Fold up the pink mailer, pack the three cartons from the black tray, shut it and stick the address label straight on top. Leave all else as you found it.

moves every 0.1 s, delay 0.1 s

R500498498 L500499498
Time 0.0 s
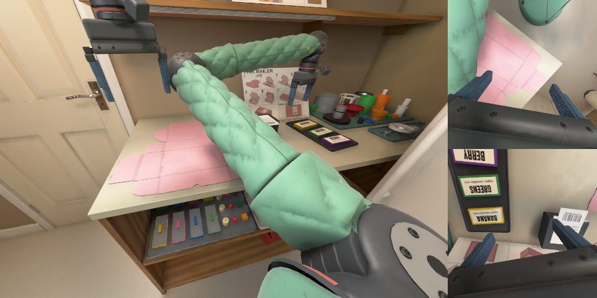C535 R587558425500600500417500444110e474521375 L452528344500600500417500444110e353493271

B500503497
B499512488
B498524476
R498496497 B498536465
B498546455
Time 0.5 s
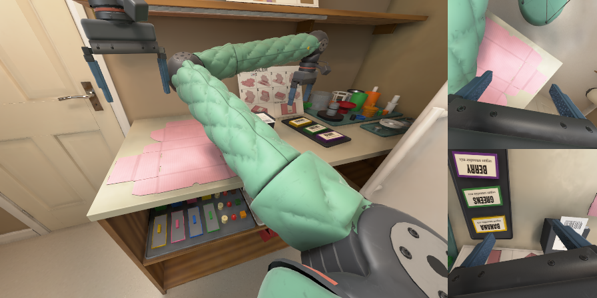C535 R587559425500600500417500444110e473520375 L452529343500600499417500444110e352493269

B498554446
B498561439
B498565435
B498569431
B498568432
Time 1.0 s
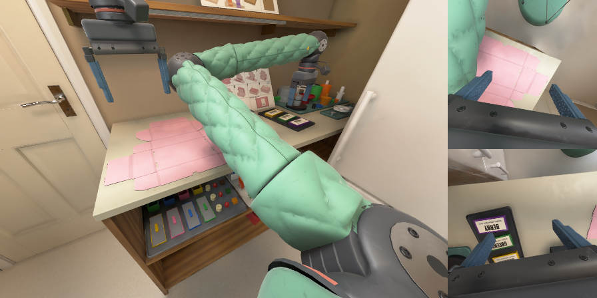C535 R587558425500600500417500444110e473521376 L452529344500600500417500444110e354493269

B497566435
B497560441
B498552449
B498544456
B498533467
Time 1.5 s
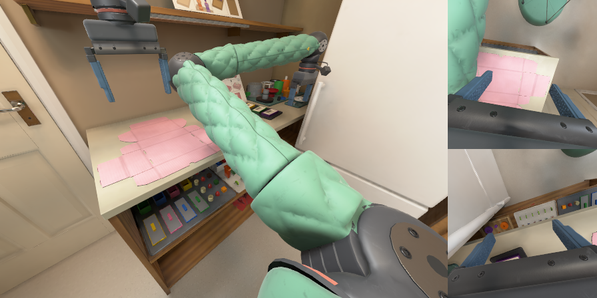C534 R587558426500600500417500444110e474521377 L453528344500600500417500444110e354493271

B498521480
B499509491
hold
hold
hold
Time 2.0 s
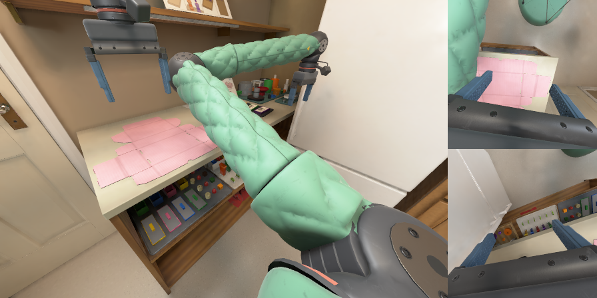C535 R587558426500600500417500444110e475521376 L453529344500600500417500444110e353493271

hold
hold
hold
hold
hold
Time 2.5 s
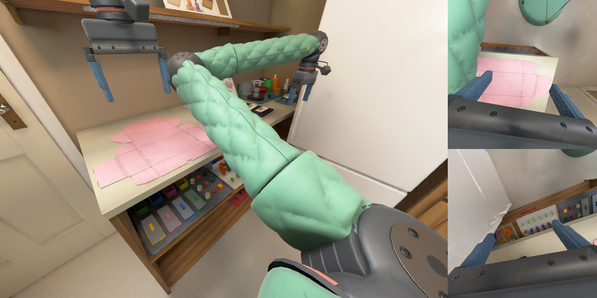C535 R587558425500600500417500444110e474521375 L453528344500600500417500444110e353493271

R500497499 L500498498
R499494498e498501500 L499495498e499501503
R499489498e498497501 L499490498e499497503
R500486498e498493501 L500486498e499492504
R500483498e499489501 L500483498e499489504
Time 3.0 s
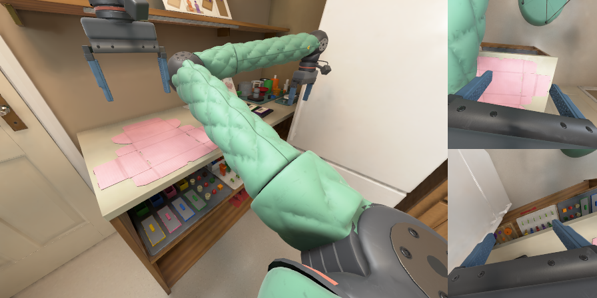C535 R587558425500600500417500444110e474521375 L452528344500600500417500444110e353493270

R500479499e499485501 L500479499e499485504
R500475499e499483501 L500476498e499483504
R500472498e499481501 L500473498e500481503
R500471498e499481500 L500472498e500481503
R500474498e499483501 L500475498e500483504
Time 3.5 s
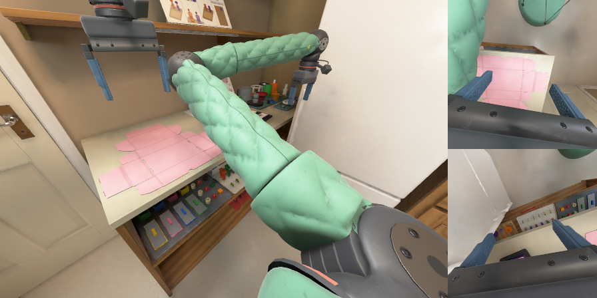C535 R587557425500600500417500444110e474521375 L452527344500600500417500444110e353494270

R500476499e499484501 L500477499e499484504
R500477499e498484501 L500478499e499484504
R500477499e498483501 L500478499e499483503
R500476498e498483501 L500477498e499483503
R500475498e498483501 L499475498e499483503
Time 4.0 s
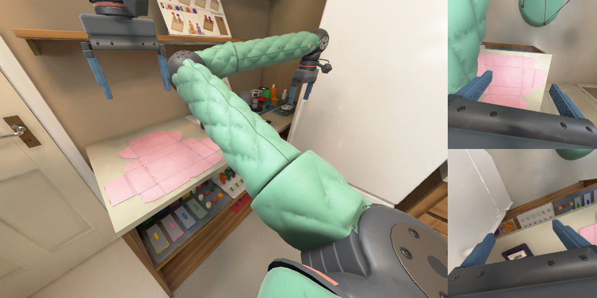C535 R587557425500600500417500444110e475521375 L453527344500600500417500444110e353493270

R499477498e498484501 L499477498e499484504
R499476499e498483501 L500476498e499483504
R500476499e498483501 L500477498e499483504
R500476498e499483501 L500476498e499482504
R500477498e498483501 L500478498e499483504
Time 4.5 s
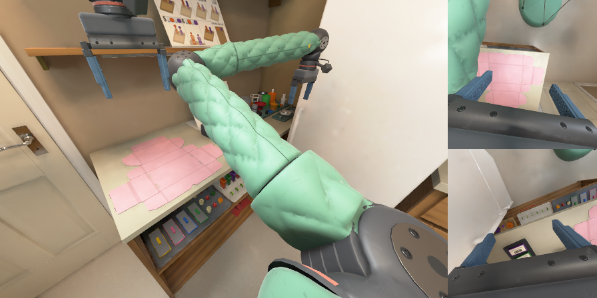C535 R587556425500600500417500444110e475521375 L453527344500600500417500444110e353493270

R500475498e498482501 L500476498e499482504
R500475498e499483501 L500476498e499483504
R500476498e499483501 L500476498e500482504
R500476498e498483501 L500476498e500482504
R500475498e498483501 L500476498e499482504
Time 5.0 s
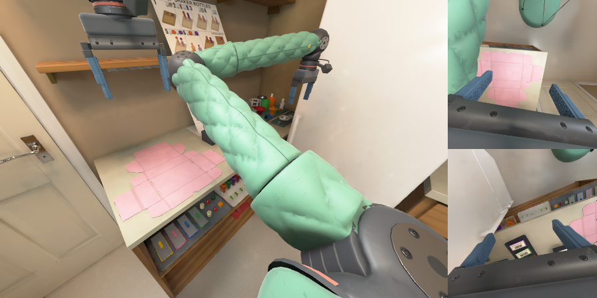C535 R587557425500600500417500444110e475521375 L453527343500600500417500444110e353493270

R500474499e498482501 L500475498e499482504
R500475498e498482501 L500476498e499482504
R500476498e498483501 L499476498e499483504
R499474498e498481500 L499474498e499482504
R499475498e498482501 L500476498e499482504
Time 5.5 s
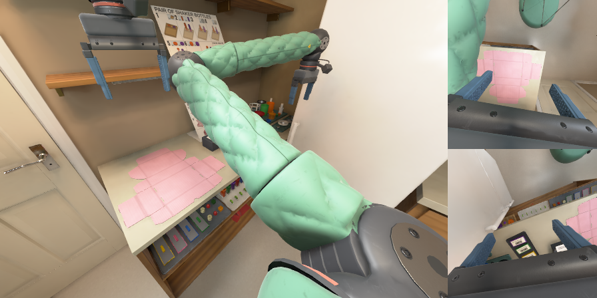C535 R588557425500600500417500444110e475521375 L453527343500600500417500444110e353494270

R500475498e498482501 L500476498e500482504
R500477498e499484501 L500478498e500483504
R500477498e499485501 L500478498e499484504
R500476498e498484501 L500477498e499484504
R500477498e499484501 L500477498e499484504
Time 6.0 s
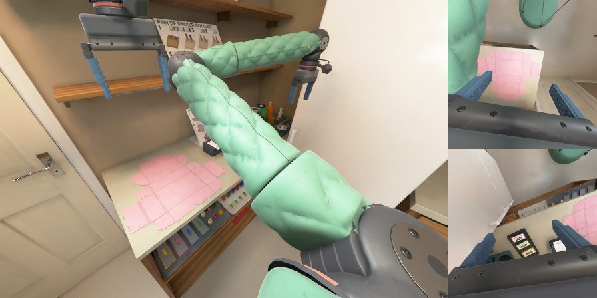C535 R587557425500600500417500444110e475521374 L453527343500600500417500444110e353493270

R500479498e498485501 L500479498e499485504
R500483498e498488502 L500484498e498487505
R500487498e498492502 L499488498e498492505
R500492499e498498501 L499492498e499497504
hold
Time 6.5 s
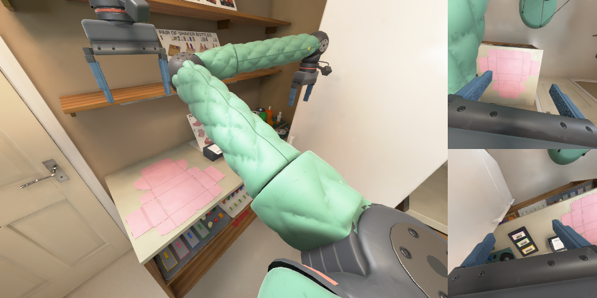C535 R588559425500600500417500444110e475521375 L453529343500600500417500444110e353493270

R499497498
hold
hold
R502498497500501499500 L499498496500499500500
R511502493500504496500 L490499492498495497500
R522507487499508492500 L479500486496490494500
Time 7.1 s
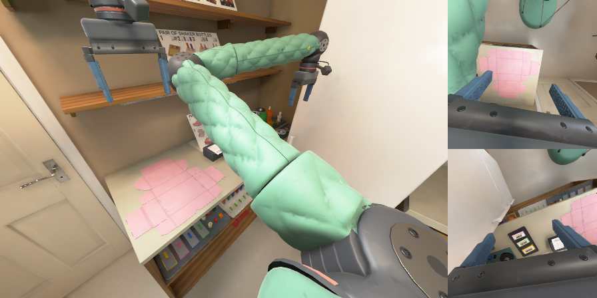C535 R588558424500600500417500444110e475521374 L453528343500600500418500443110e353493269

R533510478499514487500 L467503479493484490500
R543510472499518483500 L461505473491480487500e463526465
R547507468500519480500 L462508470489478485500e462529460
R548502467501518477500 L467509470489478484500e465532460
R545496468502517475500 L474510473488479483500e468536463
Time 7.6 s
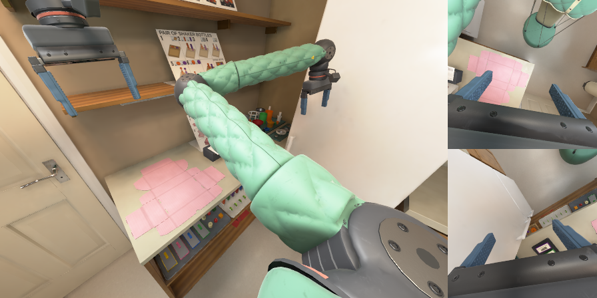C535 R606564414524597495408520466110e477537380 L437532333520597489438504422110e337502253

R541490471503515475500 L480511476488480482500e472536466
R537484474505512474500 L485512479487480481500e475537468
R533478477507510472500 L489512481487481481500e477538469
R526472481508507472500 L493511486487482480500e482536474
R522468484508504472500 L497512489487482480500
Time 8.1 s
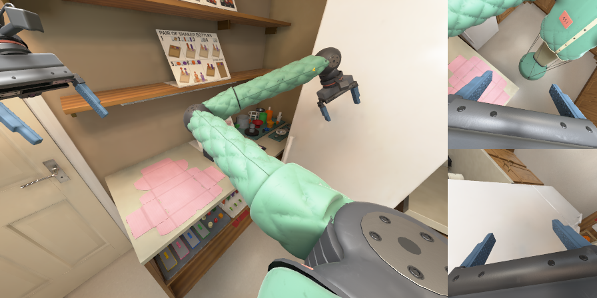C535 R626558400562578490422562491110e479563385 L427538322555582482471498404110e322519234

R517464489508501472500 L501512493487483479500
R514460494509498471500 L504511497487483479500
R508456500510494471500 L507510503487483479500e491533486
R502454504510492473500 L509509507487484479500e493531490
R497452508509489475500 L511510511487484479500e494533494
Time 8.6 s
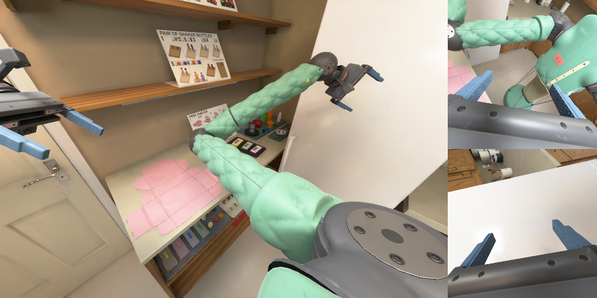C534 R634539395592538500462592504110e481586383 L427545320585552488499480402110e315536221

R493450512509487475500 L512510515487484479500e495535498
R487450514509485477500 L513510519487484479500e497534503
R483451516508484479500 L513511522487483479500e498534504
R481454515507483481500 L513512525487483480500
R478454516506482481500 L514513528486483480500
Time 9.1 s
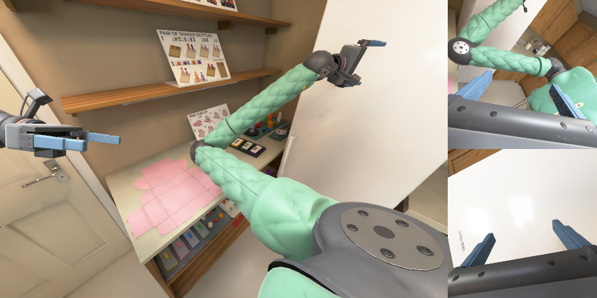C534 R628514402597496525500599515110e483597381 L433550329599516507513453413110e313552218

R474454517506481483500 L515514530486483481500
R470453517506480484500 L514516532485482481500
R466453515505479484500 L513517533485482482500
R462453514504478484500 L512520533484482482500
R458454512504478486500 L512521533483482482500
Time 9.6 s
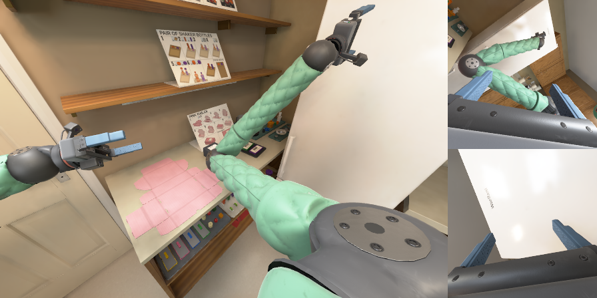C534 R613491410578465552522593529110e499610384 L439559345592489536517427434110e314571224

R457457510503478487500e527503508 L511522532483483483500
R455458507502478487500e523497509 L510523530483483484500
R452459505502477487500e520492509 L510526529481482485500
R449461502501477488500 L510528526480483485500
R448464500500477488500 L510527523479484486500
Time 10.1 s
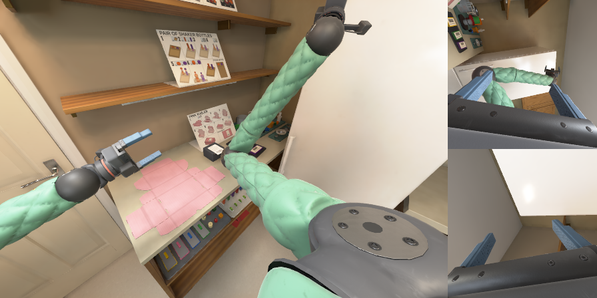C534 R590469416543448574529585544110e515609390 L445572362572483568508406467110e322601233

R446467497498477488500e508481509 L510528520478484486500
R444470495497477488500e501476508 L510528517478485487500e531549521
R442475493495477488500e497476507 L509528512478486488500
R441479492493477488500e495475506 L509527508477487489500
R440485490491478488500e491475504 L511525504476488489500
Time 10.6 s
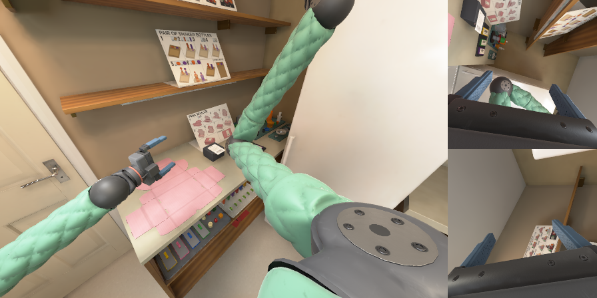C535 R561454416501447585527582551110e519596395 L450588372548501588489401507110e336627242

R438492489489478486500e487475502 L512524500474488489500
R437502490486479485500e484479500 L512521495473489490500
R441510491484481485500e485484499 L512517491474491491500
R448516492484485486500e487490498 L512513486473491492500
R456519494484488487500e490494498 L511509481472491493500
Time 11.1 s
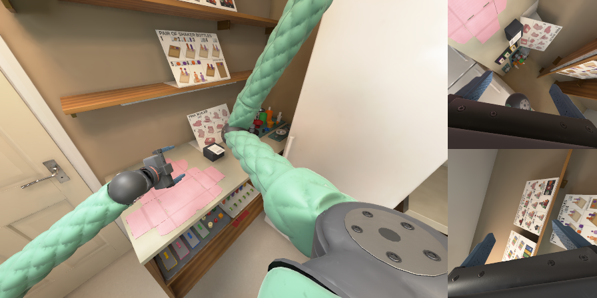C535 R530454413460470586528586543110e514582397 L455601372534535587467417546110e346633255

R467521496485490488500e509502502 L509501476472492495500
R474523496485491489500e530511507 L507498474473492496500
R479527498485493489500e547516509 L507506481478494497500
R482528499486495490500e563515508 L506518492485496497500
R482527498487496490500e571514507 L504523497489497497500
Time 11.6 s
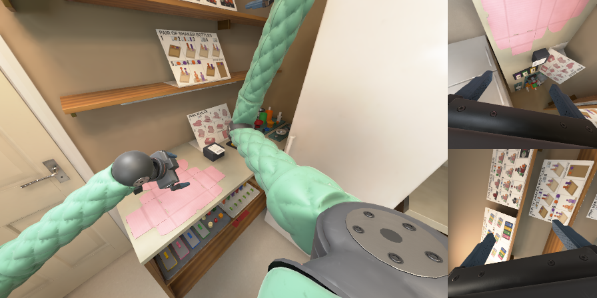C535 R513466413443504582540588524110e523580399 L460604362527569567452449572110e351626269

R488517497491497494500e548510503 L502514498493498498500
L500505498
L498499498
hold
hold
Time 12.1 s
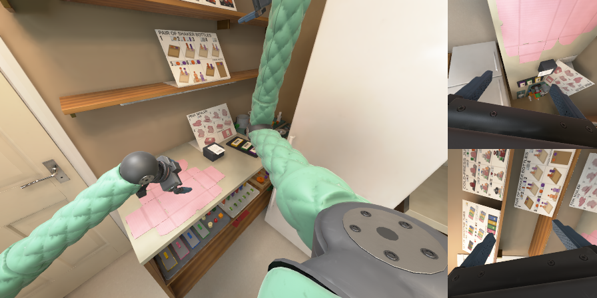C535 R507474413441519578547587514110e542582401 L460611361527576560449459575110e352628269

hold
R502498498 L502498499
R502497496 L501497498
L500497497
hold
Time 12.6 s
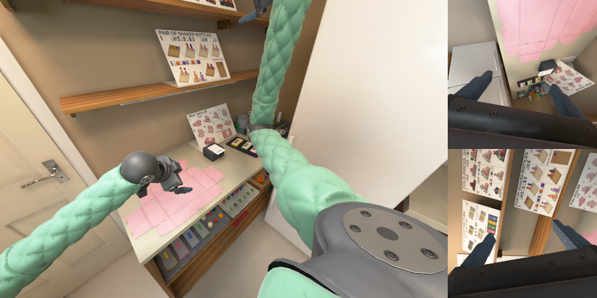C535 R508474413441519578547587514110e542582401 L461611361527576560449459575110e352628270

hold
hold
R495513499494499495500e539508500 L502509498496499499460
R490529500488499491500e569504498 L505520498491498497460
R492539501484499489500e574502495 L507526498489497497460
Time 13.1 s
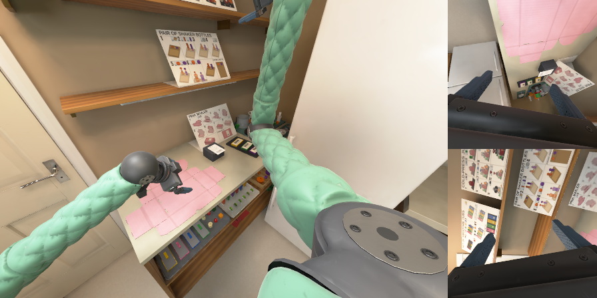C535 R507475412441523577549586512110e549581401 L461612361527577558448461576110e353629270

R492546500481499487500e573496491 L506530498487496496460
R492554499478499485500e576492487 L505536496485495495460
R496558498477500484500e572489484 L505538496483495495460
R501560498476501483500e568484481 L506538496483495495460
R508559497477502483500e562480479 L507537497483495495500
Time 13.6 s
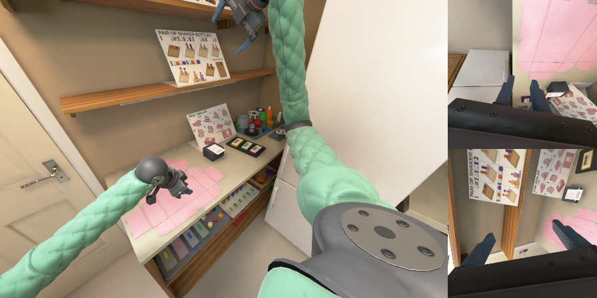C535 R503501414451561562568572484110e586577395 L464630360530587539440485579022e358637269

R511558496478503484460e557480478 L507538496483495495500
R500554494482503489460e541482482 L507537496484496495500
R483551493486502495460e531487486 L506538496484496495500
R472549491489502499460e519491491 L503539498490497497500
R470549491490502501460e507502496 L501540499
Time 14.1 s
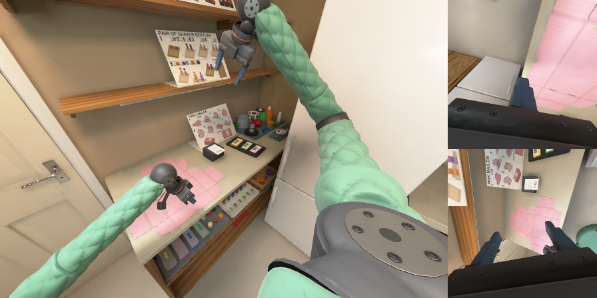C535 R502531413470587538579545460074e611566385 L467650359535592514434514574000e365646268

R470549491490502501475e497512501 L500533499
R469551491490501501500e490520504 L500525498500500500500
R470549491491501501500 L500512499
R471549492490502501500 L500504499
R471548492490502501500
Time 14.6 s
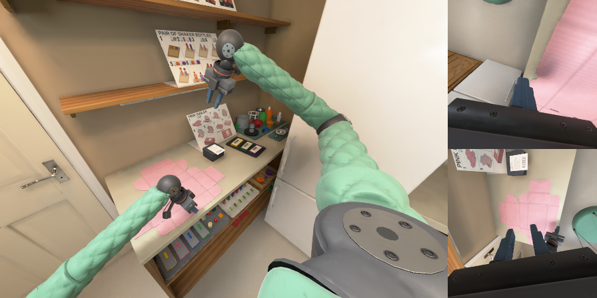C535 R487558409470592523577538450031e611571385 L468666359536593511433517572000e367651263

R470550491490502500500
R471548491491502500500
R470548491491502501500
R470549491491502501500
R471547492491502500500
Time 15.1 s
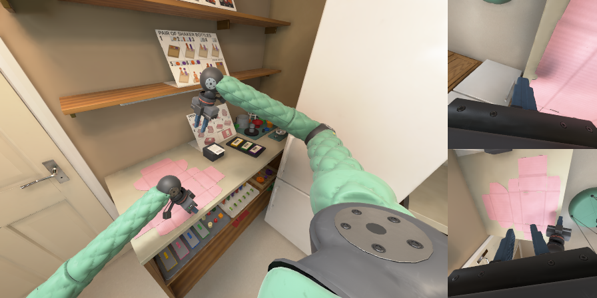C535 R472585406469595508575529440031e603584388 L468666359536593511433517572000e367651262

R471548492490502500500e479525503
R471547492491502501500
R471548492491502501500
R471548492491502501500
R470548491490502500500e471538497
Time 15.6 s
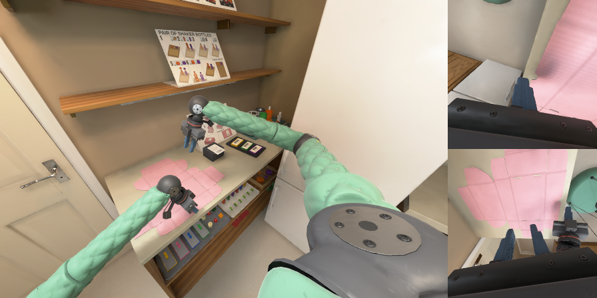C535 R457610403468594492572519434031e593597389 L468666359536593511433517572000e368651263

R470548492490502500500e470540495
R470548492491502501500e471534495
R471548492491502501500
R472547492491502501500
R473547492491502500500
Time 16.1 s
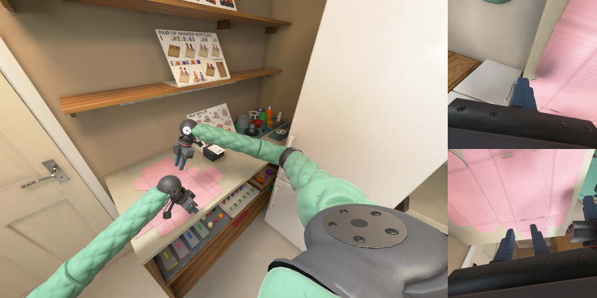C535 R441637400467591477570507429031e580614387 L468666359536593511433517572000e368651263

R479550493494502500500
R487549496497501500500
R495540498
R499526499500500501500
R500514498
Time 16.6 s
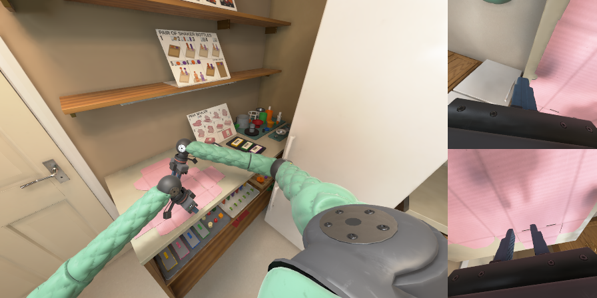C535 R432662398466588468568500427031e573626383 L469666359536593511433517572000e368651263

hold
hold
hold
R500499499
hold
R499499499 L499498499
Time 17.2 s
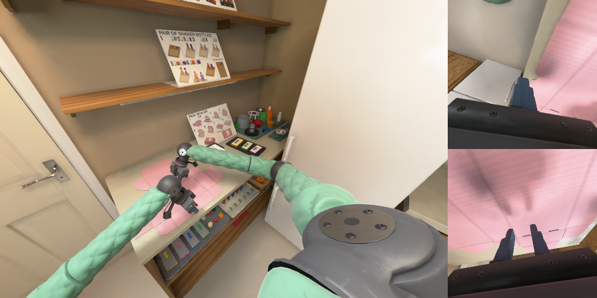C535 R432666398465588468568500427031e573628382 L468666359536593511433517572000e368651263

hold
hold
L499499498
hold
R500499499 L500500498
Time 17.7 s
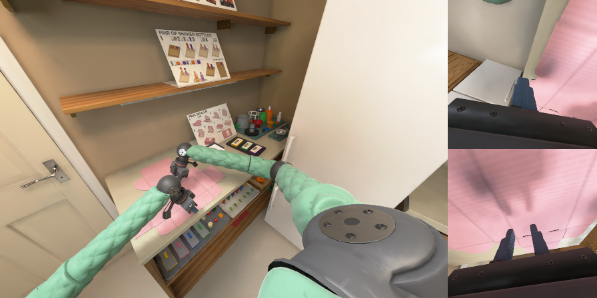C535 R432666398465588468568500427031e572628382 L468666359536593511433517572000e368651263

R499507499 L500506499
R498516499 L499514499
R497520499 L498519498
R498518500500501500500 L497517498
R499514499 L498510499
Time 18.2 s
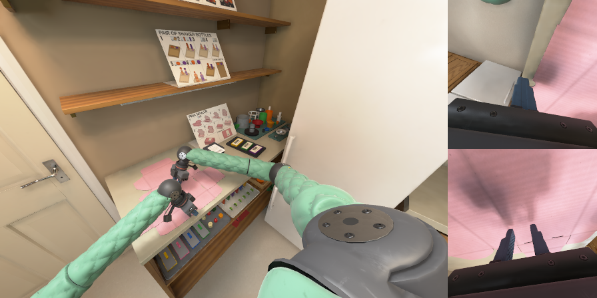C535 R431673398466588468568500427031e571630380 L467673359536593511433517572000e368653260

R499511498
R500506498
hold
hold
hold
L500499499
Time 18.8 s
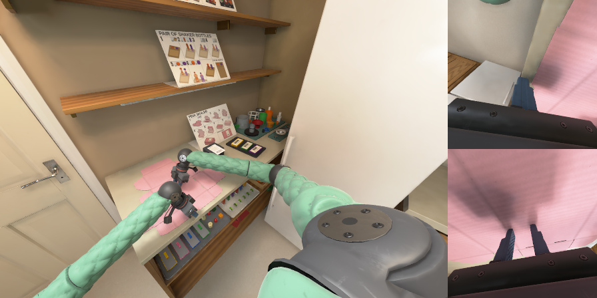C534 R431676399465588468568500426031e571632380 L467675359536593511433517572000e368654260

L499501499
L498504501
L497506503
L495503505
L494499504
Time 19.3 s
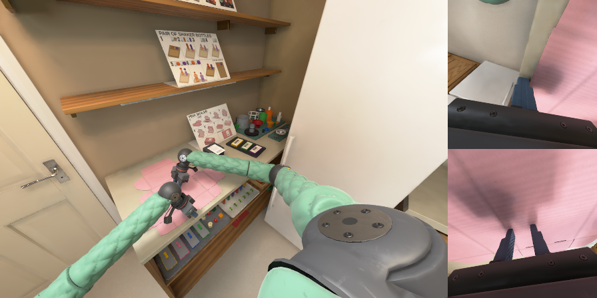C534 R431676399465588468568500426031e571632380 L466677360536593511433517572000e368654260

L496498503
L497496502
R500505498 L498493501
R500505498 L497489501
L497484502
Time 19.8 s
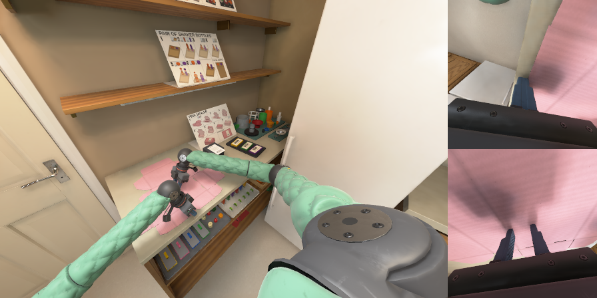C534 R431676399465588468568500426031e571632380 L465675361536593511433518572000e368653260

L495481504
L492477507
L489476510502500501500
L486477513504500503500
L485483514506499505500
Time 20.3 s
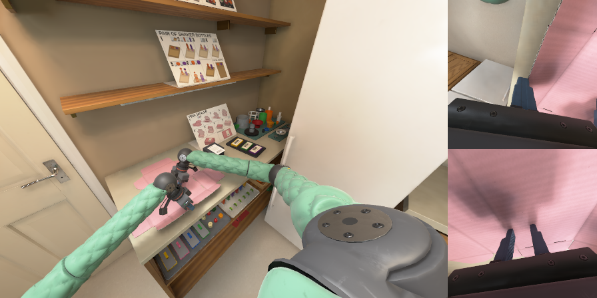C534 R430676400465588468568501426030e571632380 L462666364536593511434517573000e366650264

L484488516507499507500
L483496517507500507500
L480502520507500507500
L480505518506500505500
L480501514
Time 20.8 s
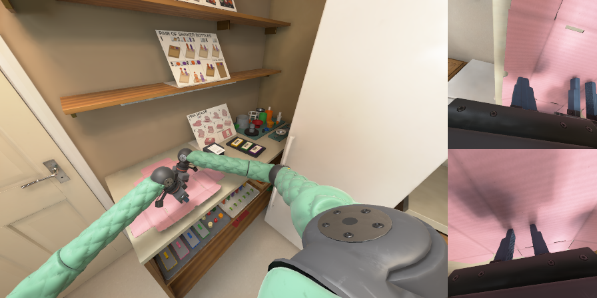C534 R431676399465588468568501426030e571632380 L454663373526594521432502574000e363644267

L480502511
L480505510
L483507507
L489505504
L495502500
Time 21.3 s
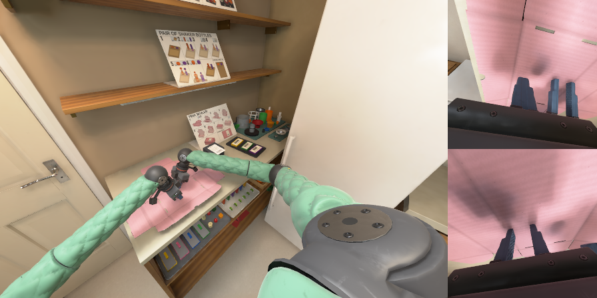C535 R431676399465588468568501426030e571632380 L445666379525594523432500574000e361642266

L499500499
L499493497
L498479492
L496469489
L495468489
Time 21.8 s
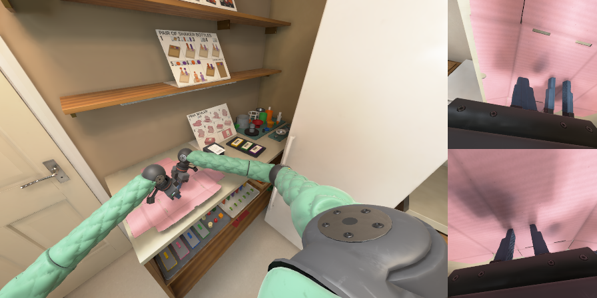C535 R431676399465588468568501426030e571632380 L444662377525594524432500574000e359641265

L496475491
L498487495
hold
hold
hold
L508499494499500499500
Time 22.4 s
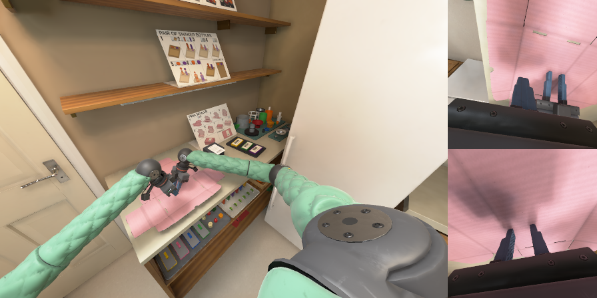C535 R431676399465588468568501426030e571632380 L443654375525594523432500574000e357638265

L518500488497500497500
L530502482496500496500
L536503478495500495500
L542504475494500494500
L542505475494500494500
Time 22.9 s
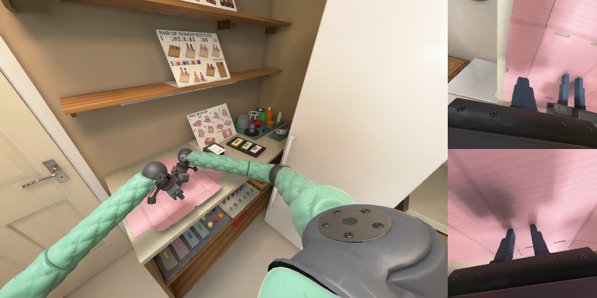C535 R431676399465588468568501426030e571632380 L453655369530594518432507573000e361642266

L532509480495500496500
L520515487497500497500
L509520494
L503524497
L499524499
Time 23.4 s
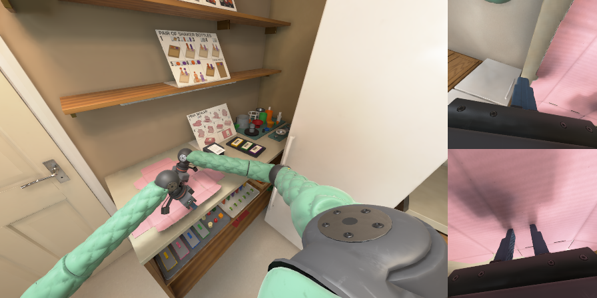C535 R431676399465588468568501426030e571632380 L468662360536593511433517572000e367649265

L499523499
L499520499
L499516500
L497503502
L494493505
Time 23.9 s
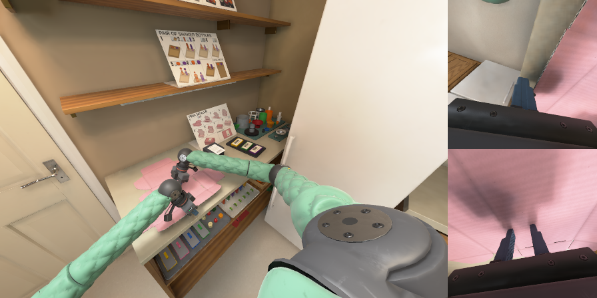C534 R431676399465588468568501426030e571632380 L467674360536593511433517572000e369653261

L492492507
L493495506
L493491506
L490484509
L487480512503500502500
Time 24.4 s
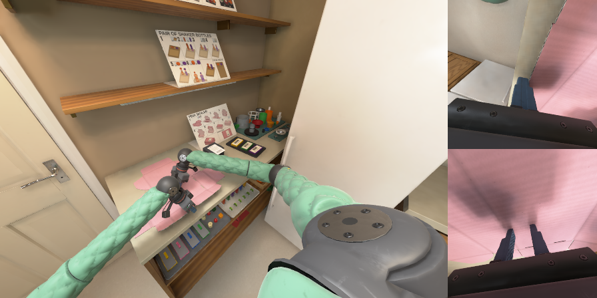C534 R431676400465588468568501426030e571632380 L464671364536592511433518572000e367651263

L484480515505500504500
L482485517506500506500
L482490517507500507500
L482498517507500507500
L482504517506499506500
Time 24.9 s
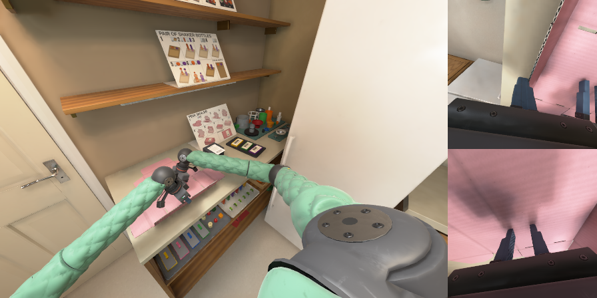C534 R431676400465588468568501426030e571632380 L458662371530594518433508574000e364645268

L481505515
L480504514502500501500
L479506511
L479509509
L483508505
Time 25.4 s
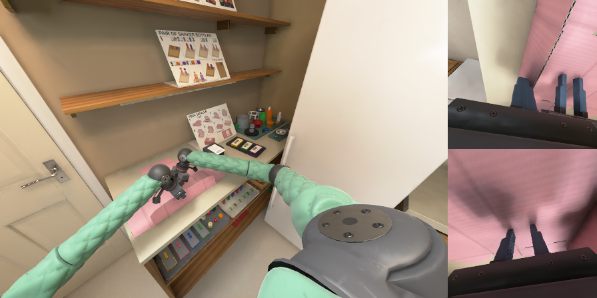C534 R431676399465588468568501426030e571632380 L449664379526594523433501574000e362642268

L490505501
hold
L497498498
L496486494
L494472490
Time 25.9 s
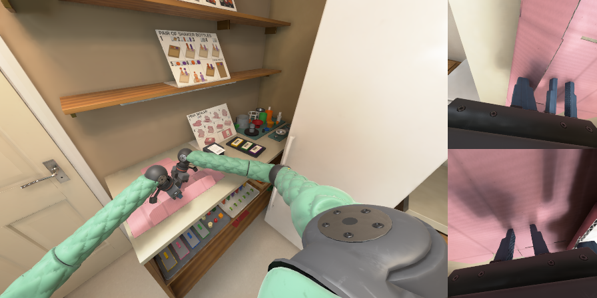C535 R431676399465588468568501426030e571632380 L445667380526594523432501574000e361642266

L494467489
L495471490
L497482493
hold
hold
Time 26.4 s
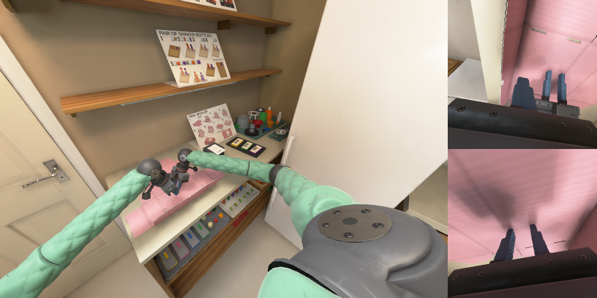C534 R431676399465588468568501426030e571632380 L443654377525594523432500574000e357638266

hold
hold
R500494500 L491498501
R500483504500500499470 L480498505
R498475508 L465498509
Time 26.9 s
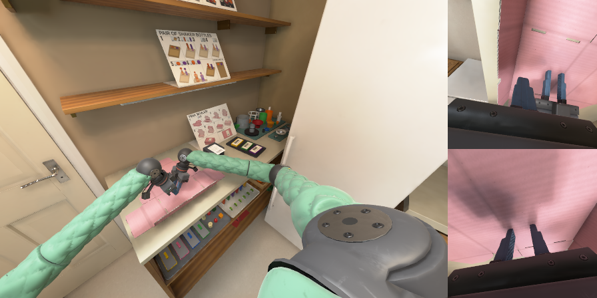C535 R431676399465588468568500426031e571631380 L442654377525594523432500574000e357637266

R497475510501502500500 L456497512
R496481510501509500500e494493505 L450497513
R495487510500515500500e497496503 L448497515
R494491511500518500500 L448497516
R493493512500519500500 L447498517e490485501
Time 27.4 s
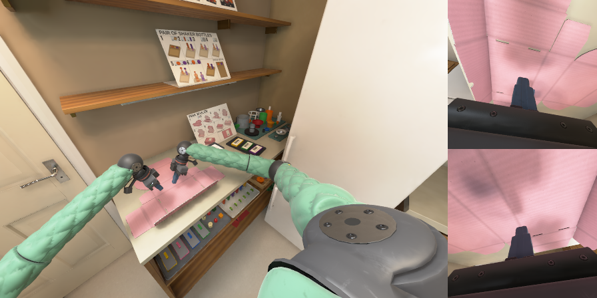C535 R430666405462588473559500419000e571627382 L420653384526594523432501574000e350632262

R492494513500520500500 L448499521
R492494513500520500500 L451499527501500501500
R492494513501520501500 L457501533502500502500
R492495513501519500500 L462503539503499503500
R492496512500519500500 L470505544503499503500
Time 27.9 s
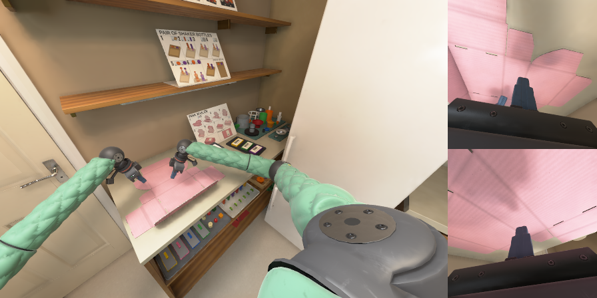C535 R426663412455588488527500404000e572628382 L394654398525594524433499574000e347625264

R492496511500519500500 L474506548503500504500
R492497509500519500500 L479506550504500504500
R491497509501519500500 L480506550504500504500
R490498508501519500500 L480506551504500504500
R489499507500519501500 L481506551504499503500e535477549
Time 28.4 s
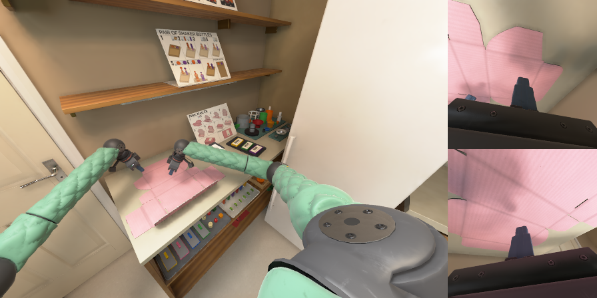C535 R422662418453588504492500400000e568630381 L381657423520594528433492574000e356618281

R486501506500519501500 L481506551504499503500
R483503505501519500500 L481506551504500504500
R482506503501519499500 L484508543504500504500
R482507500500518500500 L488509533
R481508498500518500500 L492514519502499502500
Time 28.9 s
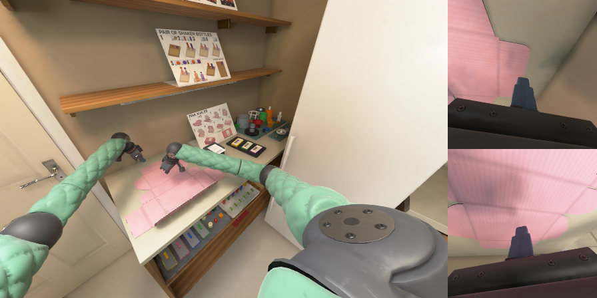C535 R414664422457588519459500409000e559634379 L371662450516593533433485573000e375606304

R480509497501519500500 L498520508
R479510497501519500500 L500522498
R481511497501519500500 L503519495
R485512498500514500500 L502511494
R492513498500507500500
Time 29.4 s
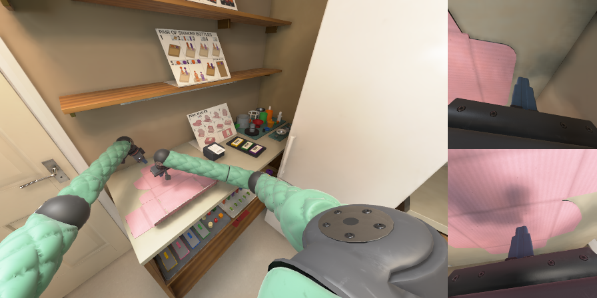C535 R404670422466588532431500428000e545640375 L368673456514593535433483572000e388602313

R497513499
R500513498e494503497
R500508498 L502496492
hold
hold
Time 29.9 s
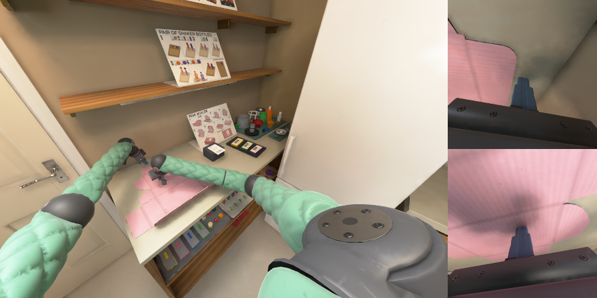C535 R402676422468588535426500432000e542643374 L369674457514593535433483572000e390602314

hold
L503500493
L504504491
L505503490
L506499489501500500500
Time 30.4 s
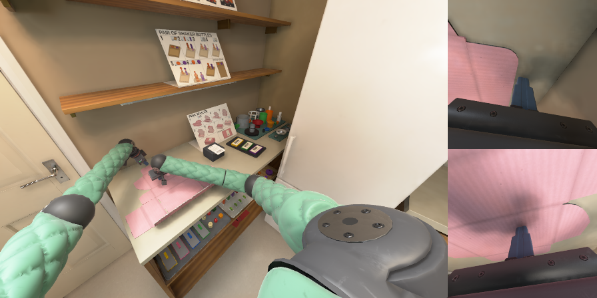C535 R402676422468588535426500432000e542643374 L369676456514593535433483572000e389603314

L505496491
L503495493
R500504500 L504493495
L504491495
L505487494
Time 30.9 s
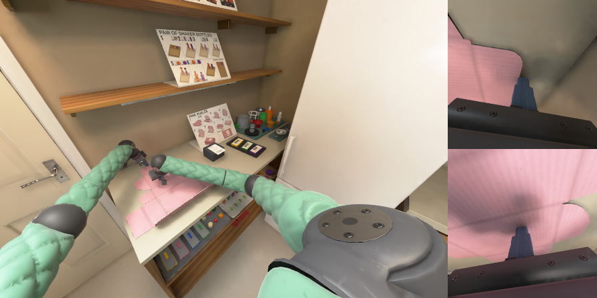C535 R402676422468588534427500432000e542643374 L370676455513592536433481572000e385607309

L506483493
L508480492
L510478490499501499500e498492503
L512479487497501497500
L513481485495500495500
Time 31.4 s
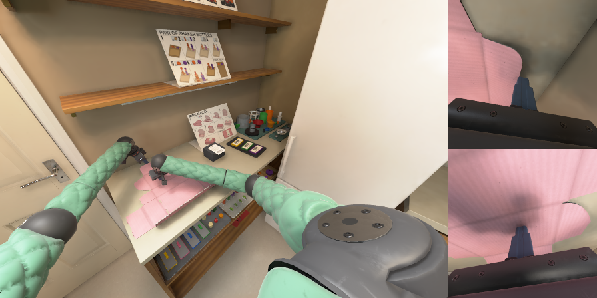C535 R403676422468588534427500432000e542643374 L372668453513592536433481572000e379608306

L514487485493500493500
L514496485493501493500
L515507485493501493500
L514517486494500493540
L510518490495500495540
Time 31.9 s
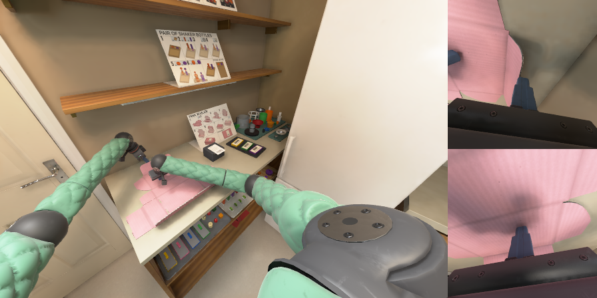C535 R402676422468588534427500432000e542643375 L377663447521594528432494573000e375608304

L504507495497500498540
L502503497499501500540
L502503497500501500540
L501501497500500500529
L501498497
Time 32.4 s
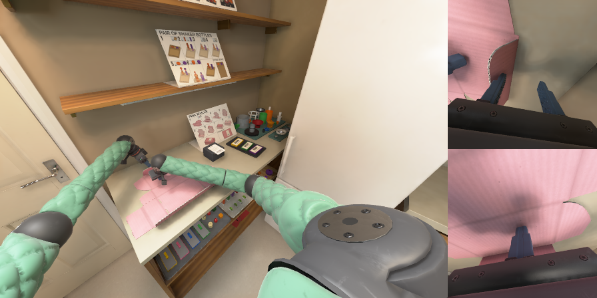C535 R402676422468588534427500432000e542643374 L380667445525594524432499574071e377609304

hold
L502497497
L503490495
L506483492
L506480492
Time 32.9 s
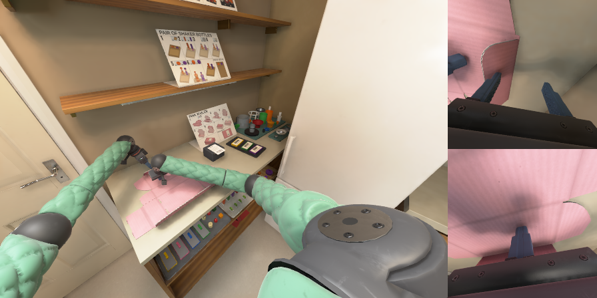C535 R402676422468588534427500432000e542643374 L380666444524594524432499573079e376610303

L505482493500501499500
L502489495504501495500
L499497496508500490500
L497501495511500488500
L497501496512500488500
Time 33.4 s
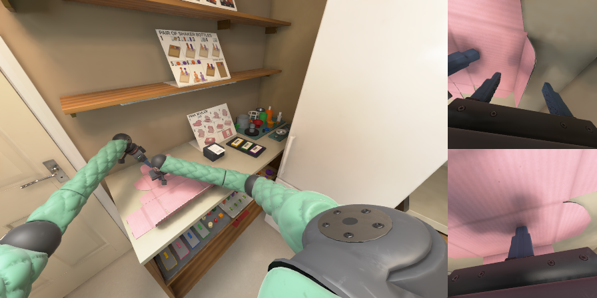C535 R402676422468588534427500432000e542643374 L382660442531591529432499574080e371613298

L496501496511500488500
L498502496510500489500e502515492
L499508496507500493500
L500514496503500497460
L503511496501500499460
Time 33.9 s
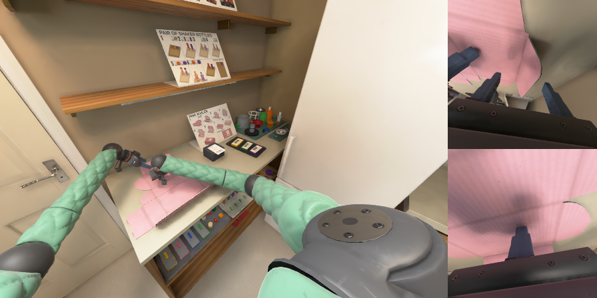C535 R402676422468588534427500432000e542643375 L381662441546577543432499574080e368623290

L503503496500500500460
L501498497500500500460
L501499498500500500460
hold
hold
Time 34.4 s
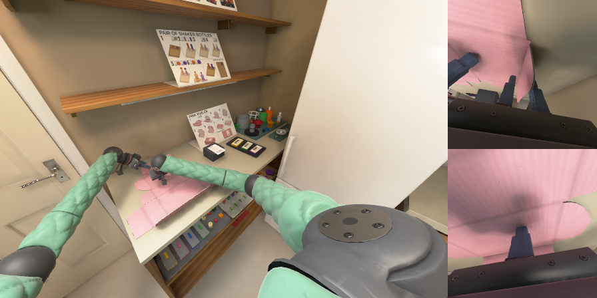C535 R402676422468588534427500432000e542643375 L381666440547577544432499574015e369626289

hold
hold
hold
hold
R504493501
R510483502500500500540
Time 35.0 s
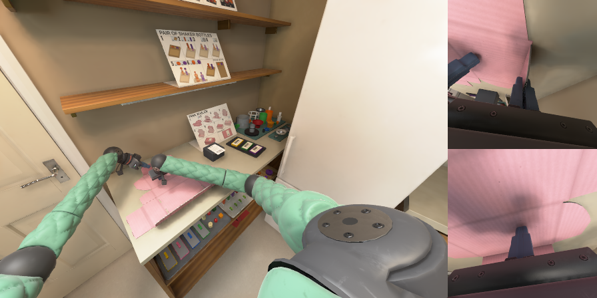C535 R402676422468588534427500432000e542643375 L382666440547577543432500574002e369626289

R517475504501496500540
R522474504500492500540
R527480506500486500540
R530488506500482500540
R532492507500481500540
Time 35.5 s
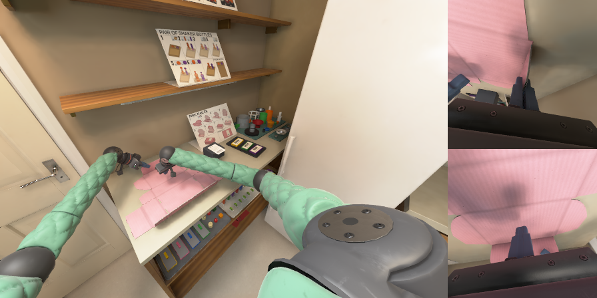C535 R413666425463588530437500422000e553638377 L382666439547577544432500574002e369626288

R532493507500481500540
R531493506500480500540e529484506
R532493507500480499540
R533493508500480499539
R533494506500480500500
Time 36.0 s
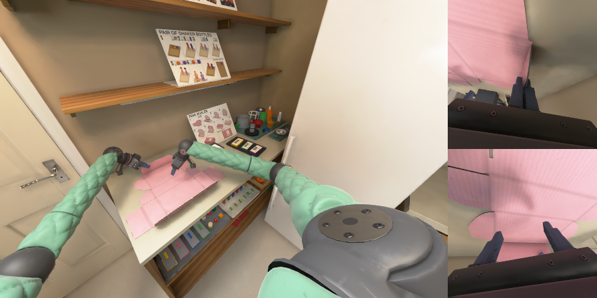C535 R430663429456588515469501405088e572630380 L381666439547577544432500574002e368626288

R533494506500480500500
R534494506499480500500
R532497503499481500500
R532500501500480500500
R531502498500480500500
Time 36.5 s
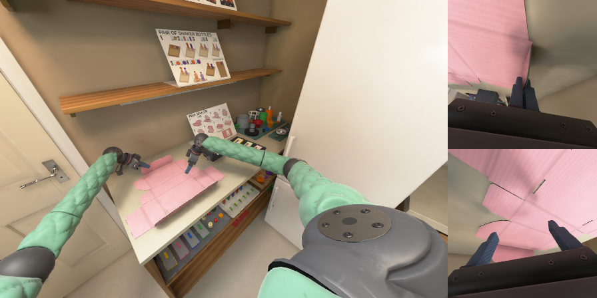C535 R447662431453588498504500400096e587623380 L381666439547577544432500574002e368626288

R530504497500481500500
R530506496500480500500
R531507495500480499500
R531508494500480499500
R531509494500480500500
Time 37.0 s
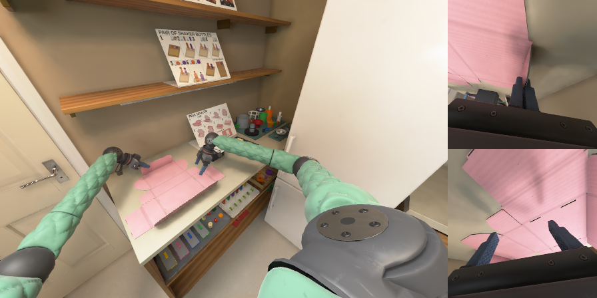C535 R463665430457588482539500408096e597619377 L381666439547577544432500574002e368626288

R531509494500480500500
R530509495500481500500
R524512496500485499500
R517515496500489499500
R508516497
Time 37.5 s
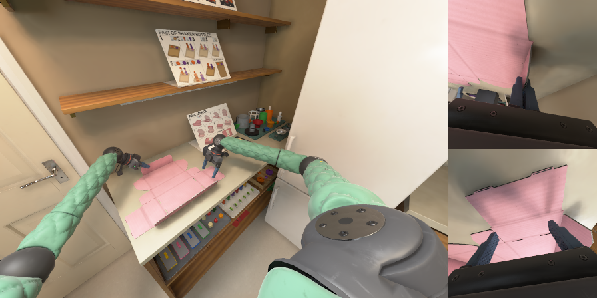C535 R477671428465588469566500425096e604617375 L381666439547577544432500574002e368626288

R503515498500498500500
R500509499
R500503499
hold
hold
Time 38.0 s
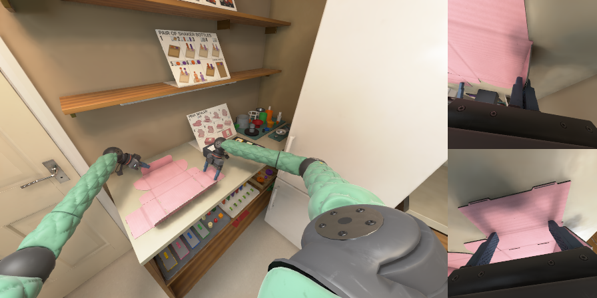C535 R479676428465588468569500427096e604619375 L381666439547577544432500574002e368626288

L501487496502500502500
L504474493505500504500
L507461489508499507500
L511452485510500509500
L516448481511500511500
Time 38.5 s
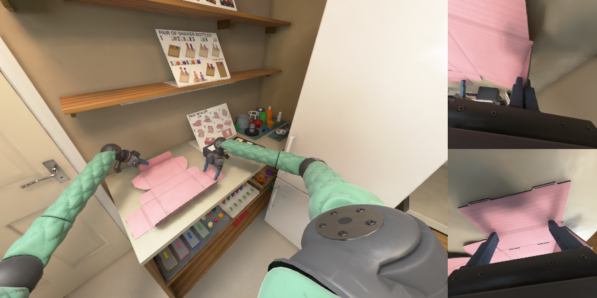C535 R479676428466588467569500428096e604619375 L383655437540576551432488572002e363627283

L520449479512501511500e481497481
L523452476513501511500
L526456473513501511500
L529461469513501512500
L532465467513502512500
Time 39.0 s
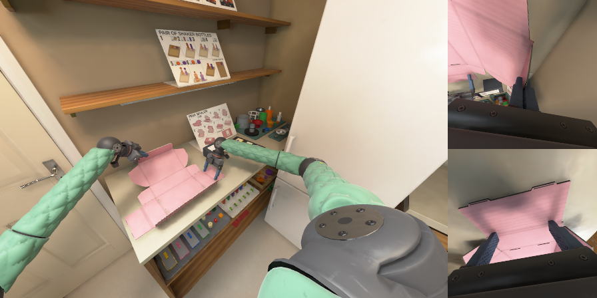C535 R479676428466588467569500428096e604619375 L394630425523570568438457565002e352626270

L535470465514502512500
L536475463514502512500
L537480462514502512500
L538485461514502512500
L540491460514502513500
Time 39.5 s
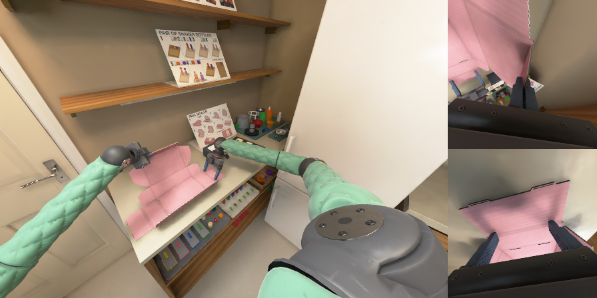C535 R479676428466588468569500427096e603619375 L411617406508554584451429551002e347631259

L539496460513502512500
L540502460513502512500
L539507460512502512500
L539513460511502511500
L537519461509502509500
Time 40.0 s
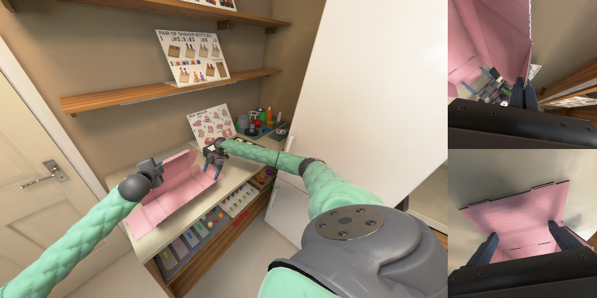C534 R479676428466588468569500427096e603619376 L431617386498532595470409530002e352645249

L537524462508502509500
L535527464507502508500
L529526470505502506500
L520520478503501504500
L504507495499501501500
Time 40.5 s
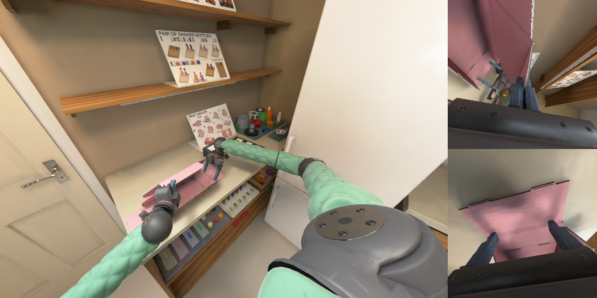C534 R479676429465588468569500427096e602619376 L447627368495516599484402515002e362661236

L487493512496501498500
L473482526493501495500e478472523
L466479532492501493500e476467527
L462480536490500491500e477466528
L461483538489500490500
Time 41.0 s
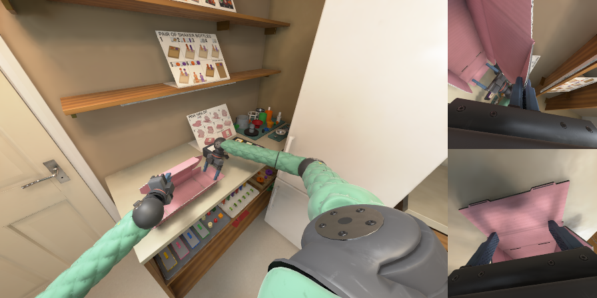C534 R478676429465588468568500427096e602619376 L438621378498523597478405522003e357655241

L461488538488499489500
L461493538487499489500
L461498538487499489500
L462502539486499488500
L464506536486499488500
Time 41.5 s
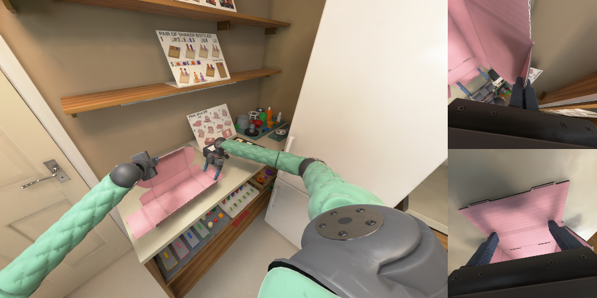C534 R479676429466588468568500427096e603619376 L419616398505543590461417541003e349639253

L466509534485499487500
L468512531486499487500
L471514529486499488500
L477512523488499490500
R499501498 L484508516491499493526
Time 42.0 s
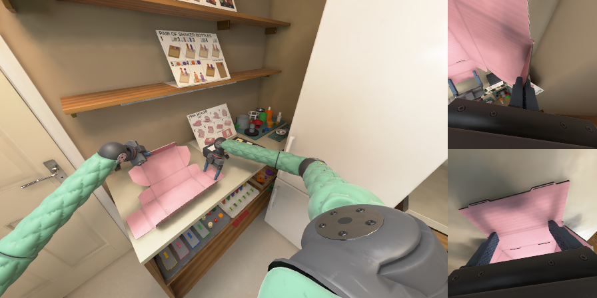C534 R479676429466588468569500427096e603619376 L403621416516561578445440558002e347629262

R499492498 L491504508
R499483497e495495505
R499483497 L499497497500500500500
L499496496
hold
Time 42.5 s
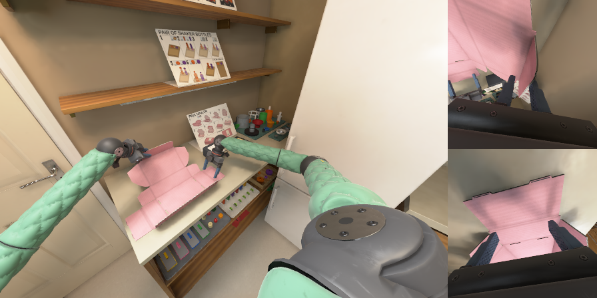C535 R479672427466588468569500427096e604616375 L400623418519565574442447562029e348627264

hold
hold
hold
hold
hold
hold
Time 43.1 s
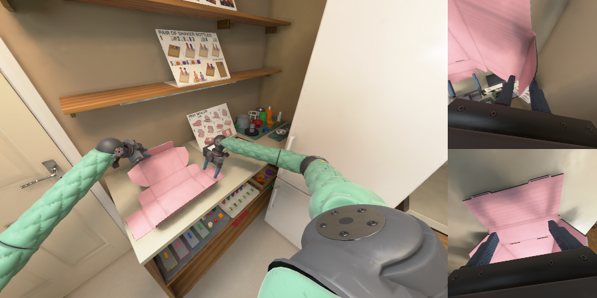C535 R479672427466588468568500427096e604616375 L400623418519565574442446562029e348627264

hold
hold
R499497498
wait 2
R500499499
hold
R493496492501500499500 L498493492
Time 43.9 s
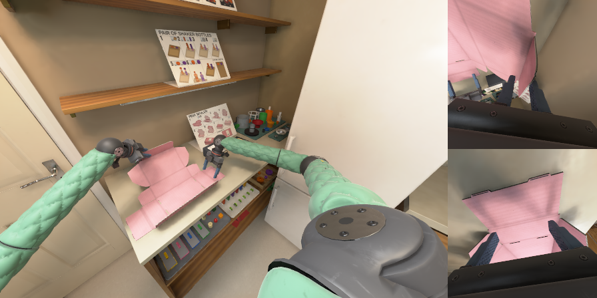C535 R479672427466588468568500427096e604616376 L400623418519565574442446562029e348627264

R481493480503500497500 L495484481
R469492469504500496500 L490477469
R464495463505500495500 L483476461
R463497463505500495500 L476484459
R462499463505500495500 L469497460
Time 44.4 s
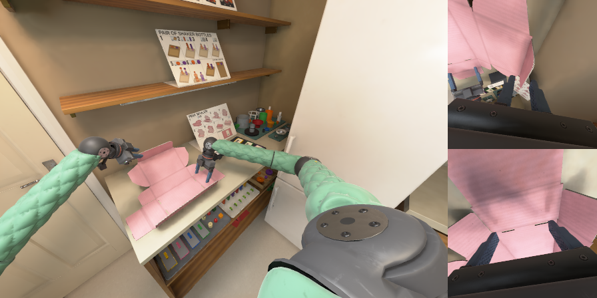C535 R466670415471592473568500427096e599618377 L394615405519565574442446561029e341625257

R463500464505500495500 L469510465498500497500
R464499463505500495500 L475520469495501493500
R466499466505500495500e463509507 L483526473492501489500
R470501469504500496500 L488532475490501486500
R477504476503500497500 L492535478489501485500
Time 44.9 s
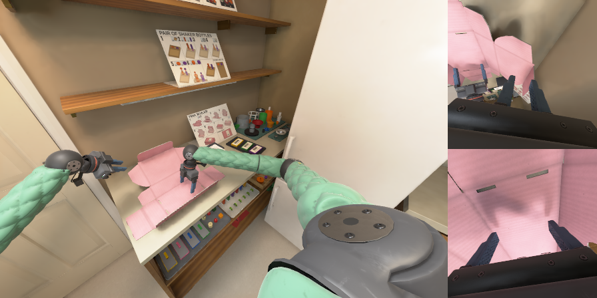C535 R447670398480596482568500427096e584624381 L382623390527568568437459566029e334626238

R487511485502500498500 L494536480489502485500
R495515493 L497533485490500486500
R499516497 L498529490490495487500
R500512500 L500526494489492488500
R501505500 L500524497490491489500
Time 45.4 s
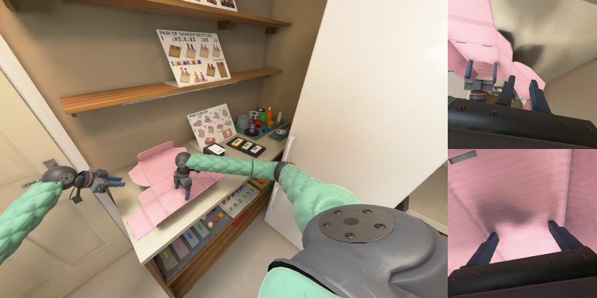C534 R442677393482597484568500427096e577628381 L379641382543571556428489569029e336632230

L500525498490490489500
L500527500489489489500
L501525501489489489472
L502526501489489488500
L502523501491490489500
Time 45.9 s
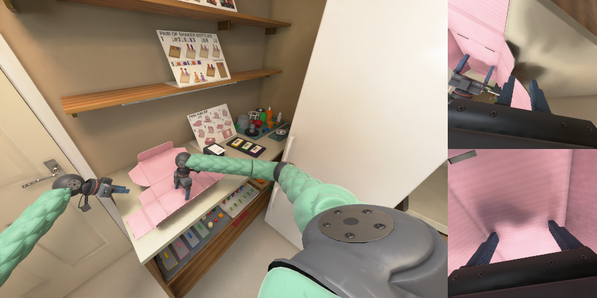C534 R442677393482597484568500427096e576628382 L379655383547572550417517553018e340638231

L502519501492491491500
L501513500494494494500
L500506500497497497500
hold
L501498499
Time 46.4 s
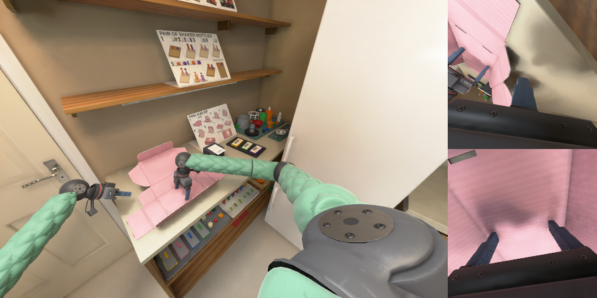C534 R442677393482597484568500427096e576628382 L380663383551572548415533541000e343642232

hold
L504502502
L510511507e506503511
L518517508
L525519506501500501500
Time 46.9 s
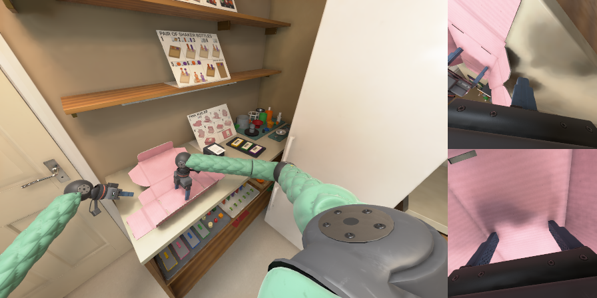C534 R442677393482597484568500427096e576628382 L383666385551572548415532541000e344643233

L528513499502502502500
L526501490504504504500
L524495484507507505500
L522495484509511506500
L521497489509513508500
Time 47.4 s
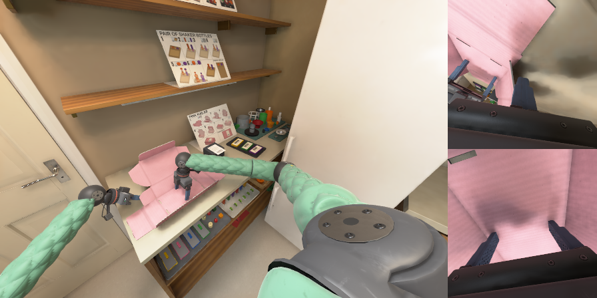C534 R442677393482597484568500427096e576628382 L395669382550571550417524550000e346647232

L523498493509513510500
L526497499507511512500
R500504499 L529496505504510514500
L529494511501509516500
L524493514499506517500
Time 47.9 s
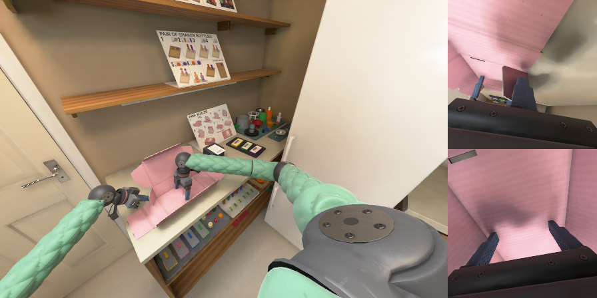C534 R442677394483597484568500427096e576628382 L407668380545575549427500568000e346646233

L522495517498503517500
L518498521496501518500
L513503524494499517500
L508506524494497517500
L502510520494496517500
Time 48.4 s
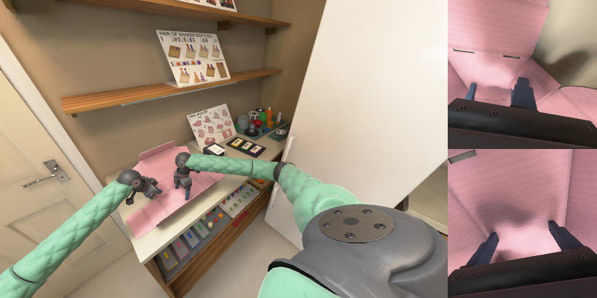C534 R442677393482597484568500427096e576628381 L416668391521588542432483571000e350639253

L498511517494496516500
L498503508496498510500
L502487494498500500500
L505472480500501492540
L509463470502502488540
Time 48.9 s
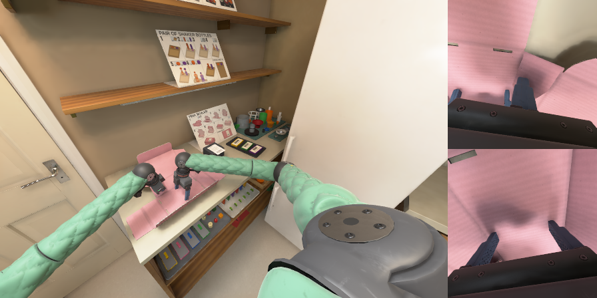C535 R441677393482597484568500427096e575628381 L417668394506593536432477570000e353635265

L511463462503502486540
L514467455504502485536
L514477450504502485500
L511486447505502485500
L508493445506501485500
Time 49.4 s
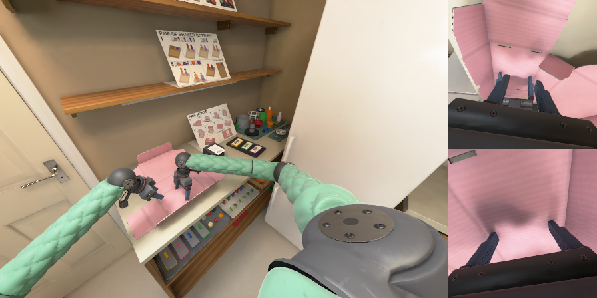C534 R442677393482597484568500427096e576628381 L423652372530586541431490571048e346638248

L506499444506501486500
L508505445506501489500
L511512448508501496500
L515517452510501503500
L517520457510501507500
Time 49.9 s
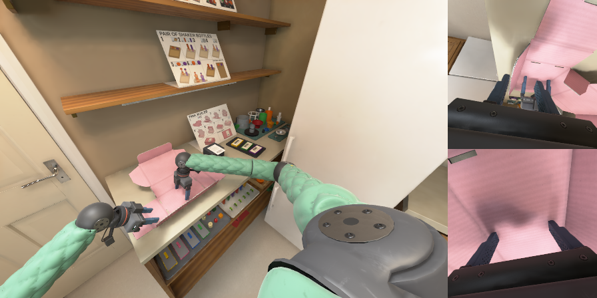C534 R442677394483597484568500427096e576628382 L427655345543575550430492571048e342646216

L516519465509500508500
L513514475507500507500
L508508485505500505500
L503503493
hold
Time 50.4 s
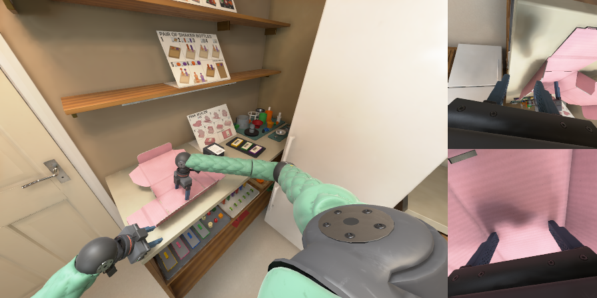C534 R442677394483597484568500427096e576628382 L433662332535572560432475569048e344650198

hold
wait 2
L504506505
L507513510
L506510508
L503503503
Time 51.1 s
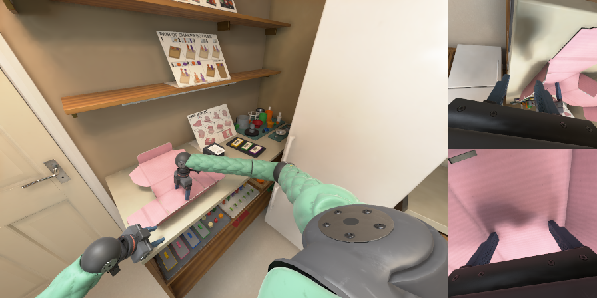C534 R442677394483597484568500427096e576628382 L434665334535572560433475569048e346652199

L500499500500501500500
hold
hold
L505510510
L507519522501500501500
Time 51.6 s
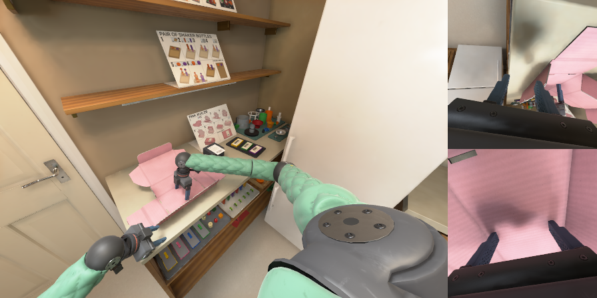C534 R442677394483597484568500427096e576628382 L435666335536572559433475570048e346652200

L495514529505500505500
R500504499 L480501531509500509500
L475495531511500510500
L481496532509500509500
L496496527506499506500
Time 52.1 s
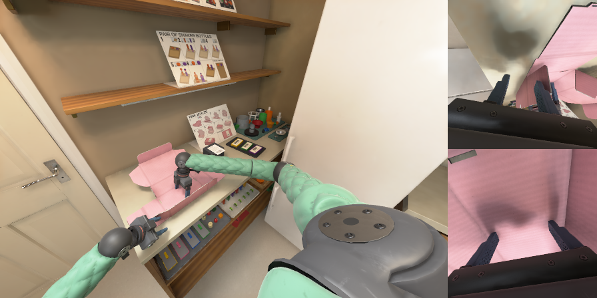C534 R441677394483597484568500427096e575628382 L430671349529568567437461567048e349655207

L511497521
L520499518
L521499518500500500500
L521499518
L519500516500500500478
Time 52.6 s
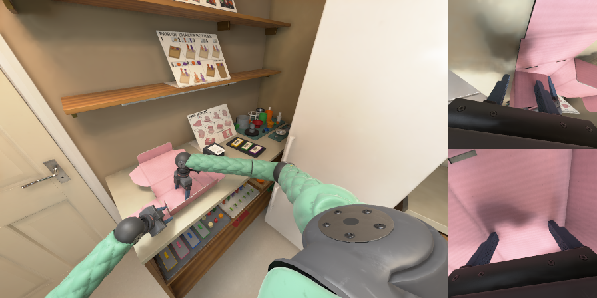C534 R441677394483597484568500427096e575628382 L435670361525566571438455564048e355659218

L518501510
L515503503500500500461
L512503498
L507502497501500500497
L504501498
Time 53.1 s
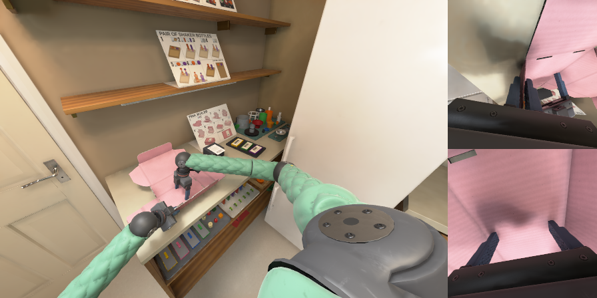C534 R441677394482597484568500427096e575628382 L443672365525567570438455564010e361663225

L503500498500501500507
L501498497
L499494495499501500515
L493485489
R500502498 L489477481500500499514
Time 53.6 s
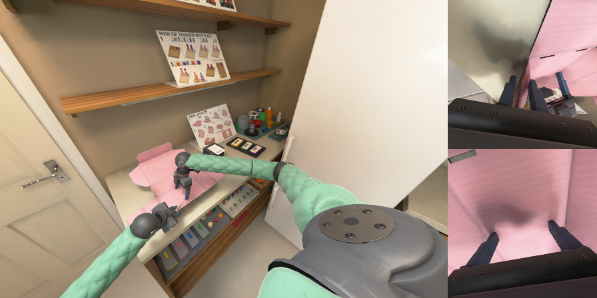C534 R441677394483597484568500427096e575628382 L444671364525566571439454565026e361663225

R502494499 L485469474
R503482500 L483463471
R506465502 L482460483
R509453504500499500500 L482460496500500501540
R514452509 L489470504497500501540
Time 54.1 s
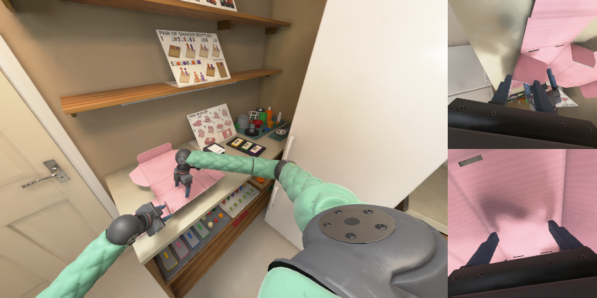C534 R443670394482597484568500427096e577625383 L436655354525566571438455564040e351656218

R520455517 L495481507493499501540
R529468525 L501491507488498501527
R535480531 L503495506483497502500
R541491532500500501500 L506497505480496503500
R544497526499499503500 L507498505480496503500
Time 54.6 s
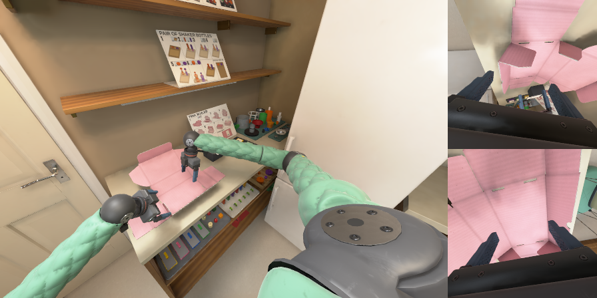C534 R455651404483597484569500428096e587615385 L434646357522577560437464569107e349649233

R547502513497499508500 L508499505480496503500
R547505500496498513460 L508500505480496503500
R548508490495498516460e562485473 L509500505481496503500
R547508487494498517460 L509499506482497502500
R548508486494498517475 L509500506482497502500e509480541
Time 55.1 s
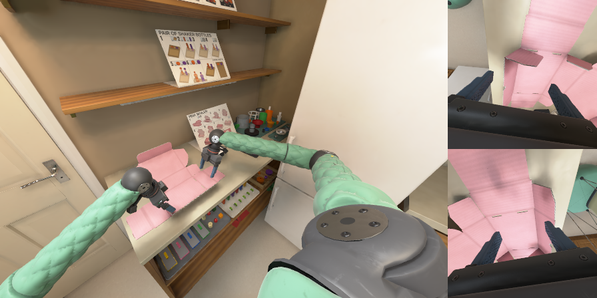C535 R479653409467592478570508429073e615607374 L438647360513594530434486574107e354642256

R547509486494498516500 L510501508485497502500e503471540
R543509487495498515500 L515502516491498501500e500466538
R540508489495499514500 L522507523e508475535
R530504492496499510500 L525520525
R519502494498499507500 L522535521
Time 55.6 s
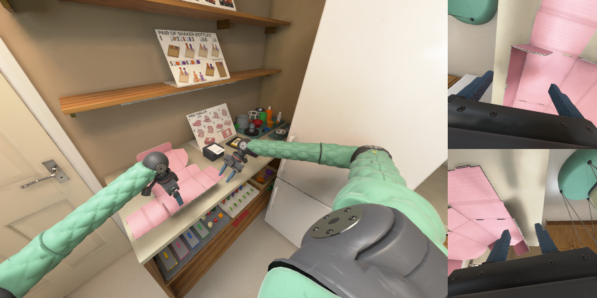C535 R502658403444576469568522430048e641590358 L445648368510599509431500572107e356629275

R508500496 L513546512
L505550504501500500500
L499542499
R500499498 L499532498
L500523498
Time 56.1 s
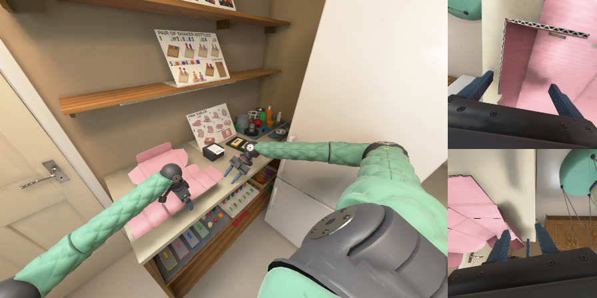C535 R507659401439572467567525430048e645586355 L451670374510599509431500572107e363637275

L501518498
L500510499
hold
L500505499
hold
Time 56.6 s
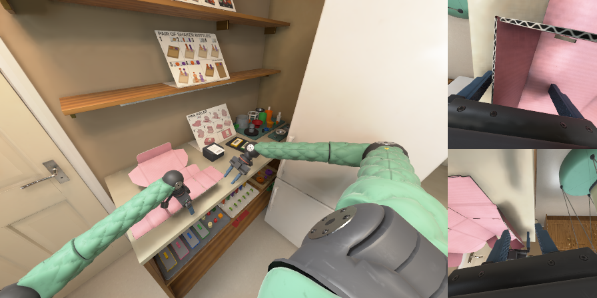C534 R507659402439572467567525430048e644586356 L451677374509599511431498572106e364640274

hold
hold
R494505495
R488514490
R481523485
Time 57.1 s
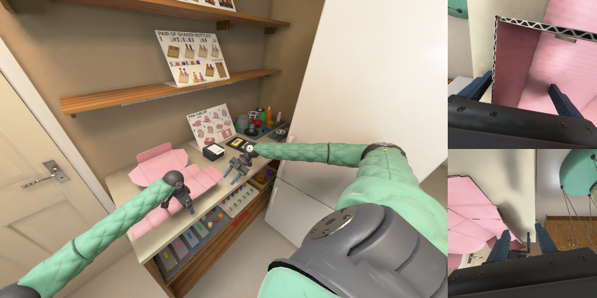C534 R505661401439572467567525430048e644587356 L451677374508599511431498572106e364640274

R478526485
R477520493503500503500
R477510505507501507500
R475501515510501510500
R473496520512500512500
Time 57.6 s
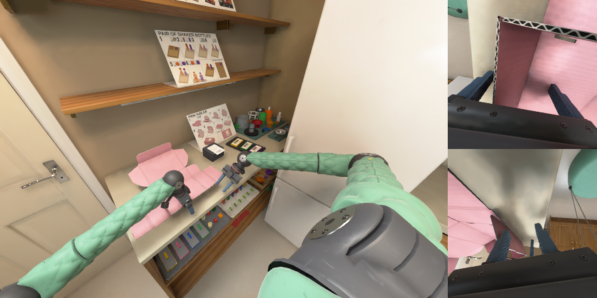C534 R494671399435570471565533432047e639599358 L451677374508599511431498572106e364640274

R473494520512500512500e486522503
R473495514511500511500e487520503
R475495501507500507500e488517503
R478497487e489516502
R480498479e489513503
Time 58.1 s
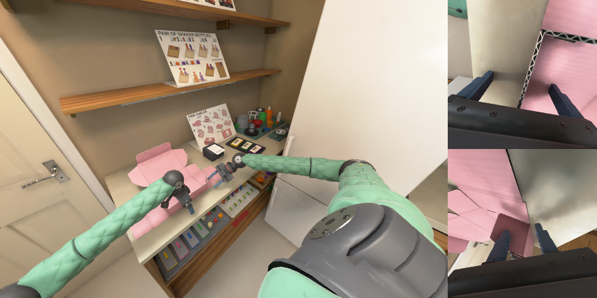C534 R481669405424562482558554439048e633608359 L451677374508599511431498572106e364640274

R480500477
R481500479
R482499479501500500478
R488501481
R494503483500500500461
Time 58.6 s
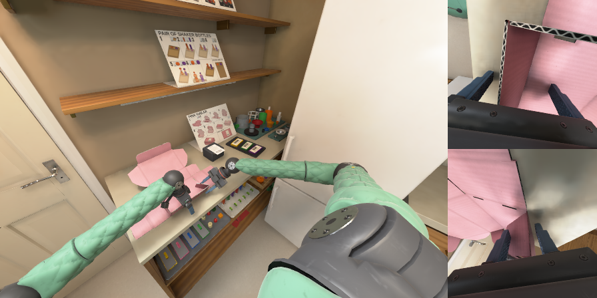C534 R471670395424562483558555440047e630613360 L451677374508599511431498572106e364640274

R500504487
R502503491
hold
R500500495500500500507
R500498497
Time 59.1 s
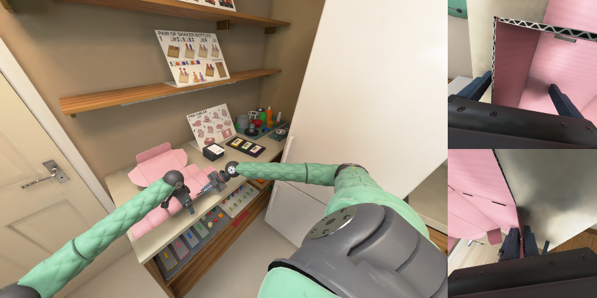C534 R471671391423562484557555439009e630613359 L451677374508599511431498572107e364640274

R503494499500499499517
R511486504
R519477508500499500514
R528470510
R530467512499501499500
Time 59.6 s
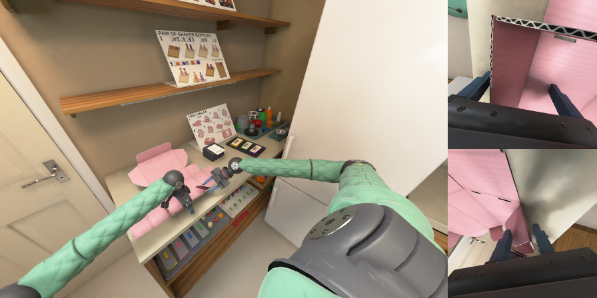C534 R477665393423562483558555440040e634608358 L451677374508599511431498572106e364640274

R518476515494504496500
R503489517489506493500
R494498516486507491500
R493498517486508490460
R494497517486509490500
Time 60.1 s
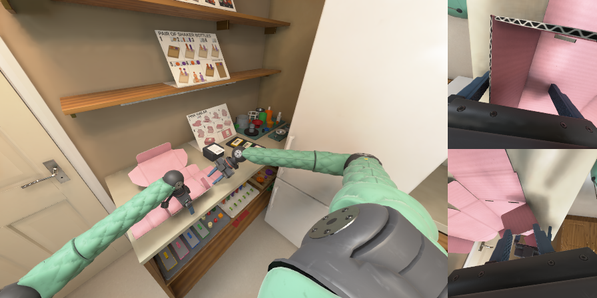C534 R482658402428567479557538427040e636601360 L451677374508599511431498572106e364640274

R495497516487509490500
R495497516487509490500e478509514
R494497516486508491500
R494497516486508491500
R494497516487509490500
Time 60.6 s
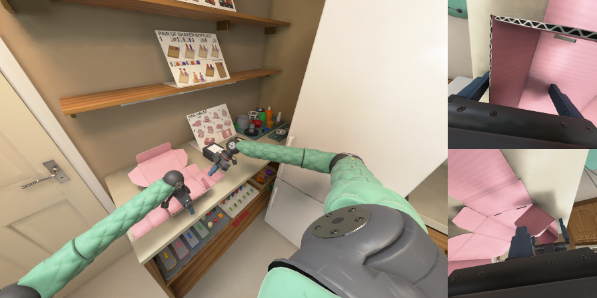C534 R480657411436572472548508413000e627605366 L451677374508599511431498572106e364640274

R495496517487509490500
R495497516486508490500
R495497515487508491500
R494496515487509491500
R494497516487509490500
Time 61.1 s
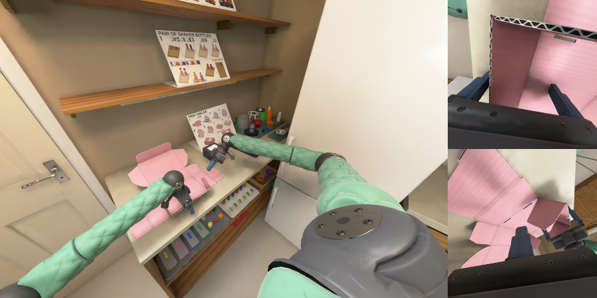C535 R478656420443574463533479408000e617609372 L451677374508599511431498572106e364640274

R493497515486508490500
R492498514486508490500
R492499513487508491500
R495498508493505495500
R499498502498502498500
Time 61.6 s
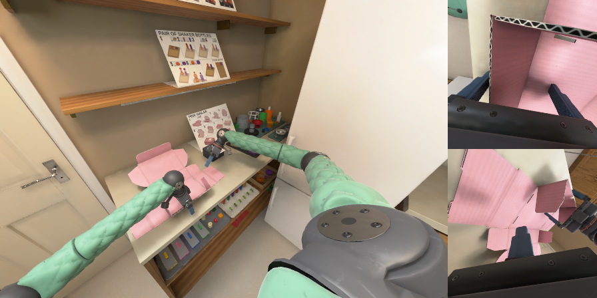C535 R474656428449572453514453413000e605612378 L452677374508599511431498572106e365640274

hold
hold
R494500507497505496500e485501507
R488502516495511492500
R483504521494514490500
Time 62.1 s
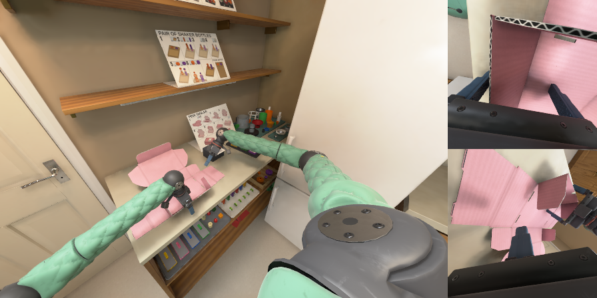C534 R473656431450572453507449414000e602611379 L451677374508599511431498572106e364640274

R483506521494514489500
R482507519494514489500
R482507519495514489500
R481507519495514489500
R482507518495514490500
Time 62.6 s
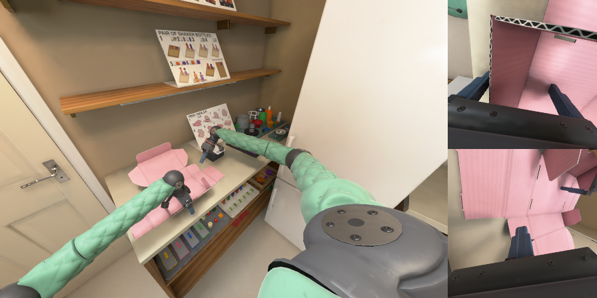C535 R464660442453577457476441423000e589612384 L452677374508599511431498572106e365640274

R481507519495515489500
R482508518495515489500e464498510
R482506519495514489500
R483508516495513490500
R481517503497509494500
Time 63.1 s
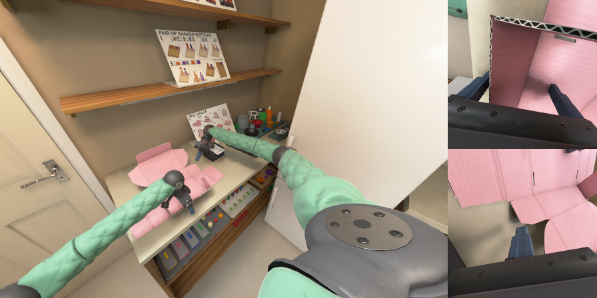C535 R455665452457581460446441440000e575611389 L452677374508599511431498572106e365640274

R486525488
R500517475
R515500469500500500500
R522489465496500504500e532502492
R519488460493499507500
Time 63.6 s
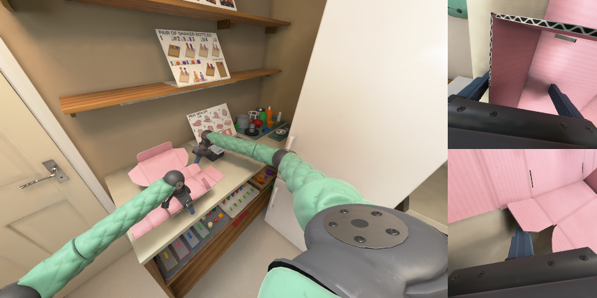C535 R454671444458581460441442444000e575615387 L452677374508599511431498572106e365640273

R507488459498499507500
R493489459505500504500
R482492465510500500500
R480494474513501497500
R478497480514501496500
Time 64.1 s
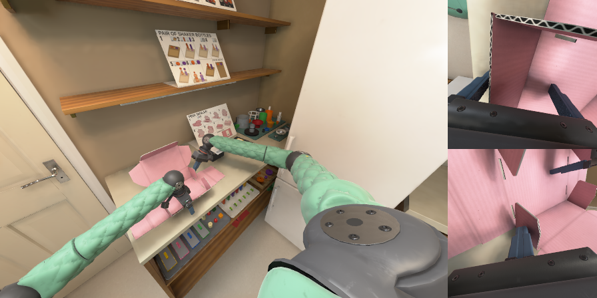C535 R453666426453581465445442441000e589615383 L452677374508599511431498572106e364640274

R477501484515501495500
R477507488516502494500
R479510494516503494500
R484512498515503495500e482501505
R489511499513503495500
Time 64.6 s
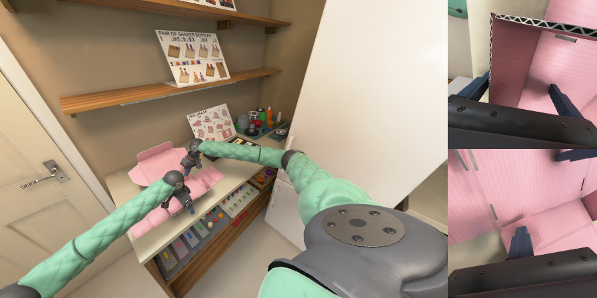C534 R442669421461592490437466430000e584614386 L452677374508599511431498572106e365640274

R499495497508502495500
R509477496502501493500
R515466497500499491500
R514465499499498489500 L500504499499500498486
R512467503500495486500 L498504501
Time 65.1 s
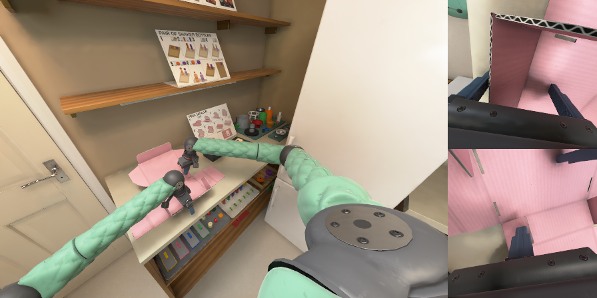C535 R445662420473596499433480428000e582609388 L452677374508599511431498572106e365640274

R510470508502492484540 L495504503498500498472
R508474512503491484540 L495505503
R507477513501492484540 L495505503499500498486
R504483510495497485529 L494505505
R503489506490503485500e465491508 L495505504499501499486
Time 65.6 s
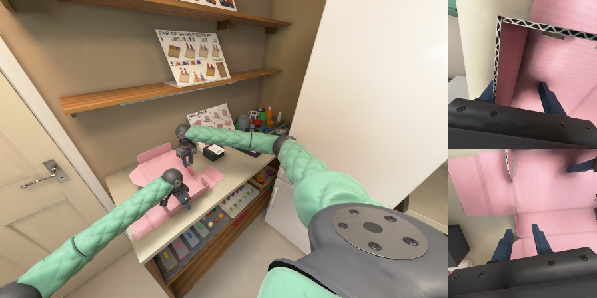C535 R449649425500600498440499420043e573600394 L450677376509599511431498572064e365639274

R501493505488506486500e463494507 L494505505
R500493506487507486500e463489507 L496505503
R499494506487507486500e463480508 L496505503499500498500
R499493507488506487500e464474508
R499495504493504492500e475482505
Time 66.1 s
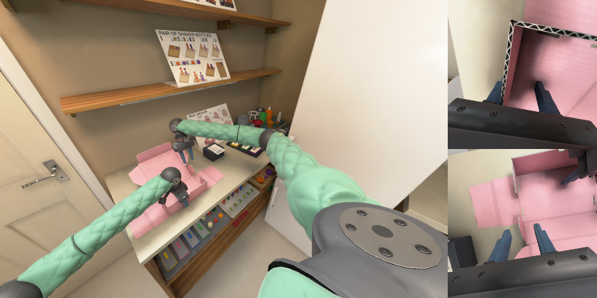C535 R450646429522594474431497428044e558593398 L448677379509599511431498572050e365638275

R500497500498501497500 L499505499499500499500
hold
R500498499500500500500
R499498499
R500500499
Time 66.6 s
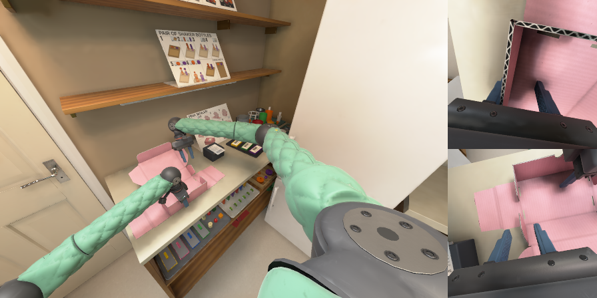C535 R450645430526592470429497430044e554587400 L448677379509599510431499572050e365638275

R503508498499498502500e498499500
R507517497498496504500e502497501
R509523495497496504500e504503499
R509527492498498503500e502512498
R508528490
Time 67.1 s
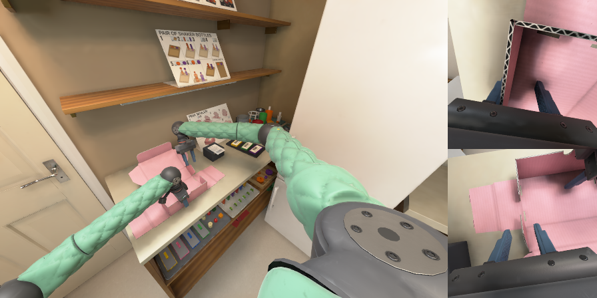C535 R453654429523592468433492427044e557587400 L448677379509599510431499572050e365638275

R507526490
R505522490
R504517492
R502508495
hold
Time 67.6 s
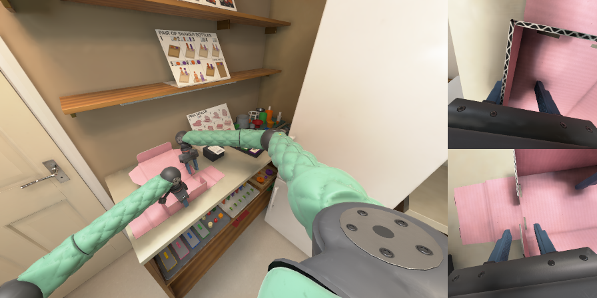C535 R456666425523592468433491427044e560592398 L448677379509599510431499572050e365638275

R499499499
R500499499500499500460
R500499499500499500460
R500498499500500500460
R499498499500500500465
hold
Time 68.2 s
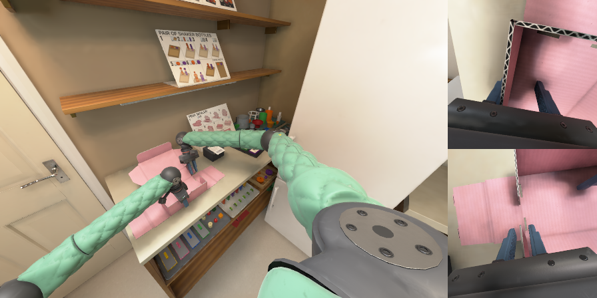C535 R456666425523592468433491426014e560593398 L448677379509599510431499572050e365638275

hold
hold
hold
R501500496506502503500
R502502493512504506500
R503503492515505507500
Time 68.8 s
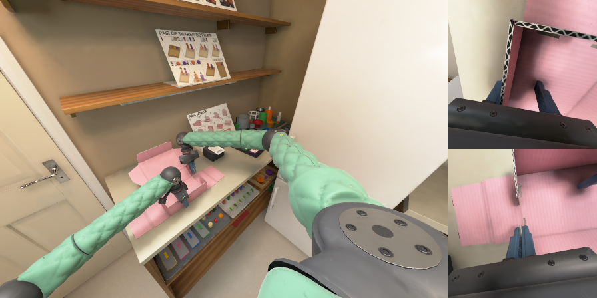C535 R456666424520594473432493427003e562593398 L448677379509599511431499572050e365638275

R503503492514505507500e518498498 L499505498
R502503492514505507500
R502504492514506507500
R502504493513506508500
R502504493513506508500
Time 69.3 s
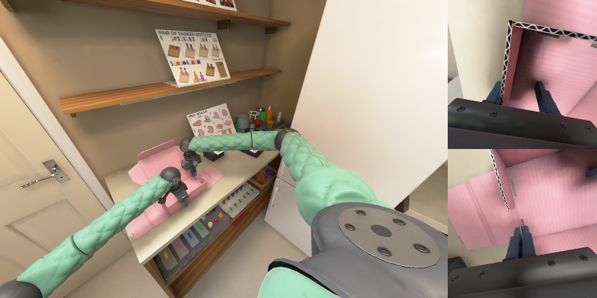C535 R457669421505600498425502434003e575592396 L447677379509599511431498573050e364638275

R502505493513506508500
R501505493512506508500
R501505494512507509500
R500505494512507509500
R500506495512507509500
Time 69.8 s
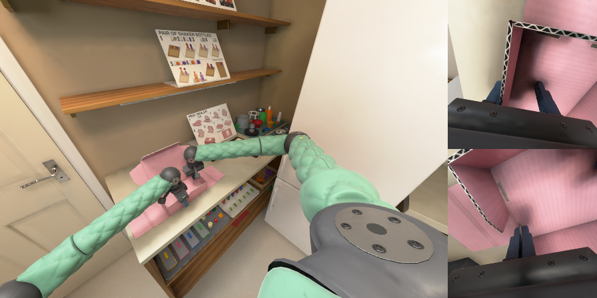C535 R457672418490597522418505443003e585594392 L447677379509599511431498573051e364638275

R500506495512506510500
R501506496511504510500e510508494
R501506496510502510500 L500502498
R501506497507501507500 L500490498
R501505498504500504500 L500473498
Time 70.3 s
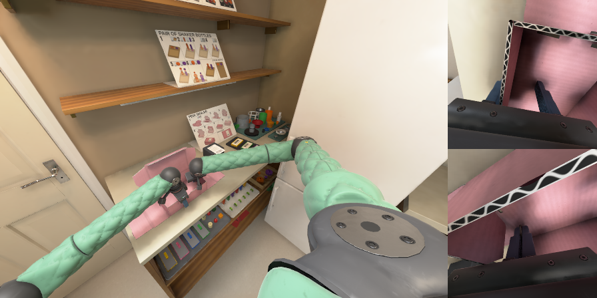C535 R457675417477588542413501450003e592598389 L447677379509599510431499573051e364638275

R500506498 L500454498
L501446497
L499451496
L495462494499498500500
L490476490498491500500e493492501
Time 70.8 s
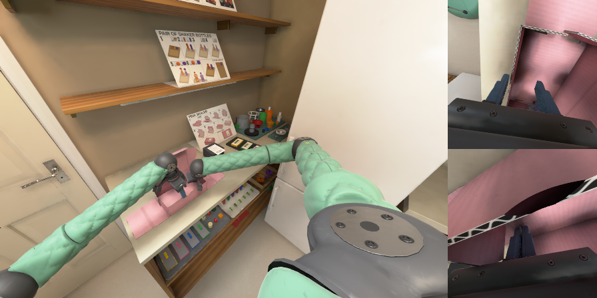C535 R457676417476587543413501450003e593599388 L447655378510599510431500572051e362631279

L485486487496484499500
L482494485495482499500e490498491
L480497483495481499500e483489489
L478498482495480499500e482489487
L478499482495481498500e481488486
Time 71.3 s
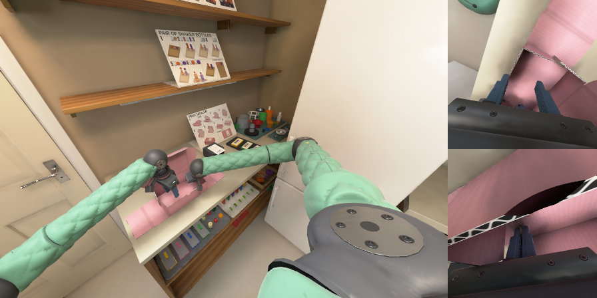C535 R457675417476587543413501450003e593599388 L438650371509599506413505549051e356627276

L478499482495481499500e480486486
L478499484495481499500e484490487
L479501484495481499500
L478503484495481500500
L477504484497482502500e485490485
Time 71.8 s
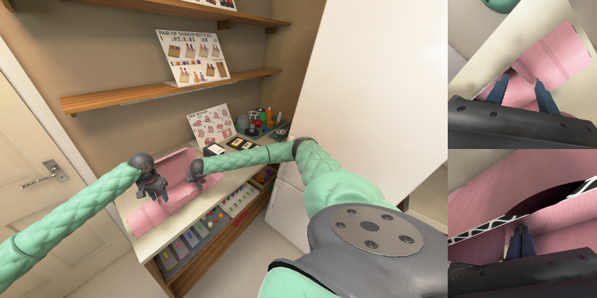C535 R457675417476587543414501450003e593599388 L427651363510600500402509516051e347623267

L475505484498482504500e481482486
L472505485498481506500
L473507485497481506500
L473508485498481506500
L473509485498481506460e490494485
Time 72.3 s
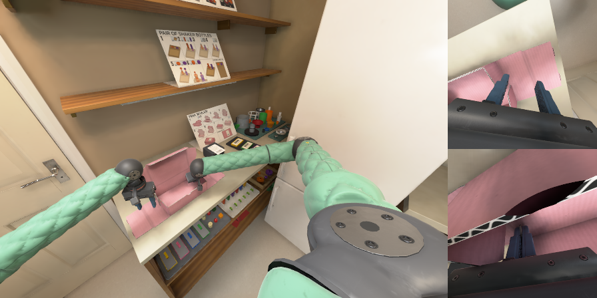C534 R457675417476587543414501450003e594599389 L414654356502600497402501482051e339619259

L473509485498482506460e490491488
L473509486498482506460e491493488
L473510485498481506466e489488489
L474509486498481506500e489485491
L474509486498481506500e492492490
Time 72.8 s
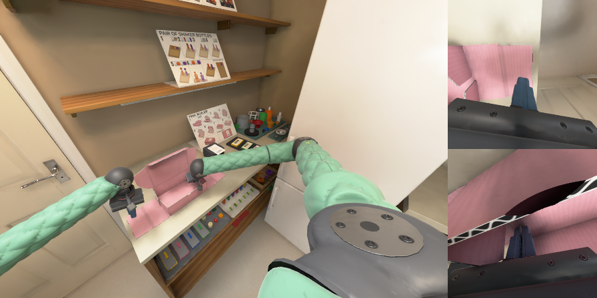C534 R457675417476587543414501450003e594599389 L399660350492599493414490450000e333615251

L476512487498482505500e497502490
L482518490499488504500
L488524493499493502500
L495525495
L498522498
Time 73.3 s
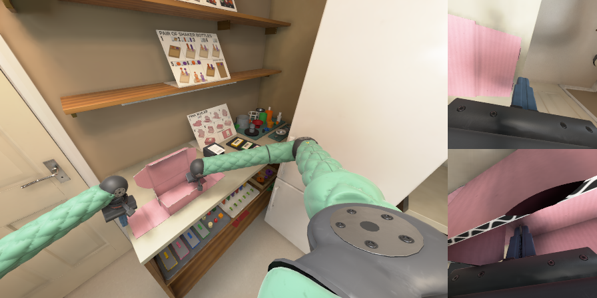C534 R457675417476587543414501450003e594599389 L390670345488599488429483432000e331615245

L500512499
L500505499
hold
hold
L499504500
L499509502
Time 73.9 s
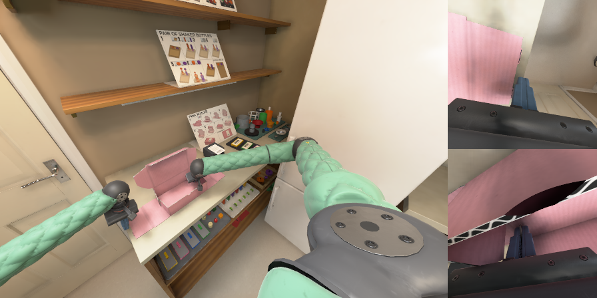C534 R457675417476587543414501450003e594599389 L390675345488598488429483432000e331618244

L502507504
L505501505
L505499504
L503497502
L503494501501500500500
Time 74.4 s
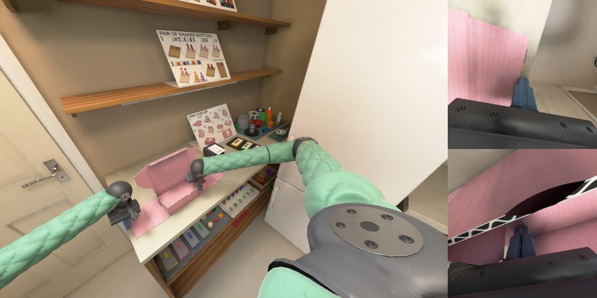C534 R457675417476587543413501450003e594599389 L390677347487598488429482432000e333619245

L503491501
L504487502503500498500
L505484503504500496500e497495499
L508481505504500496500
R499505498 L510478508
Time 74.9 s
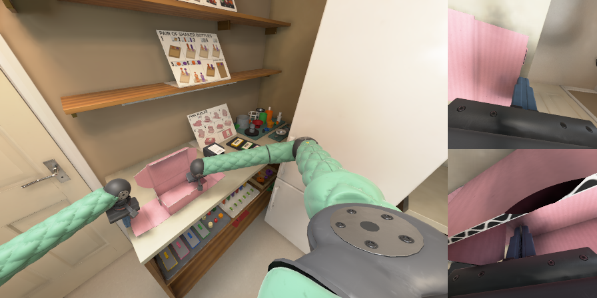C534 R458675417476587543413501450003e594599389 L391673348489599490429485432000e332617245

L512479510504501496500
L513483512506501494500
L517493515507500493500
L520504518508500494500
L521516520512500494500
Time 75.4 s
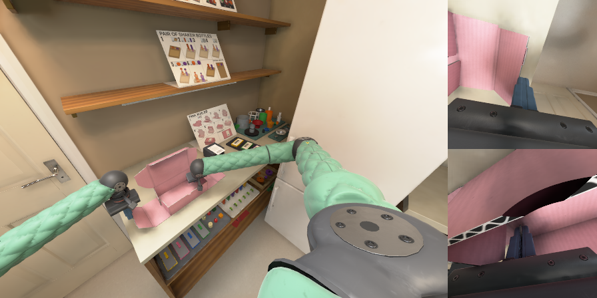C534 R458675418477587544413501451003e594599389 L396664353496600496428494431000e332616248

L517521518515500495512
L509507510517500495500
L503499503517499495523
L499487500517498495500e493504473
L501486501516498494520
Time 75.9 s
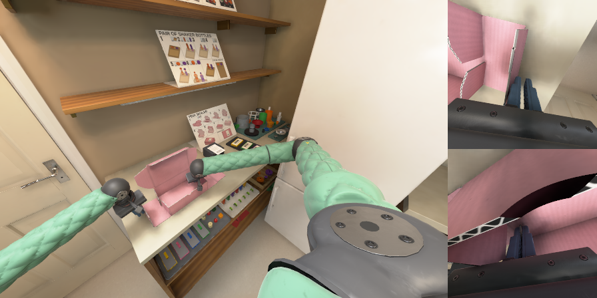C534 R457675417477587544413501451003e593599389 L402668359505598521429518432018e333624241

L502487503516498494500
L503490504516497494517
L503492504517497495500
L503495504516497494518
L503499505516496494500
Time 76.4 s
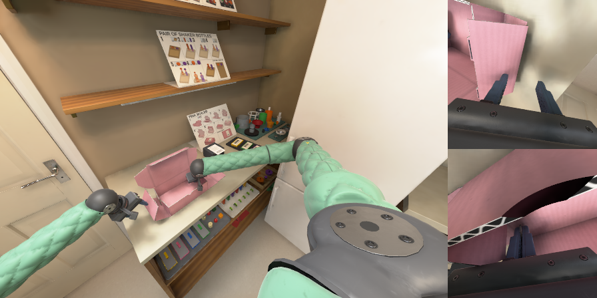C534 R458675417476587544413501451003e594599389 L403663361513587548435544438055e332628227

L504501505515496494500
L502502503509498496500
hold
L500500500501500500500
hold
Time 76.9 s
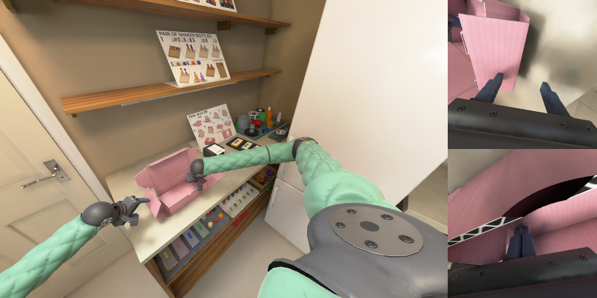C534 R458675418476587544413501451003e594599389 L404663363518575564442560445072e334634219

hold
hold
L506500509506496498497
L512500519512493497483e517523506
L516497522510493501500
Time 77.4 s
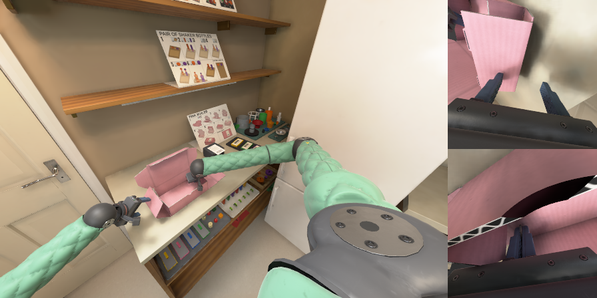C534 R458675418476587544413501451003e594599389 L406663366517571569445564447069e335636219

L518493522506493506488
L519492521500494510500
L520493519496495513500
L517495516493496514500
L515499513491497514496e512494548
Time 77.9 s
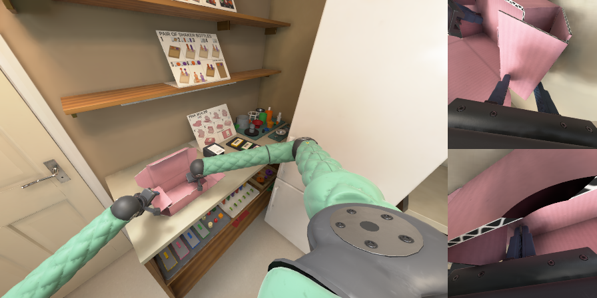C534 R457676418476587544413501451003e593599389 L415660376499569572441558444046e345645232

L511503510489499514500e509489546
L508505507487500513490e509488543
L504506503487500513490e509488537
L502506501487500512490e508488533
L499507499487500513492e508488531
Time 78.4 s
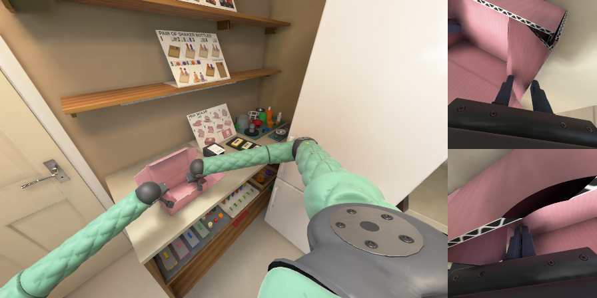C534 R457675417476587544413501451003e593599389 L419662380480580557431530434027e349640253

L499509497487500513490e509489529
L500515494488500512492e509493522
L500519490489500509500e508498515
L501517490493500505490
L499510494
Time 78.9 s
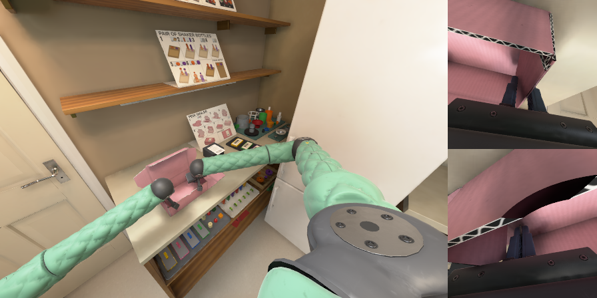C534 R457675417476587543413501450003e593599389 L419668378463583541428502431019e353635265

L498503497499499501491
hold
L498500498499500500500
hold
L499500499499500500495
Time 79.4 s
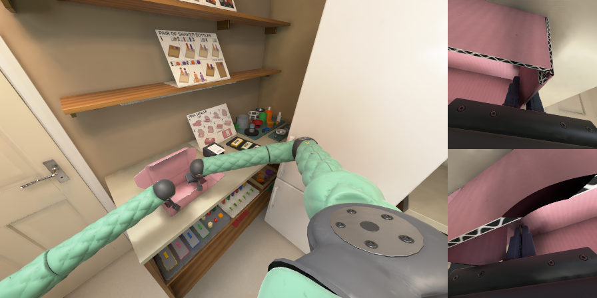C534 R457675417476587543413501450003e593599389 L419669377462584540428500430013e353635265

hold
L499500499
hold
hold
hold
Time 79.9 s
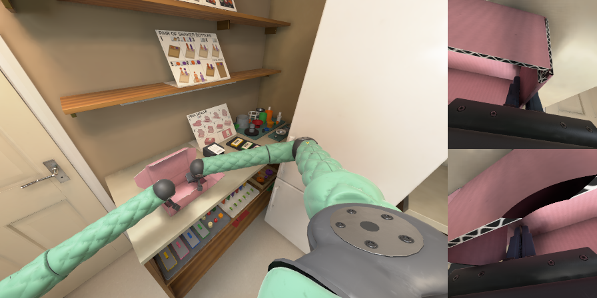C534 R457675417476587543413501450003e593599389 L419670377462584539428500430011e354635265

hold
hold
hold
hold
hold
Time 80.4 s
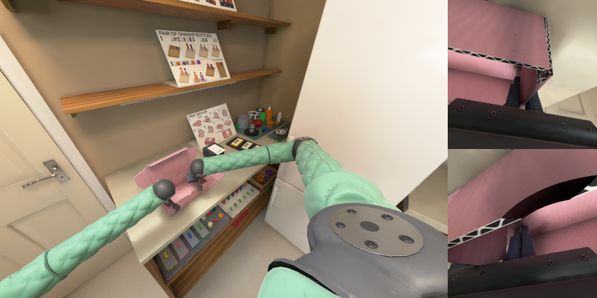C534 R457675417476587544413501450003e593599389 L419670377462584539428500430010e354635265

hold
hold
hold
hold
hold
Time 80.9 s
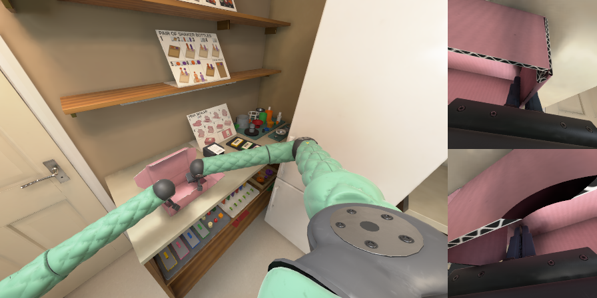C534 R457675417476587544413501450003e593599389 L419670377462584539428500430010e354635265

L500506499
L500513499
L500518499
L500519499
L500517500
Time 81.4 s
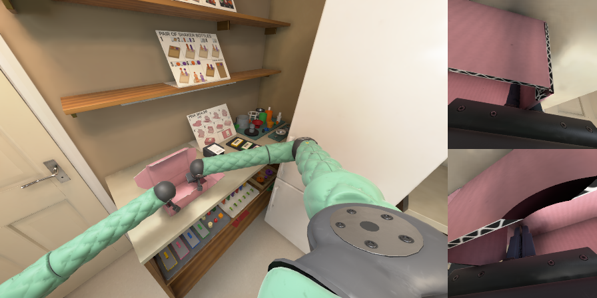C534 R457675418476587544413501450003e593599389 L419673378461584539429499430009e354637265

L500517500
L500515500501501501503
L499515501502501501522
L498514500501502503500e501500500
L496513499499501506500e501497505
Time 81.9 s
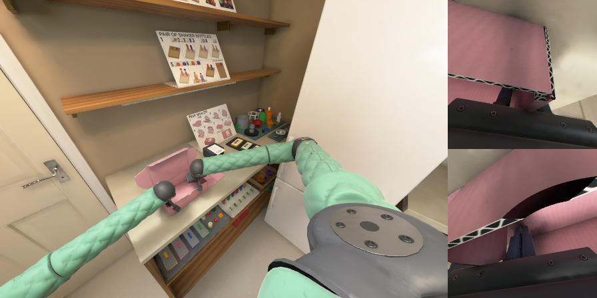C534 R457675418476587544413501450003e592599390 L419674378464586537428500430032e355638265

L494513497496500510500
L493512496494500513500
L493512497495500512500
L495512498498500509500
L496513499
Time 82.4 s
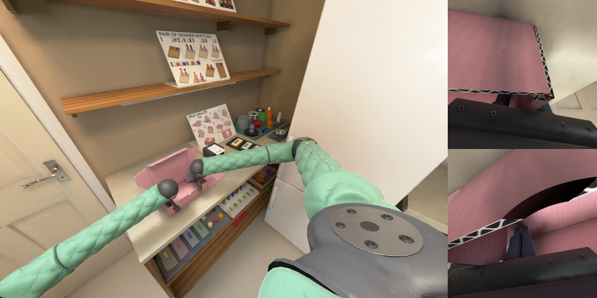C534 R457675418476587544413501450003e592599390 L418674376456585528428485432032e355635270

hold
hold
R499502500501500502510 L498509502506499502494
R500498499 L500507504510499499481
R502490496 L501505505511499497500
R505479491 L500504503511498497500
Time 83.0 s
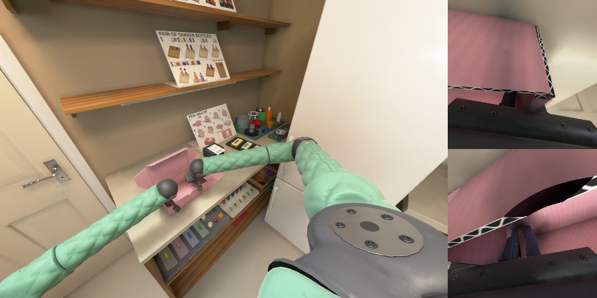C534 R457675418476587543413501450012e593599389 L419674377460586531427491432015e355636268

R509465484e510485500 L499504502508499499500
R512458481
R513461485500499499500
R514468494499498497500
R515480509496496492500
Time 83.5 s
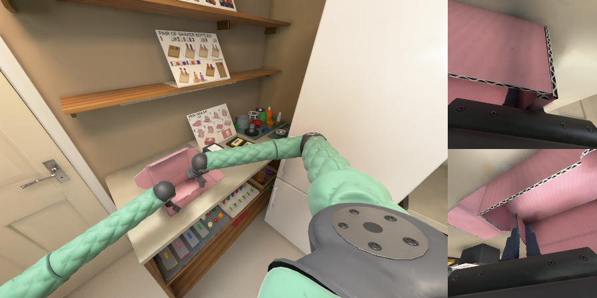C534 R462659411475586544413500450013e600592388 L419674377464585538428500430013e355638264

R517491522494493488488
R518496531492492485500
R519498533492492485500e492488506
R520500533492491485500e489488507
R522503531493492485500 Le500499501
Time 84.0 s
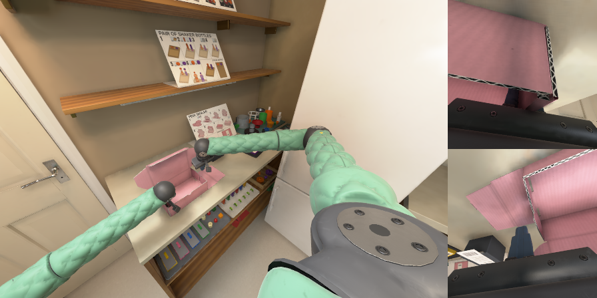C534 R471654422488594532421511440000e601585389 L419674377463585538428500430013e354637264

R525508530493495488500
R530512531493499490500
R535518531493501492500
R535522529494502493500
R529526522495501494500
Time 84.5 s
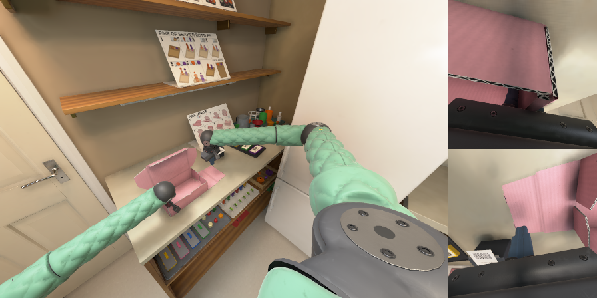C534 R486660438506598518429517432000e601582389 L419674377463585538428500430013e354637264

R519526514496501495500
R509524506
R502520501e489508503
R500512499
hold
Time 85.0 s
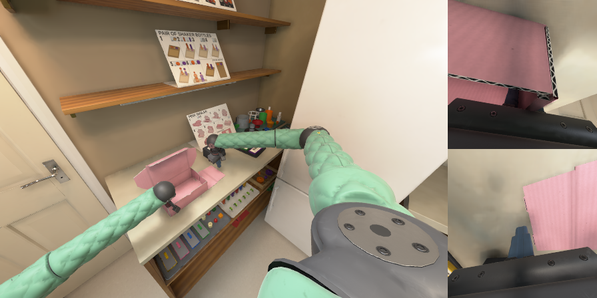C535 R495674445513599511429517432000e600586389 L419674377463585538428500430013e354637264

hold
hold
R498504499500499500500
R496509499500498500500
R494508496
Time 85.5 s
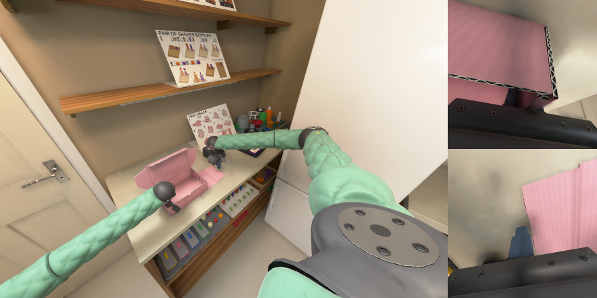C534 R494676446512599512429517431000e599586389 L419674377463585538428500430013e354637264

R493501494
R494498493
R497497496
R497494496
R497491496500500501500
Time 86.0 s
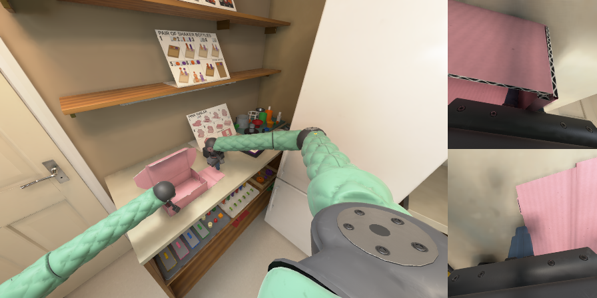C535 R493677444513598512430518431000e597587389 L419674377463585537428500430013e354637264

R496487495498500503500
R495483494496500504500
R493479492
R490478489498500502500
R489480488496500504500
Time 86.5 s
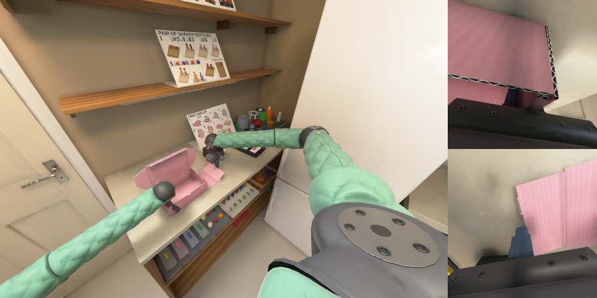C535 R491670443510599510429514431000e599586389 L419674377463585537428500430013e353637263

R487484486494499506500e496498502
R484493482493499507500e495501502
R480504478494500507500
R478516478494500511500
R481520483495500515512
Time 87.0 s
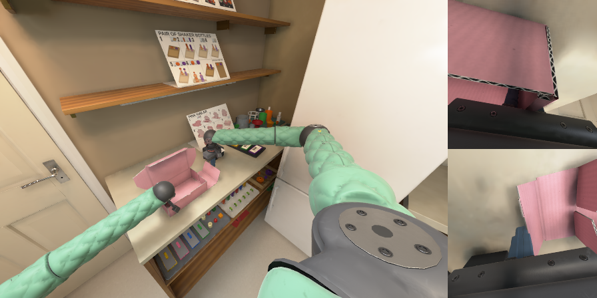C534 R484666436500600501429501430000e599584390 L419674377463585537428500430013e353637264

R490508490495501517500
R495501494494501517523
R497496496494501516500
R497489496495501516516
R496486496495502516500
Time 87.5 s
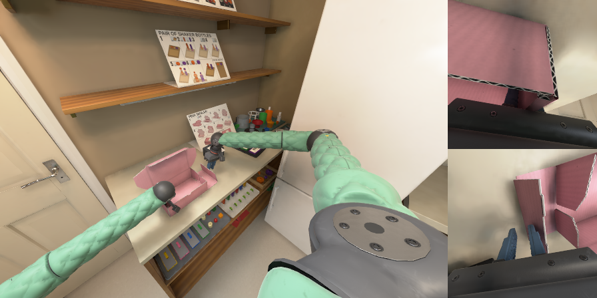C534 R479667433471595493431474432033e607588385 L419674377463585537428500431014e354637264

R496489496494503516516
R494491496494503516500
R494494495494503516518
R494498495494504516500e507507494
R494501495494504515500
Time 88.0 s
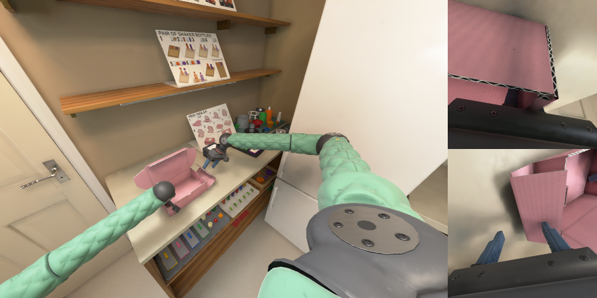C534 R477662432445582486439449439072e615589380 L419674377463585538428500431014e354637264

R496500497497502509500
R498499498499501504500
hold
R500499498
hold
R498500498500500501497
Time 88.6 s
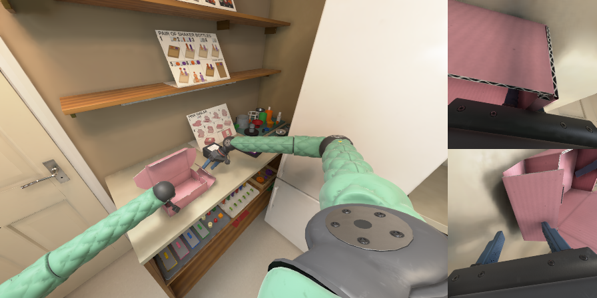C534 R476663431435575485443440444072e618591378 L419674377463585538428500431013e354637264

R491505496498503507500
R484508493497506512486
R481504488500507510500
R480494485504506505488
R479485480508505501500
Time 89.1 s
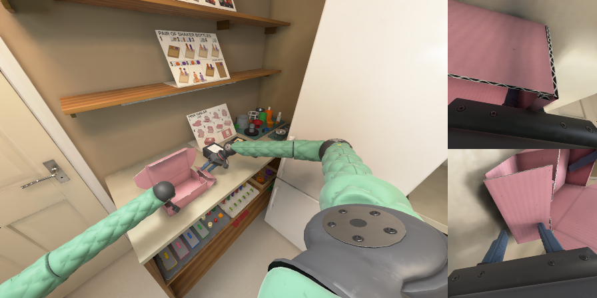C534 R471666429426566488448432448058e618595376 L419674377463585537428500431014e353637264

R479483477511505498500
R480488477513504494500
R482496481514502491496e484495511
R486502485515501488500e481499512
R490505489515501487493
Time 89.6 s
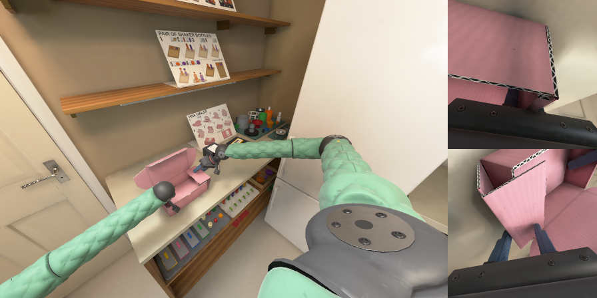C534 R461660420430571507440446441043e616591379 L419674377463585537428500430014e354637264

R494507493514500486500
R497507496514500486489
R500508499514500486500
R501509499514500486490
R505516500512500487500
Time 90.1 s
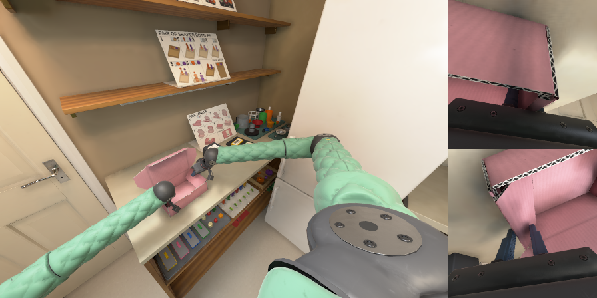C534 R458663417449582527431479431027e609592383 L419674377463585537428500430014e354637264

R508523498509500489490
R508522498505501493500
hold
R502509498499500498500
hold
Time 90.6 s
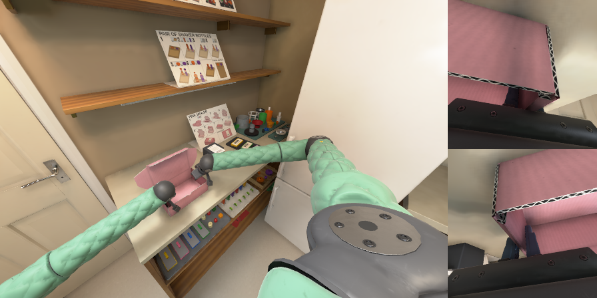C534 R461668418461583540428500430012e605595385 L419674378463585537428500430013e354637265

R501504499499499499496
hold
hold
hold
hold
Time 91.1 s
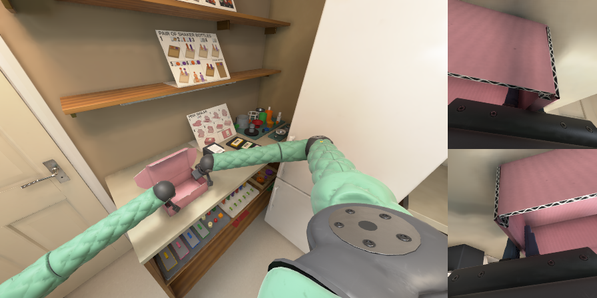C534 R461669418461583539429500430010e605595385 L419674377464585538428500431013e354637265

R500510498e493503502
R500517498e492505502
R500521498
R500521498
R500517498
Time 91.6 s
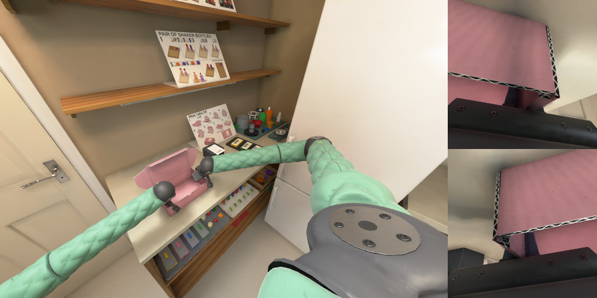C534 R461672418461583540429500430010e604596385 L419674378464585537428500431013e354637265

R500517498
R499516499
R499515499500499500522
R500514500502499500500
R500514501504499499500
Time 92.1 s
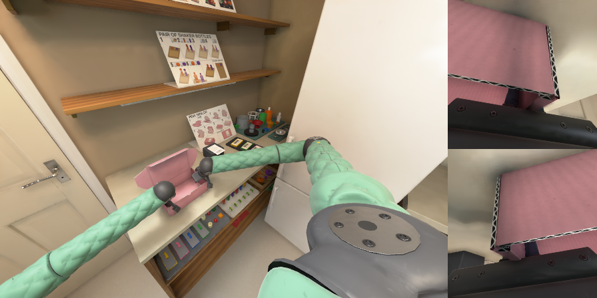C534 R461674418463585538428501430010e603597386 L419674378463585538428500431013e354637265

R502512504509500495500
R503512506513500493500
R502512505511500495500
R501512503507500498500
R500513502505501500500
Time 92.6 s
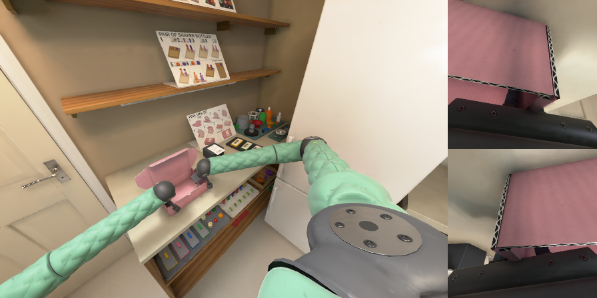C534 R463674419472585545430514430032e600597387 L419674378463585538428500431013e354637265

hold
hold
R497508500501501506503 L499501498502500502521
R496503498498501509500 L499495497502499502500
R495499497496501510500 L502486495
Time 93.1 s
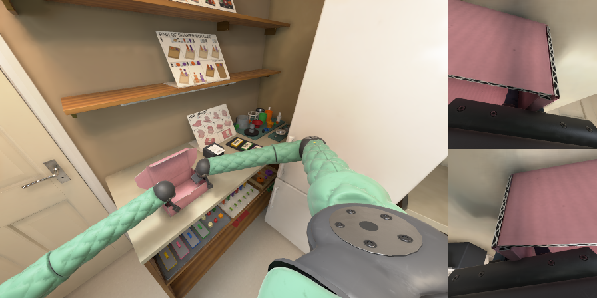C534 R462674419472585545430514430033e600597387 L419674378463585537428500430013e354637265

R496494496495501510500 L504477494
R499485495e507493498 L507464491e497488508
R504475494 L509456488e497485511
R507463491 L509453485e497486510
R511456490500500501540 L507457481500501500500e495488506
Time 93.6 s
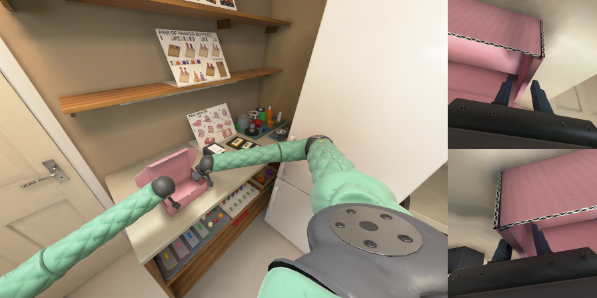C535 R462668415462584539429501430035e606594384 L422660373462584539429500430034e353633265

R513453495500501501540 L502466475501507501500
R516459503499504500540 L496478469501514501496
R519473521499510499537 L492485464501517501500
R523489537498515499500 L490488461501518501500
R525499546498517500500e502496499 L491490461501518501500e471485459
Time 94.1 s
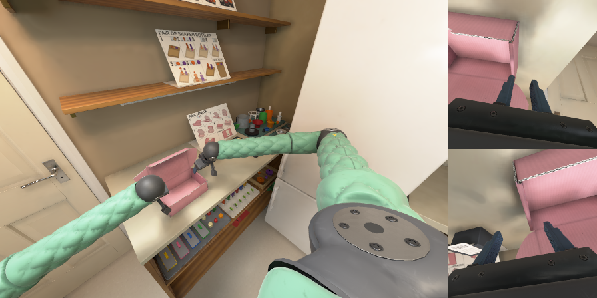C535 R470648417465584541424500435084e613585382 L421645360468583546418500443030e343626258

R528500549498518500500e501496500 L491490463501516500500
R528500549498518500500e499498501 L493492471500513500500
R528500548498518500500e496501502 L496495479500509500500
R527500548498518499500e493502504 L498497489500505500500
R527500548499517499500e491502505
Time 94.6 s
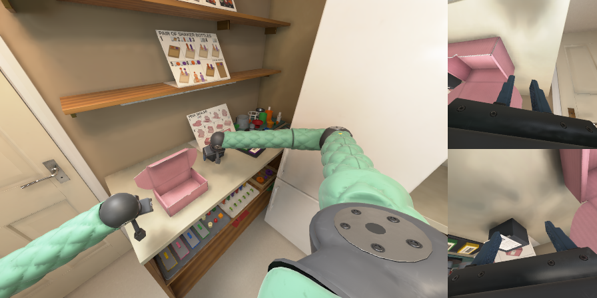C534 R484649443478586546408497462084e616583381 L418641345480582554406500465030e331620240

R526500547499517500500e488503506
R527500547498518500500e488503506
R526499546498517499500e484504508
R526499546499517499500e482505509
R526499546499518500500e481505509
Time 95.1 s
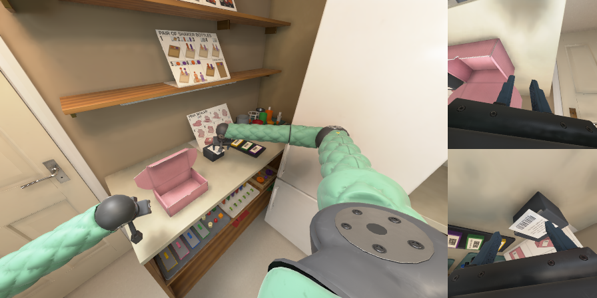C535 R499650468494588547400497493084e613583383 L417641343481582554406500467030e330619238

R526499545499518500500e478505510
R528499547498518499500e473506512
R526500545498517499500e470507513
R526499546499517500500e469506513
R525499545499517500500
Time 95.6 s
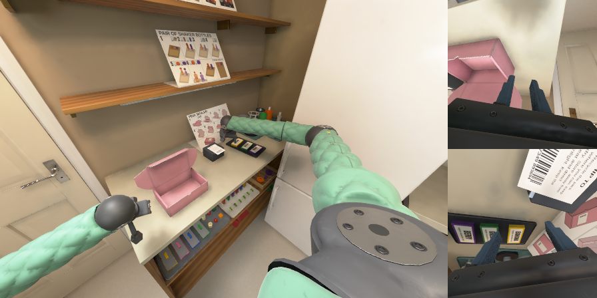C535 R514651493509590543403498525084e605584387 L417641343481582554406500467030e330619238

R526498546499517499500
R525499543499517499500
R521499536499514499500
R515498526499510500500
R509497516500507500500
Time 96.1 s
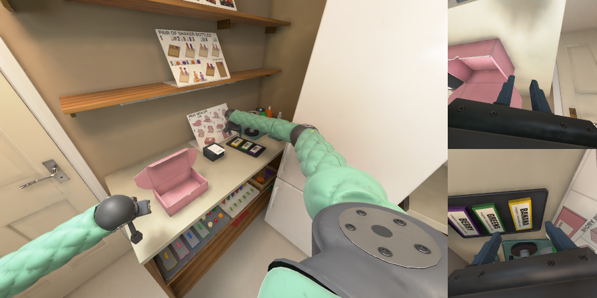C535 R527651516521591535415500552084e589585393 L418640343481582554406500467030e330619238

R506497509
R502497503501502499500
hold
hold
hold
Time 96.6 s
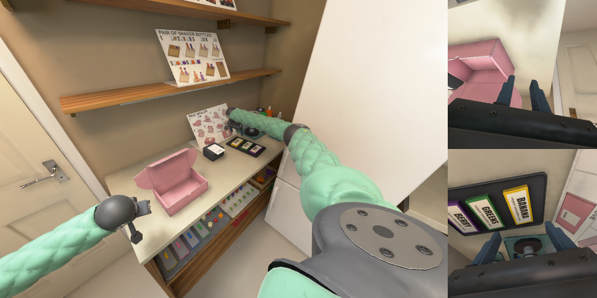C535 R530651521524591533419500559084e584586394 L418640343481582554406500467030e330619238

R502508500e483504504
R504519503500500500497
R505530506
R506537506
R504534504501499500500
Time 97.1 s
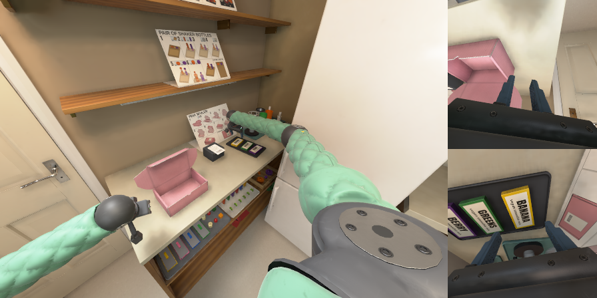C535 R532659523524591533419500559082e581588395 L418640343481582554406500467030e330619238

R504527502
R501520500
R500517498
R500509498
R500501498500500500500
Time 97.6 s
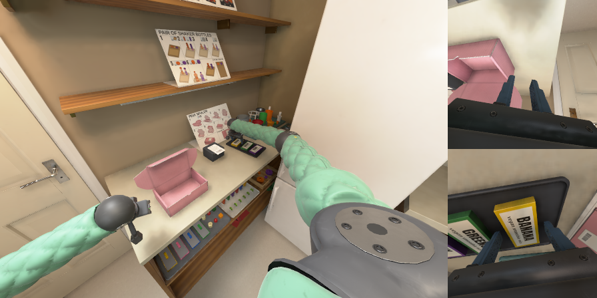C535 R533674525524591533419500558081e576595394 L418640343481582554406500467030e330619238

hold
R500497498500500500471
hold
hold
hold
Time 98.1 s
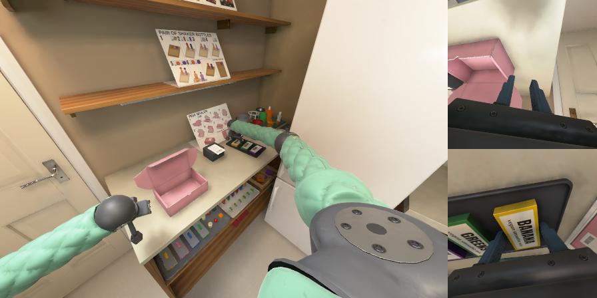C535 R534675525524591533418500558058e576595394 L418640343481582554406500467030e330619238

hold
R500498498500500500493
R500498498500500500504
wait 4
R500487498e487496503
R500474498
R499458498
R498451495
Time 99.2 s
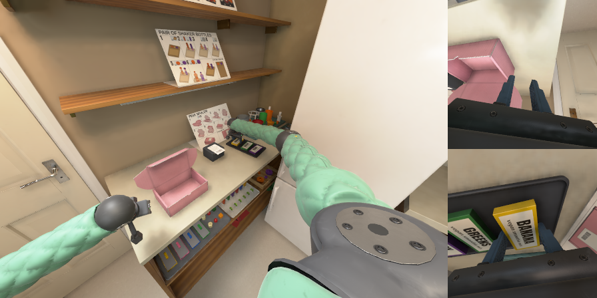C535 R534671525524591533418500558057e577593394 L418640343481582554406500467030e330619238

R495451487500497500500
R491459479500494500500e515487498
R485475468500488500500e521491496
R480485460500483500500
R477494454499481500500
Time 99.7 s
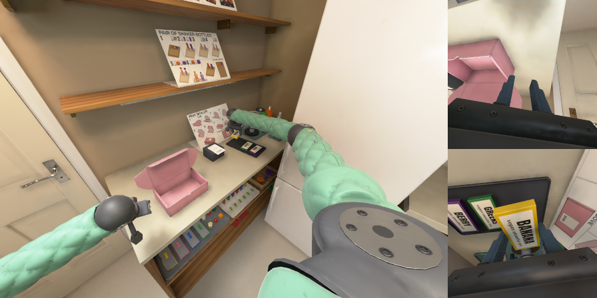C535 R530651517521591536414500550057e590584393 L418640343481582554406500467030e330619238

R476498452499481501500
R475500450499480501500
R475500449500480500500e518500492
R474499448500480500500e516497493
R475499449499481500500
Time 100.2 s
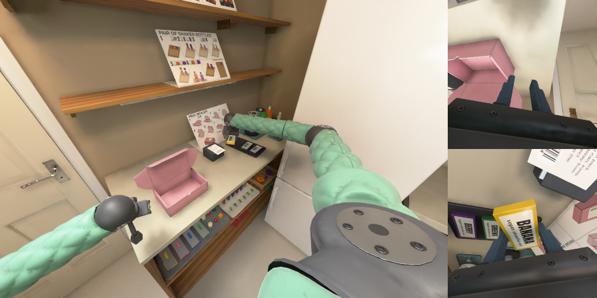C535 R517650493507591541402500517057e607583386 L417641343481582554406500467030e330619238

R475499448499480500500
R474499448499480500500
R475500448500480500500
R475500449500480500500
R475499448499480500500e503501498
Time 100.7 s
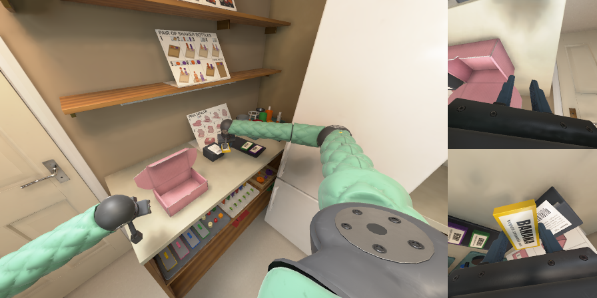C535 R504649468493591541401500483057e616582381 L417640343481582554406500467030e330619238

R475499448499480500500e502499499
R474499447500480501500
R475500447500480500500
R474500449499480500500
R472500449499481500500
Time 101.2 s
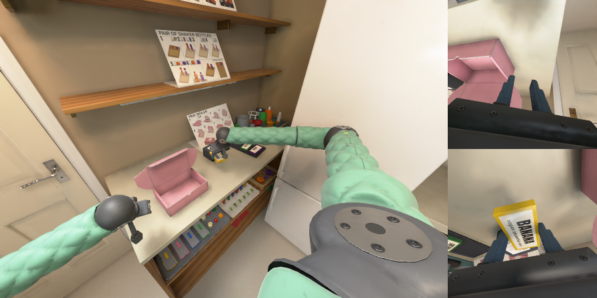C535 R491650442480591536413501450057e620581379 L417641343481582554406500467030e330619239

R470499451499485500500e487507507
R467499453500488500500e479507511
R464499458500493500500e472510514
R460500459e465515516
R457500460e459517517
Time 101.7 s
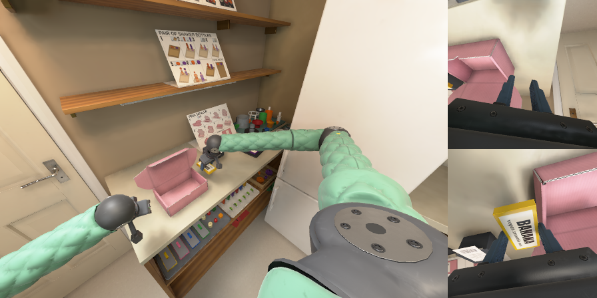C534 R474650418472591529429500430057e613584383 L417640344481582554406500467030e330619239

R457500462e457518516
R457500463e454518515
R458500464e453517514
R464499468e458515511
R473499476e466511508
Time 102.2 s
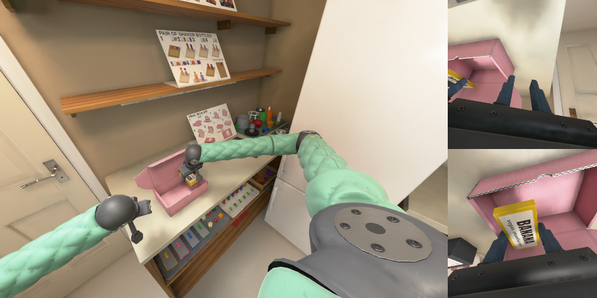C534 R452651399472591529429500430057e593592391 L418641344481582554406500467030e331619239

R486499486
R495498494
hold
hold
R500512499
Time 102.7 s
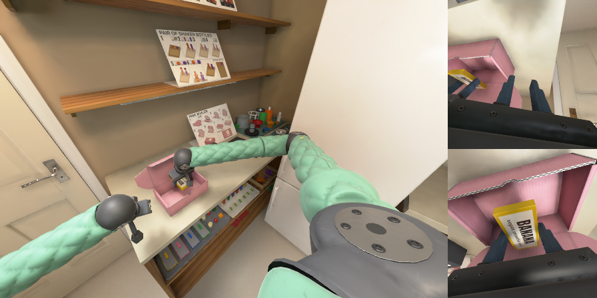C534 R444651393471591529429500430057e585594393 L418640344481582554406500467030e331619239

R499527499
R498537500
R498537500e494518496
R499533499e494514497
R500524499e494510498
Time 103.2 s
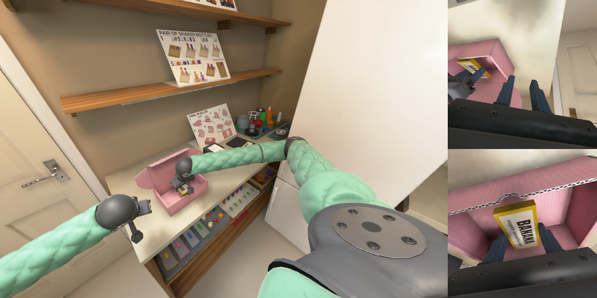C534 R444665394472591529429500430057e584601391 L418640344481582554406500467030e331619239

R500519499
R500514499
R500507498
hold
hold
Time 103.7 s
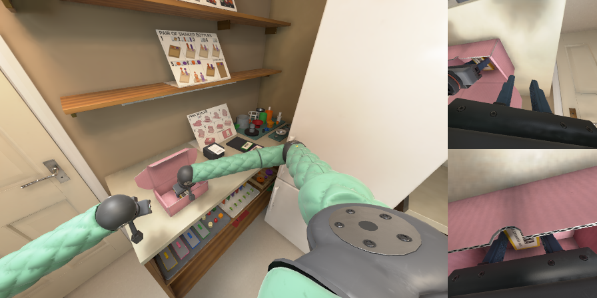C534 R444675394472591529429500430057e583605390 L418641344481582554406500467030e331619239

R500498499
R500499499500500500519
hold
hold
hold
R500496498
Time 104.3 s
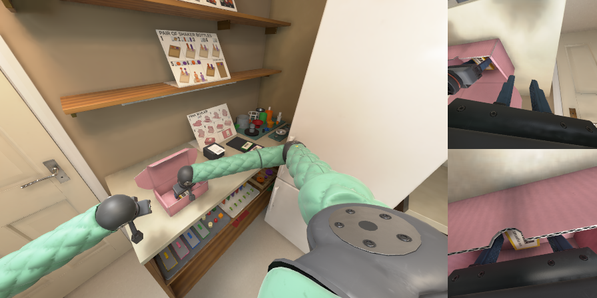C534 R444676394471591529429500430076e583605390 L418641344481582554406500467030e331619239

R501486498
R502474497
R503460496
R506452497500500500508e504481505
R516455507e514476503
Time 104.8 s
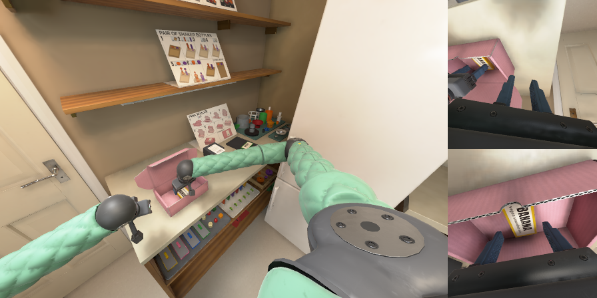C534 R445664393471591529429500430076e585601391 L418641344481582554406500467030e331619239

R528465519e527477498
R538478530e536481492
R541490535e538484489
R543495538e538486487
R543496538e535485487
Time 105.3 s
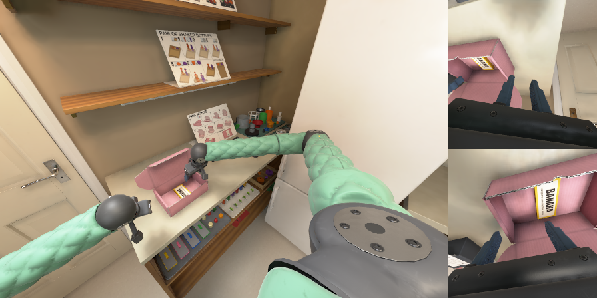C534 R462651406471591529429500430084e601590388 L418641344481582554406500467030e331619239

R542496539
R541496539501501500500
R538497538501507500500
R536498539500513500500
R534498540500517500500
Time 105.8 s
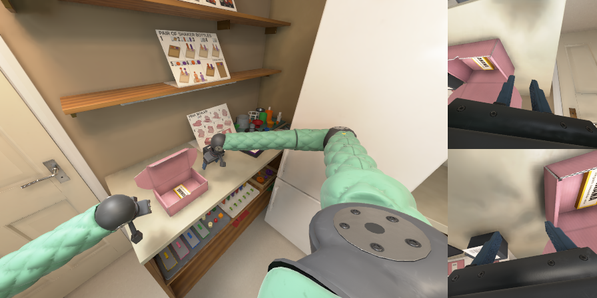C534 R483650426473591531424500434084e619582380 L417640344481582554406500467030e330619239

R532498541500519500500e502496499
R532499541500520499500
R532499540501520499500
R532499540501520500500
R531498540501520500500
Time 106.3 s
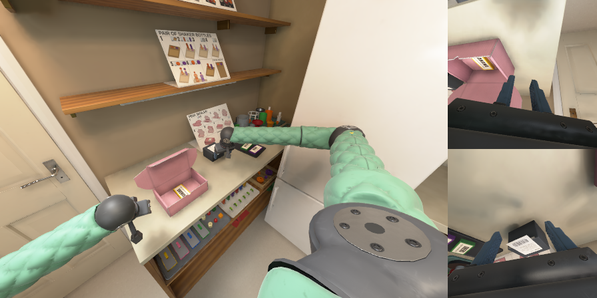C535 R501651448485591538407500464084e623580377 L417641344481582554406500467030e330619239

R532498540500520500500
R532498540500520500500e491500506
R531499539501519500500
R531498539501519499500
R532499539500520499500
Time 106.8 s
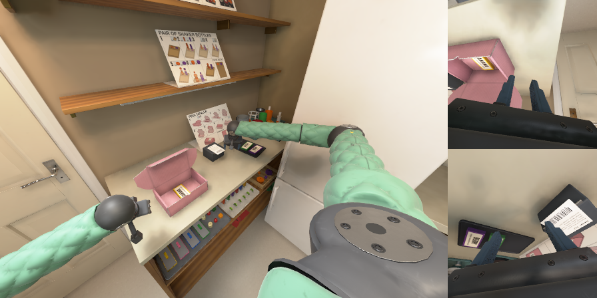C535 R518651470499591541400499499084e623579377 L417640343481582554406500467030e330619238

R532498539500520500500
R533498540501520500500
R531499538501519500500e479505512
R531498539501519500500e477503513
R531497538501519499500
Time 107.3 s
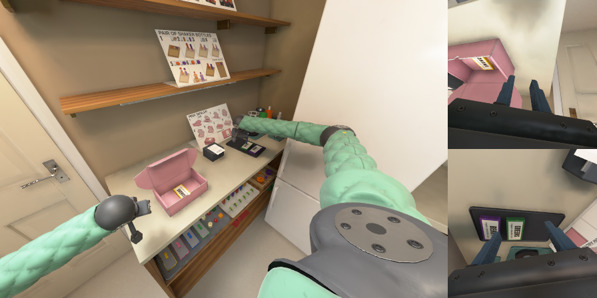C535 R535651491513592538406499535084e618581380 L417641343481582554406500467030e330619238

R529498535500518499500
R525498530500516500500
R517498520501511500500
R510497511501506500500
R503497503501502500500
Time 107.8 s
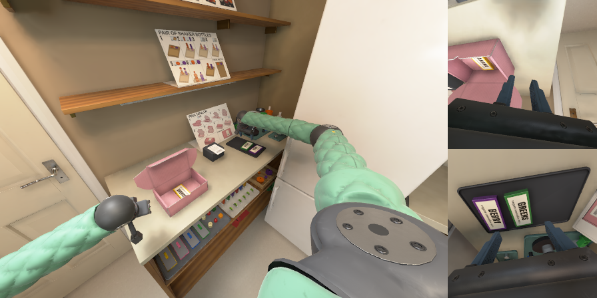C535 R548652506523592533419500558084e609582384 L417641343481582554406500467030e330619238

R501497500
hold
hold
hold
hold
R502508501
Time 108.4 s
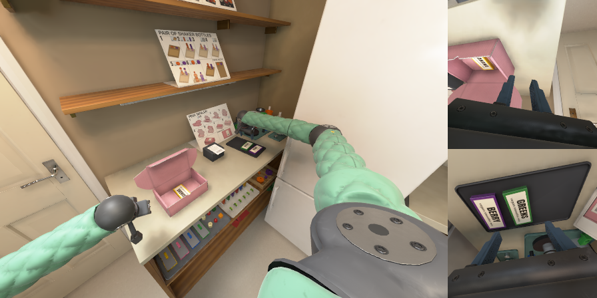C535 R549652507524591533419499559084e608583385 L417641343481582554406500467030e330619238

R504518503500500499486
R506530505
R507535507e479514507
R506534505e480515506
R503526503
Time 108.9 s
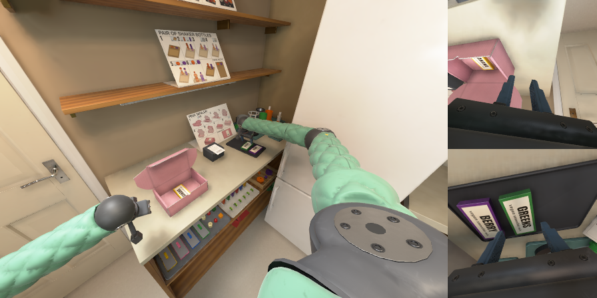C535 R551666510524591533419500559070e605587386 L417641343481582554406500467030e330619238

R502521499
R501516498
R500509498
hold
hold
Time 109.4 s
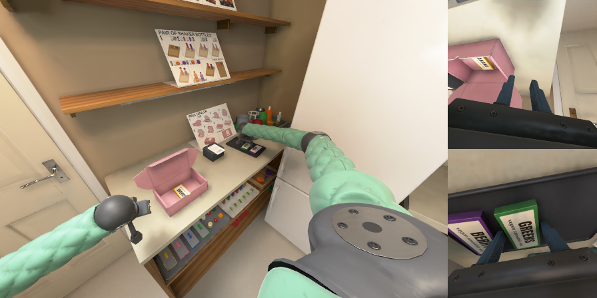C535 R552675511524591533419500559070e602591386 L417640343481582554406500467030e330619238

R500497498500500500482
hold
hold
R499498499
hold
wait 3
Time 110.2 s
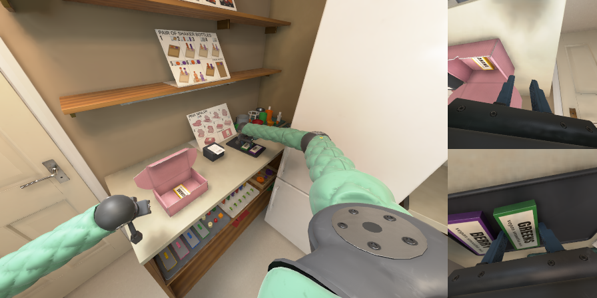C535 R552675511524591533419500559058e602591386 L417640343481582554406500467030e330619238

hold
hold
R500497498500500500493
R500497498500500500504
R500496498
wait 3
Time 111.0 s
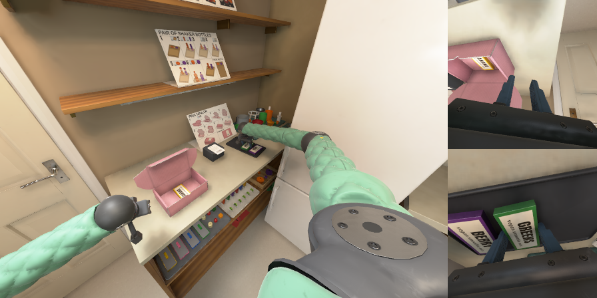C535 R552675510524591533419500559057e602591386 L417640343481582554406500467030e330619238

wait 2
R500486498
R500474498
R499459498
R498451496e499484504
R493452490500498500500
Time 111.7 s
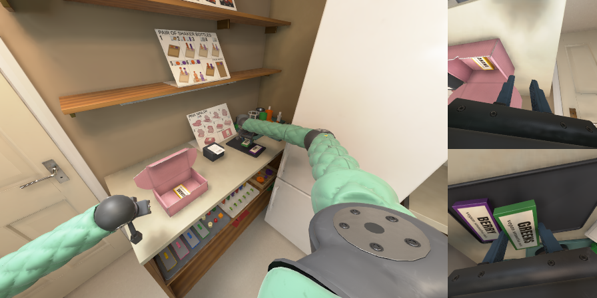C535 R552663510524591533419500559057e605588386 L417640343481582554406500467030e330619238

R486460482500494500500
R479475472500488500500
R473486465500483500500
R469494460500480500500
R467498458499480500500
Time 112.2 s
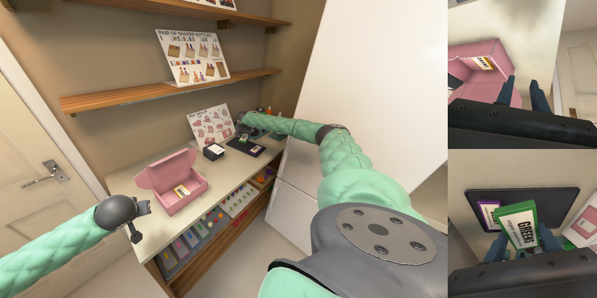C535 R542649498518591537410500543057e614581382 L417640343481582554406500467030e330619238

R466499457499480500500e507499496
R465499456500480500500e506497497
R465498456500480501500
R465499455499481501500
R466499456499481500500
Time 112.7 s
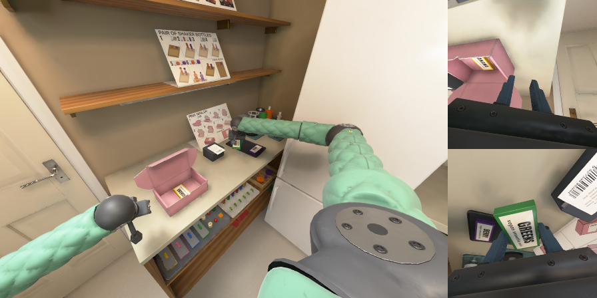C535 R524649477504591541400500508057e622579378 L417640343481582554406500467030e330619238

R466499455500480500500
R466499456500480500500
R466499456500480500500
R465499455499480500500e494501504
R466498455499481500500
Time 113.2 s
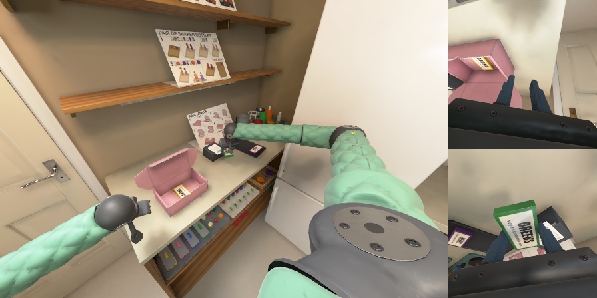C535 R506649455489591540404501473057e624579376 L417640343481582554406500467030e330619239

R466498456500481500500
R466499455500480500500
R466499455500480501500
R466498456499481501500
R464499456499484500500e480508511
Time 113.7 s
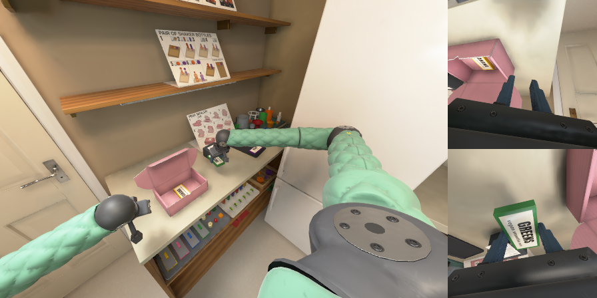C534 R488649433476591533419500441057e622581378 L417640344481582554406500467030e330619239

R462499458500488500500e473509514
R460499460e468511516
R458500460500498500500
R457500462
R457500463
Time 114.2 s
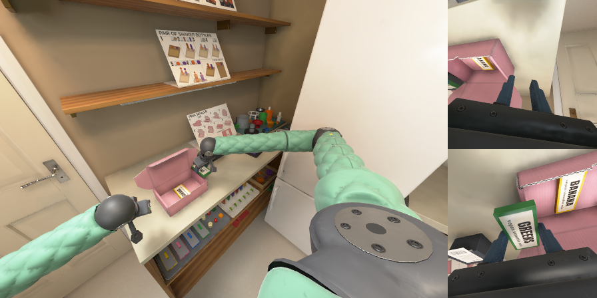C534 R467650412472591529428500430057e610585385 L417640344481582554406500467030e330619239

R457500463
R458500463e453516514
R464499468e457511512
R472498476
R484499485
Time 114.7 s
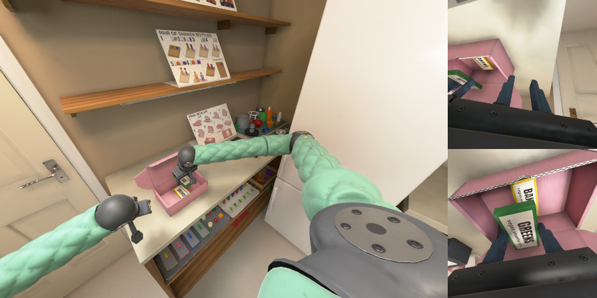C534 R446651396472591530428500431057e589593392 L418640344481582554406500467030e331619239

hold
hold
hold
hold
hold
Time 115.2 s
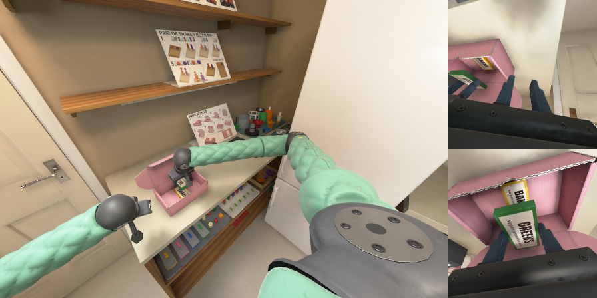C534 R444651393472591529428500431057e584594393 L418640344481582554406500467030e331619239

R499499499
R499500499
hold
hold
hold
R500510499
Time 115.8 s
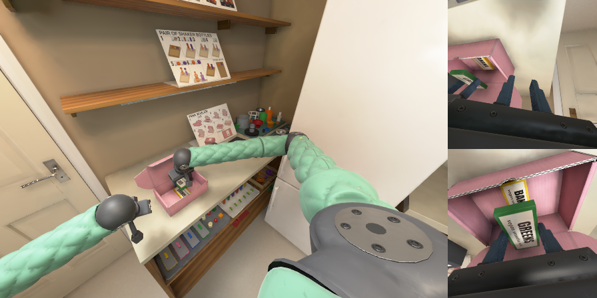C534 R444651394472591529428500431057e584595393 L418640344481582554406500467030e331619239

R499522500
R499531500
R499531499
R499527499e494511498
R499520499
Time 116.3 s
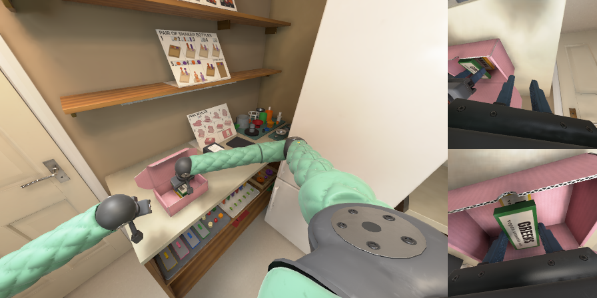C534 R443665394472591529428500431057e584600391 L418640344481582554406500467030e331619239

R500515499
R501512498
R500506499
hold
hold
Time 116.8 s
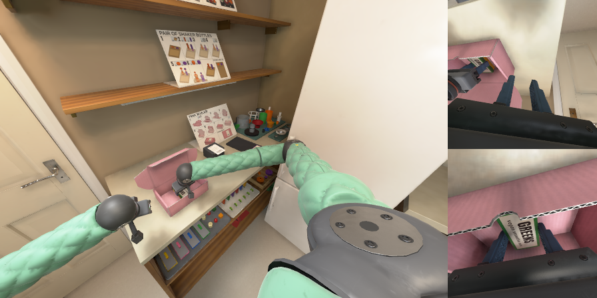C534 R443672394472591529428500431057e583603391 L418641344481582554406500467030e331619239

hold
R500498498500500500519
hold
R500498499
hold
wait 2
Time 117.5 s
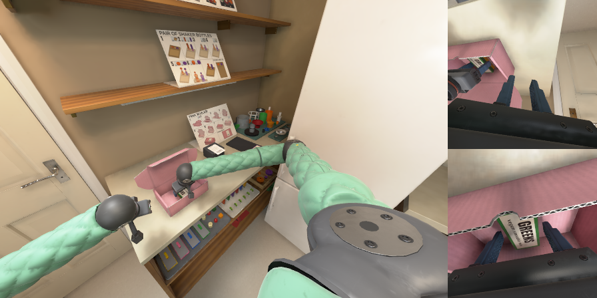C534 R443672394472591529428500431076e583603391 L418641344481582554406500467030e331619239

R500493498
R501482497
R504468497
R507456498e504481505
R515456505500500500508
R526468518
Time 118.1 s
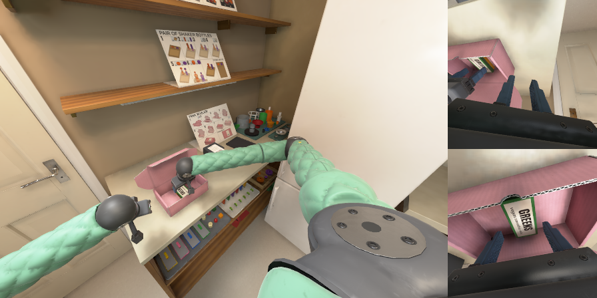C534 R445660394472591529428500431076e586598391 L418640344481582554406500467030e331619239

R537481529
R542490535e538484489
R541495536e536483489
R541496537
R540496535
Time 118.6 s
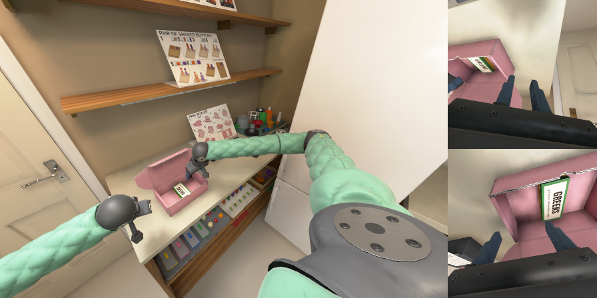C534 R463651408472591529428500431084e604588387 L418641344481582554406500467030e331619239

R540496535
R540497534500504499500
R537497532500510500500
R536498532500516500500e513494493
R535498531501519500500e509494495
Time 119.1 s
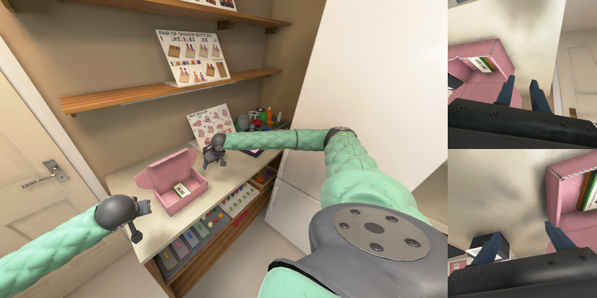C534 R484650427474591531424500435084e620582379 L417640344481582554406500467030e330619239

R536499532501520499500e507496496
R535499531500519500500e507497496
R536499531500519500500
R536498531501519500500
R536498530501519499500
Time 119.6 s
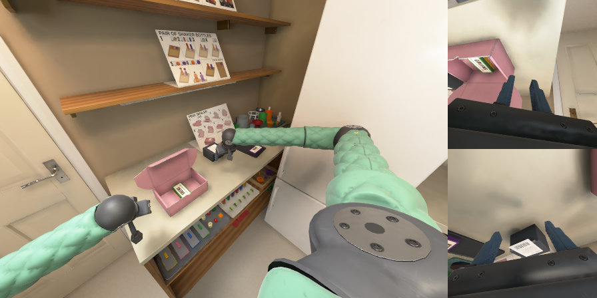C534 R503650443485591538406500465084e627578375 L417641344481582554406500467030e330619239

R536498531500520499500
R535499530500519500500
R535499530501519500500
R535498529501519500500e496499503
R535498529500519500500
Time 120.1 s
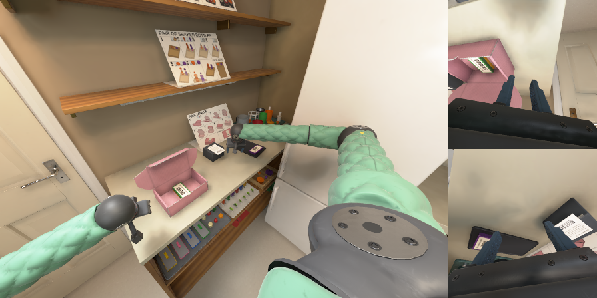C535 R522651460500591541400500499084e629578373 L417641344481582554406500467030e330619239

R536497529500519500500
R536499529500519499500
R536498530501519499500
R534499529501519500500
R535498529501519500500
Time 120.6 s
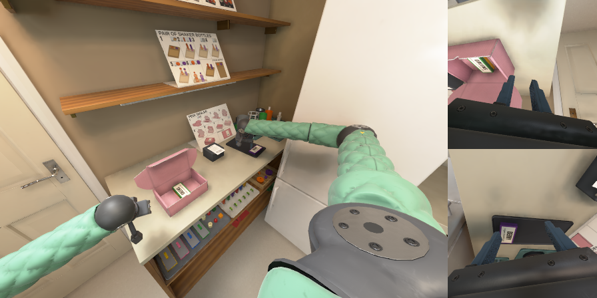C535 R541651476514591538406500533084e629577373 L417641343481582554406500467030e330619238

R536498529500519500500e485505510
R533498527500518500500e484503511
R530498525501517499500
R524497519501513499500
R516497511500508500500
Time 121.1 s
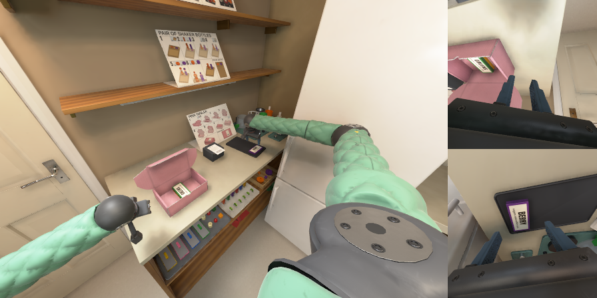C535 R559651490525591532422500562084e625578376 L417640343481582554406500467030e330619238

R508498505500504500500
hold
hold
R499497498501500500500
hold
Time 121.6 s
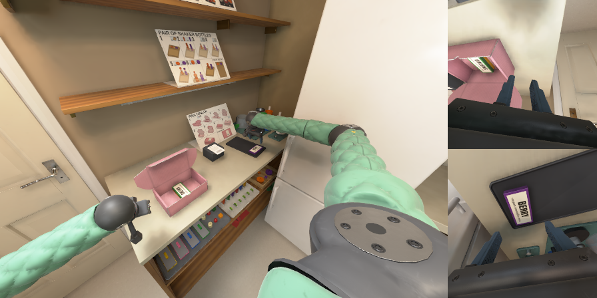C535 R564651494528591529427500568084e623578377 L417640343481582554406500467030e330619238

hold
R502508501
R504519503
R506530506500501500500
R507535507
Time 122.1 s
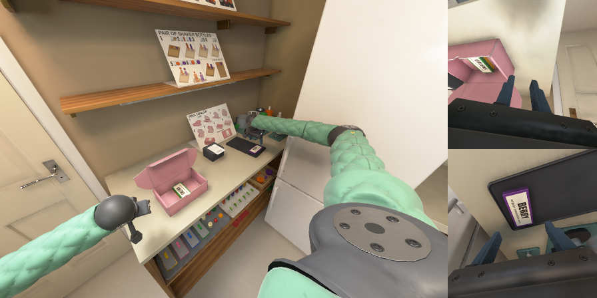C535 R565655495528591530427500568084e623580377 L417640343481582554406500467030e330619238

R506534505
R503527502
R502521500e486510506
R501516499
R500508499
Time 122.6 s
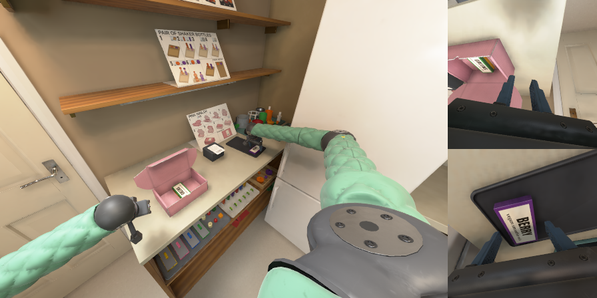C535 R567672497528591529428500569084e619586378 L417640343481582554406500467030e330619238

hold
hold
R499500498500500500468
hold
hold
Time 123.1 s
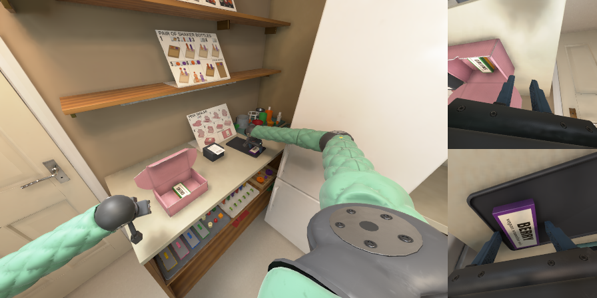C535 R567675498529591529428500569084e618587379 L417641343481582554406500467030e330619238

hold
hold
hold
R499499499501500501493
R499499499501500501504
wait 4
R499488499
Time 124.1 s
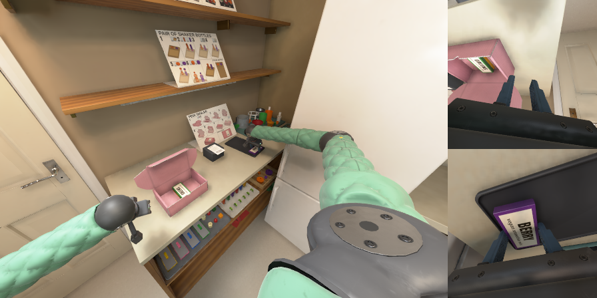C534 R567675498529591529428500569057e618587379 L417641344481582554406500467030e330619238

R499476499
R499459498500500500500
R498450496
R492451490500498500500
R485461485500494500500e502489501
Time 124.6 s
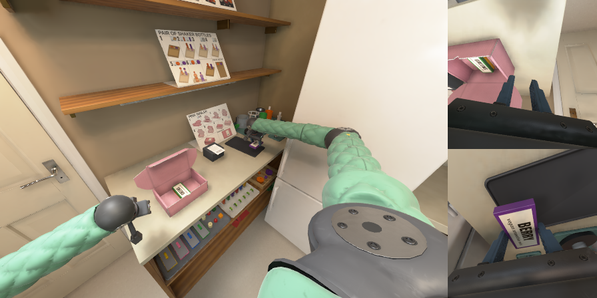C535 R567659497528591530427500569057e621582377 L417641343481582554406500467030e330619238

R477474479500488500500
R471486475500484500500
R466494470500481500500
R464497468499481500500
R463498466499481500500
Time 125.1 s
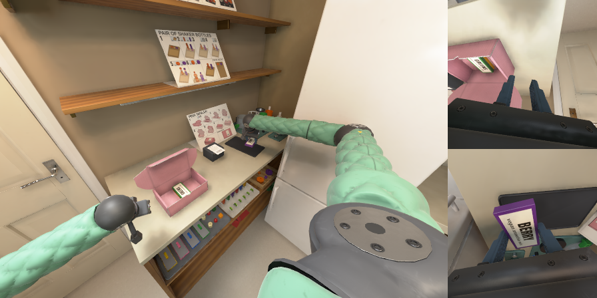C535 R552649485520591536412500548057e627577374 L417640343481582554406500467030e330619238

R462498466500480500500
R463498466500480500500e499499501
R462499465500480500500
R462498466500481500500
R462499465500481500500
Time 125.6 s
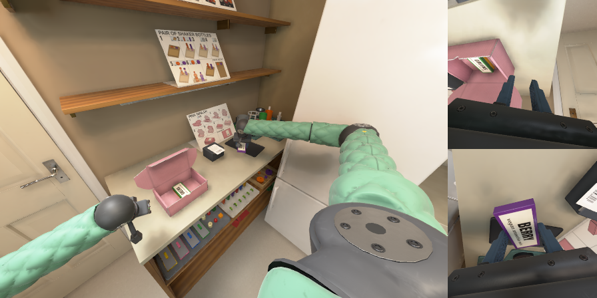C535 R532649469506591541401500515057e630576372 L417640343481582554406500467030e330619238

R461499465500480500500
R462499465499480500500
R463498465499481500500
R462498464500481501500e489504507
R463498465500481500500e488504508
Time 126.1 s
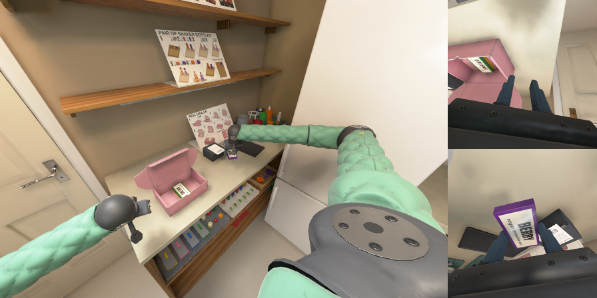C535 R512650451492591540402501479057e629578373 L417640344481582554406500467030e330619239

R463498465500481500500e486506509
R462499464500480500500e484508510
R462498465500480500500e484508510
R462498465500480500500e482507511
R462499464499481500500
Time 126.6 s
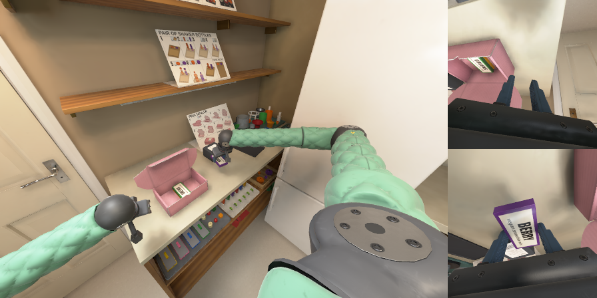C534 R493650434479591535415501447057e624579376 L417640344481582554406500467030e330619239

R461499463499485500500
R460499463500489500500
R458499463500494501500
R457500463
R456500462500499500500e458515518
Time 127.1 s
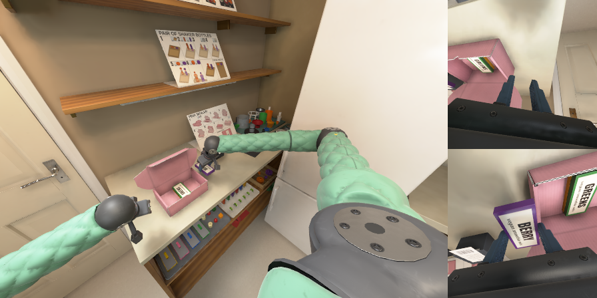C534 R471650416472591529428500431057e613585383 L417640344481582554406500467030e330619239

R457499462e455514517
R457499463e454515516
R458500463e453516514
R465500469
R472499475
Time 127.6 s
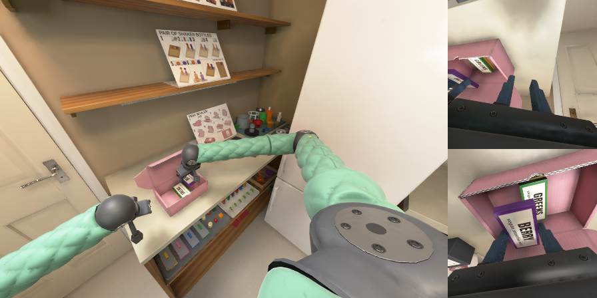C534 R449651398472591529428500430057e592592391 L418640344481582554406500467030e331619239

R485499486
hold
hold
hold
R499513499
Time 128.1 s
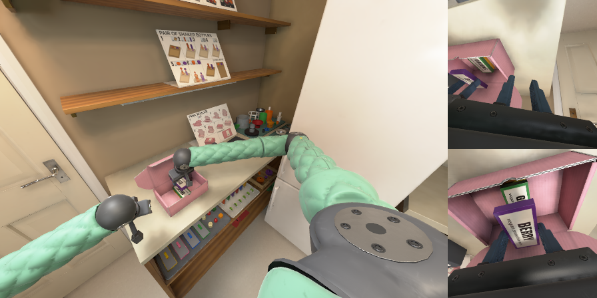C534 R444651394472591529428500430057e584595393 L418640344481582554406500467030e331619239

R498527500
R498532500
R499527499e495512498
R500521499e495508499
R500515499
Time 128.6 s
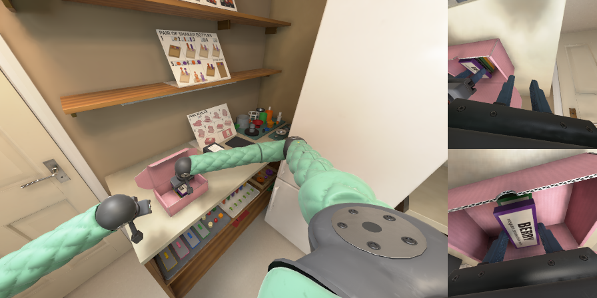C535 R443664394472591529428500430057e583600392 L418640344481582554406500467030e331619239

R501508499
hold
R500500498
hold
R500500498500501500519
hold
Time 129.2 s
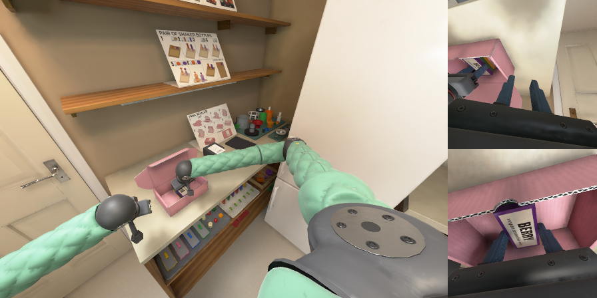C534 R443667394472591529429500430057e583601391 L418640344481582554406500467030e331619239

R500500499500500500500
hold
R500496499
R501487497
R503475496
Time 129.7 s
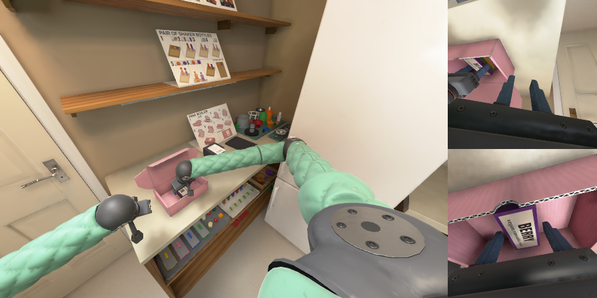C534 R443668394472591529428500430076e583601391 L418640344481582554406500467030e331619239

R508464497500499500500
R513460500500497501500e513479502
R521465509501491502500
R530475516502485502460
R535484521502481503460
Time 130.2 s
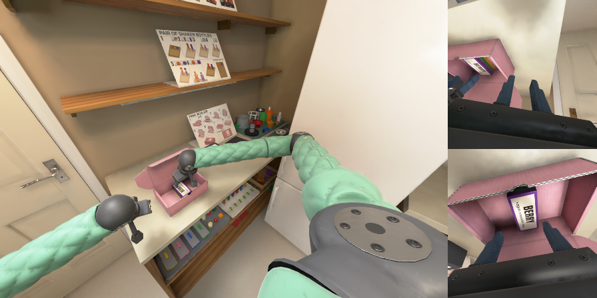C534 R449652395469591528432500426076e592593391 L418640344481582554406500467030e331619239

R538486523502480503460
R538487524502481503462
R535487523501482503500
R528488523501483504500
R520489520501484504500
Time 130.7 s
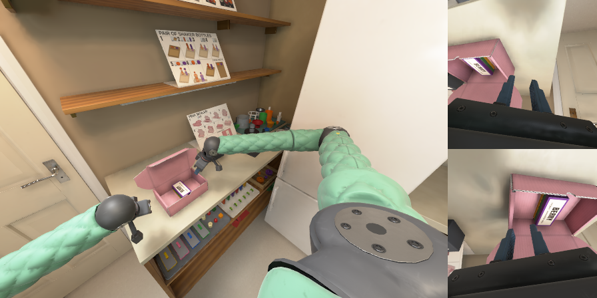C534 R468645407456588518461500408030e616582381 L418640344481582554406500467030e330619239

R513491517500483504500
R507493513499482504500 L499498500501501500500
R504493511499482505500e501497500 L495496505502506500500
R503493511499482506500 L490493510504512499500
R503492512499481506500 L486491513505516498500
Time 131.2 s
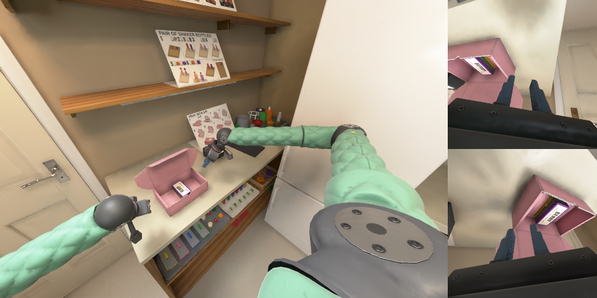C535 R474641416446584503491497400030e624578377 L417640345483581555405500470030e329619238

R502493511499481505500 L486490514506518498500
R502493512499481505500 L486489516506518498500
R502494513499481505500 L486490515506518498500
R502493513499481505500 L487490515506518498500
R502493513498481505500 L486490515506518498500
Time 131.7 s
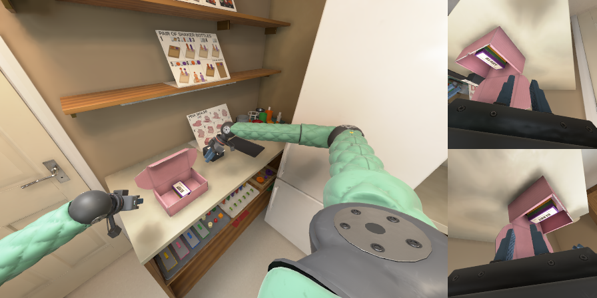C534 R476639423440578481526496403030e622580378 L410636353504576565400505501030e323612226

R502492512498482505500 L486489514506518498500e491483488
R502493512499482506500 L486489514507519498500e492482491
R501492511499481506500 L485489514507519498500
R499492510499482505500e470508515 L486490513506518498500
R496490512498485505500 L486489513506518498500
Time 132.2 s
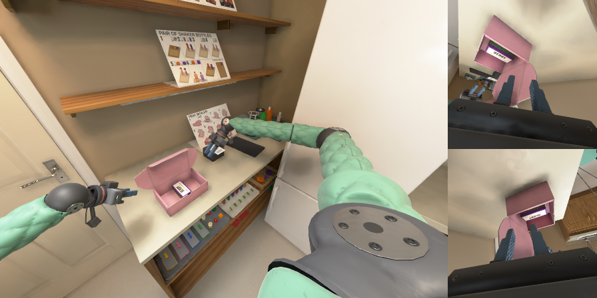C534 R477635430443571459557498418030e614584382 L403631362529568567406506534030e319603219

R492488514497490505500 L486490513506518498500
R483483516494495505500 L486489513506518499500
R476479518493498505500 L487490512506517499500
R475480516494500504500 L488490511506516498500
R481484511495500503500 L490492508505513498500
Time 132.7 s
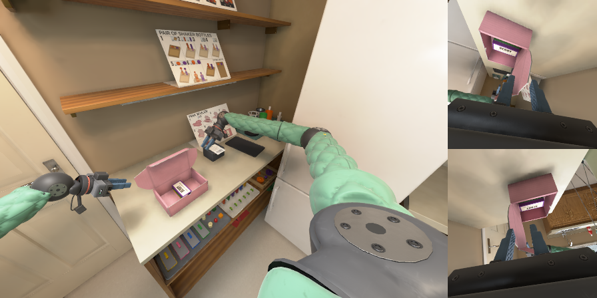C535 R471629439444562445570499428030e601587388 L396626369551561561422504562030e318598219

R490490505 L495494504503508499500
hold
L501497498
hold
hold
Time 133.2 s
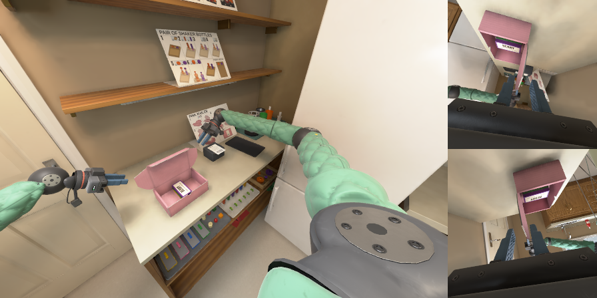C535 R467625442443558442570497428030e595588390 L394625372560557556431502572030e319600221

hold
L499500499
L499500499
R500498498
hold
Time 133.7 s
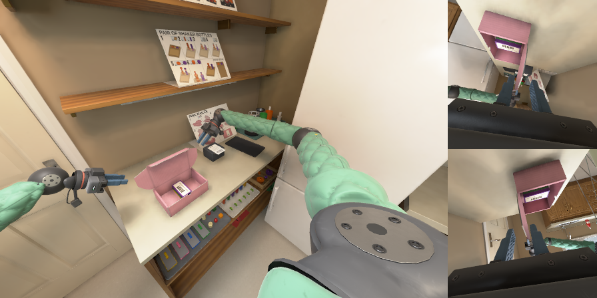C535 R467625442443558442570497428030e595588391 L394625372560557556430502572030e319600221

hold
R495503493500500501500e490503503 L506504504500500501500e503502513
R489509487501500501500e490506502 L512510509e505505519
R485514482501500501500e489509502 L517514514501500501500e508509524
R484515481501500502500 L518516515
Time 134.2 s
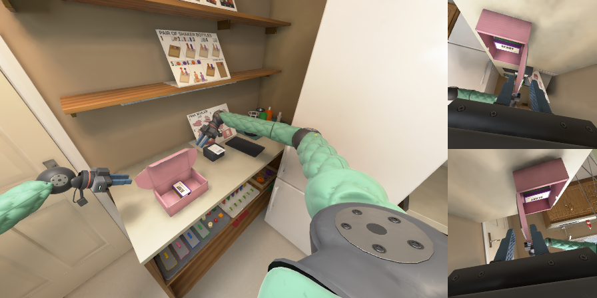C535 R464628439442558442570498428030e595589391 L397628375559558556430501572030e319601224

R486513482 L517513513501499501500
R489509486501499501500 L512510508
R494503491 L506504503501500501500
L502500500
hold
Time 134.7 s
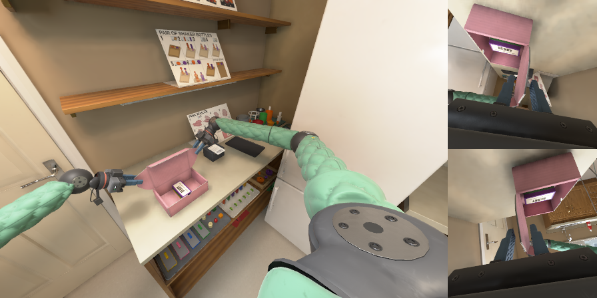C535 R458634433442557442570500429030e593592390 L404634380558558557430499572030e322604231

R500498499500500500470 L500498498500500500470
hold
hold
hold
hold
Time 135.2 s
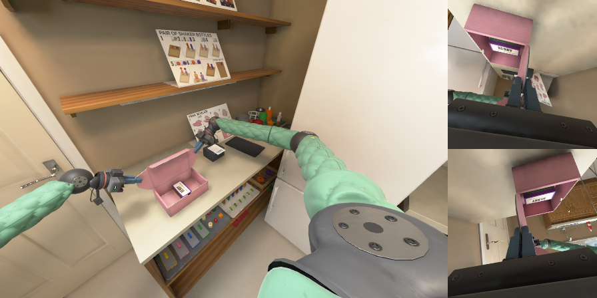C535 R458634433442557442570500429003e593593390 L404634380558558557430499572003e322604231

hold
R500498498501502500500 L501498499500499500500
R501498495501508498500 L503498498498492501500
R502498493502515496500 L505498497496485502500
R503498491504519495500e520490495 L507498495495481503500
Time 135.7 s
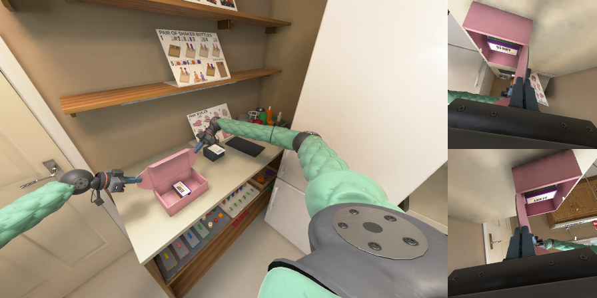C535 R459634432438558447565500424002e596592389 L404634380554559561425500566002e322604231

R502498490504519494500 L509499495494481504500
R501498491504519494500 L509500496494481504500
R500499491503519494500 L508500498494481503500
R500500491503519494500 L508500499494481503500
R500499490503519494500 L509500499494481503500
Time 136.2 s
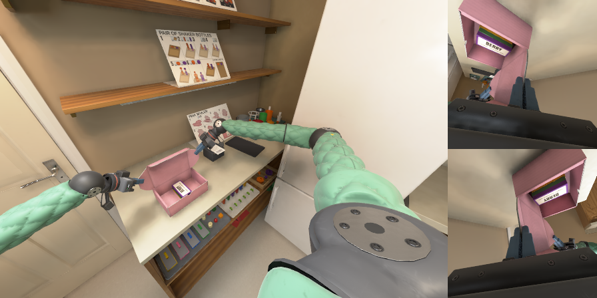C535 R460633430430566474534499406003e609586385 L406633378527567569407500536003e322603233

R500499490502518495500 L509500499495482502500
R499499489502518494500 L510500498494482501500
R499499489501519494500e500488502 L510500498494482501500
R499498489501518494500e497491503 L510499499494482501500
R499499489502517494500e494495504 L509500500494482501500
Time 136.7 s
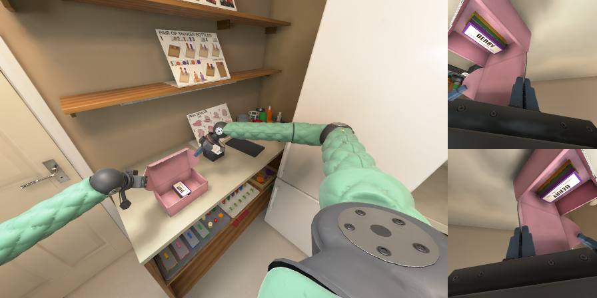C535 R461634426431573500499499400003e616579382 L410634377502573568400500502003e327609243

R498500490502518494500 L510500500494482501500
R498500490501518494500 L510501499494482501500e517504535
R498500489501519495500 L510501499495482501500e518504534
R499500488501519496500 L510501499497481501500e519506532
R499501488500518498500 L510502499498481500500
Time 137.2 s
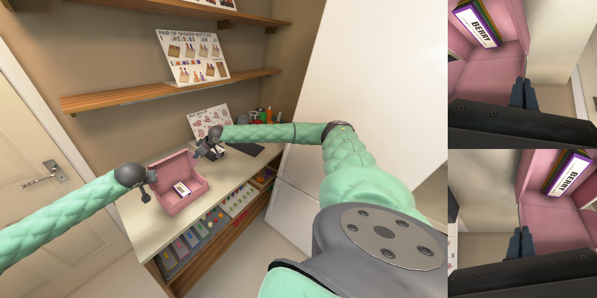C535 R460634422441577523465501406003e616577382 L414634377479578560405499468003e335612257

R498501488500519499500 L510502499498481500500
R498502489500519499500 L510503499498481500500
R499503489499519499500 L510504498499481500500
R501505490500517500500 L509505497501483500500
R503507489504514505500 L510508495506487504500e516510514
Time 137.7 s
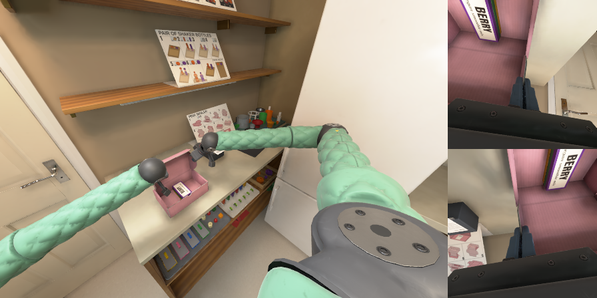C535 R460634417451577541435500424003e612581383 L419635377460577549422499437003e345617270

R505510488508509510500 L511510493510491508500e511507510
R507512488511506512500 L511513491513494511500e509507506
R507514489511504513500 L511514490513496512500e508508504
R507515490512502513500 L509515490513498513500e507507503
R508516490513501513500 L508516490513499513500e506506503
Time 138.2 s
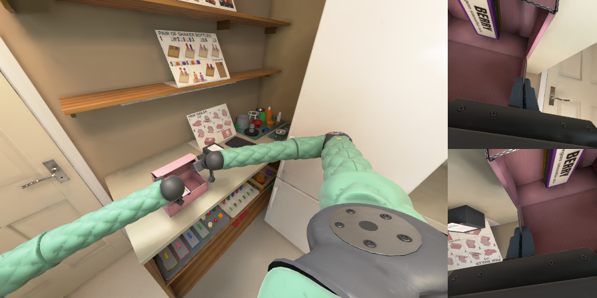C534 R463640412444557560426498433002e617588379 L424640374441556558430501428002e350620275

R507517491513500513500 L507517491513500513500e505505503
R507517491513499513500 L506517491512500513500e506504504
R506516492513499512500 L505516492512501513500e506503505
R505514493511499510500 L504514493510501511500
R503509495507500506500 L503508495506500507500
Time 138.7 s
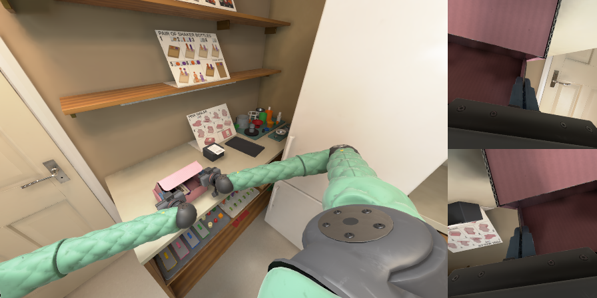C534 R466648408434525570427498432002e624599371 L427648370432525569429501430002e352622276

hold
hold
L500499498
hold
hold
L500499499500500499514
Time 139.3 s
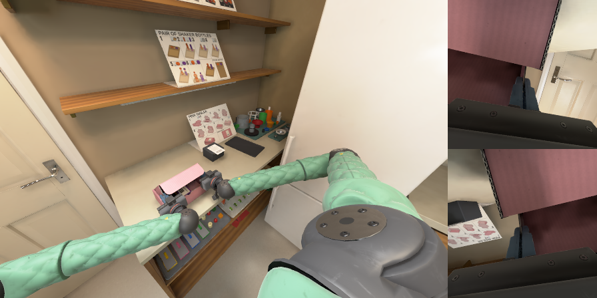C534 R467649408433520571427498432002e624602369 L428650370431520570429501430002e353623277

hold
hold
hold
L504497494
L512495486
L514490477
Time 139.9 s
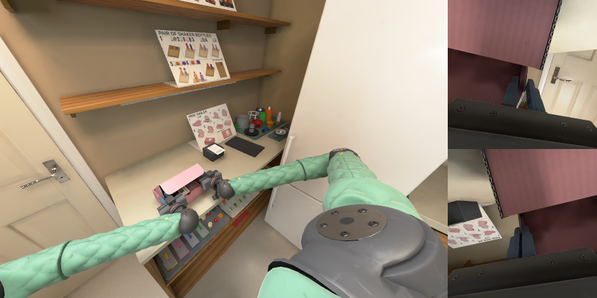C535 R467649407433520571427498432002e624602369 L428650369431521570429501430016e354623277

L508484470e500516486
L497479468e496524472
L488478472e491519470
L486479482499503501500e488509474
L491485492495508501500e487506475
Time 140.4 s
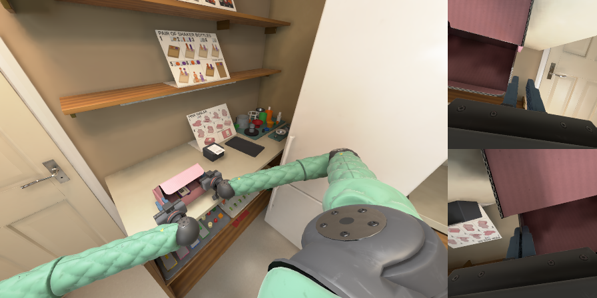C534 R467649408433520571427499432002e624602370 L430642356431521570429501430016e352631268

L495490498492513501500e485500476
L497491500490515500500e480488480
L497491501490516500500e478479484
L497491501489517500500e476474486
L498492502489517500500e476473487
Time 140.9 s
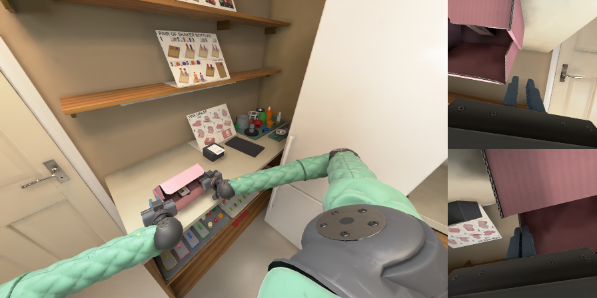C534 R467650408433520571427499432002e624602370 L427637355447531579416492447016e343628258

L499491502489517500500e479472488
L498490503489517500500e479470487
L498490502489517500500e480469487
L498491502489516500500e481469489
L499491502489517500500e482467490
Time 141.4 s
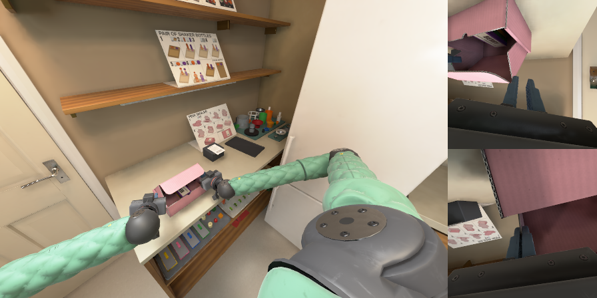C534 R467649408433520571427499432002e625602370 L426632357472547584404483478016e332613251

L499491502489517500500e483467490
L499491502489517500500e486467492
L500492502489517499500e488467494
L501492502489517499500
L501493502489517500500
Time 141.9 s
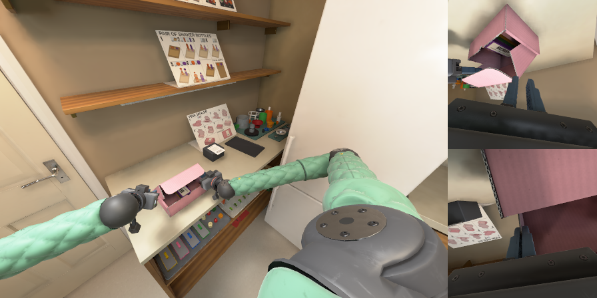C534 R467649408433520571427499432002e625602370 L426629359496563577402481511016e324596247

L502493502489517500500
L504493504489516500540
L505492507489516500540
L509492511489516500540
L513492516489516500535
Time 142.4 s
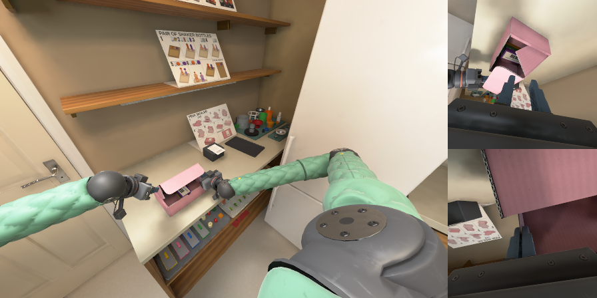C534 R467649408433520571427499432002e625602370 L428626361517577561410486542039e321580249

L517494520489516500500
L520496521489516500500e516485538
L523498522491514500500e519490540
L524499525493511500500e522496541
L528502529496507500500e526501544
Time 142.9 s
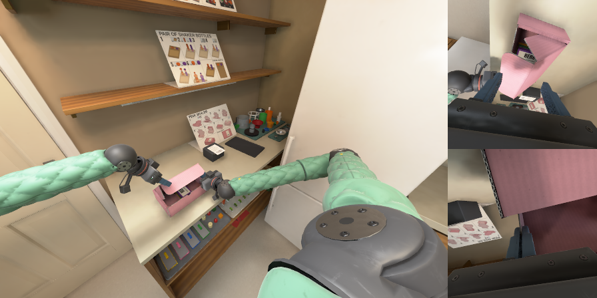C534 R467650408433520571427499432002e625602369 L437624372531587539426496567074e328571265

R500499499499500499500e496499504 L533502536
L535505539
L535505539
L530505533
L522502523
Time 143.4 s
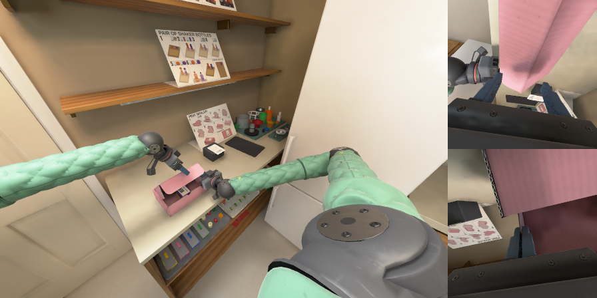C535 R467649407433520571427499431002e625601370 L454626390533588533431499572074e343571287

L511500512
R499499498 L504499503
hold
hold
hold
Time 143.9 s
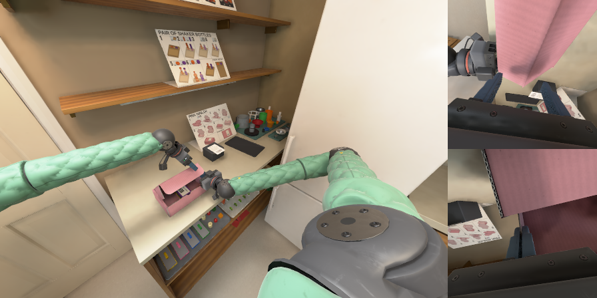C535 R467649407433520571427499432002e624601370 L460627397533588534430498572074e349572293

hold
L501498499
hold
L500498498
hold
hold
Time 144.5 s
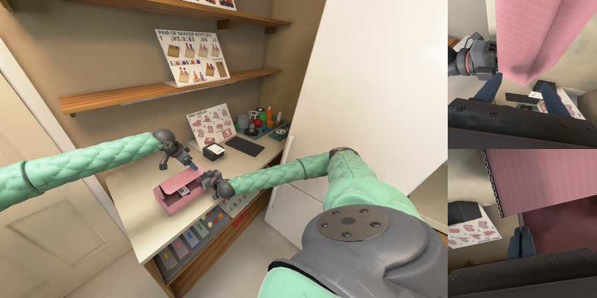C535 R467649407433520571427499431002e624601370 L461627397533588534430498572074e349572293

L500506498497500497500e504507503
L500514498495500495495
L499518498494500494500
R500499498500500500514 L499515497495500494500
L499508498
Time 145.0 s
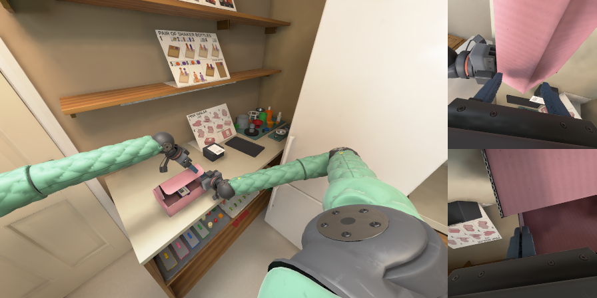C535 R467650407433520571427499432002e624601370 L461633397538588528430507572070e349577293

L500502498499500499500
hold
R501498497
R508496491
R515494484
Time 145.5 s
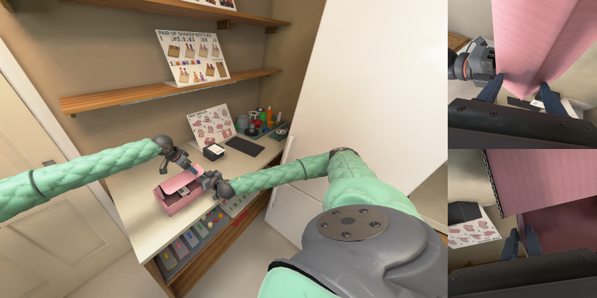C535 R467650407433520571427498431016e625601369 L461635396540588526431511571070e349580292

R519494484500498499500
R517495489499494498500
R515498496499488497500
R511500501498484496500
R510501505498482495500
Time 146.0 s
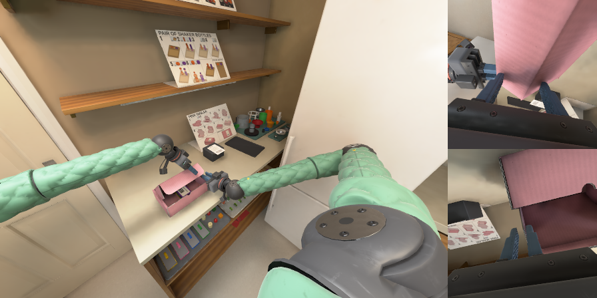C535 R475648401427523565433499425016e634593365 L461635397540588526431511571070e349580293

R510501507498480495500
R509501507498480495500
R507502507498481495500
R499503506498486497500
R491505506499492498484
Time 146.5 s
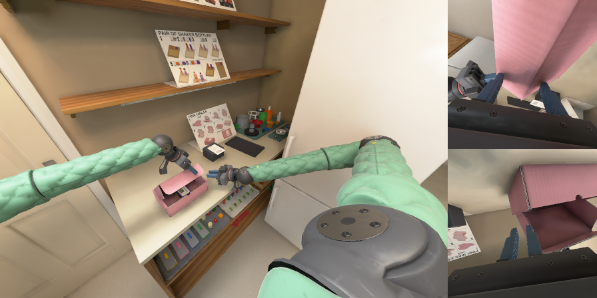C535 R480650405412532536462501408016e641582360 L460635397540588526431511571070e349580292

R480507505
R474509504
R479511502
R489511501500500500500 L500499498501500501495
R497506499 L501501498504500504500
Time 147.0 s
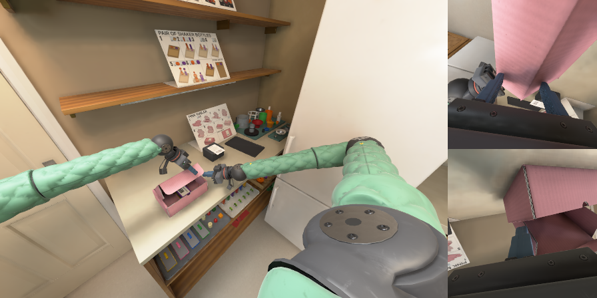C535 R471655408411534529469500405000e634587366 L460635396540588526431511571070e349580292

L502503497508500507500
R500500498 L502505497510500509500
L501506497510500510494
L500508498510500511500
L500508498511500511500e505497506
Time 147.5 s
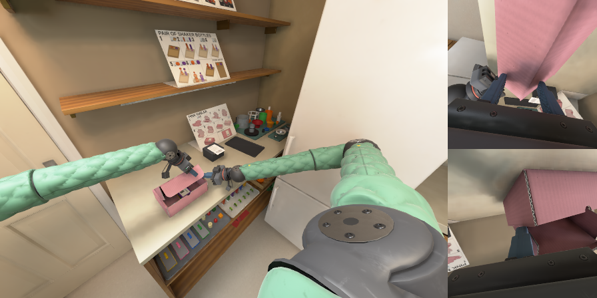C535 R471657408410533529469500405000e633589366 L461637396529588538430493572059e349577293

L500508498513500511500e505497506
L501507497513501510492
L500506498512501509500
L500505499512501509497
L499506499512501509490
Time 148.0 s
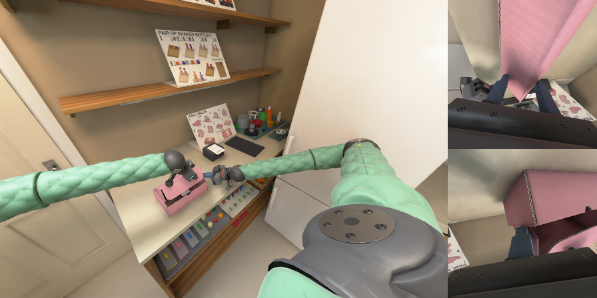C535 R470656409410533529469500405000e633589366 L461641396515581556435465567051e350575294

L499506499512501508500
L499505499511501507500
L499505499510502507500
L499504500510502507500e504509502
L498503500510502506500e503508501
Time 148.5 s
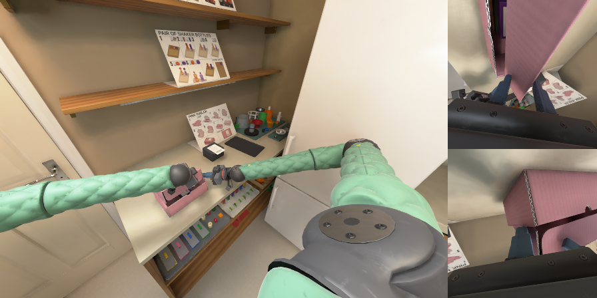C535 R470656409410533529469500405000e633589366 L461644396506569572443444560042e351581294

L498502500506501503503
R500500499
hold
L499499500500500501497
hold
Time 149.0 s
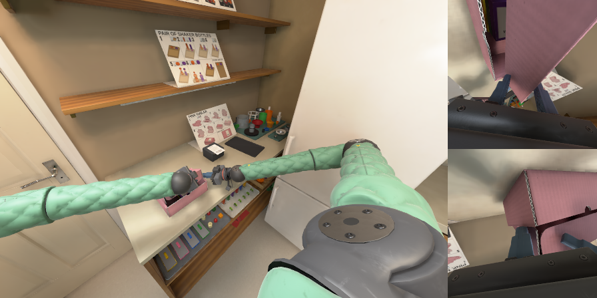C535 R470656409410533529469500405000e633589366 L461645396504563578447436555045e351583294

hold
L501502498
L502505497499500499500
L502507496498500498500
L502507497496499498497
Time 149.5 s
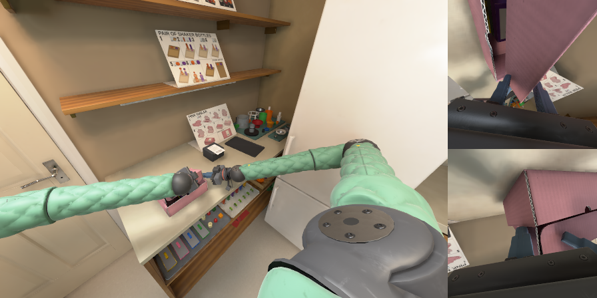C535 R470656409410533529469500405000e633589366 L461647396504563577447436555043e351583294

L502509497495499498500
L503509496495499497494
L502509496493499495500
L502507497491498494500
L501507498489498494500
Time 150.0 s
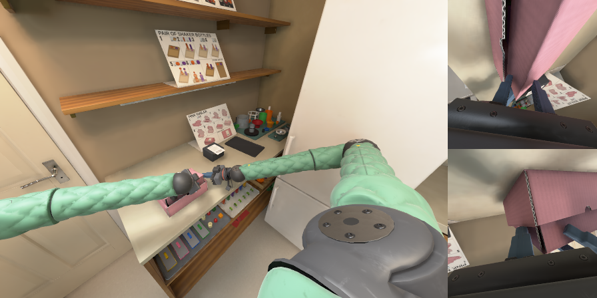C535 R470656409410533529469500405000e633589366 L463651394507570571443445560038e352585294

L501507498489499493500e504496505
L500504499493499495500
hold
hold
R500495498 L502502496499500499519
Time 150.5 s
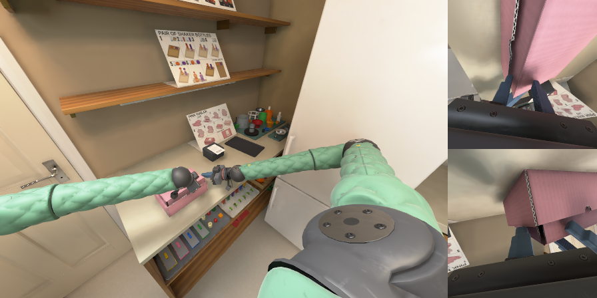C535 R470656409410533529469500405000e633589366 L463653394511577562438456565037e352583295

R502490499 L505505494498500499525
R512483503 L505503494494500496500
R522480507500500499530 L503499495491500493500
R527481510 L502496496490499492500
R524484512502499499500 L502497496490499492500
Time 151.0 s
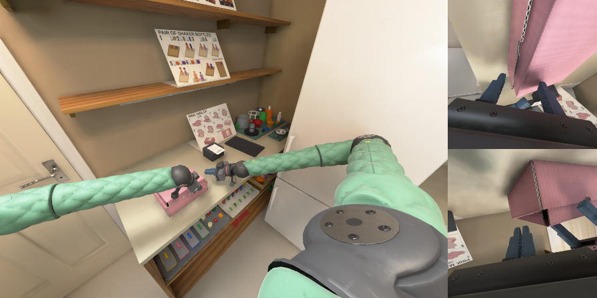C535 R477650411411534529469500405015e637583364 L465654391516582555435467568063e352584294

R517490513506499497500 L501497497490500492500
R510494513509499495500 L500498498491500493500
R507495514512499493500 L500500498492500494500e503500503
R508497516514498492500 L501506497495500495500
R510498518515498491500 L501510497496500497500
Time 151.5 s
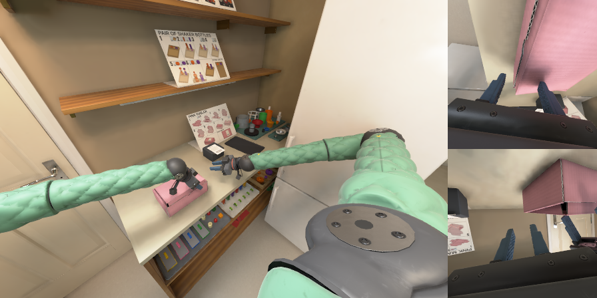C535 R484647418413537533471516406030e641576361 L466654391526587541432486572062e351583294

R510499519515499490500 L501512497
R510497520516499490500 L501509498
R509498521516498490500
R510498521516498491500 L500501499500500499500
R509497520516499491500
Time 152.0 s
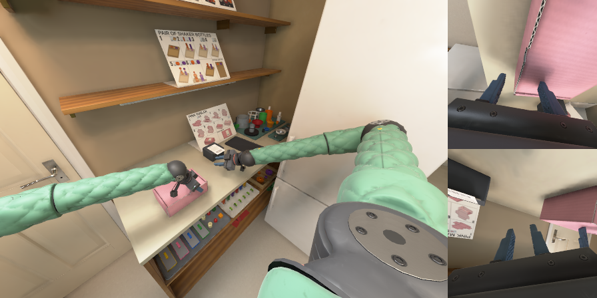C535 R490647429419542541480546413030e640569363 L466659390527588539432489572063e352586294

R509498520516499490500
R509497520516499490500
R509497521516498490500
R509497520516498491500
R509497520516499491500
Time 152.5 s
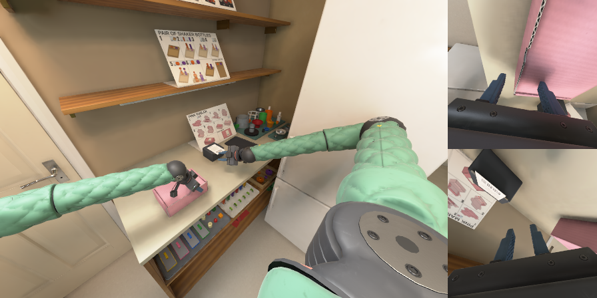C535 R495647441425542550493571430030e639566365 L466659391528588539432489572062e352586294

R509497521516499490500
R508496520516499490500
R509496520516498491500
R510497520516498491500
R510496521516499490500
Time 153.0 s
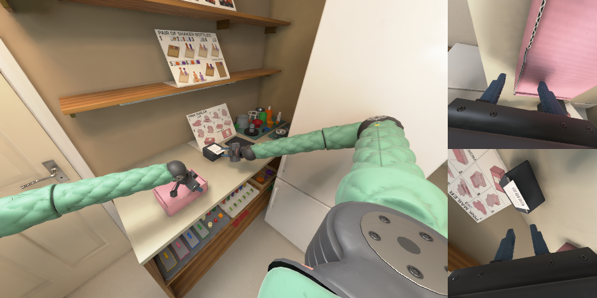C535 R500646452430539560509588453030e638566366 L466659390528588539432489572062e352586294

R509495520516499491500
R507496517513499492500
R506497513511499494500
R503497507
R501498501502500499500
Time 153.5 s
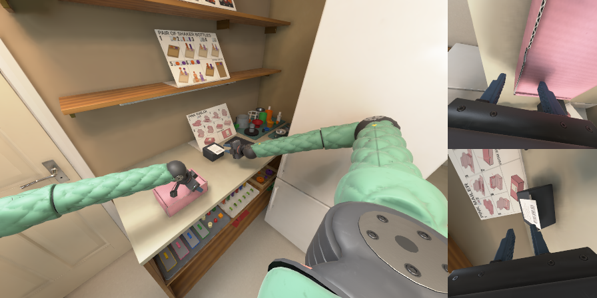C535 R504645461434534567523594475030e637566367 L466659390528588539432489572062e352586293

hold
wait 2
R500498498
R500497498
hold
R500497498
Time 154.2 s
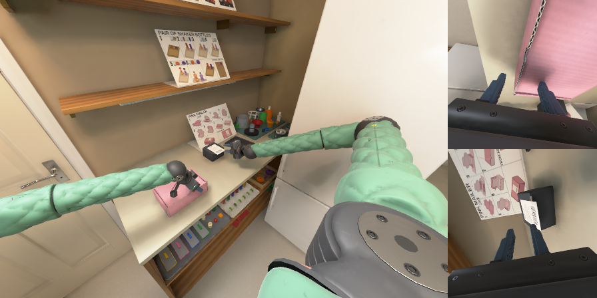C535 R504645462434534567523594475030e637567367 L466659390528588539432490572062e352586293

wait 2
R499499499
R496507501
R494516504
R491520507e479507517
R490519509
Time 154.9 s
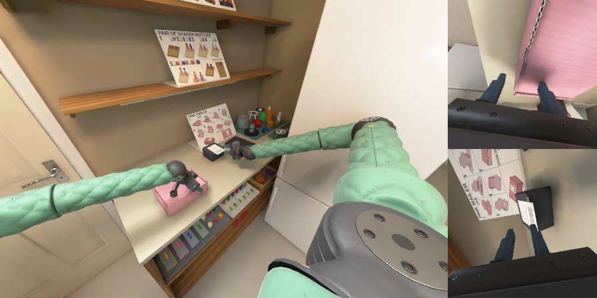C535 R503649463434534567523594475030e635568369 L466659391528588539432489572062e352586294

R489512510501500499500
R489508509
R489504509
R490503507
R494500504
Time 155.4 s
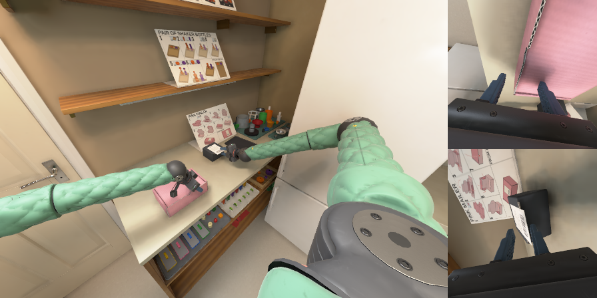C535 R498657468434534567524594476030e627571375 L466659390528588539432489572062e352586293

L500499498
hold
R500498499500500500470
hold
hold
hold
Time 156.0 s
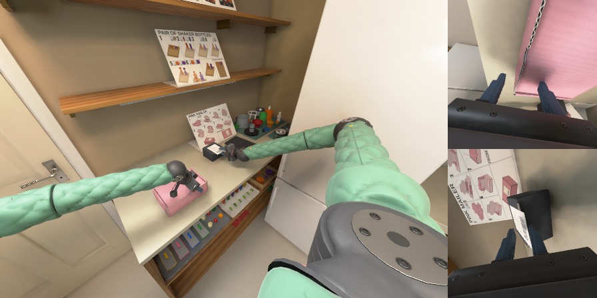C535 R496657470434534567524594476016e625571376 L466659390528588539432489572063e352586293

R500498498
hold
hold
R499492499 L498490496
R498484500 L494479494
R496474502 L485469491e490481494
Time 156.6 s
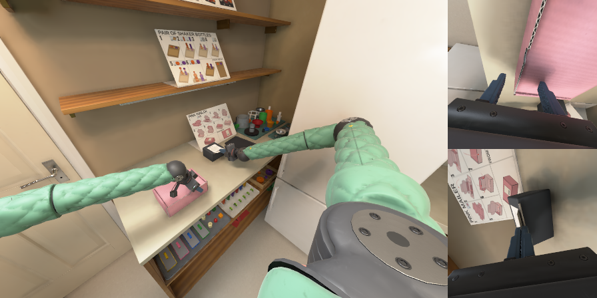C535 R496657470434534567524594476000e625571376 L466658390528588539432490572062e351586293

R494470503 L475468489499500500500
R495466502 L463475489497500500500
R496465498 L455484490495500500460
R492469483e499485502 L450488491495500500460
R487478465 L449489491495500500460
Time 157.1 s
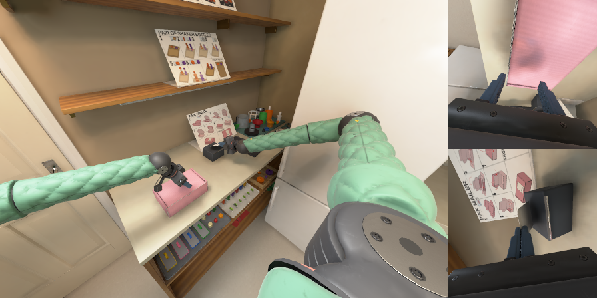C535 R494642471434534567524594476000e627564375 L451645386527589536431492572062e341576284

R482486453500501500500 L448489490495500500460e482490476
R479494448 L451490490496500500476e484491477
R477496446 L455491491496500501500
R478498446 L461492492496501501500
R478497445 L471493495497501500500
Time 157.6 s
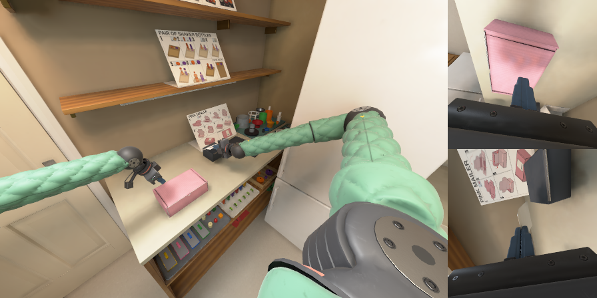C535 R485636449435534568524594475000e628561375 L426641382527592529431498573000e331571270

R478496447 L482495496498500500500
R477497445500501500500 L491497497
R477497446
R476497445
R476498447
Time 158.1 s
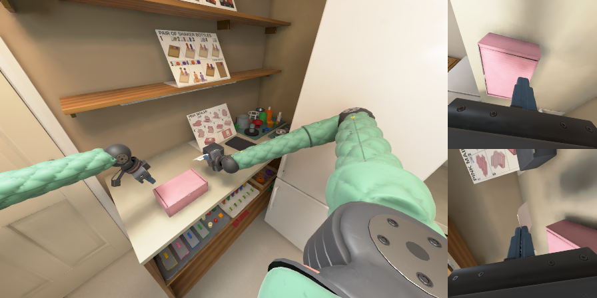C535 R473636421436534569524594475000e623563379 L417639381527593525432500573000e328570265

R471500447
R468504452e452509525
R465507456e446510526
R465508461e443513523
R472508470e452513517
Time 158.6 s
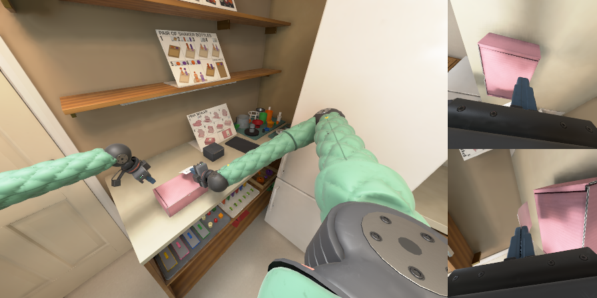C535 R458637397436534569524594475000e604567389 L417639381527593525432500573000e328570266

R481504480
R491501490
R497499495
hold
hold
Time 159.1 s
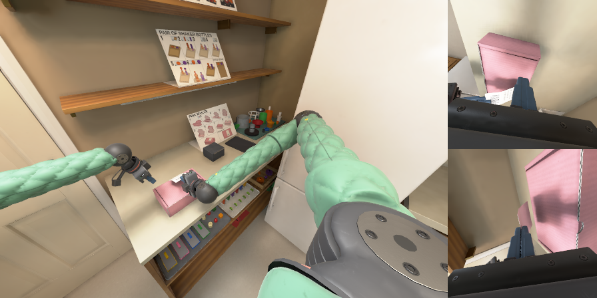C535 R449640388436534569524594475000e591571395 L417639381527593525432500573000e329569266

hold
hold
L499499499
R500499499 L499499499
R500499499
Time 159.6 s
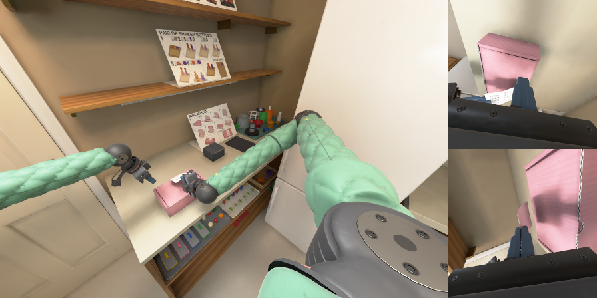C535 R449640388436534569524594475000e591571395 L417639381527593525432500573000e329570266

hold
hold
R499506497500501501500
R498513496 L501499499
R499517496 L507501504
R501515496e491508502 L515503511e513504520
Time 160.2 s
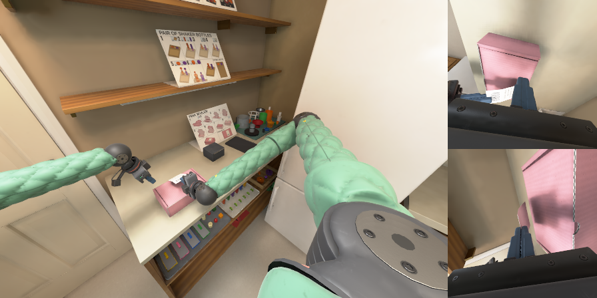C535 R449643388436534569523594475000e589573395 L417639382527593525432500573000e329570266

R503515496 L526507519e519505531
R503513495 L534509525e525509538
R504513495 L540512528e531514543
R503511495 L539512529501500500500e531513540
R503510495 L530517522
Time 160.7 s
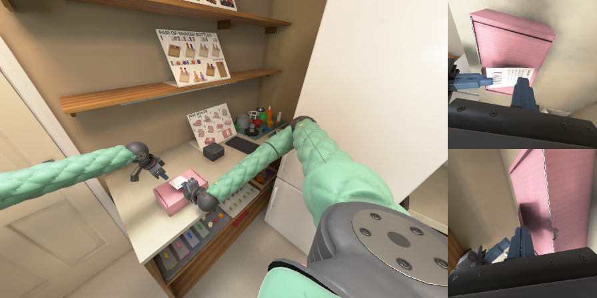C535 R450651386436534569523594475000e588577395 L431644392527593525432500573000e339572280

R502509495 L518522513
R501505496 L507523504
L502520500
L500517498
L500513498
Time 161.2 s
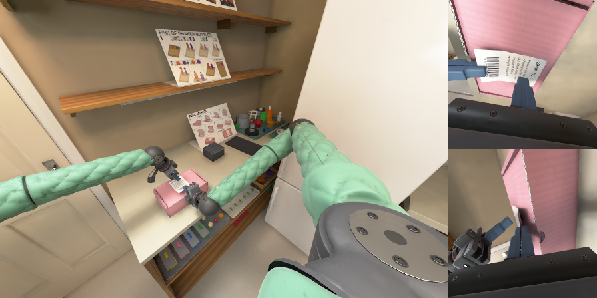C535 R451655385436534569523594475000e587580394 L440655399527593525432500573000e346579288

L500506499
hold
hold
R500496498500500500514
R501493498
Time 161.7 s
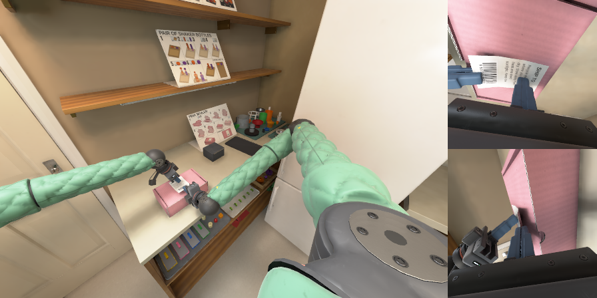C535 R451655385436534569523594475000e587580395 L440658399527593526432499573000e347581289

R506494492
R512496486
R515497483e507500498
R517496483500500500540
R525491485501500500540
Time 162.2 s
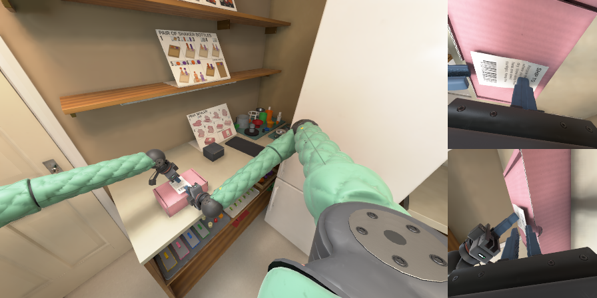C535 R455654381436534569523594475014e590580394 L440657399527593526432499573000e347581289

R535488490500500500535
R542486507e552483480
R544486525e559476474
R543487533e566484465
R543487535e567491458 L500502498500500500530
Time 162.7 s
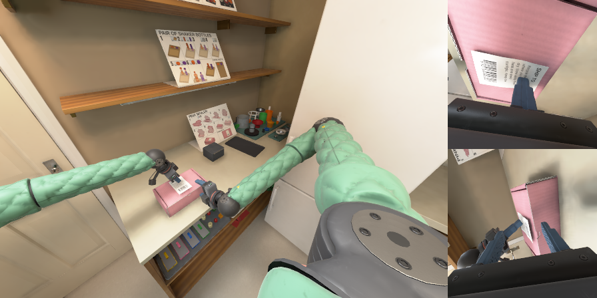C535 R472648382436534569523594475070e612574385 L440657399527593526432499573000e346581289

R542488533e559490459 L504496495
R538488529e546488464 L508490490
R529490521 L514489483
R518492513 L519493478e501496502
R508496505 L517501480
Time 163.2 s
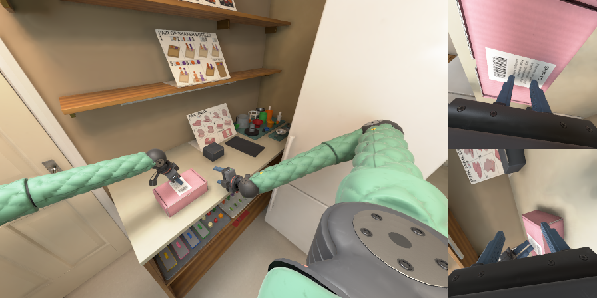C535 R492643397436534569523594475070e640569363 L443655395527593526432499573030e345579288

L511504487
L505509493
L501510497
L500506499
hold
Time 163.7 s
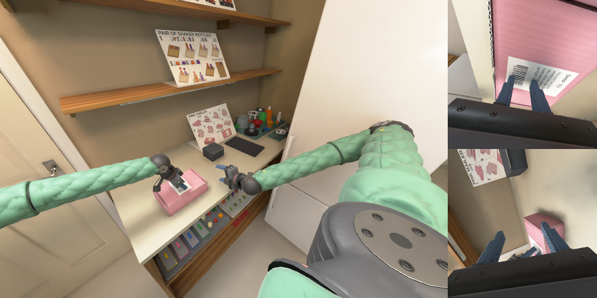C535 R495642399436534569523594475070e643568361 L448658390527593526432499573030e345580288

hold
hold
L499494499
L498487501499500499540
L494486505500500499540
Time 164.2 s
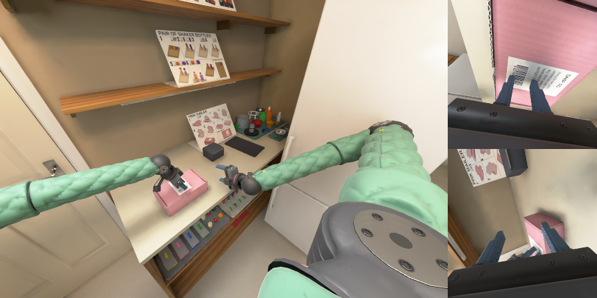C534 R495643399436534569523594475070e643568361 L448657390527593526432499573030e345580289

L491491507500500500540
L491499507500500500540
L493505506500500500531
L496510503e505507504
L498511500e505507504
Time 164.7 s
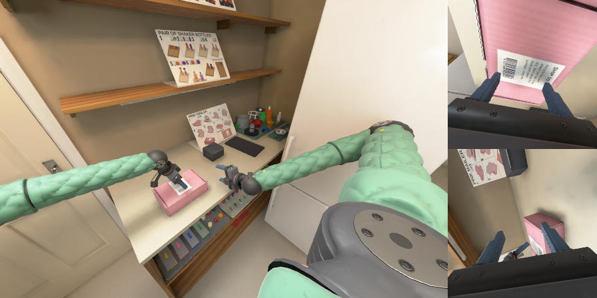C535 R495642399436534569523594475070e643568361 L444655394527593525432500573084e345580288

L500507499e504506503
L500504498
hold
hold
L500494498
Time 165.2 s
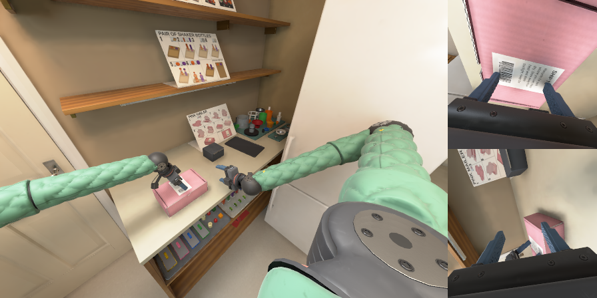C534 R495643399436534569523594475070e643568362 L444658395526593527432498573084e345580289

L500483497
L497467494
L492460487e491481493
L484463475e483481482
L477471466e477486472
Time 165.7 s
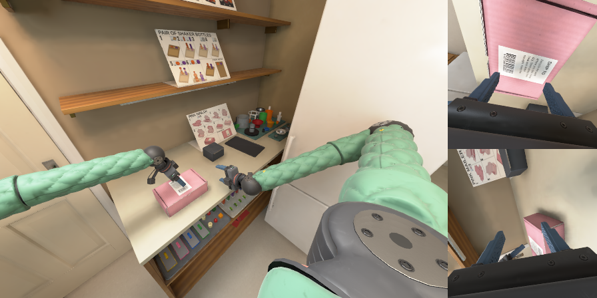C535 R495643399436534569523594475070e643568360 L442647392527593526432500573084e343574286

L473477460e475491466
L472480460e477491466
L472480460e476490462
L474481461e479493463
L476482464e482492466
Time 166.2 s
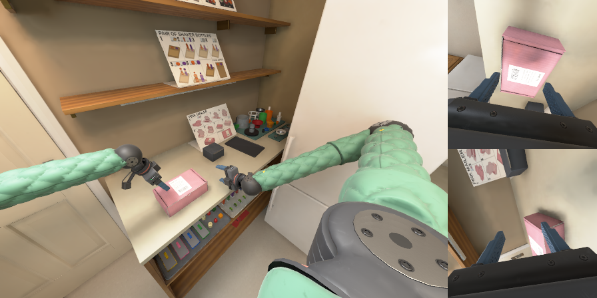C535 R495643399436534569523594475070e643568361 L429635374527593526432499573084e329567268

L478484468e485494469
L484487476e490496478
L489491484e493497485
L495497492
hold
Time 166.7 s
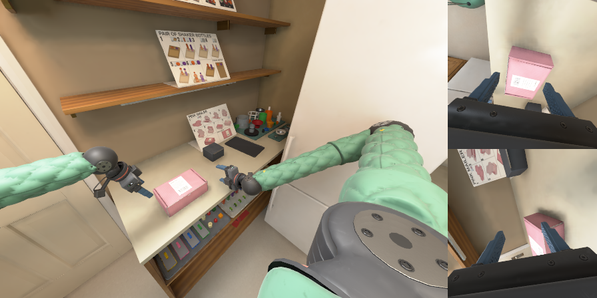C534 R495642400436534569523594475070e643568362 L419628361527593526432500573084e321563252

L500498498
hold
hold
hold
hold
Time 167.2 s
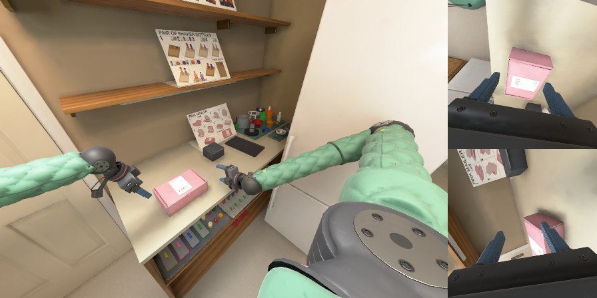C534 R495642399436534569523594475070e643568361 L419627360527593525432500573084e321562251

hold
hold
hold
L500498498
hold
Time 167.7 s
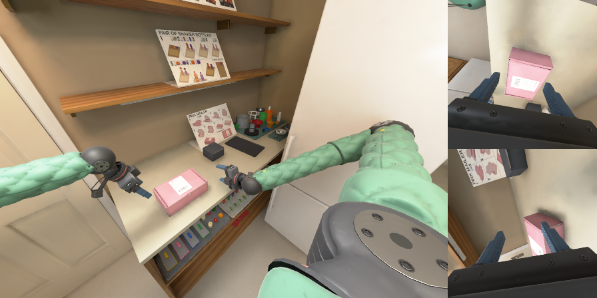C534 R495642400436534569523594475070e644568361 L419627360527593525432500573084e321562252

done
